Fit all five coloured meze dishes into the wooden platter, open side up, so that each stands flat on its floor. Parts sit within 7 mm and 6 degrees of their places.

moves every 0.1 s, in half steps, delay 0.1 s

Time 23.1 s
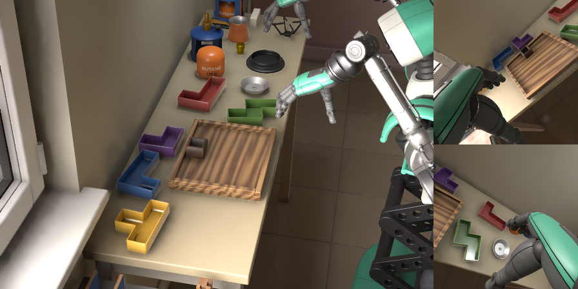C536 R550726698501600499406501535096t515488623i521606624m504606625r487607622l472604602e622711752 L554728599499600500594501465096t515512623i521394624m504394625r487393622l472396602e621736545

hold
B502499500
B507496500
B514492500
B521489500
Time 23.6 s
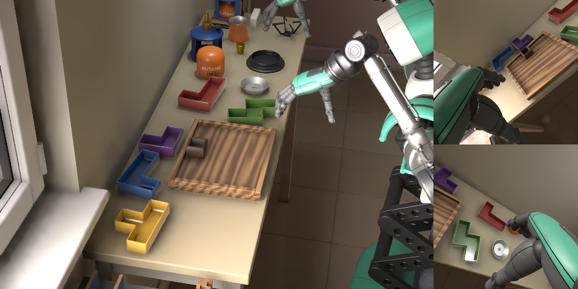C536 R550726699501600500406501535096t515488623i521606624m504606625r487607622l472604602e621711753 L553728600499600501594501465096t515512623i521394624m504394625r487393622l472396602e620736546

L496500506 B526486500
B531483500
B534481500
B537480500
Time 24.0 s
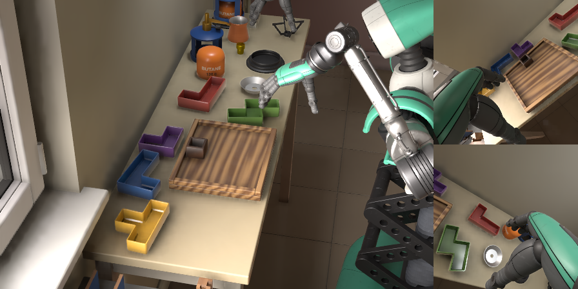C536 R540726710501600500406501535096t515488623i521606624m504606625r487607622l472604602e613712762 L544728611499600500594501465096t515512623i521394624m504394625r487393622l472396602e612736556

B537479500
B537479500
R502498500 B535481500
B532483500
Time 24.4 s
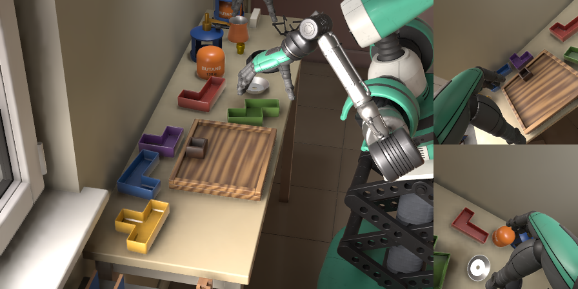C536 R528727725501600499406501535096t515488623i521606624m504606625r487607622l472604602e601712776 L531728626499600500594501465096t515512623i521394624m504394625r487393622l472396602e600736570

B527485500
B522487500
B516491500
B509495500
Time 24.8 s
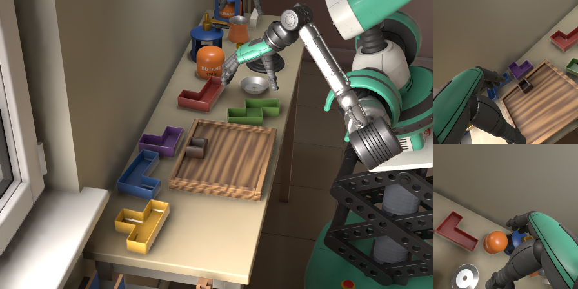C536 R519727735501600499406501535096t515488623i521606624m504606625r487607622l472604602e592711787 L523728635499600500594501465096t515512623i521394624m504394625r487393622l472396602e591736581

hold
hold
hold
hold
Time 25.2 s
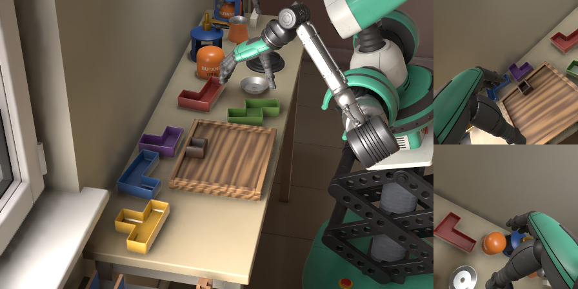C536 R519726735501600500406501535096t515488623i521606624m504606625r487607622l472604602e590711789 L522728636499600500594501465096t515512623i521394624m504394625r487393622l472396602e589736583

hold
hold
hold
hold
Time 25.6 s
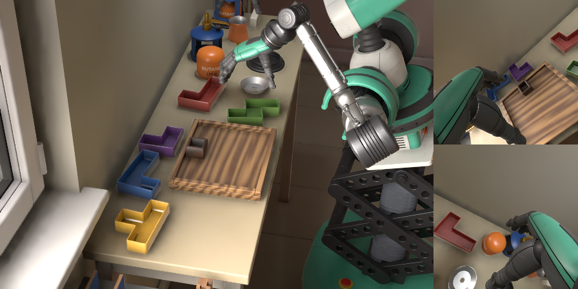C536 R518727736501600499406501535096t515488623i521606624m504606625r487607622l472604602e590711789 L522728636499600500594501465096t515512623i521394624m504394625r487393622l472396602e589736583

hold
Li501500500r500505501
Lm501500500r500528499l501515506
Li502500500m502500500r501560478l505546502
Lr502558452l507562477
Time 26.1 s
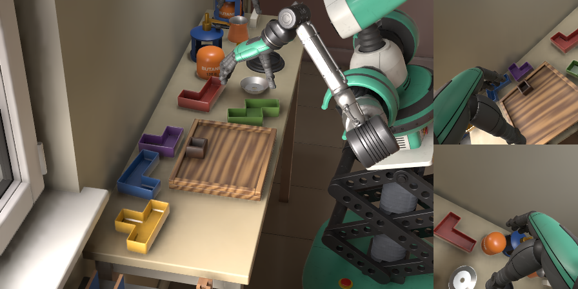C536 R519726736501600499406501535096t515488623i521606624m504606625r487607622l472604602e590711789 L522728636499600500594501465096t515512623i522395624m504394625r487404623l472399604e589736583

Lr504532448l506545454
Lr502506468l503516461
Ll500501479
Lr500500498l501500494
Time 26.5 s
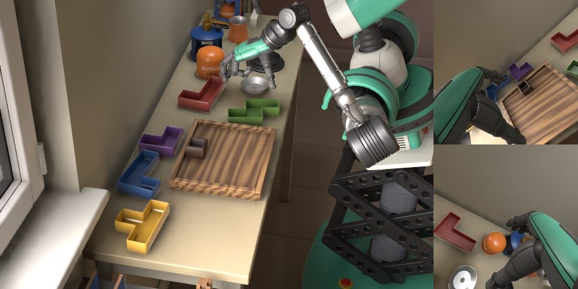C536 R519726736501600499406501535096t515488623i521606624m504606625r487607622l472604602e590711789 L522728636499600500594501465096t515512623i523394624m506394625r490460569l478462567e589736583

L492500498t500496501i500507501m500504500r500500499l501500497
L472500493500502500500t500490501i500513501m500510500
L447502488500506500500t500489501i501514501m500512500
L421508483500508502500t500487500i501511500m500512500l500500499
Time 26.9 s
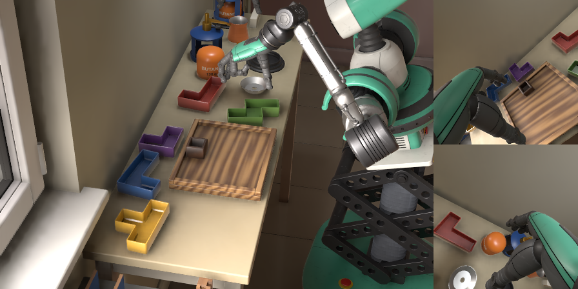C536 R519726736501600499406501535096t515488623i521606624m504606625r487607622l472604602e590711789 L521728636499600500594501465096t515510624i523399625m506396625r490460566l479461561e588735583

L403516480500508502500t500488500i500511500m500512500
L397526476500510502500t500488500i500511500m500512500
L399532476502510502500t500487500i500511500m500512500
L403540478502508502500t500489500i500512500m500512500
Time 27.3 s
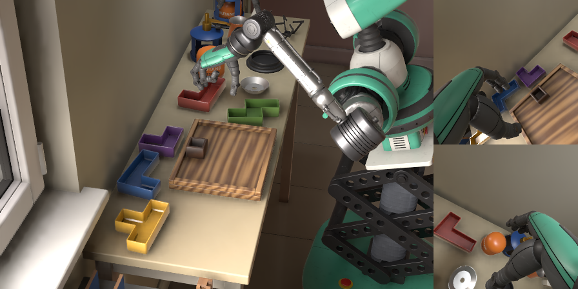C536 R519726736501600500406501535096t515488623i521606624m504606625r487607622l472604602e590711789 L500731631499600500591501458061t515492624i524418626m506415625r490460566l479461560e580733585

L407550480500508502500t500490500i500512500m500512500
L411558479500508502500t500491500i500506500m500511500
L415564481500508504500t500491500i500505500m500505500
L423572483500506504500t500497500m500504500
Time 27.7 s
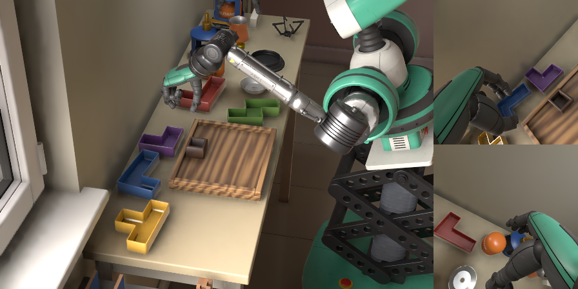C536 R519726736501600500406501535096t515488623i521606624m504606625r487607622l472604602e590711789 L479741627499600501588501452033t515479624i524431626m506430625r490460566l479461560e571731589

L429580483500506502500t500497500
L437586484502506502500t500497499i500503499m500503499
L447590488t500498500i500500499m500501500
L460590492500504504500i500499500
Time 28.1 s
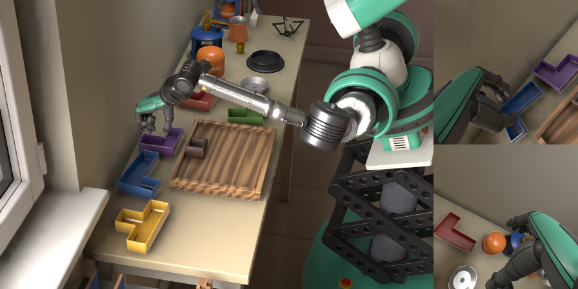C536 R519726736501600500406501535096t515488623i521606624m504606625r487607622l472604602e590711789 L464759623499600501585502448024t515473624i524434625m506434625r490460566l479461560e563733592

L472582493
L484560497
L494536498
L500516500
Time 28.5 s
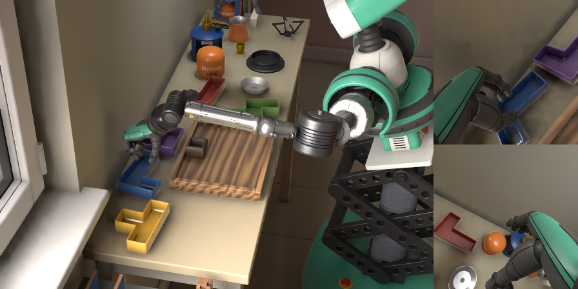C536 R519726735501600500406501535096t515488623i521606624m504606625r487607622l472604602e590711789 L457775622498600501584503446024t515473624i524433625m506434625r490460566l479461560e559738592

hold
L500498500500500500500
L500498500
hold
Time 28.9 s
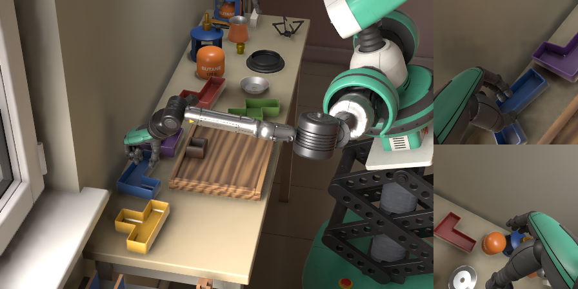C536 R519726736501600499406501535096t515488623i521606624m504606625r487607622l472604602e590711789 L456778622497600502584503446024t515473624i524433625m506434625r490460566l479461560e559739592

hold
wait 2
L502498502
hold
L500498500
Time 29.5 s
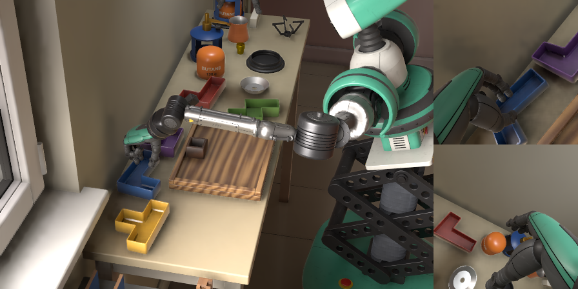C536 R519726736501600499406501535096t515488623i521606624m504606625r487607622l472604602e590711789 L457778622497600502584503446024t515473624i524433625m506434625r490460566l479461560e559738592

hold
hold
L500512498
L500526494
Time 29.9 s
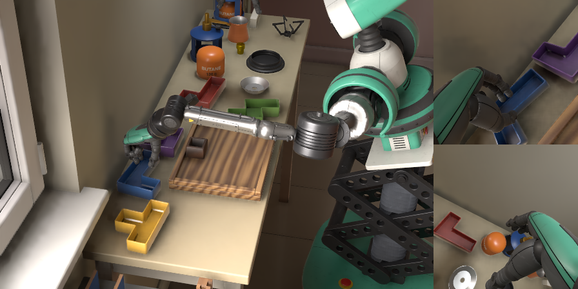C536 R519726736501600499406501535096t515488623i521606624m504606625r487607622l472604602e590711789 L456778622497600502584503446024t515473624i524433625m506434625r490460566l479461560e559738592

L500534494
L500532496
L500526500
L500516502
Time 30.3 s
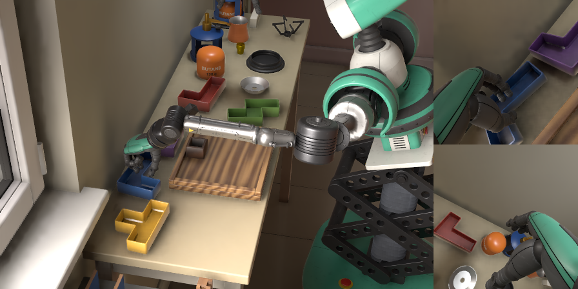C536 R519726735501600499406501535096t515488623i521606624m504606625r487607622l472604602e590711789 L456785621497600502584503446024t515473624i524433625m506434625r490460566l479461560e559741591

L500508500
hold
hold
Lt500496500i497503500m498503500
Lt501486499i498511497m498511496
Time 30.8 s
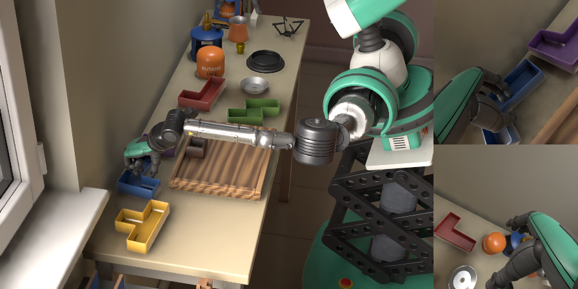C536 R519726736501600499406501535096t515488623i521606624m504606625r487607622l472604602e590711789 L456787621497600502584503446024t515473624i524433625m506434625r490460566l479461560e559742591

Lt501485499
Lt502485497i499511496m500510495
Lt502489497i499510496m501509495
Lt502484494m501509495
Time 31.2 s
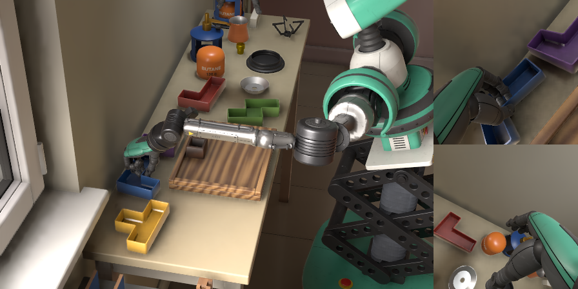C536 R519726736501600499406501535096t515488623i521606624m504606625r487607622l472604602e590711789 L456787621497600502584503446001t516460624i522443623m504445621r490460566l479461560e559742591

Lt502480492i499510495m501509494
Lt502477490i499510495m500509494
Lt502476489
Lt502475488
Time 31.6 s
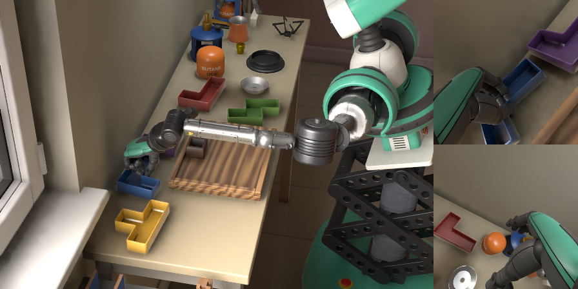C536 R519726736501600499406501535096t515488623i521606624m504606625r487607622l472604602e590711789 L456787621497600502584503446000t517459624i521444622m504447620r490460566l479461560e559742591

Lt502474487m502509494
hold
hold
L502488500
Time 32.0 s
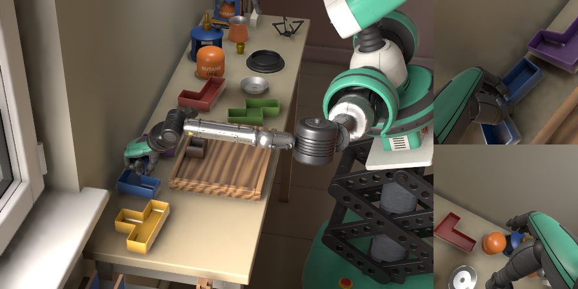C536 R519726736501600499406501535096t515488623i521606624m504606625r487607622l472604602e590711789 L456787621497600502584503446000t517458623i522443623m505447620r490460566l479461560e559742591

L502476500e500484504
L500460502
L500450502
L500454500
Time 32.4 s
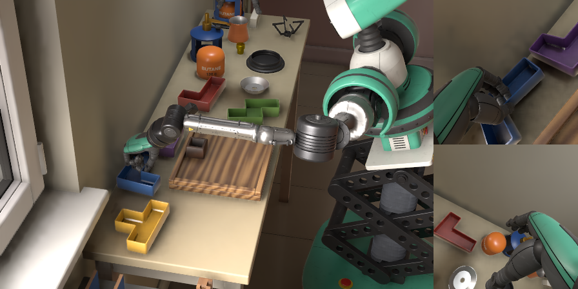C536 R519726735501600500406501535096t515488623i521606624m504606625r487607622l472604602e590711789 L456782621497600502584503446000t517458623i522443623m505447620r490460566l479461560e559739592

L502464500
L502480500
hold
L500498500
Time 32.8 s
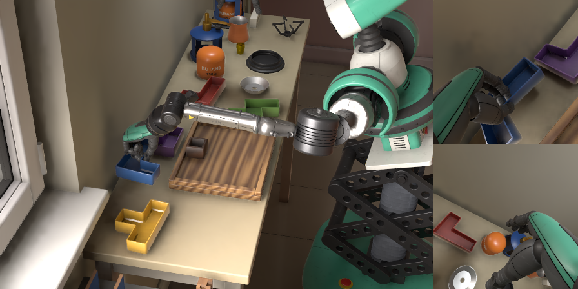C536 R519726736501600500406501535096t515488623i521606624m504606625r487607622l472604602e590711789 L456775621497600502584503446000t517458623i522443623m505447620r490460566l479461560e559736593

hold
L502496500
L508486500500494500500
L516476499500488500500
L526472501500478500500
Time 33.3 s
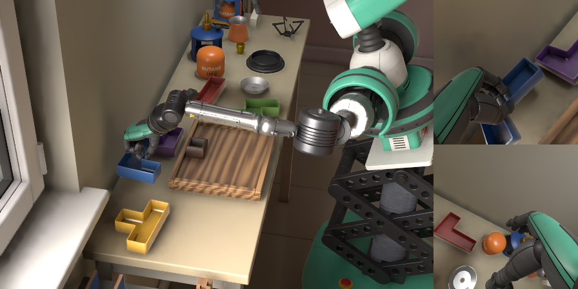C536 R518726736501600499406501535096t515488623i521606624m504606625r487607622l472604602e590711789 L457773621497600502586503449000t517458623i522443623m505447620r490460566l479461560e559736593

L536478501500468500500
L542484500498466500500
L542488502500466500500e539506480
L540490502500464498500
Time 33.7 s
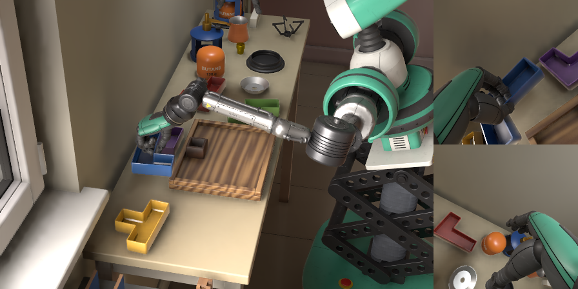C536 R519726735501600499406501535096t515488623i521606624m504606625r487607622l472604602e590711789 L465769621497600501595503469000t517458623i522443623m505447620r490460566l479461560e566739588

L542492500498464498500
L542492500498464500500
L542494500500464500500
L542496498500464498500
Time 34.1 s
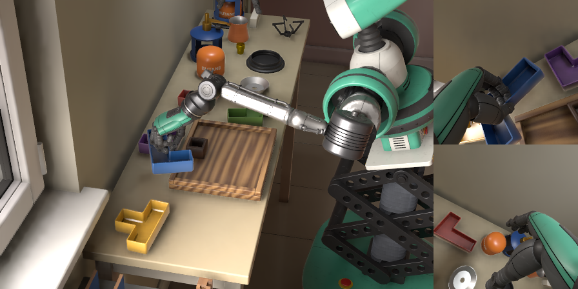C536 R519726736501600499406501535096t515488623i521606624m504606625r487607622l472604602e590711789 L474768621497600500600503496000t517458623i522443623m505447620r490460566l479461560e576734586

L542496498500466498500
L542496500500466500500
L542496500500464500500
L540496500500464500500
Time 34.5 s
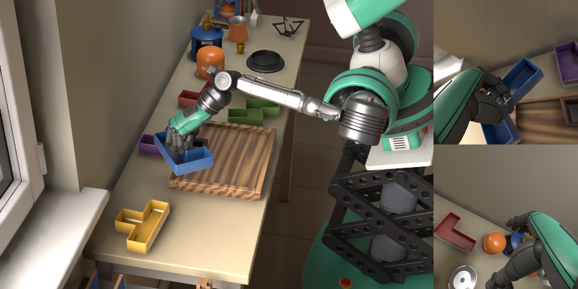C536 R519726736501600499406501535096t515488623i521606624m504606625r487607622l472604602e590711789 L483768621497600500597503523000t517458623i522443623m505447620r490460566l479461560e584726588

L540498500500464500500
L540498500500464498500
L542498500500466498500
L542498502500466500500
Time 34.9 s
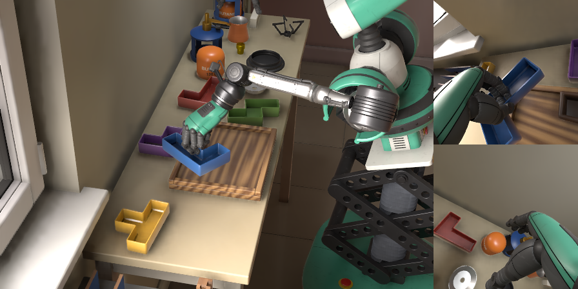C536 R519726736501600500406501535096t515488623i521606624m504606625r487607622l472604602e590711789 L492768621498600499588502548000t517458623i522443623m505447620r490460566l479461560e589719591

L540498500502464500500
L540500500502464500500e508486510
L540500500500466498500e504498502
L542500500500466498500e502498502
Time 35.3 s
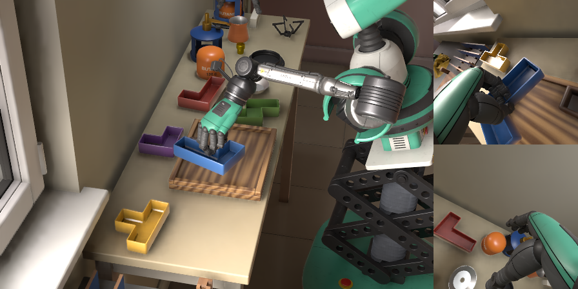C536 R519726736501600500406501535096t515488623i521606624m504606625r487607622l472604602e590711789 L501768621497600500571502570000t517458623i522443623m505447620r490460566l479461560e593715593

L540500500500466500500e498502498
L538500501500466500500e494508494
L536504501500470498500e494504498
L526506501500478498500
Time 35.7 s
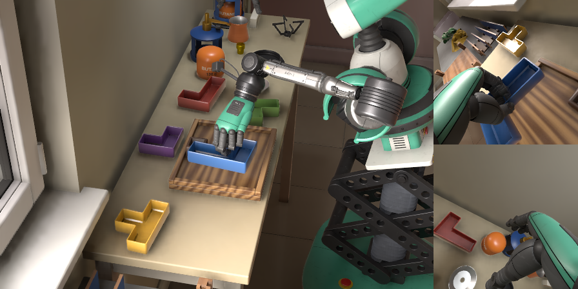C536 R519726736501600499406501535096t515488623i521606624m504606625r487607622l472604602e590711789 L509769621498600499551502586000t517458623i522443623m505447620r490460566l479461560e593716593

L518506499500486500500
L510504500500492500500
hold
L500498500500500498500
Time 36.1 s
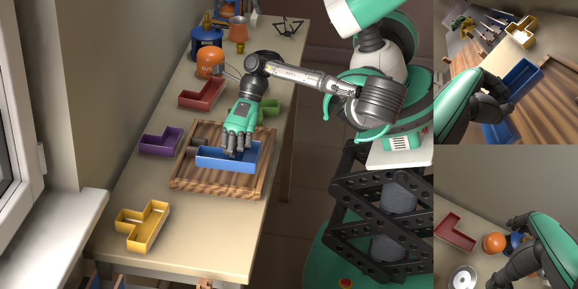C536 R519726736501600499406501535096t515488623i521606624m504606625r487607622l472604602e590711789 L513770621498600499543502590000t517458623i522443623m505447620r490460566l479461560e593715593

hold
L500500500
L502508500
L502518498502500500500
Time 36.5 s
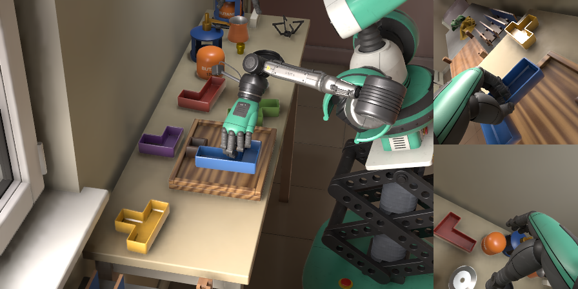C536 R519726736501600499406501535096t515488623i521606624m504606625r487607622l472604602e590711789 L513770621499600499543501590000t517458623i522443623m505447620r490460566l479461560e593715593

L502524498
L502526500
L498526504
L496524508
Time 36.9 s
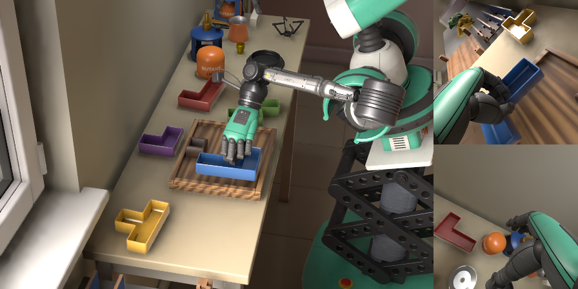C536 R519726735501600500406501535096t515488623i521606624m504606625r487607622l472604602e590711789 L513775621499600500543500590000t517458623i522443623m505447620r490460566l479461560e592716593

L498522506
L500520502
L504516496
L506512492
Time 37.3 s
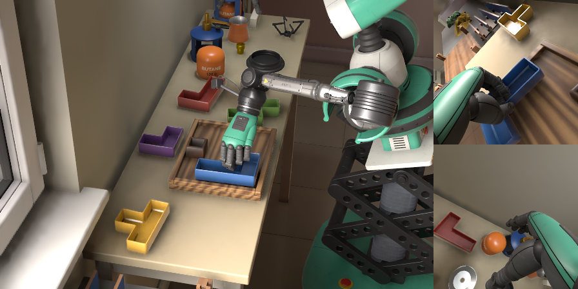C536 R519726736501600499406501535096t515488623i521606624m504606625r487607622l472604602e590711789 L512781622499600500543500590000t517458623i522443623m505447620r490460566l479461560e590717592

L504508494
L502508498
hold
hold
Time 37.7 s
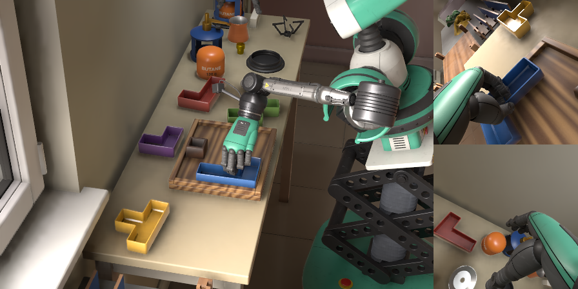C536 R519726736501600499406501535096t515488623i521606624m504606625r487607622l472604602e590711789 L513783621498600500543500590000t517458623i522443623m505447620r490460566l479461560e590717592

Lt498496498i499509496m500506497
L500500500t499499499i500503499m500502499
Lt500499500i500499500m500499500
L500498500t501499500i500498501
L500480500t500500499i500497500m500497500
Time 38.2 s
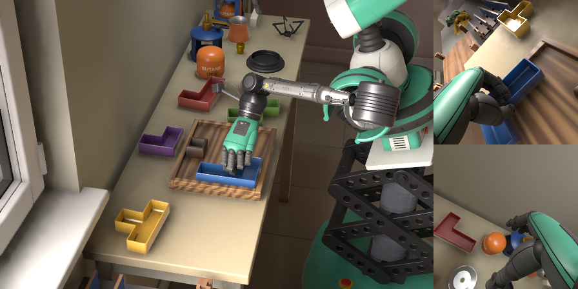C536 R519726736501600499406501535096t515488623i521606624m504606625r487607622l472604602e590711789 L513783621499600500543500590001t517461624i522443622m505447620r490460566l479461560e590717592

L498460498t500501499i500497500m500497500
L483440487t499507500i500493501m500493502
L465434471502500500500t499511501i501492502m500492503
L444448456504502498500t498510501m501493504
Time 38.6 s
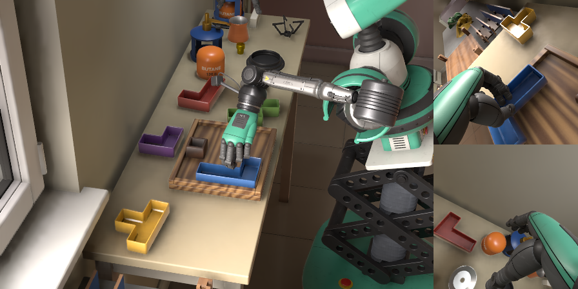C536 R519726736501600499406501535096t515488623i521606624m504606625r487607622l472604602e590711789 L511776619498600500543501590007t517462623i522438623m505442621r490460566l479461560e591717592

L430468445504502498500i502497501
L424484439504502498500i501500501m501498502
L422490437502502498500i501501501e454508502
L422494437502502498500m500499500e450508506
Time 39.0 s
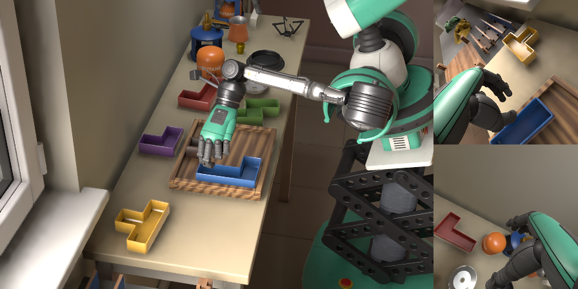C536 R519726736501600499406501535096t515488623i521606624m504606625r487607622l472604602e590711789 L497767608501600503544497590024t515472624i523432625m506435625r490460566l479461560e585718592

L424496437504502500500i500501500m500499500
L422500437504502500500
L422502437502500500500
L422506437502500498500
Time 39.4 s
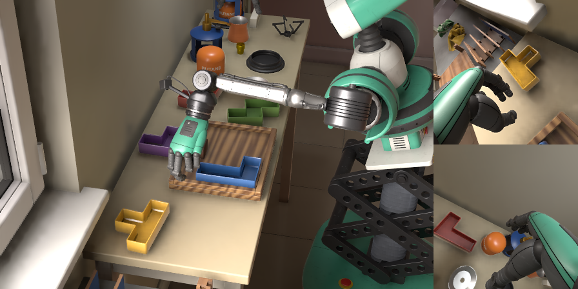C536 R519726736501600499406501535096t515488623i521606624m504606625r487607622l472604602e590711789 L480766595503600507545493589024t515472624i524434626m506434625r490460566l479461560e573721593

L422506437504502498500
L422510437504502500500
L424516439502502500500
L432524447502502500500
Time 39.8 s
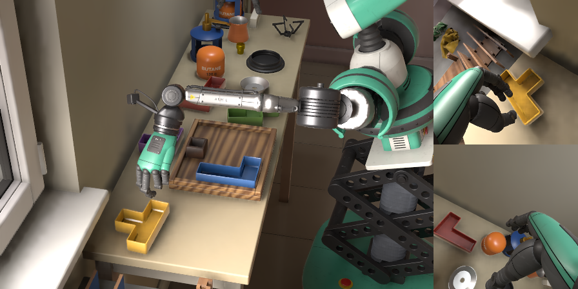C536 R519726736501600500406501535096t515488623i521606624m504606625r487607622l472604602e590711789 L463767581506599510546489588024t515472624i524434625m506434625r490460566l479461560e557724600

L442528454
L459532468500500502500
L477532485500500502500
L490520494
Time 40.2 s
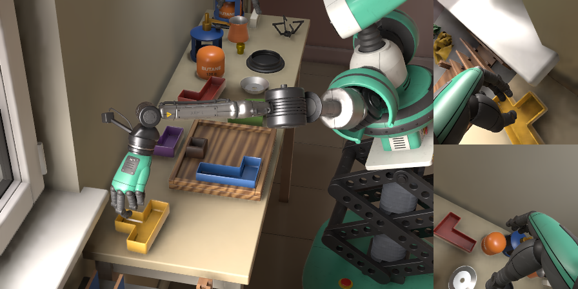C536 R518726736501600500406501535096t515488623i521606624m504606625r487607622l472604602e590711789 L451774572507599512546486588024t515472624i524434625m506434625r490460566l479461560e541733611

hold
L500500500
hold
hold
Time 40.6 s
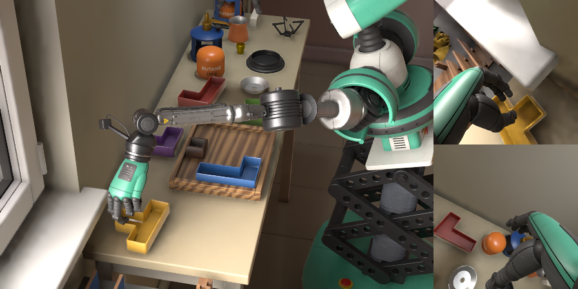C536 R519726736501600499406501535096t515488623i521606624m504606625r487607622l472604602e590711789 L450776571506599511547487587024t515472624i524434625m506434625r490460566l479461560e540734611

hold
L498514500
L498530500502502500500
L498540498
L500538498
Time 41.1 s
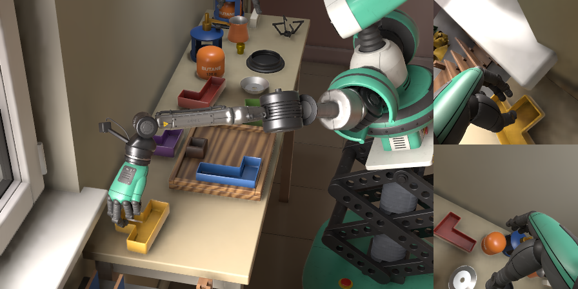C536 R519726736501600499406501535096t515488623i521606624m504606625r487607622l472604602e590711789 L449780571506599512547487587024t515472624i524434625m506434625r490460566l479461560e540735611

L500530500
L500520500500500502500
L500510502
hold
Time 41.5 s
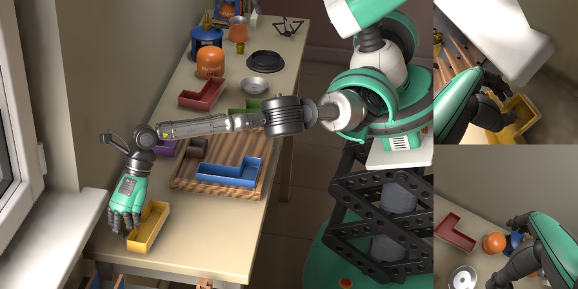C536 R519726736501600499406501535096t515488623i521606624m504606625r487607622l472604602e590711789 L449787571506599512548486587024t515472624i524434625m506434625r490460566l479461560e541737609

hold
hold
Lt501487499i498505500m498507500
Lt502485498i498511497
Lt502484498i498511497m498507499
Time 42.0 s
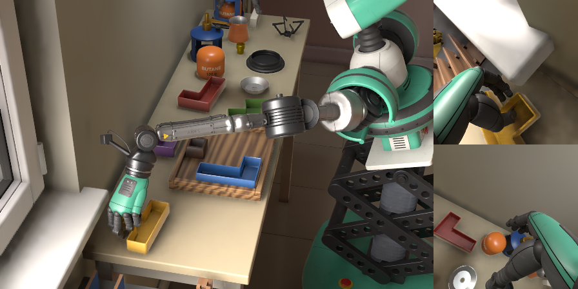C536 R519726736501600499406501535096t515488623i521606624m504606625r487607622l472604602e590711789 L449787571506599512548487587020t515470624i523435626m506435625r490460566l479461560e541737608

Lt502488497i499511496m500508497
Lt502485495i499510495m500508497
Lt502480492i499510496m500507498
Lt502478490m500507498
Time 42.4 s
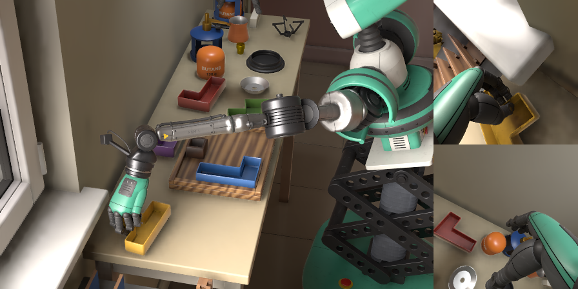C536 R519726736501600499406501535096t515488623i521606624m504606625r487607622l472604602e590711789 L449787571506599512548487587000t517458623i522443623m504444623r490460566l479461560e541737608

Lt502477489m500508498
Lt502476488m501509497
Lt502475486m501510495
hold
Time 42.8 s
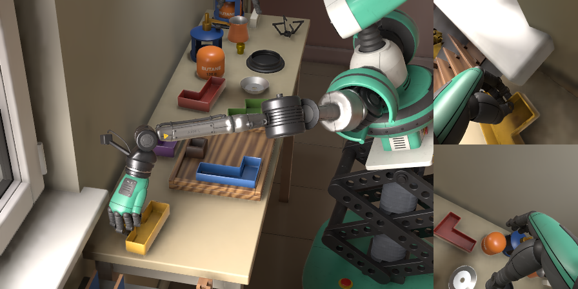C536 R519726736501600499406501535096t515488623i521606624m504606625r487607622l472604602e590711789 L449787571506599512548487587000t517457623i521442624m504445625r490460566l479461560e541737608

hold
L502486500
L502472500
L500454500
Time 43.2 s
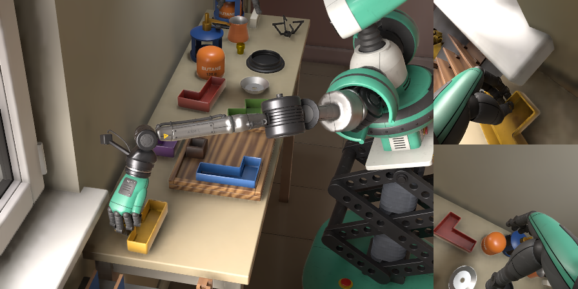C536 R519726736501600499406501535096t515488623i521606624m504606625r487607622l472604602e590711789 L449786571506599512548487587000t517456623i521441624m504445624r490460566l479461560e541737608

L500442500
L500446502
L502458502
L500476500
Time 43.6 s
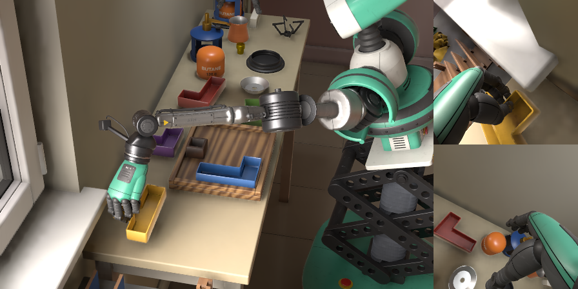C536 R519726736501600500406501535096t515488623i521606624m504606625r487607622l472604602e590711789 L449776571506599512548487587000t517456622i521441624m504445624r490460566l479461560e539735612

hold
hold
hold
L508488506500506500500
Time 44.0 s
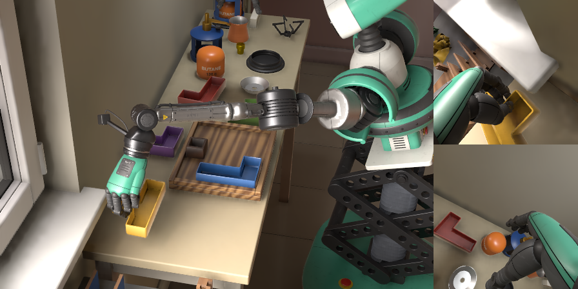C536 R519726735501600500406501535096t515488623i521606624m504606625r487607622l472604602e590711789 L449773571506599512548487587000t517456622i521441624m504445624r490460566l479461560e538735614

L515482513500516500500
L525482521500526500500
L531486527500532498500e562472452
L533490531500536498500
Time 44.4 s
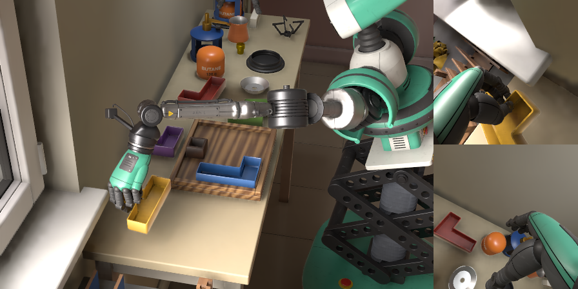C536 R519726736501600499406501535096t515488623i521606624m504606625r487607622l472604602e590711789 L452770573507599511557487581000t517456622i521441624m504445624r490460566l479461560e545731607

L533492533500538500500
L533494533500538500500
L531494531500538500500
L531494531500538500500
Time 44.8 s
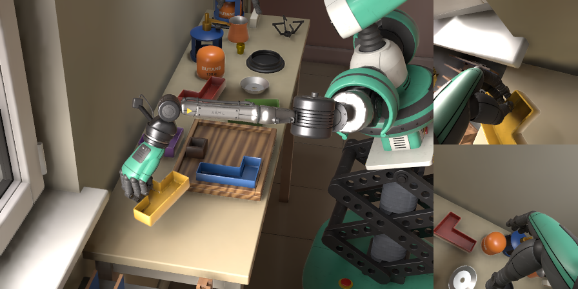C536 R519726736501600499406501535096t515488623i521606624m504606625r487607622l472604602e590711789 L458769579509599508575488565000t517456622i521441624m504445624r490460566l479461560e558730596

L533496533500538500500
L533496533500538500500
L533496531500538498500e527534477
L533496531500538498500e523534481
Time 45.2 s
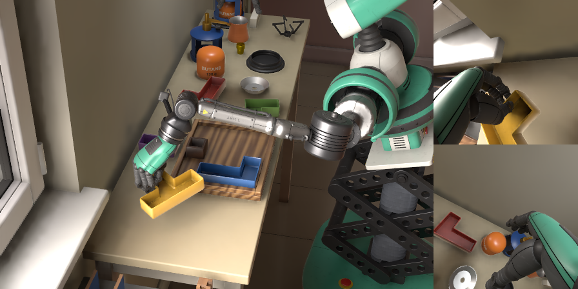C536 R519726736501600499406501535096t515488623i521606624m504606625r487607622l472604602e590711789 L466768587510599504592489538000t517456622i521441624m504445624r490460566l479461560e566738588

L533494533500538500500e525536481
L533494533500538500500e527518485
L535494533500536500500
L535496531500536500500
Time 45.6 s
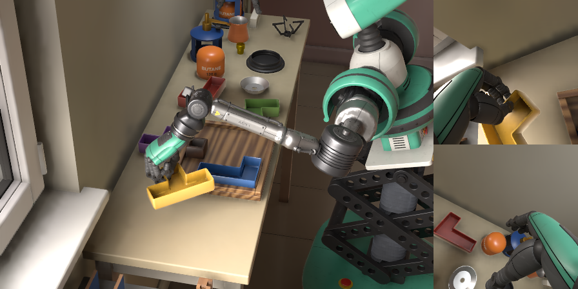C536 R518726735501600500406501535096t515488623i521606624m504606625r487607622l472604602e590711789 L473768594511599499599489510000t517456622i521441624m504445624r490460566l479461560e571744585

L533496531500538500500
L533496531502538502500
L533496531502538502500
L535496531500538500500
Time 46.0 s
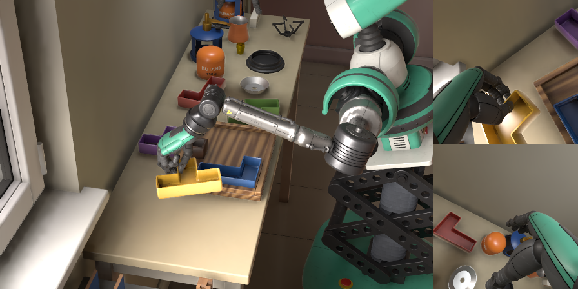C536 R518727736501600499406501535096t515488623i521606624m504606625r487607622l472604602e590711789 L480768600509600496598490482000t517456622i521441624m504445624r490460566l479461560e578741583

L533496531500538500500
L533496531500536500500
L533498531500536500500
L533498531502538500500
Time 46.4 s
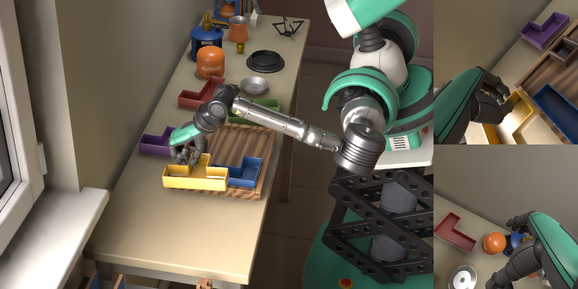C536 R519726736501600499406501535096t515488623i521606624m504606625r487607622l472604602e590711789 L487768607507600493589491455000t517456622i521441624m504445624r490460566l479461560e583741582

L533498531502538502500
L533498531500538502500
L535498531500536500500
L535498531500536500500
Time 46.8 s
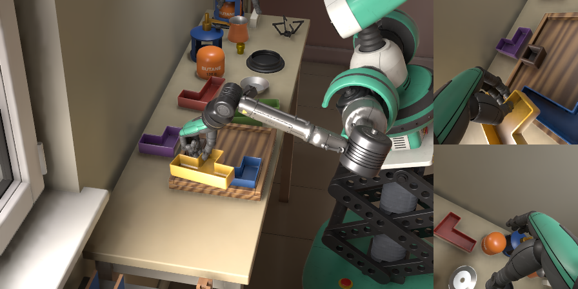C536 R519726735501600499406501535096t515488623i521606624m504606625r487607622l472604602e590711789 L495768614503600492572492431000t517456622i521441624m504445624r490460566l479461560e586742581

L533498529502538500500
L533498529502538500500
L533498531500538500500
L533500531500538500500
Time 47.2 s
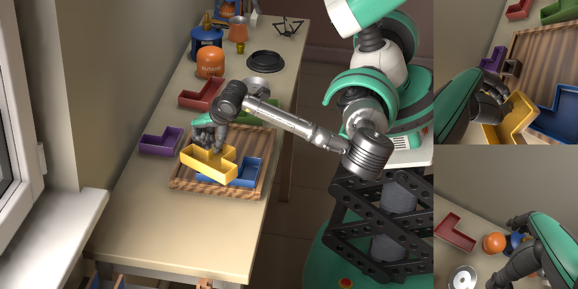C536 R519726735501600499406501535096t515488623i521606624m504606625r487607622l472604602e590711789 L502768620501600492550493414000t517456622i521441624m504445624r490460566l479461560e587743581

L533498531502538500500
L533498531502536500500
L533498529502536502500
L533500529502538502500
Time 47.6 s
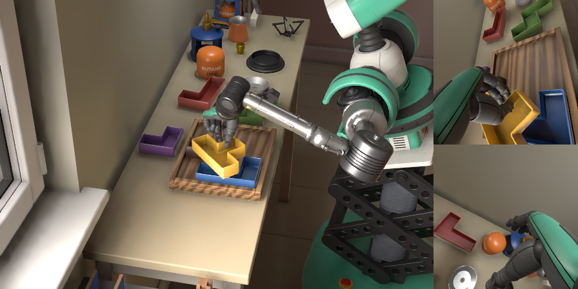C536 R519726736501600499406501535096t515488623i521606624m504606625r487607622l472604602e590711789 L509768627498600493524493403000t517456622i521441624m504445624r490460566l479461560e586745581

L533500531502538500500
L533500531500538500500
L533500529500536500500
L533500529502536500500
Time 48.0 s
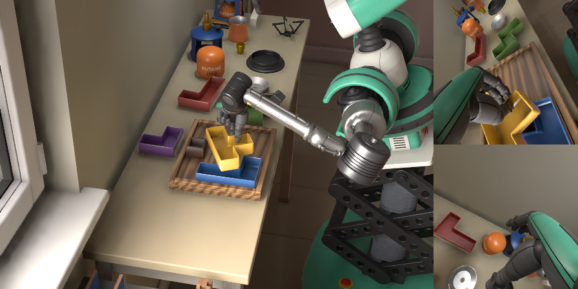C536 R519726736501600500406501535096t515488623i521606624m504606625r487607622l472604602e590711789 L516768634495600494495494400000t517456622i521441624m504445624r490460566l479461560e585746581

L533502531502538500500
L533502529502536500500
L529502525502532500500
L521504519502524500500
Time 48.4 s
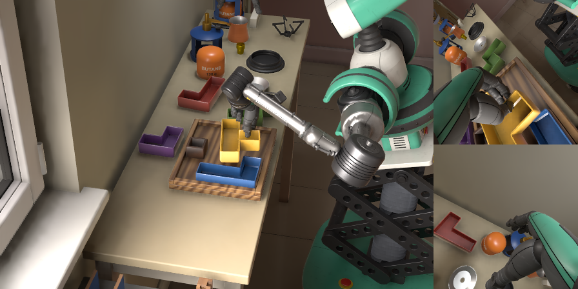C536 R519726736501600500406501535096t515488623i521606624m504606625r487607622l472604602e590711789 L523769640493600497468495405000t517456622i521441624m504445624r490460566l479461560e582748581

L512506512500516500500
L506504506
hold
hold
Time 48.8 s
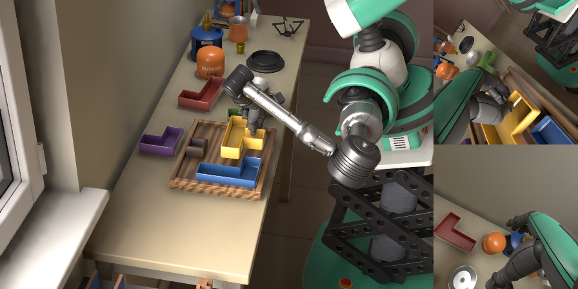C536 R519726736501600500406501535096t515488623i521606624m504606625r487607622l472604602e590711789 L526770643493600498456495410000t517456622i521441624m504445624r490460566l479461560e580749581

L500506502502502500500
L500512504504504502500
L500512504504502502500
L500508502
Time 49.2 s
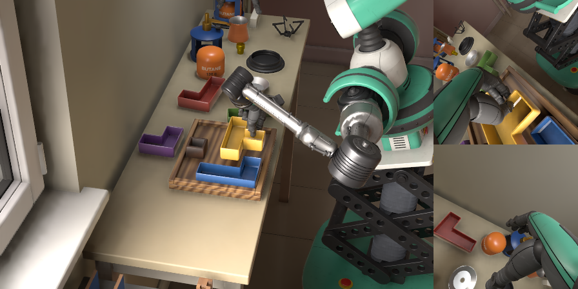C536 R519726736501600499406501535096t515488623i521606624m504606625r487607622l472604602e590711789 L526772644493600500454497411000t517456622i521441624m504445624r490460566l479461560e581749581

L500514502502502500500
L502522500
L502526498500500500500
L500526498
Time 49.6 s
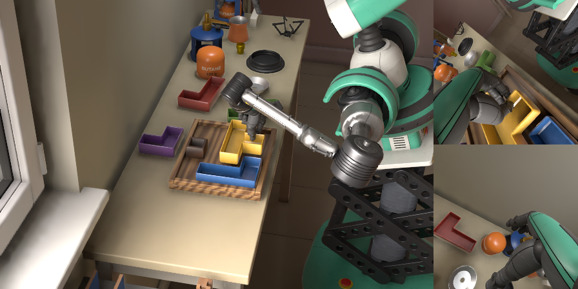C536 R519726736501600499406501535096t515488623i521606624m504606625r487607622l472604602e590711789 L526775644493600502454498411000t517456622i521441624m504445624r490460566l479461560e582748581

L500522498
L500520498500498502500
L502516498
L506512496
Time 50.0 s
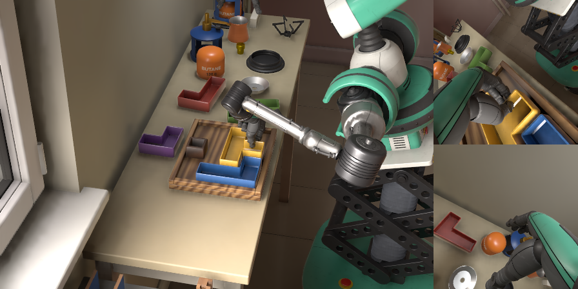C536 R519726736501600499406501535096t515488623i521606624m504606625r487607622l472604602e590711789 L526780644493600501454498411000t517456622i521441624m504445624r490460566l479461560e584747580

L504510496
L502508498
hold
hold
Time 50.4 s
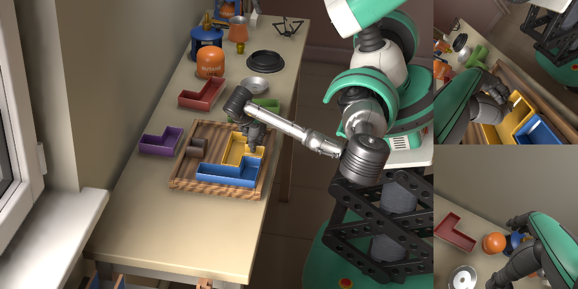C536 R519726736501600499406501535096t515488623i521606624m504606625r487607622l472604602e590711789 L527784643492600501455498411000t517455622i521441624m504445624r490460566l479461560e586747580

Lt501482491i499509497m500504498
Lt500494497i500503499m500501499
Lt500501500i500499500m500499500
L500498500t500501500i500499500
L500480500t500501500i500498500m500499500
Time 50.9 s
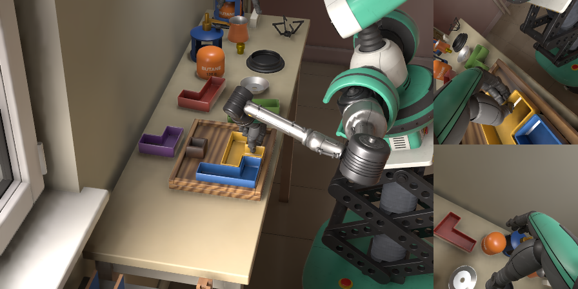C536 R519726736501600499406501535096t515488623i521606624m504606625r487607622l472604602e590711789 L527784643492600501455498411001t517457623i521440624m504444624r490460566l479461560e586747580

L496458502t500502500i500498500m500498500
L480438513498500500500t500508500i500494500m500494500
L459430524494500500500t499512501i501492501m501492500
L435446537490498500500t498511502i502494501m502493501
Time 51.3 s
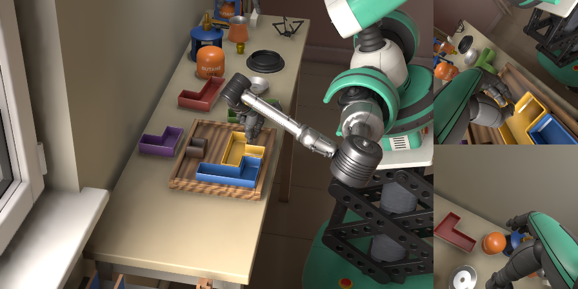C536 R519726735501600500406501535096t515488623i521606624m504606625r487607622l472604602e590711789 L524773645492600500454497411011t517463623i521435624m504439624r490460566l479461560e581748581

L418470545488496500500i502498501
L410486550488496500500t499504500i501502500
L410492552488498502500t499502500i501503500m501499500e385536584
L410498554488498502500e407506584
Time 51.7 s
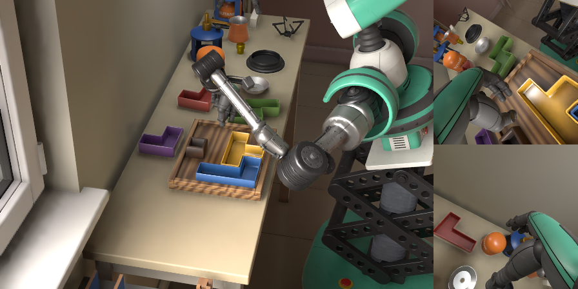C536 R518727735501600500406501535096t515488623i521606624m504606625r487607622l472604602e590711789 L506767654492599493456490411024t515472624i523432625m506434625r490460566l479461560e553761593

L410502553486496503500e429486577
L410508551486496505500e441466572
L412514549486498505500e451466572
L418528543488498504500e459480570
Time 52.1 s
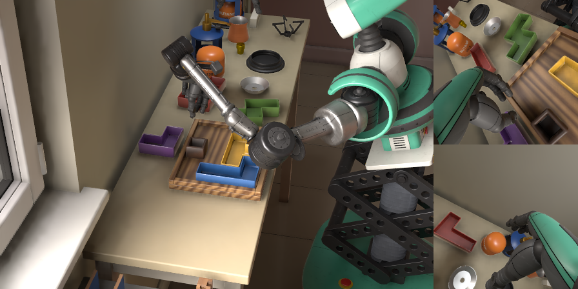C536 R519726736501600500406501535096t515488623i521606624m504606625r487607622l472604602e590711789 L489767663492598484458482411024t515473624i524434625m506434625r490460566l479461560e536759610

L429538539490498504500
L457540524
L480534509
L494520500
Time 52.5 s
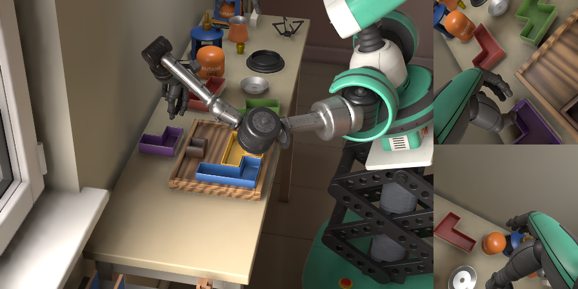C536 R518727736501600499406501535096t515488623i521606624m504606625r487607622l472604602e590711789 L474775671491597478460476412024t515473624i524434625m506434625r490460566l479461560e529757623

hold
hold
hold
L500516498498498502500
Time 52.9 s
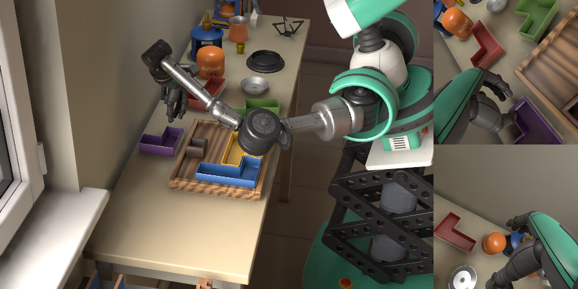C536 R519726736501600499406501535096t515488623i521606624m504606625r487607622l472604602e590711789 L473777671490597478460476412024t515473624i524434625m506434625r490460566l479461560e529758623

L500532498498498504500
L500538498
L500536498
L500528500
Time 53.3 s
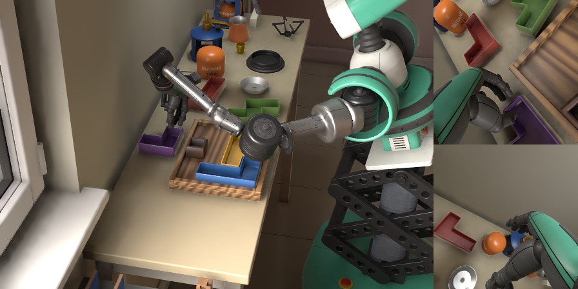C536 R519726736501600499406501535096t515488623i521606624m504606625r487607622l472604602e590712789 L473783671489597477461474412024t515473624i524434625m506434625r490460566l479461560e530760621

L500520500
hold
hold
hold
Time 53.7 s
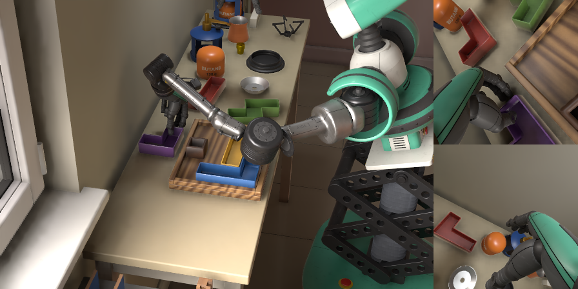C536 R519726736501600499406501535096t515488623i521606624m504606625r487607622l472604602e590712789 L473787671489597477461474412024t515473624i524434625m506434625r490460566l479461560e530762620

Lt501487499i498505500m498507499
Lt502485498i497511496
Lt502485497i498511496m498507499
Lt502488497i499511496m500507498
Lt502485496i499510495m500508498
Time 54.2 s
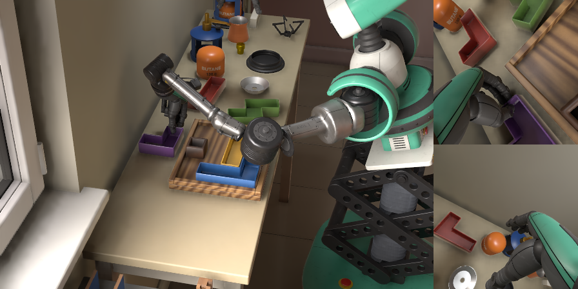C536 R519726736501600499406501535096t515488623i521606624m504606625r487607622l472604602e590711789 L473787671489597477461474412004t516460623i521442623m504440624r490460566l479461560e530762620

Lt502485496m500507498
Lt502482494i499510495m500507498
Lt502478491m500508497
Lt503476488m501509496
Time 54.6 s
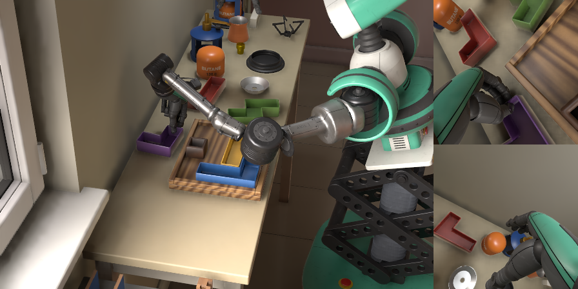C536 R519726736501600499406501535096t515488623i521606624m504606625r487607622l472604602e590711789 L473787671489597477461474412000t516458624i521443622m504444624r490460566l479461560e530762620

Lt503475487m501510495
hold
hold
L502490500
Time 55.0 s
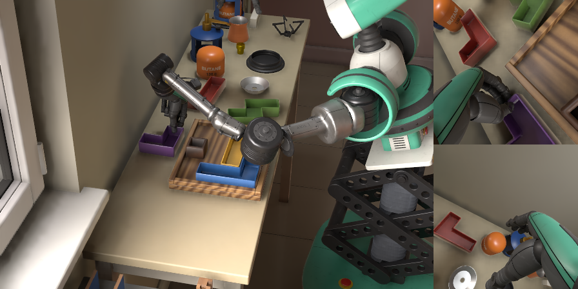C536 R519726736501600499406501535096t515488623i521606624m504606625r487607622l472604602e590711789 L473787671489597477461474411000t517457623i521442622m504444624r490460566l479461560e530762620

L500476500
L500460500
L502450500
L502454500
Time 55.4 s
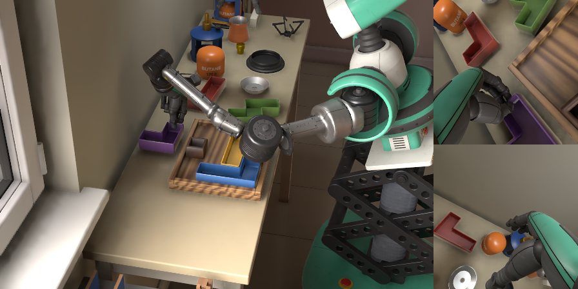C536 R518726736501600499406501535096t515488623i521606624m504606625r487607622l472604602e590712789 L473783671489597477461474411000t517456623i521442622m504444624r490460566l479461560e530761621

L500464500e496478508
L500480500
hold
hold
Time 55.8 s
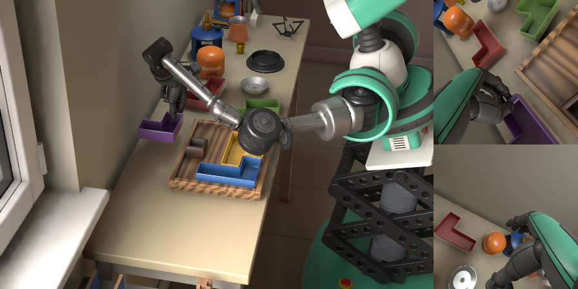C536 R519726736501600499406501535096t515488623i521606624m504606625r487607622l472604602e590712789 L473775671489597477461474411000t517456623i521442622m504444624r490460566l479461560e529757622

L502486496500494500500
L502476492500486500500
L501476486500476500500
L503484480500468500500
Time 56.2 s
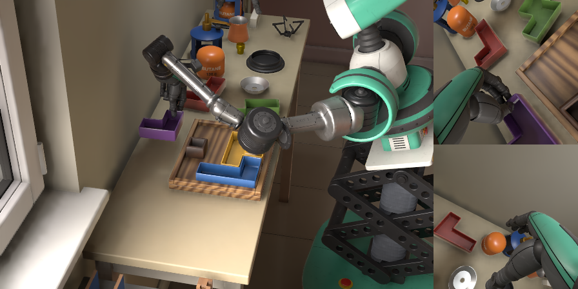C536 R519726736501600499406501535096t515488623i521606624m504606625r487607622l472604602e590712789 L473773670490597477466475410000t517456623i521442622m504444624r490460566l479461560e529756622

L503488478500464502500
L503490478498462502500
L503490478498462500500
L503492478500464500500
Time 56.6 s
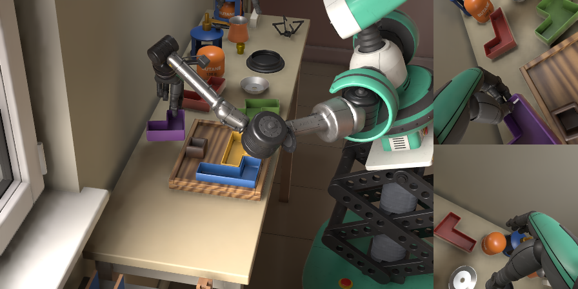C536 R519726735501600499406501535096t515488623i521606624m504606625r487607622l472604602e590712789 L474770666496597475491474404000t517456623i521442622m504444624r490460566l479461560e532756616

L503494478500464500500
L503494478500464500500
L503494478500464500500
L505496476500464500500e519496473
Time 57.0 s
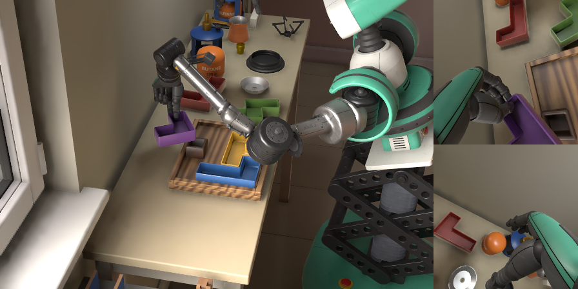C536 R519726736501600499406501535096t515488623i521606624m504606625r487607622l472604602e590712789 L475769661503597475517475405000t517456623i521442622m504444624r490460566l479461560e535756611

L503496476500464500500e521494473
L503496478500464500500
L503496478498464502500
L505496478498464500500
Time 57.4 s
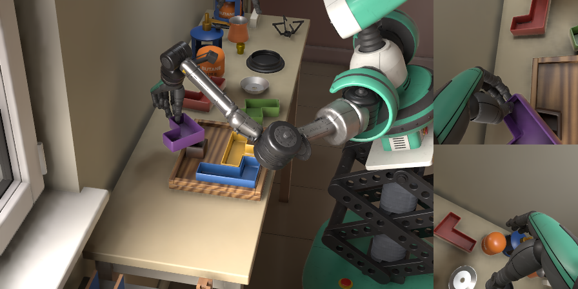C536 R519726735501600499406501535096t515488623i521606624m504606625r487607622l472604602e590711789 L476768656510597478543476413000t517456623i521442622m504444624r490460566l479461560e539756605

L505496478500464500500
L503498478500464500500
L503498476500464500500
L505496476500464500500
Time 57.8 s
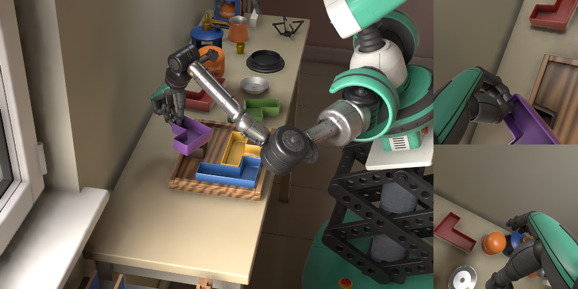C536 R519726736501600499406501535096t515488623i521606624m504606625r487607622l472604602e590711789 L476768652515597481562476426000t517456623i521442622m504444624r490460566l479461560e543756601

L505496476498464500500
L503498478498464500500
L503498478498464500500
L505498476500462500500
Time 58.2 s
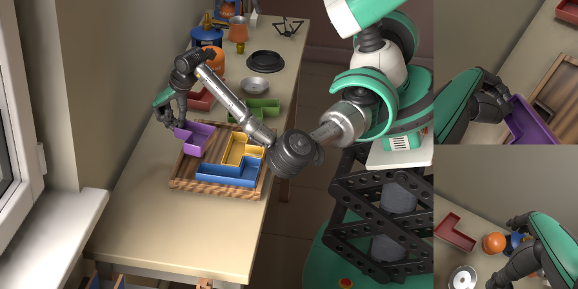C536 R519726736501600499406501535096t515488623i521606624m504606625r487607622l472604602e590711789 L477768646520597486582476449000t517456623i521442622m504444624r490460566l479461560e546756598

L505498478500464500500
L505498476498464500500
L503498476498464500500
L503500478500464500500
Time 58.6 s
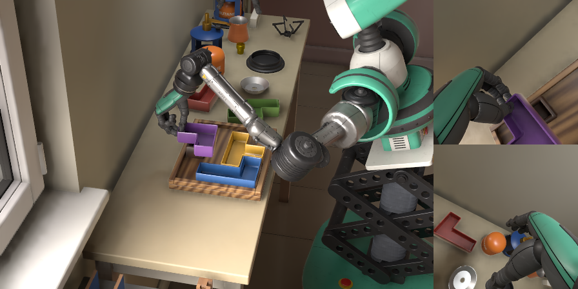C536 R519726735501600499406501535096t515488623i521606624m504606625r487607622l472604602e590711789 L478768641523597492593476474000t517456623i521442622m504444624r490460566l479461560e549756595

L505500478500464500500
L505498478498464500500
L505498476498464500500
L505498476498464500500
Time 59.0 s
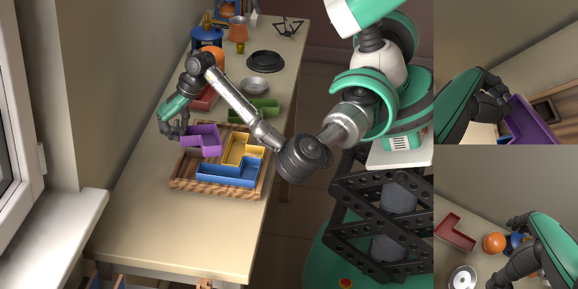C536 R519726736501600499406501535096t515488623i521606624m504606625r487607622l472604602e590711789 L479768637524597498597476497000t517456623i521442622m504444624r490460566l479461560e552756594

L505498476500464500500
L505498478500464500500
L505500478498464500500
L505500478498464500500
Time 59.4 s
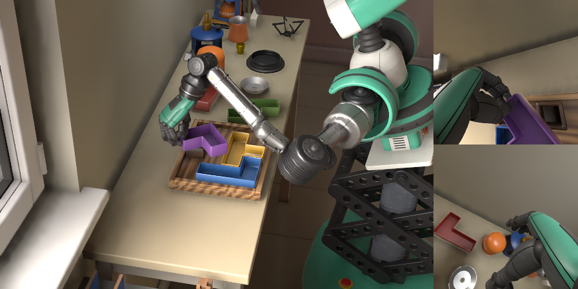C536 R519726735501600499406501535096t515488623i521606624m504606625r487607622l472604602e590711789 L480768631523597505593477527000t517456623i521442622m504444624r490460566l479461560e553756592

L505498476498464500500
L505498476500464500500
L507500478500464500500
L507500478498464500500
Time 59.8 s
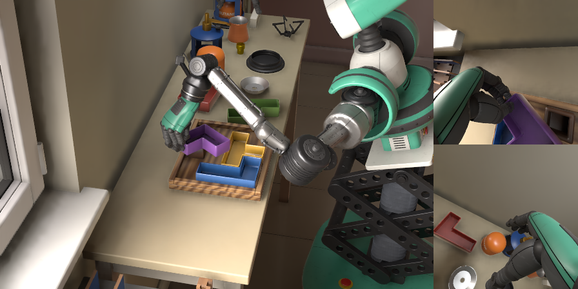C536 R519726736501600499406501535096t515488623i521606624m504606625r487607622l472604602e590711789 L481768626520597511583477552000t517456623i521442622m504444624r490460566l479461560e554756592

L505500478498464500500e502492496
L505500478500464500500e504484496
Re502498500 L505498478500466500500e508480496
Re502498500 L505500480500468500500e510474496
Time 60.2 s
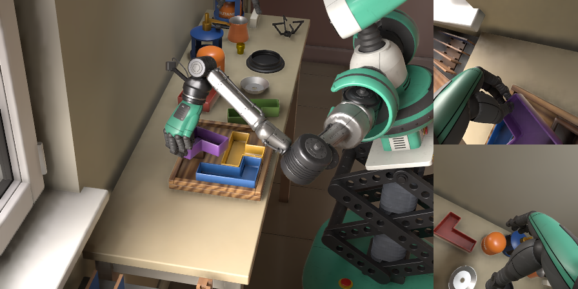C536 R519726736501600499406501535096t515488623i521606624m504606625r487607622l472604602e590711789 L482768621516597516565478572000t517456623i521442622m504444624r490460566l479461560e555755591

Re502500500 L505500480500468500500e510474496
L505502480498468500500e510476500
L505504482498474500500e510482500
L504504488500482500500e504488500
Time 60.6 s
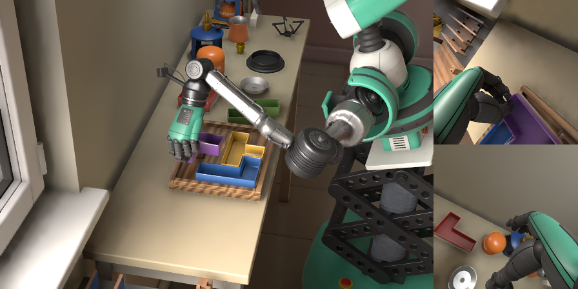C536 R519727736501600500406501535096t515488623i521606624m504606625r487607622l472604602e591711789 L483769617512597519546478586000t517456623i521442622m504444624r490460566l479461560e557750591

L502504494500490498500e502496500
hold
L500498500500500500500
hold
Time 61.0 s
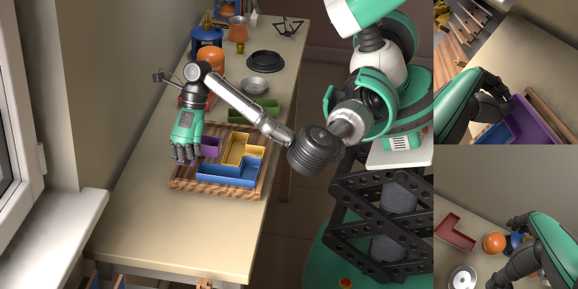C536 R518726736501600499406501535096t515488623i521606624m504606625r487607622l472604602e591711789 L483770616510597520538478590000t517456623i521442622m504444624r490460566l479461560e557748590

L502498500
L502506500504500500500
L502516498510498500500
L500522498510498498500
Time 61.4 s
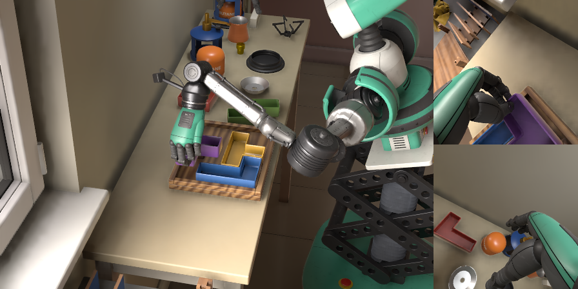C536 R519726736501600499406501535096t515488623i521606624m504606625r487607622l472604602e591711789 L483771616510597521538477590000t517456623i521442622m504444624r490460566l479461560e558748590

L500524498
L500520500502500500500
L502516500
L502510500
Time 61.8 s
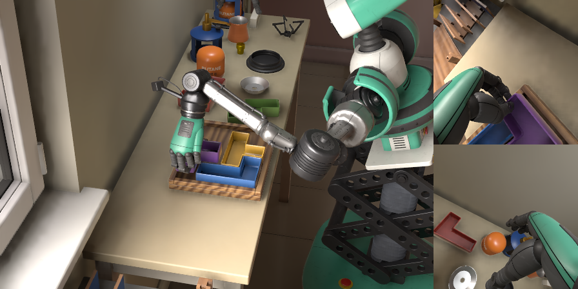C536 R519726736501600499406501535096t515488623i521606624m504606625r487607622l472604602e591711789 L483776615511596525537473589000t517456623i521442622m504444624r490460566l479461560e559751589

hold
L500500500
hold
hold
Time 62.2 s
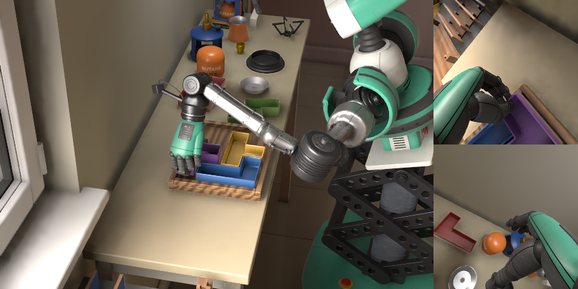C536 R519726736501600499406501535096t515488623i521606624m504606625r487607622l472604602e591711789 L483778615511596525537473589000t517456623i521442622m504444624r490460566l479461560e559751589

L502500502498502500500
L504504502496502500500
L504512502
L504520502
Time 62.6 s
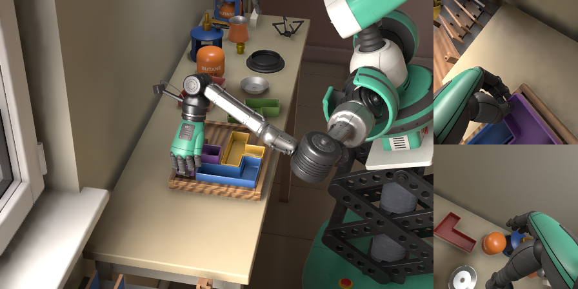C536 R519726736501600499406501535096t515488623i521606624m504606625r487607622l472604602e591711789 L483779616511597523538474589000t517456623i521442622m504444624r490460566l479461560e559752589

L502520500500502500500
L498516498
L498512498
L500508498
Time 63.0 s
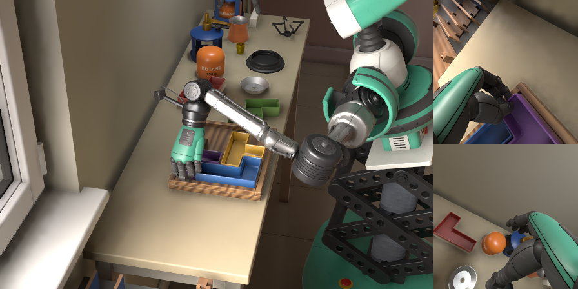C536 R519726735501600499406501535096t515488623i521606624m504606625r487607622l472604602e591711789 L483782616511597523538474589000t517456623i521442622m504444624r490460566l479461560e560753588

L502504500
hold
hold
Lt502478489i499511495m501505497
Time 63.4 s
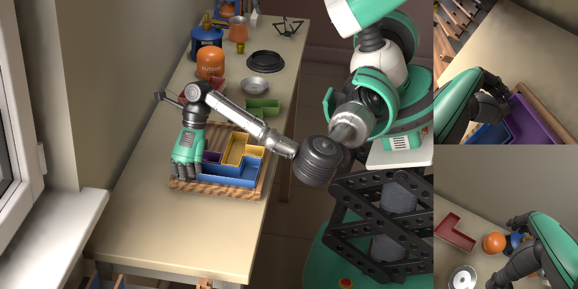C536 R519726736501600499406501535096t515488623i521606624m504606625r487607622l472604602e591711789 L483783616511597523538475589000t517456623i521442622m504444624r490460566l479461560e560753588

L500504500t501490496i500505498m500502499
Lt500501500i500499500m499500500
L500500500m499499500
L500478500t500501500i500498500m500498500
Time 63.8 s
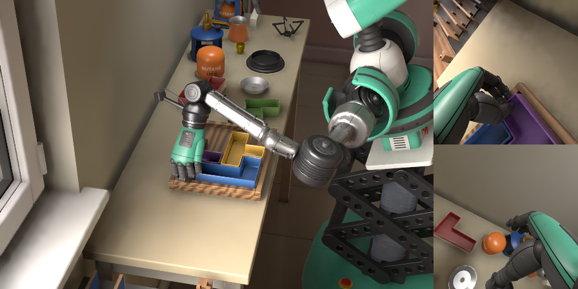C536 R519726736501600499406501535096t515488623i521606624m504606625r487607622l472604602e591711789 L483783616511597523538474589001t517459624i521441622m503444624r490460566l479461560e560753588

L500456502500502500500t500501499i500498500m500497500
L507442514500512500500t500503499i500496500m500496500
L513444528500524500500t499513500i501490502m501493501
L517458537500532500500t498513501i502487503m502494501
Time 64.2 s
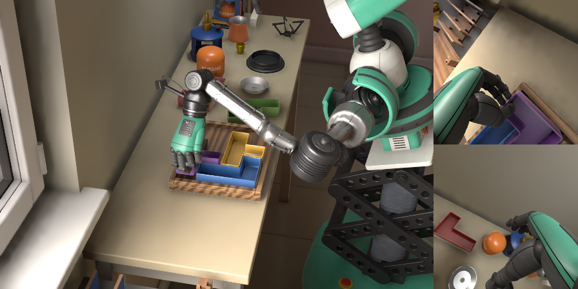C536 R519726735501600500406501535096t515488623i521606624m504606625r487607622l472604602e591711789 L484774617512597522544474586009t517461623i521436623m503439624r490460566l479461560e559751589

L520474543500536500500t498509501i503489502m501496500
L520484547502538498500i503494501m502502499
L520488549502538498500i502499500m502505498
L520490547502538500500i501502500m502507498
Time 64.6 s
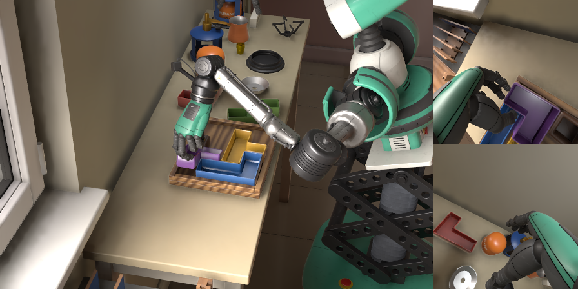C536 R518726735501600500406501535096t515488623i521606624m504606625r487607622l472604602e591711789 L488769625518597518564474572035t515473624i525419626m505428627r490460566l479461560e559750589

L522492545502538500500i500505500m502508498
L522494545502538498500i500506500m501507498
L522496547502538498500i500512499m500501500
L522496547502538498500i499514499m499498500
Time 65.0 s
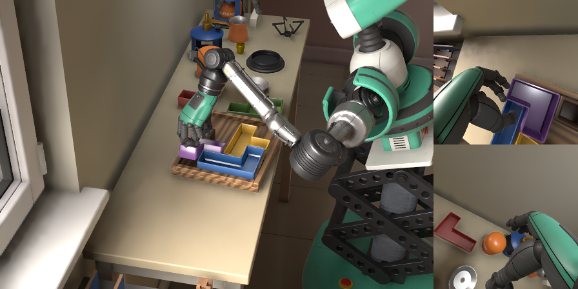C536 R519726735501600500406501535096t515488623i521606624m504606625r487607622l472604602e591711789 L492767634522597513582474552033t515473624i525414626m507436624r490460566l479461560e559750589

L522496547502538498500i499515499m499498501
L520496543502536500500i499504500
L520498541502536500500
L520498541502538498500i500501500
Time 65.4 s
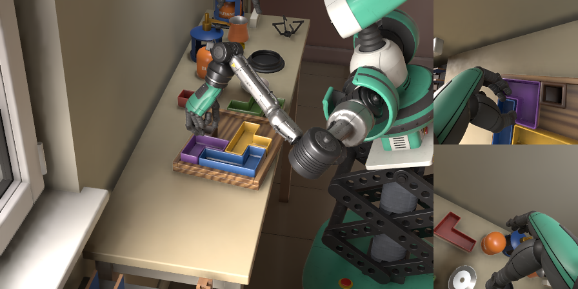C536 R519726736501600499406501535096t515488623i521606624m504606625r487607622l472604602e591711789 L497767644525597506593474527027t515473624i524429625m506434625r490460566l479461560e559749590

L520498541502536498500i500503500
L520498541502536500500i500504500
L520498541502536500500i500504500
L520498541500536500500
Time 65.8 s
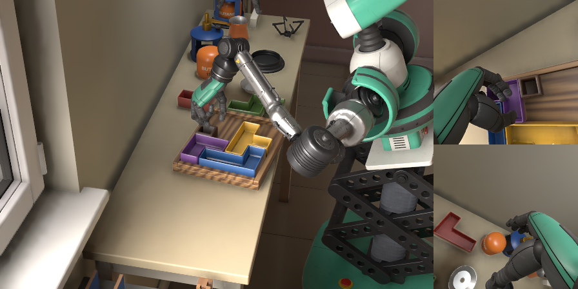C536 R519726736501600499406501535096t515488623i521606624m504606625r487607622l472604602e591711789 L501766653527596499596473500025t515472624i524432625m506434625r490460566l479461560e558748590

L520498541500536500500
L520498543502536498500
L522500541502536498500
L522500541502536500500
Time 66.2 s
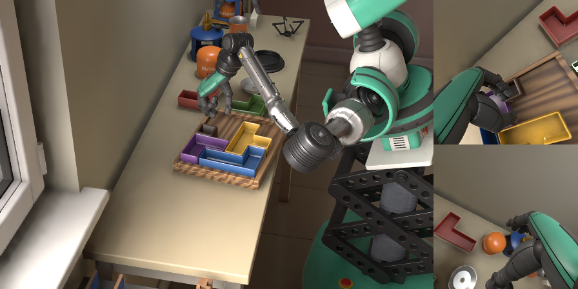C536 R519726736501600500406501535096t515488623i521606624m504606625r487607622l472604602e591711789 L505766662526596492593473474024t515472624i524434625m506434625r490460566l479461560e556747592

L520500541502536500500
L520500541500536498500
L522500541500536498500
L522500541502536500500
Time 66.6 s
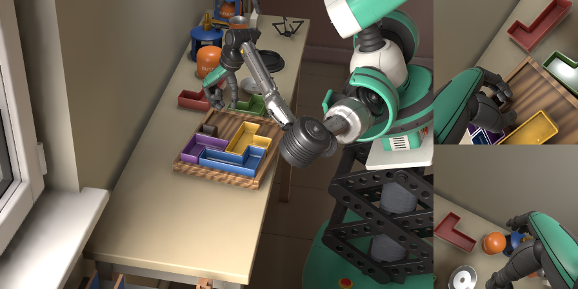C536 R519726736501600500406501535096t515488623i521606624m504606625r487607622l472604602e591711789 L510766671523596485582472449024t515472624i524434625m506434625r490460566l479461560e553745594

L522500541502536500500
L522500541500536500500e487482517
L520502541500536500500e489482514
L522502541502536498500
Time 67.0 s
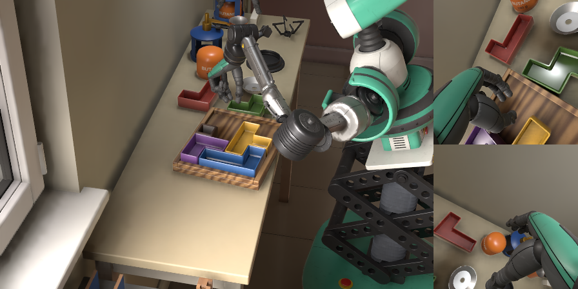C536 R519726735501600500406501535096t515488623i521606624m504606625r487607622l472604602e591711789 L514767680518596479565472429024t515472624i524434625m506434625r490460566l479461560e550742598

L522504541502536498500
L522502541502536500500
L522504541500536500500
L522504541500536500500
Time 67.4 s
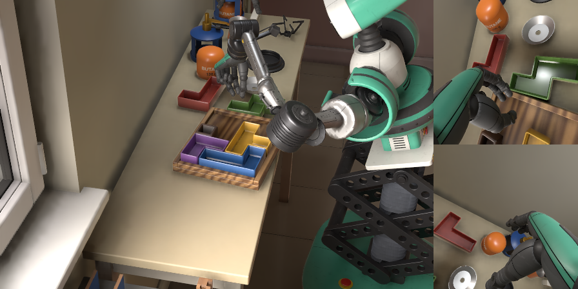C536 R519726736501600500406501535096t515488623i521606624m504606625r487607622l472604602e591711789 L519767689512596475542472414024t515472624i524434625m506434625r490460566l479461560e546739602

L522504541500536498500
L522506539502536498500
L522508539502536500500e483490527
L522512539500536500500e481488533
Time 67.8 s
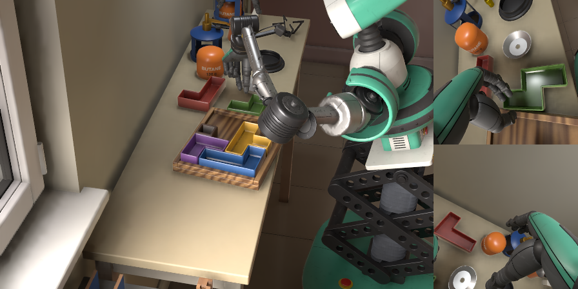C536 R519726736501600500406501535096t515488623i521606624m504606625r487607622l472604602e591711789 L523769697505596472517472406024t515472624i524434625m506434625r490460566l479461560e541737608

L522512541500534500500e479492535
L522518539502534498500e481498529
L517522533502532498500
L513524522500522500500
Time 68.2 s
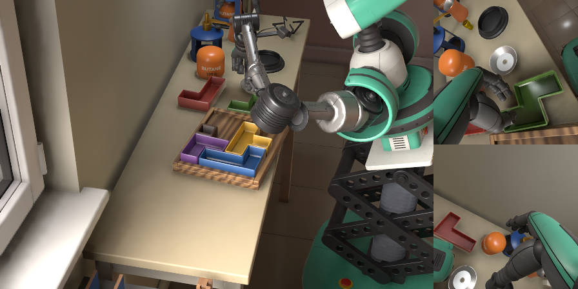C536 R519726736501600499406501535096t515488623i521606624m504606625r487607622l472604602e591711789 L527772706498596472491472404024t515472624i524434625m506434625r490460566l479461560e537736615

L509524514500512500500
L504516506
hold
hold
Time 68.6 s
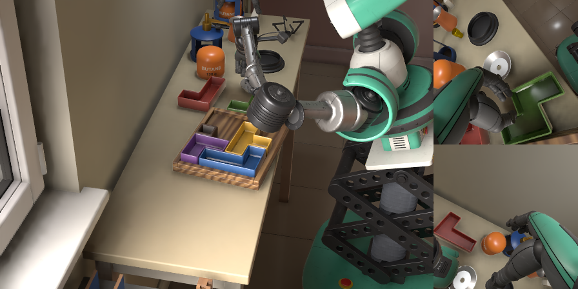C536 R519726736501600499406501535096t515488623i521606624m504606625r487607622l472604602e591711789 L529777709496596472483471406024t515472624i524434625m506434625r490460566l479461560e535737619

hold
L506500504500506500500
L510500508500514502500
L516500511500520502500
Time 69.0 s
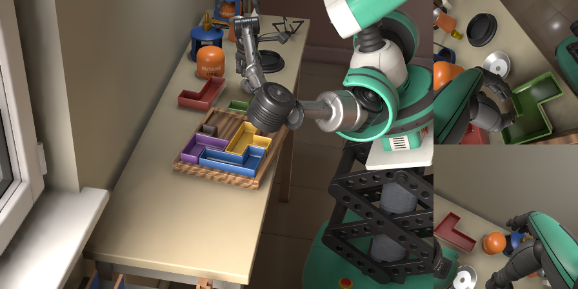C536 R519726736501600499406501535096t515488623i521606624m504606625r487607622l472604602e591711789 L529777709495596472480472406024t515472624i524434625m506434625r490460566l479461560e535737619

L523500515502526500500
L525498517502528500500
L523498515500526500500
L516500511500520500500
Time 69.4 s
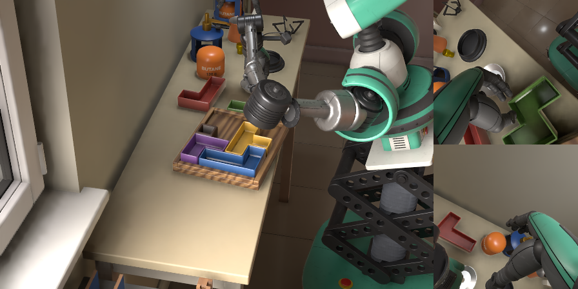C536 R519726736501600499406501535096t515488623i521606624m504606625r487607622l472604602e591711789 L533777712489596474465472411024t515472624i524434625m506434625r490460566l479461560e533737622

L510500508500514500500e498494508
hold
hold
hold
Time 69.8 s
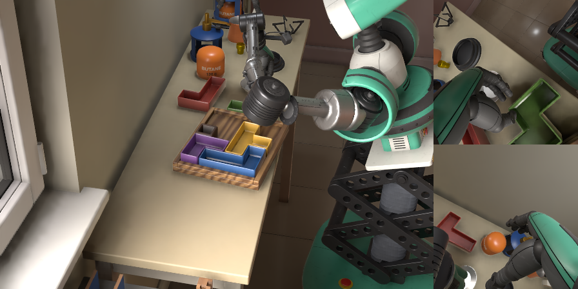C536 R519727736501600499406501535096t515488623i521606624m504606625r487607622l472604602e590711789 L535777714486596475456472415024t515472624i524434625m506434625r490460566l479461560e532736625

hold
L502514500
L504530500
L502538500
L500538500
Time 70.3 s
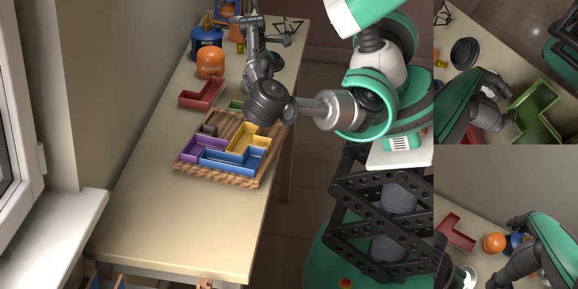C536 R519726736501600499406501535096t515488623i521606624m504606625r487607622l472604602e590711789 L536780714487596475456472415024t515472624i524434625m506434625r490460566l479461560e532737624

L500530500
L502520500
hold
L500502500
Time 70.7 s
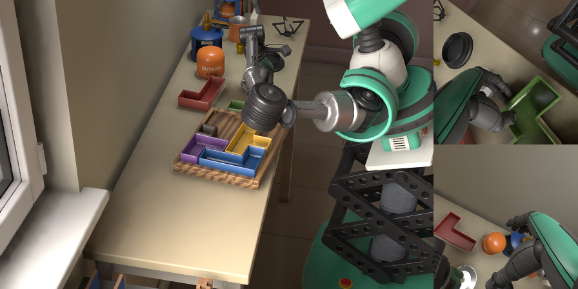C536 R519726736501600499406501535096t515488623i521606624m504606625r487607622l472604602e590711789 L536786714487596475456472415024t515472624i524434625m506434625r490460566l479461560e531740624

L500500500
hold
Lt501494500i498505500m498506500
Lt501486499i498511497m498507499
Lt502485498i498511496m498508498
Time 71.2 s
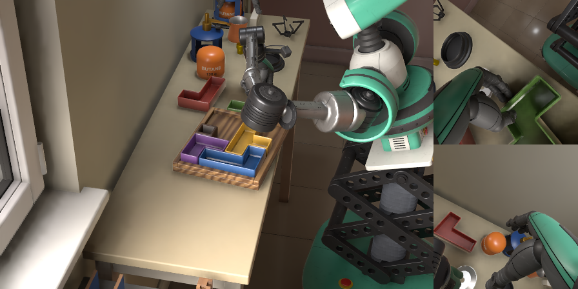C536 R519726736501600499406501535096t515488623i521606624m504606625r487607622l472604602e590711789 L536787714487596475456472415018t516469624i522436625m505437626r490460566l479461560e531740624

Lt502485497i499511496m500508498
Lt502486496i499510495m500508498
Lt502482494m500507498
Lt502480493m500508497
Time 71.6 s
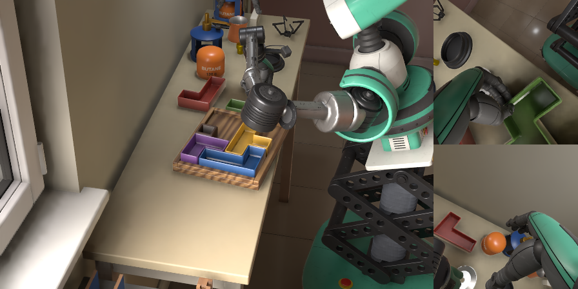C536 R519726736501600499406501535096t515488623i521606624m504606625r487607622l472604602e590711789 L536787714487596475456472415000t517459623i522444622m504445624r490460566l479461560e531740624

L502498500500502500500t502479491m501509496
Li499510496m501510495
L500500500m501510494
hold
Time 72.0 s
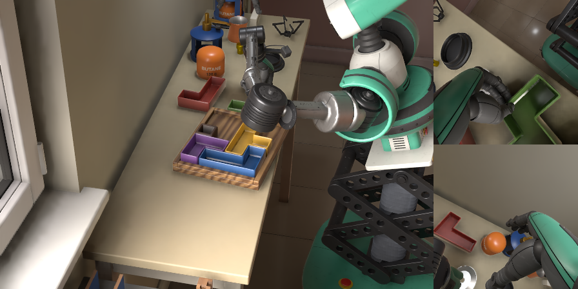C536 R519726736501600499406501535096t515488623i521606624m504606625r487607622l472604602e590711789 L536787714486596475455472415000t517458624i521443622m504445624r490460566l479461560e531740624

hold
hold
L500488500
L500476500
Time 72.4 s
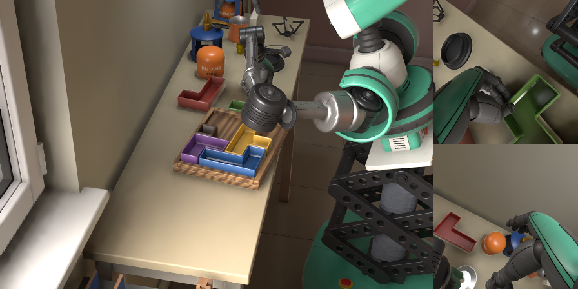C536 R519726736501600499406501535096t515488623i521606624m504606625r487607622l472604602e590711789 L536787714487596475455472415000t517458624i521443622m505445624r490460566l479461560e531740624

L502460500e506480500
L502450500e506476504
L500454500e504482504
L500466502e502486506
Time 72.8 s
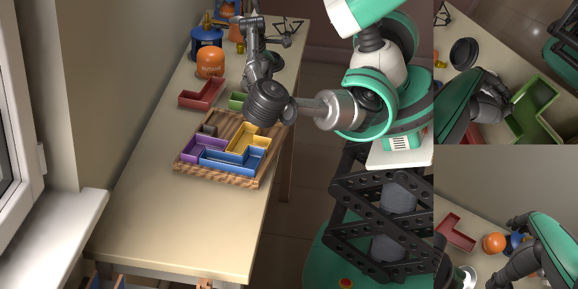C536 R519726736501600499406501535096t515488623i521606624m504606625r487607622l472604602e591711789 L536778714486596476455472415000t517458624i521443622m505445624r490460566l479461560e532737624

L500480500
hold
hold
hold
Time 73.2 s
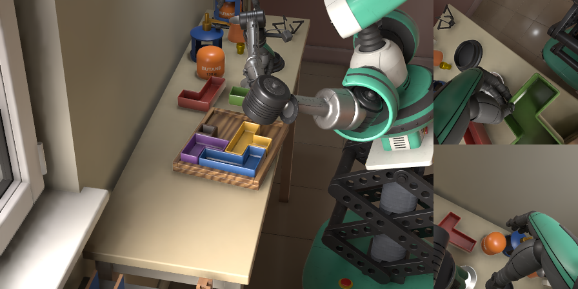C536 R519726736501600499406501535096t515488623i521606624m504606625r487607622l472604602e591711789 L536775714486596475455472415000t518458624i521443622m505445624r490460566l479461560e532735625

hold
L494486494500494500500
L485474485500486500500
L475472473498476500500
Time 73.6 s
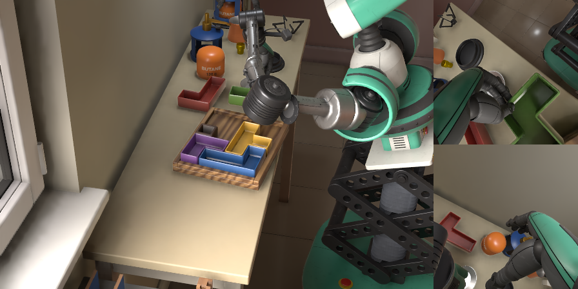C536 R519726736501600499406501535096t515488623i521606624m504606625r487607622l472604602e591711789 L535773713487596475458472414000t518458624i521443622m505445624r490460566l479461560e532735624

L465478463498468500500
L460486457498464500500
L460490457498462500500
L460492457498462500500
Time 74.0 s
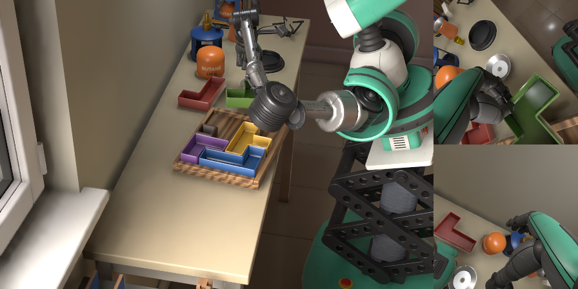C536 R519726736501600499406501535096t515488623i521606624m504606625r487607622l472604602e591711789 L527769705494596472480472406000t518458624i521443622m505445624r490460566l479461560e535736618

L460492457498464500500e521502467
L460494457498464500500
L460496457500464500500
L460498458500464500500
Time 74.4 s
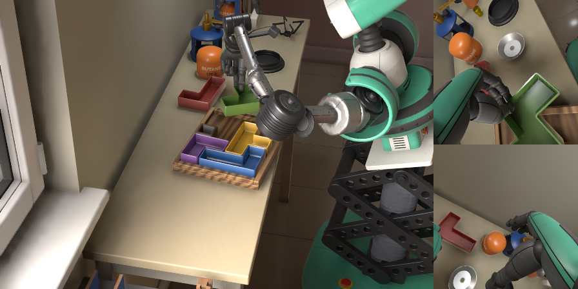C536 R519726736501600499406501535096t515488623i521606624m504606625r487607622l472604602e591711789 L519768695503596471506471404000t518458624i521443623m505445624r490460566l479461560e540737610

L460498458498464500500
L460498458498464500500
L462498457498464500500
L462498457498464500500
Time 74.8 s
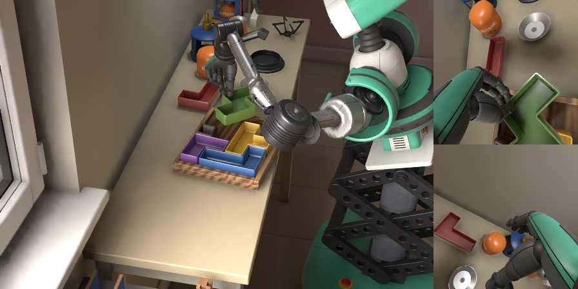C536 R519726736501600499406501535096t515488623i521606624m504606625r487607622l472604602e591711789 L510768686511596473532471410000t518458624i521443622m505445624r490460566l479461560e543740605

L460498458498464500500e515502483
L460500458498464500500
L462498457498462500500
L462500455498464500500
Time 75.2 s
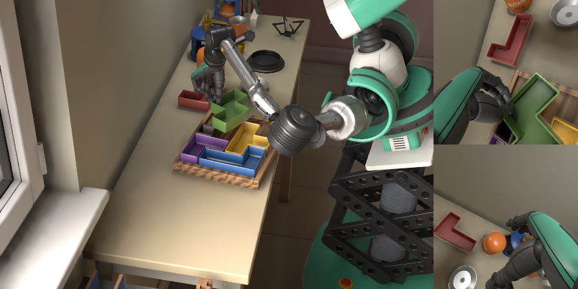C536 R519726736501600499406501535096t515488623i521606624m504606625r487607622l472604602e590711789 L502768677519596477556471422000t518458624i521443622m505445624r490460566l479461560e546741601

L460500456500464500500
L460502458500464500500
L462502457498464500500
L464502459498466498500
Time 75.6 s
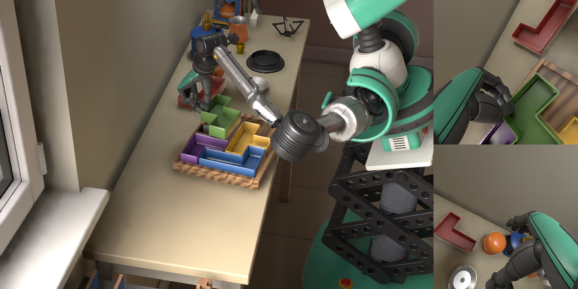C536 R519726735501600499406501535096t515488623i521606624m504606625r487607622l472604602e590711789 L493769667524596483575471441000t518458624i521443623m505445624r490460566l479461560e548743599

L468504461500468500500
L477506471500476500500
L485506483498486500500
L492504492498494500500
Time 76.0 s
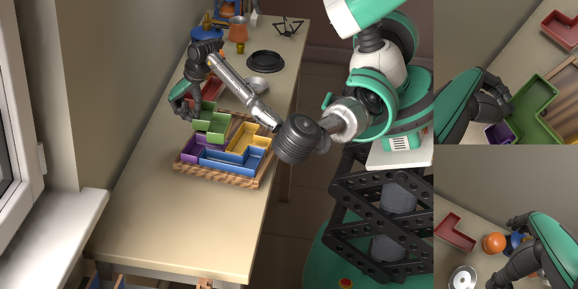C536 R519726735501600500406501535096t515488623i521606624m504606625r487607622l472604602e590711789 L487770660528595489585470458000t518458624i521443623m505445624r490460566l479461560e549745597

hold
hold
L502498500500500500500
L502498502
L506496510500502500500e502494500
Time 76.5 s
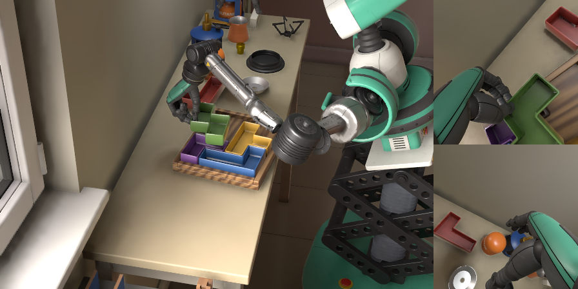C536 R519726736501600499406501535096t515488623i521606624m504606625r487607622l472604602e590711789 L486771660528595489586470459000t518458624i521443623m505445624r490460566l479461560e549745597

L511496520500504500500e498490504
L515498529502508500500e496490506
L519500537502510500500
L522498541502510500500
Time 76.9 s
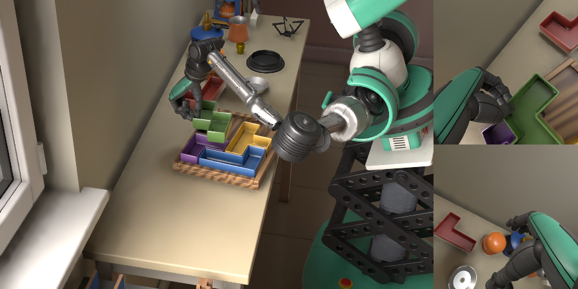C536 R519726735501600499406501535096t515488623i521606624m504606625r487607622l472604602e591711789 L488770664528595489585470456000t518458624i521443623m505445624r490460566l479461560e549744598

L522496541502510500500
L522498539502510500500
L521498537502510500500
L515500527
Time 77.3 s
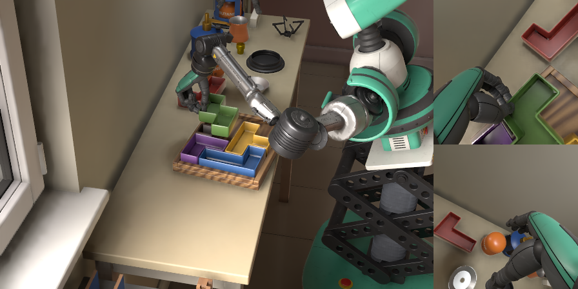C536 R519726736501600499406501535096t515488623i521606624m504606625r487607622l472604602e591711789 L493770672526596488581471450000t518458624i521443623m505445624r490460566l479461560e547742600

L509502516500504500500
L504500508
hold
hold
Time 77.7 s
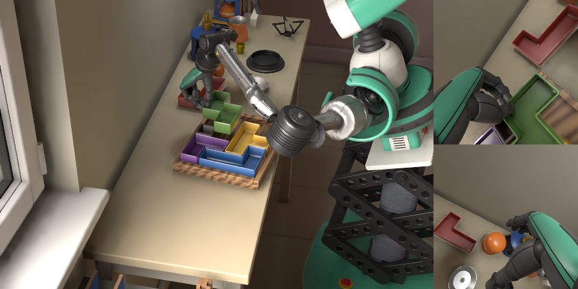C536 R519726736501600499406501535096t515488623i521606624m504606625r487607622l472604602e591711789 L495771677526596487580472446000t518458624i521443623m505445624r490460566l479461560e546742601

hold
L502504496
L502510496
L500516496
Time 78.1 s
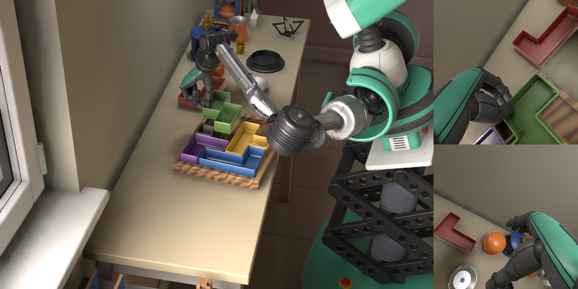C536 R519726736501600499406501535096t515488623i521606624m504606625r487607622l472604602e591711789 L495771676526596487580472447000t518458624i521443623m505445624r490460566l479461560e546742601

L500520498
L500520500
L502516500
L502508500
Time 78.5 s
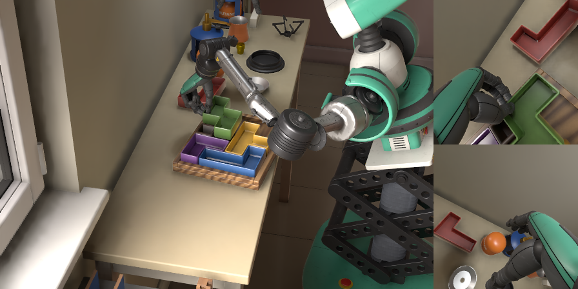C536 R519726736501600499406501535096t515488623i521606624m504606625r487607622l472604602e591711789 L495775676526596487580472446000t518458624i521443623m505445624r490460566l479461560e546744600

hold
hold
L500502500500502500500
L500508498
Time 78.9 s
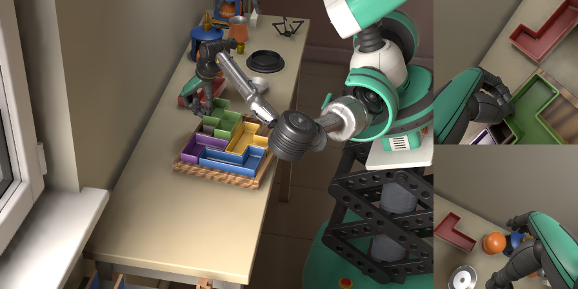C536 R519726736501600499406501535096t515488623i521606624m504606625r487607622l472604602e591711789 L495777676526596487580472447000t518458624i521443623m505445624r490460566l479461560e546744600

L500516498500502498500
L500520500
L500518500
L498512500
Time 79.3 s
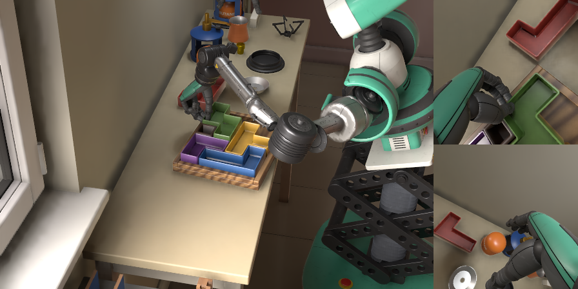C536 R519726736501600499406501535096t515488623i521606624m504606625r487607622l472604602e591711789 L495781676526596487579471445000t518458624i521443623m505445624r490460566l479461560e547745599

L500510502
L500508502
hold
hold
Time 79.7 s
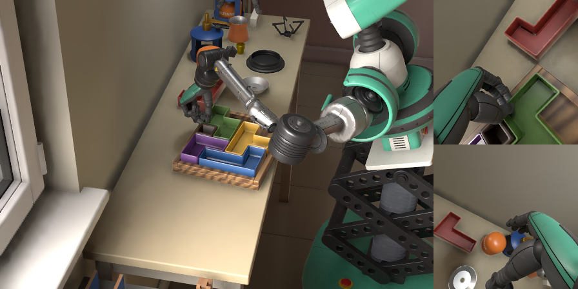C536 R519726736501600499406501535096t515488623i521606624m504606625r487607622l472604602e591711789 L495783676526596487579471445000t518458624i521443622m505446623r490460566l479461560e546746599

hold
R500500500 Lt500490496i500505498m500502499
Lt500501500i500501500m500500501
Li500499500m500499500
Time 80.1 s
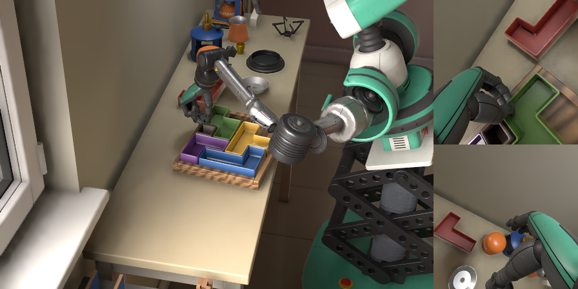C536 R519726736501600499406501535096t515488623i521606624m504606625r487607622l472604602e591711789 L495783676526596487579471445000t518459624i521442623m505445624r490460566l479461560e546746599

L500498498t500501500i500498500m500498500
L502482500t500501500i500498500m500497500e502488502
L504462502498500502500t500502500i500497500m500497500
L516446511498502504500t499511500i500491502m500493501
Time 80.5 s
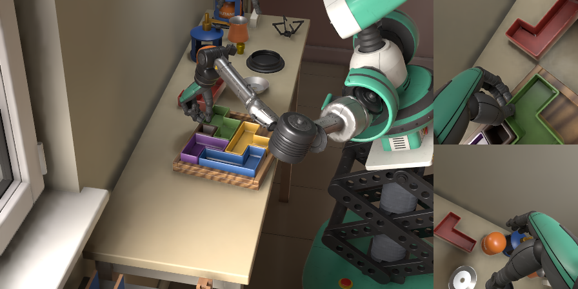C536 R518727736501600499406501535096t515488623i521606624m504606625r487607622l472604602e591711789 L495780676526596487579471445005t518461624i521440623m504443624r490460566l479461560e547745599

L533440521498502508500t498511500i501490502m501492501
L553458534497502514500i502492502
L570478543495502518500i502497501
L576492549495502518500i501501500m501499500
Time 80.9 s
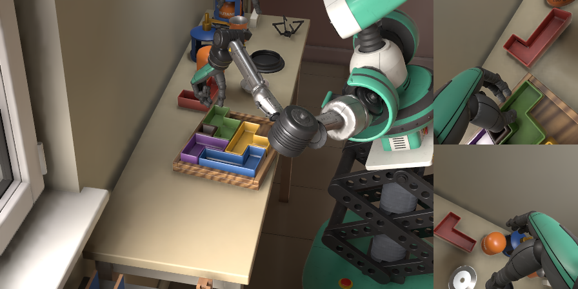C536 R519726736501600499406501535096t515488623i521606624m504606625r487607622l472604602e591711789 L503771681518597484580476445024t516472624i523430625m505435625r490460566l479461559e547741601

L576500549495502518500t499501500i501503500m501499500e497474514
L574512547495502518500i500504500
L572524545495502516500
L557542536496502512500
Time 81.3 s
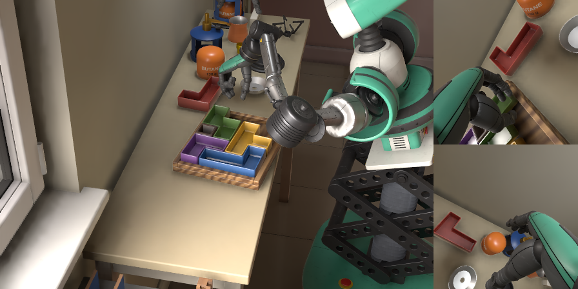C536 R519726736501600499406501535096t515488623i521606624m504606625r487607622l472604602e591711789 L519772692503598480582486445024t515472624i524433625m506434625r490460566l479461559e546737603

L541554524498502510500
L523548513
L508536504
L502530500e500504498
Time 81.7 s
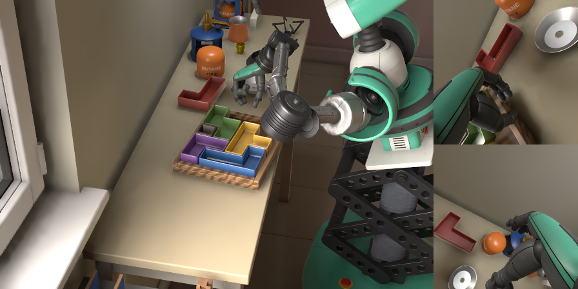C536 R519727736501600499406501535096t515488623i521606624m504606625r487607622l472604602e591711789 L526782696497598478582490444024t515473624i523434625m506434625r490460566l479461559e543736607

L500530500
L500522500
L500516498
L498508492
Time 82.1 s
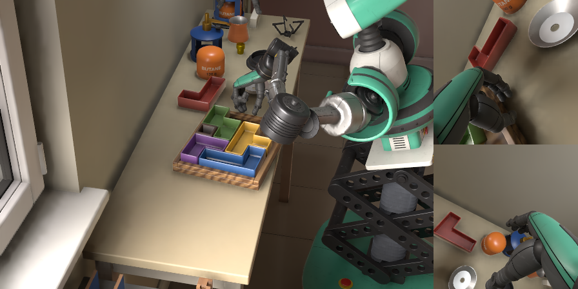C536 R519726736501600499406501535096t515488623i521606624m504606625r487607622l472604602e591711789 L526788696497598478582490444024t515473624i523434625m506434625r490460566l479461559e542737607

L495502486
L491498482
L489498482498498500500
L489500482498496500500
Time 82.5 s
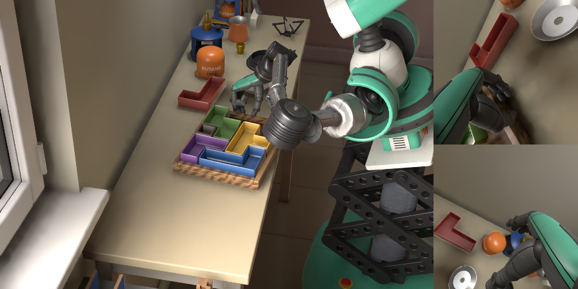C536 R519726736501600499406501535096t515488623i521606624m504606625r487607622l472604602e591711789 L525788693497598479582490444024t515472624i523434625m506434625r490460566l479461559e544739605

L487500484500494500500
L485500481500494500500
L483500477500494502500t496501500
L483502479
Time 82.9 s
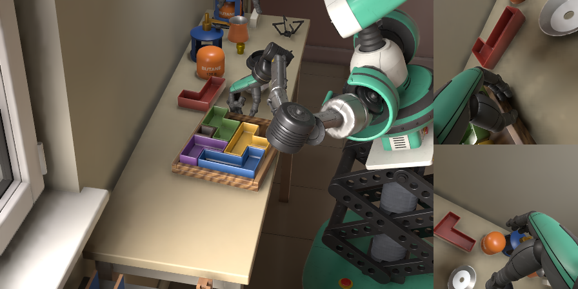C536 R519726736501600499406501535096t515488623i521606624m504606625r487607622l472604602e591711789 L523788691498598478584490447024t517472624i523434625m507433625r490460566l479461559e545741602

L487502482498496500500t496501500
L489500486498496500500t495501500m499500501
hold
L498498500500498500500t495501500
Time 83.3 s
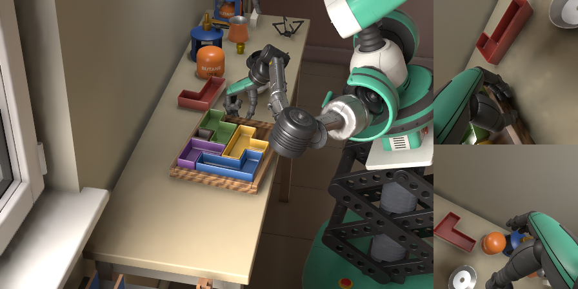C536 R519726736501600499406501535096t515488623i521606624m504606625r487607622l472604602e591711789 L521788688498598478585490449024t517472624i523434625m507434625r490460566l479461559e546743600

L502496508t495501500
L502494508m499500500
L502496504m500500499
Lt502500500
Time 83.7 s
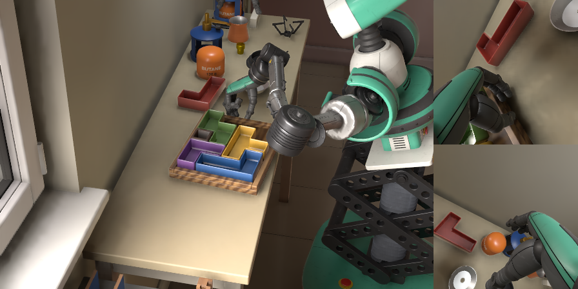C536 R519726735501600499406501535096t515488623i521606624m504606625r487607622l472604602e590711789 L521788689499598478586490450025t512473624i523434625m506434626r490460566l479461559e546742602

Lt503500500m501500500
R502498500 L502498500
R504484498e494498500 L502486500e496506502
R506464498500500502500e494484496 L502466500500500502500e494508502
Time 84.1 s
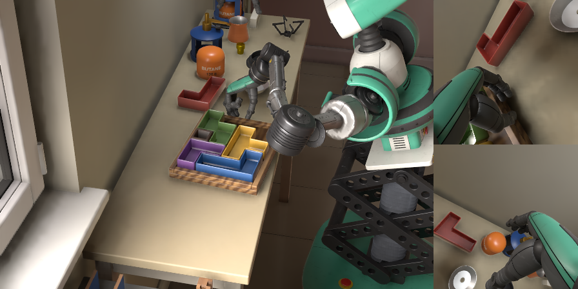C536 R519726736501600500406501535096t515488623i521606624m504606625r487607622l472604602e591711789 L521787689499598478586490450025t515473624i523434625m506434625r490460566l479461559e545742602

R506450498e502468494 L502450500e496502504
R506446498e504462490 L504446500e496498506
R502450500e504462490 L502452500e500494506
R496460502e504462492 L500460500e502494506
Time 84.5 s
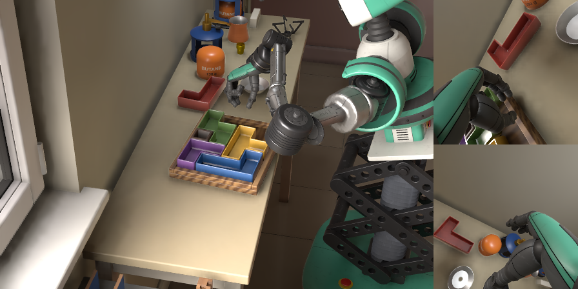C536 R520715735500600500406500535096t515488623i521606624m504606625r487607622l472604602e590705787 L521776689497598478586491450025t515473624i523434625m507434625r490460566l479461559e544742603

R494466502e506462494 L498466502e504494508
R496478502e506468498 L498478502500500498500e506498508
R496496502500500498500e500486502 L500496500e504516506
Le500522506
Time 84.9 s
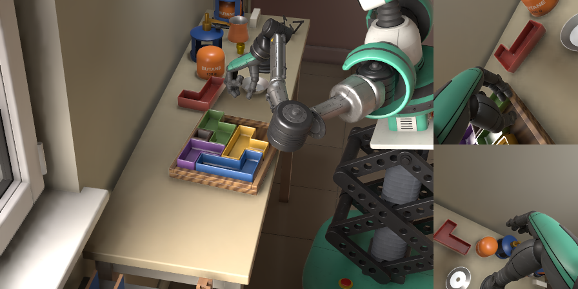C536 R519708735500600500406500535096t515488623i521606624m504606625r487607622l472604602e592697786 L521769689498598478586490450025t515473624i523434625m507434625r490460566l479461559e545741604

R496504500
hold
R502494500 L500496500
L502496502
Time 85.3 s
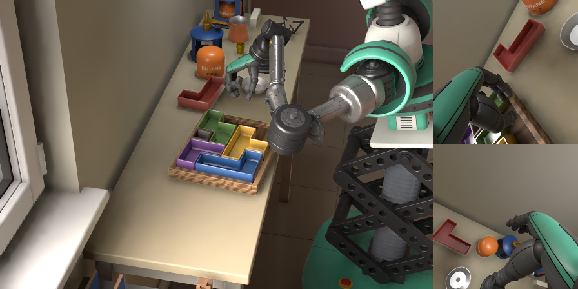C536 R518709736501600500406501535096t515488623i521606624m504606625r487607622l472604602e591697786 L520770689498598478586490450025t515473624i523434625m507434625r490460566l479461559e545744605

L494488510504500502500
L485478524508500504500
L469478547514500508500
L456486567522502511500
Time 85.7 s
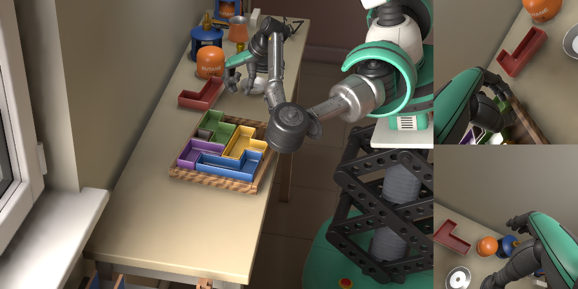C536 R519709736501600500406501535096t515488623i521606624m504606625r487607622l472604602e591697786 L518767693496598482586494449025t515473624i523434625m507434625r490460566l479461559e544743607

L448496575526502513500
L448506575528500513500
L454524569526500511500
L462540557522502511500
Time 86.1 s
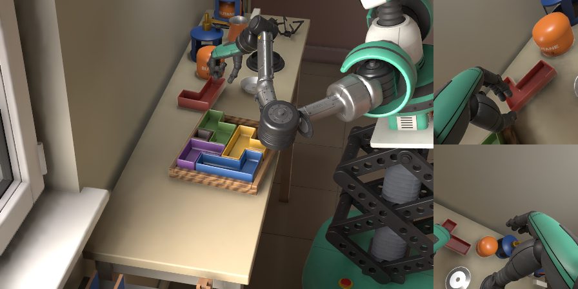C536 R519709736501600500406501535096t515488623i521606624m504606625r487607622l472604602e591697786 L507767710488599501585511449025t515473624i523434625m507434625r490460566l479461559e539747614

L477544535514502508500
L490538514506500504500
L498522504e504504496
hold
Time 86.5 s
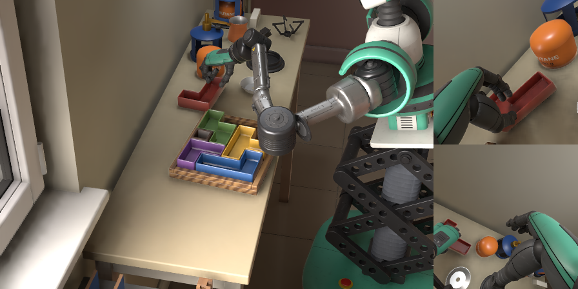C536 R519709736501600500406501535096t515488623i521606624m504606625r487607622l472604602e591697786 L502775717484598509584519450025t515473624i523434625m507434625r490460566l479461559e539753617

hold
hold
L500516500502500502500
L498532498
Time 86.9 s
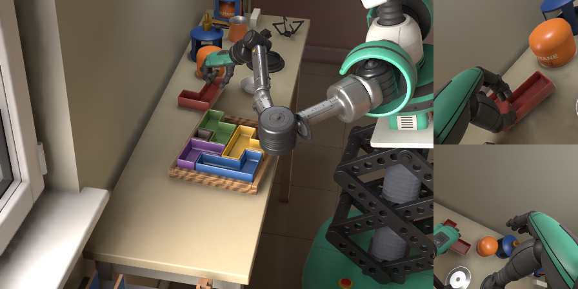C536 R519709736501600500406501535096t515488623i521606624m504606625r487607622l472604602e591697786 L502776717483598510584519450025t515473624i523434625m507434625r490460566l479461559e539752616

L500540498
L500538500
L500532500
L500522500
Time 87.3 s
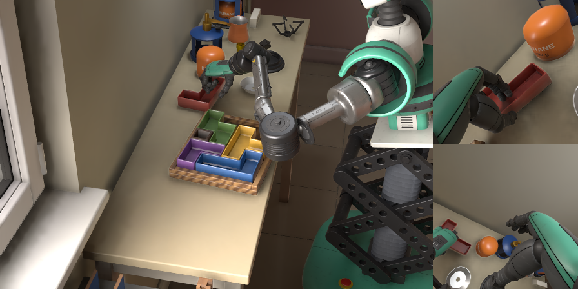C536 R519709736501600500406501535096t515488623i521606624m504606625r487607622l472604602e591697786 L502785717483598510584520450025t515473624i523434625m507434625r490460566l479461559e541755615

L502510500
hold
hold
hold
Lt501489500i498505500m498507499
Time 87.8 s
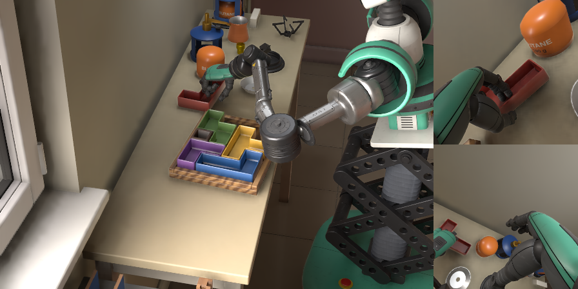C536 R519709736501600500406501535096t515488623i521606624m504606625r487607622l472604602e591697786 L502787717483598510584520450025t515473624i523434625m507434625r490460566l479461559e541757615

Lt502487499i498511497m498510496
Lt502486498i499511496m498510495
Lt502488498i499511496m500510495
Lt501488497i499510495m500509496
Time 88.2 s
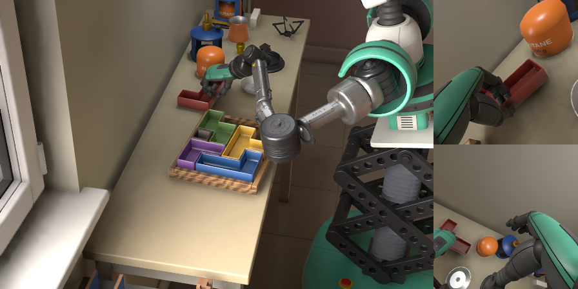C536 R519709736501600500406501535096t515488623i521606624m504606625r487607622l472604602e591697786 L502787717483598510584520450002t516461624i522443623m504444621r490460566l479461559e541757615

Lt502483495i499510495m500508496
Lt502479492i499510495m500509494
Lt502478491i499510495m501509494
hold
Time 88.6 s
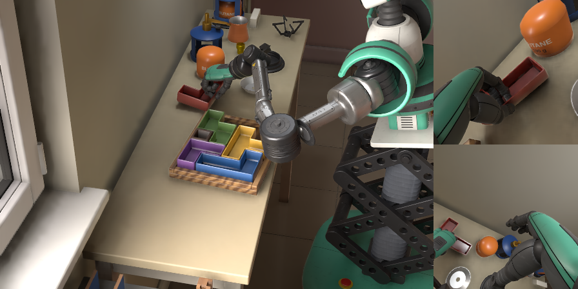C536 R519709736501600500406501535096t515488623i521606624m504606625r487607622l472604602e591697786 L502787717483598510584520450000t517459624i521445622m503448620r490460566l479461559e541757615

Lm501509494
hold
hold
L500488500
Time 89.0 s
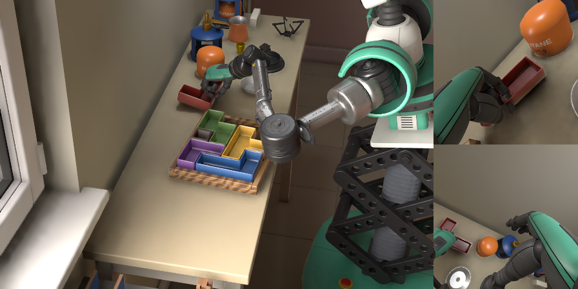C536 R519709736501600500406501535096t515488623i521606624m504606625r487607622l472604602e591697786 L502787717483598510584520450000t517459624i521445622m502449619r490460566l479461559e541757615

L500476500
L500460500
L502450500
L502454500e492478504
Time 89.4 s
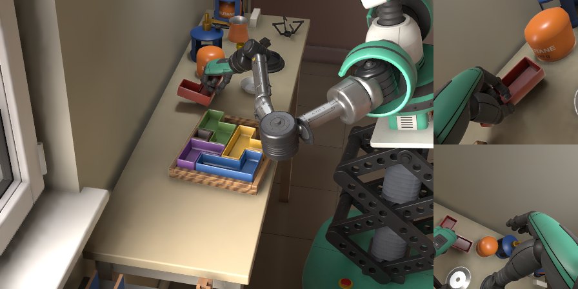C536 R519709736501600500406501535096t515488623i521606624m504606625r487607622l472604602e591697786 L502781717483598510584520450000t517459624i521445622m502449618r490460566l479461559e541755615

L500466500
L498482500
L500492500
hold
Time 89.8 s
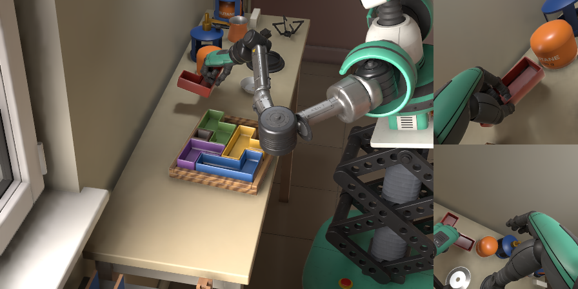C536 R519709736501600500406501535096t515488623i521606624m504606625r487607622l472604602e591697786 L502776717483598510584520450000t517459624i521445622m502449618r490460566l479461559e539752616

hold
L504486494500496500500
L510472488500488500500
L515470480500478498500
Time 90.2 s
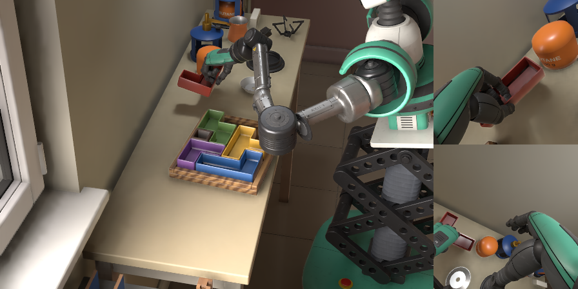C536 R519709736501600500406501535096t515488623i521606624m504606625r487607622l472604602e591697786 L502773716483598510585520452000t517459624i521445622m502449618r490460566l479461559e539752616

L519478473500470494500
L521484471500466494500
L523486469500466494500
L523490469500466494500
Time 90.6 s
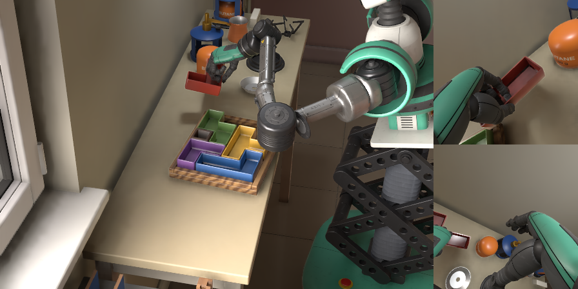C536 R519709736501600500406501535096t515488623i521606624m504606625r487607622l472604602e591697786 L507769710485599507595517472000t517459624i521445622m502449618r490460566l479461559e538750617

L523494469500466494500
L523494469502466494500e496492506
L523496467502466494500e496482502
L523498467502466494500e498476500
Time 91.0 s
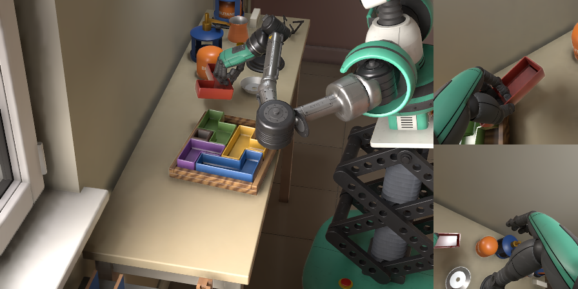C536 R519709736501600500406501535096t515488623i521606624m504606625r487607622l472604602e591697786 L512768703488599505599512498000t517459624i521445622m502449618r490460566l479461559e538749618

L523498469502466494500e498474500
L523496469502466496500e498472500
L523498469502466494500e498458494
L521498467502466494500e504436486
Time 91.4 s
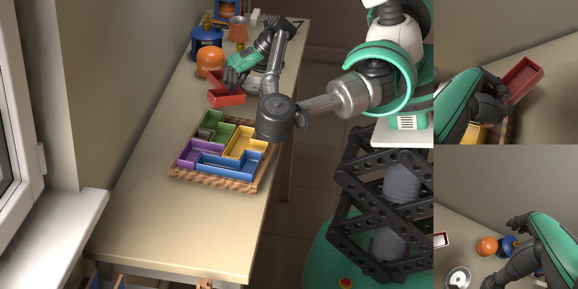C536 R519709736501600500406501535096t515488623i521606624m504606625r487607622l472604602e591697786 L517768696491599505597508523000t517459624i521445622m502449618r490460566l479461559e537744618

L521498467504466496500e508436488
L523496467504466496500e510444490
L523500467504464496500e510452490
L521498467504466496500e514452490
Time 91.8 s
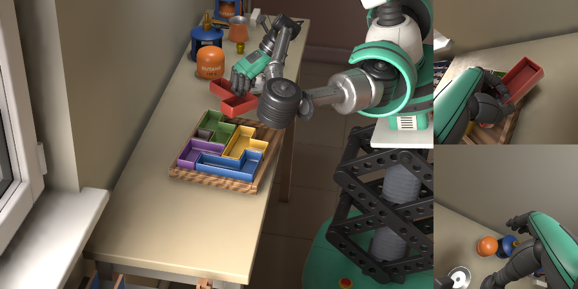C536 R519709736501600500406501535096t515488623i521606624m504606625r487607622l472604602e591697786 L522768689493600506588503548000t517459624i521445622m502449618r490460566l479461559e539731615

L523500467504466496500e514458492
L523500469506466498500e514464488
Re500500500 L521502469506466498500e514474488
L521502469504468498500e514478486
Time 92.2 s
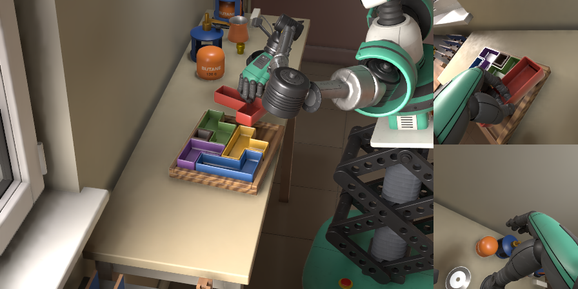C536 R519709736501600500406501535096t515488623i521606624m504606625r487607622l472604602e591697786 L526769682493599509572499569000t517459624i521445622m502449618r490460566l479461559e542722612

L521506471504472498500e512488492
L515506480502478498500e508490494
L510508488502486498500e506492496
hold
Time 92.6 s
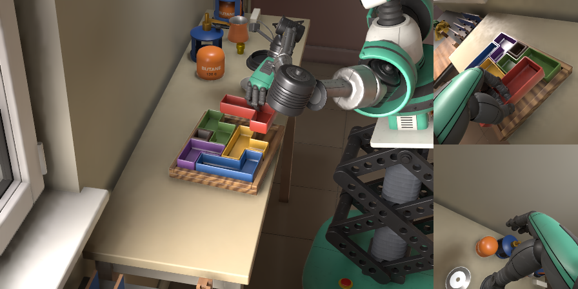C536 R519709736501600500406501535096t515488623i521606624m504606625r487607622l472604602e591697786 L530770677493599510558496581000t517459624i521445622m502449618r490460566l479461559e545719609

L502500498
L500498500498500500500
hold
hold
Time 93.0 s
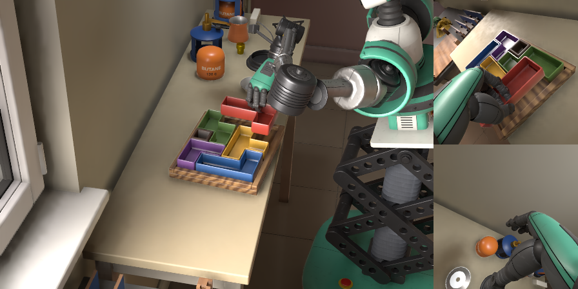C536 R519709736501600500406501535096t515488623i521606624m504606625r487607622l472604602e591697786 L530771677493599510556495583000t517459624i521445622m502449618r490460566l479461559e545718609

L504504500502500500500
L508510502504498498500e504494498
L508510502e504486500
L506508502e502488502
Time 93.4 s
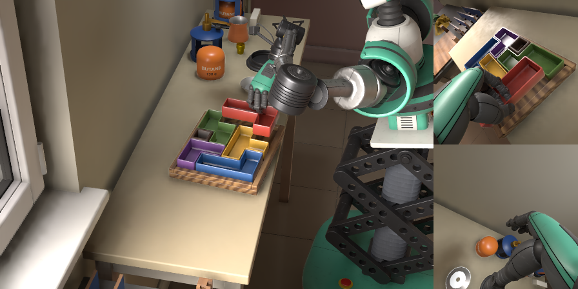C536 R519709736501600500406501535096t515488623i521606624m504606625r487607622l472604602e591697786 L531773677494599512555493583000t517459624i521445622m502449618r490460566l479461559e545718609

L504514502e500492500
L500522500e498500502
L494524498e500496500
L492526494e502498498
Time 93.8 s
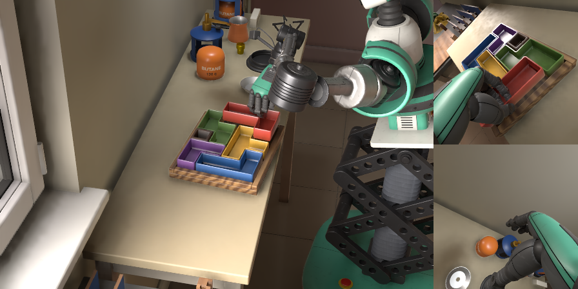C536 R519709736501600500406501535096t515488623i521606624m504606625r487607622l472604602e591697786 L532776677494599512556493583000t517459624i521445622m502449618r490460566l479461559e545717610

L494522496
L498520498
L500516500
L502512502
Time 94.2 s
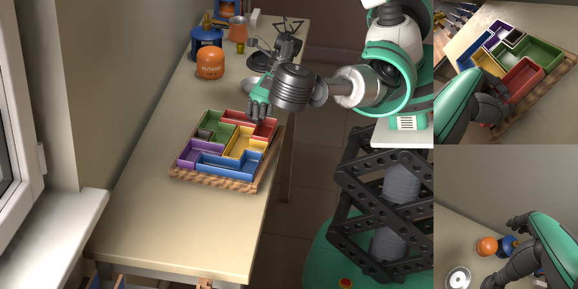C536 R519709736501600500406501535096t515488623i521606624m504606625r487607622l472604602e591697786 L530782676494599512555493583000t517459624i521445622m502449618r490460566l479461559e545717610

L502510502
L502508500
L502504500
hold
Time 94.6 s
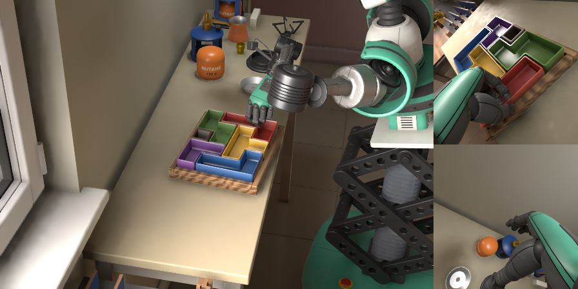C536 R519709736501600500406501535096t515488623i521606624m504606625r487607622l472604602e591697786 L531784677494599512555493583000t517459624i521445622m502449618r490460566l479461559e544718610

hold
L502500496508500504500
L504498494512500508500
L502498496508500506500
hold
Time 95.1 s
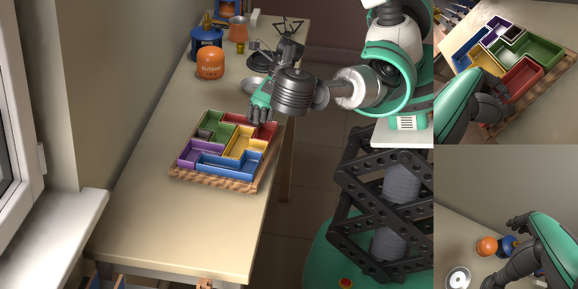C536 R519709736501600500406501535096t515488623i521606624m504606625r487607622l472604602e591697786 L531784676491598517556491583000t517460624i521445622m502449618r490460566l479461559e546719607

L500500500
hold
hold
hold
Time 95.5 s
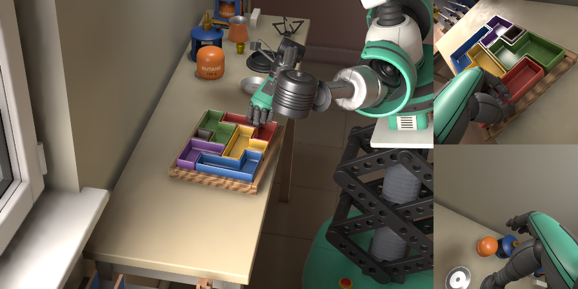C536 R519709736501600500406501535096t515488623i521606624m504606625r487607622l472604602e591697786 L531784676491598518556490582000t517460624i521445622m502449618r490460566l479461559e547720606

Lt501489496i500505498m501503499
Lt500499500i500500501m500501500
Lt500501500i500499500m500499500
Lt500501500i500499500m500498500
Lt500502500i500498500m499498500
Lt500503499i500497500m499497500
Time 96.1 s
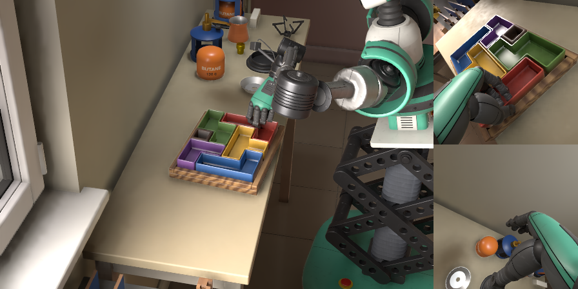C536 R519709736501600500406501535096t515488623i521606624m504606625r487607622l472604602e591697786 L531784676491598518556490582002t517462625i521443622m502448618r490460566l479461559e547720606

Lt499515499i501487502m499486504
Lt499513499i502487502m502485505
Lt499509500i502490502m503484506
Li501497501m505486505
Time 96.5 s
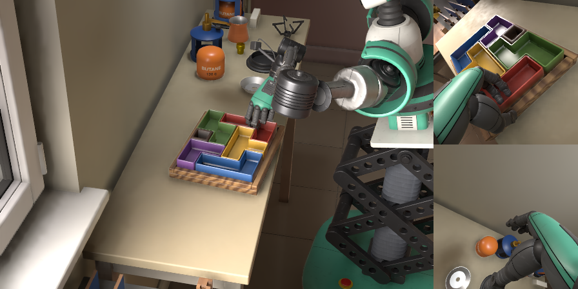C536 R519709736501600500406501535096t515488623i521606624m504606625r487607622l472604602e591697786 L531784676490598518556490582026t516474624i523430624m503437622r490460566l479461559e546720607

Li501501501m504486504
Lt499500500i500503500m504487502
Li500502500m504488502
Lm503488501
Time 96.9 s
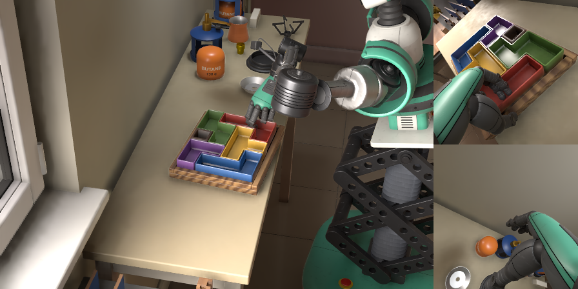C536 R519709736501600499406501535096t515488623i521606624m504606625r487607622l472604602e591697786 L531783677490598518556491582031t515476624i524431625m507430625r490460566l479461559e546719607

L498494496
L498480496m502489501
L498460496m500491501
L498438496
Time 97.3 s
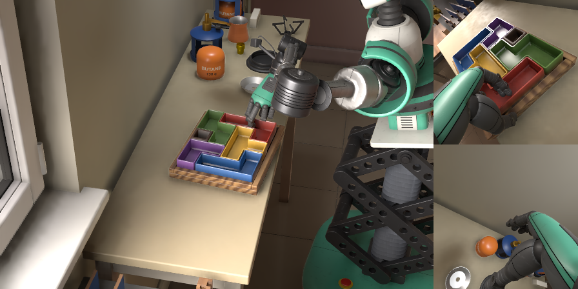C536 R519709736501600500406501535096t515488623i521606624m504606625r487607622l472604602e591697786 L531780676490598517556491582035t515476624i524431625m510422626r490460566l479461559e547719607

L498426494500502498500m497505499e520476485
L496426490498508496500m497511499e524478481
L492430482496514492500m498511499
L487438470494518488500
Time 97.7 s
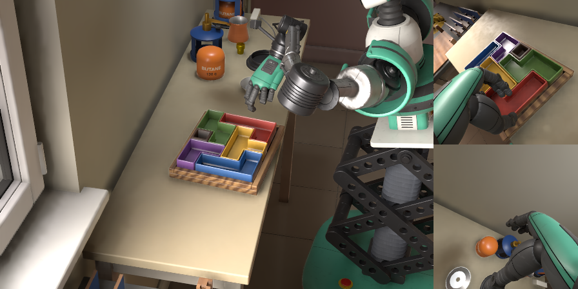C536 R519709736501600500406501535096t515488623i521606624m504606625r487607622l472604602e591697786 L530765674493598517559490580032t515476624i524431625m507426626r490460566l479461559e551715603

L485450464490520488500
L485466464488522488500
L487482470490520488500
L489492478494514492500
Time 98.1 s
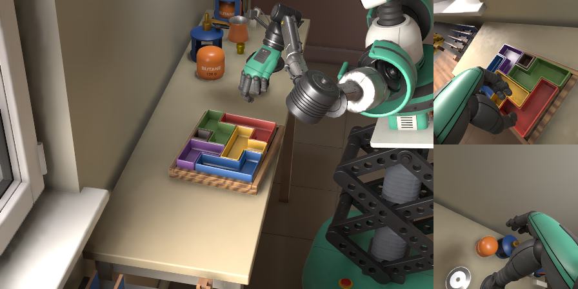C536 R519709736501600500406501535096t515488623i521606624m504606625r487607622l472604602e591697786 L528756667504599510570490571030t515476624i524431625m507430625r490460566l479461559e556716598

L494498488496508496500
L498500494498504500500
hold
hold
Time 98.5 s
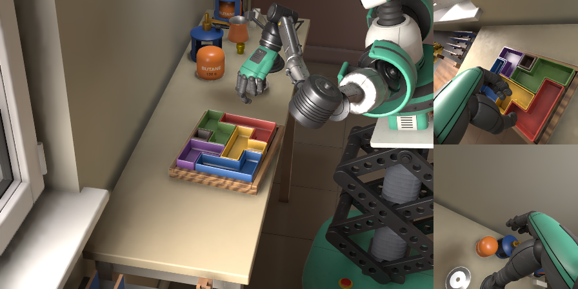C536 R519709736501600500406501535096t515488623i521606624m504606625r487607622l472604602e591697786 L526755664507599507573490567030t515476624i524431625m507430625r490460566l479461559e557718596

hold
hold
hold
hold
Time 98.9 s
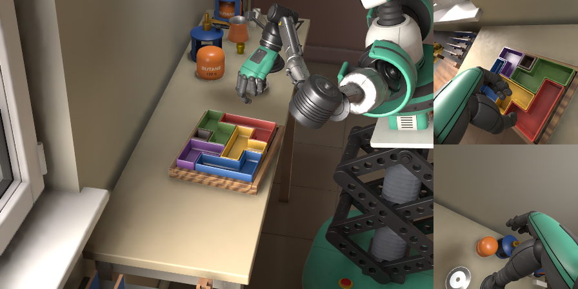C536 R519709736501600500406501535096t515488623i521606624m504606625r487607622l472604602e591697786 L526755664507599507573490567030t515476624i524431625m507430625r490460566l479461559e557718596

hold
hold
hold
hold
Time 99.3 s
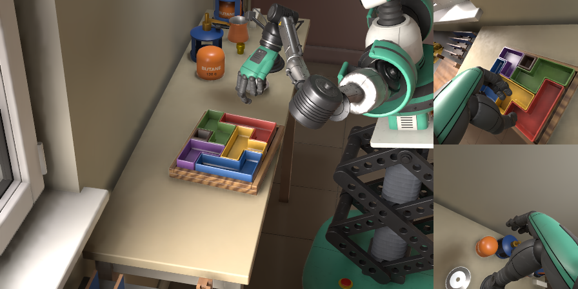C536 R519709736501600500406501535096t515488623i521606624m504606625r487607622l472604602e591697786 L526755664507599507573490567030t515476624i524431625m507430625r490460566l479461559e557718596

done
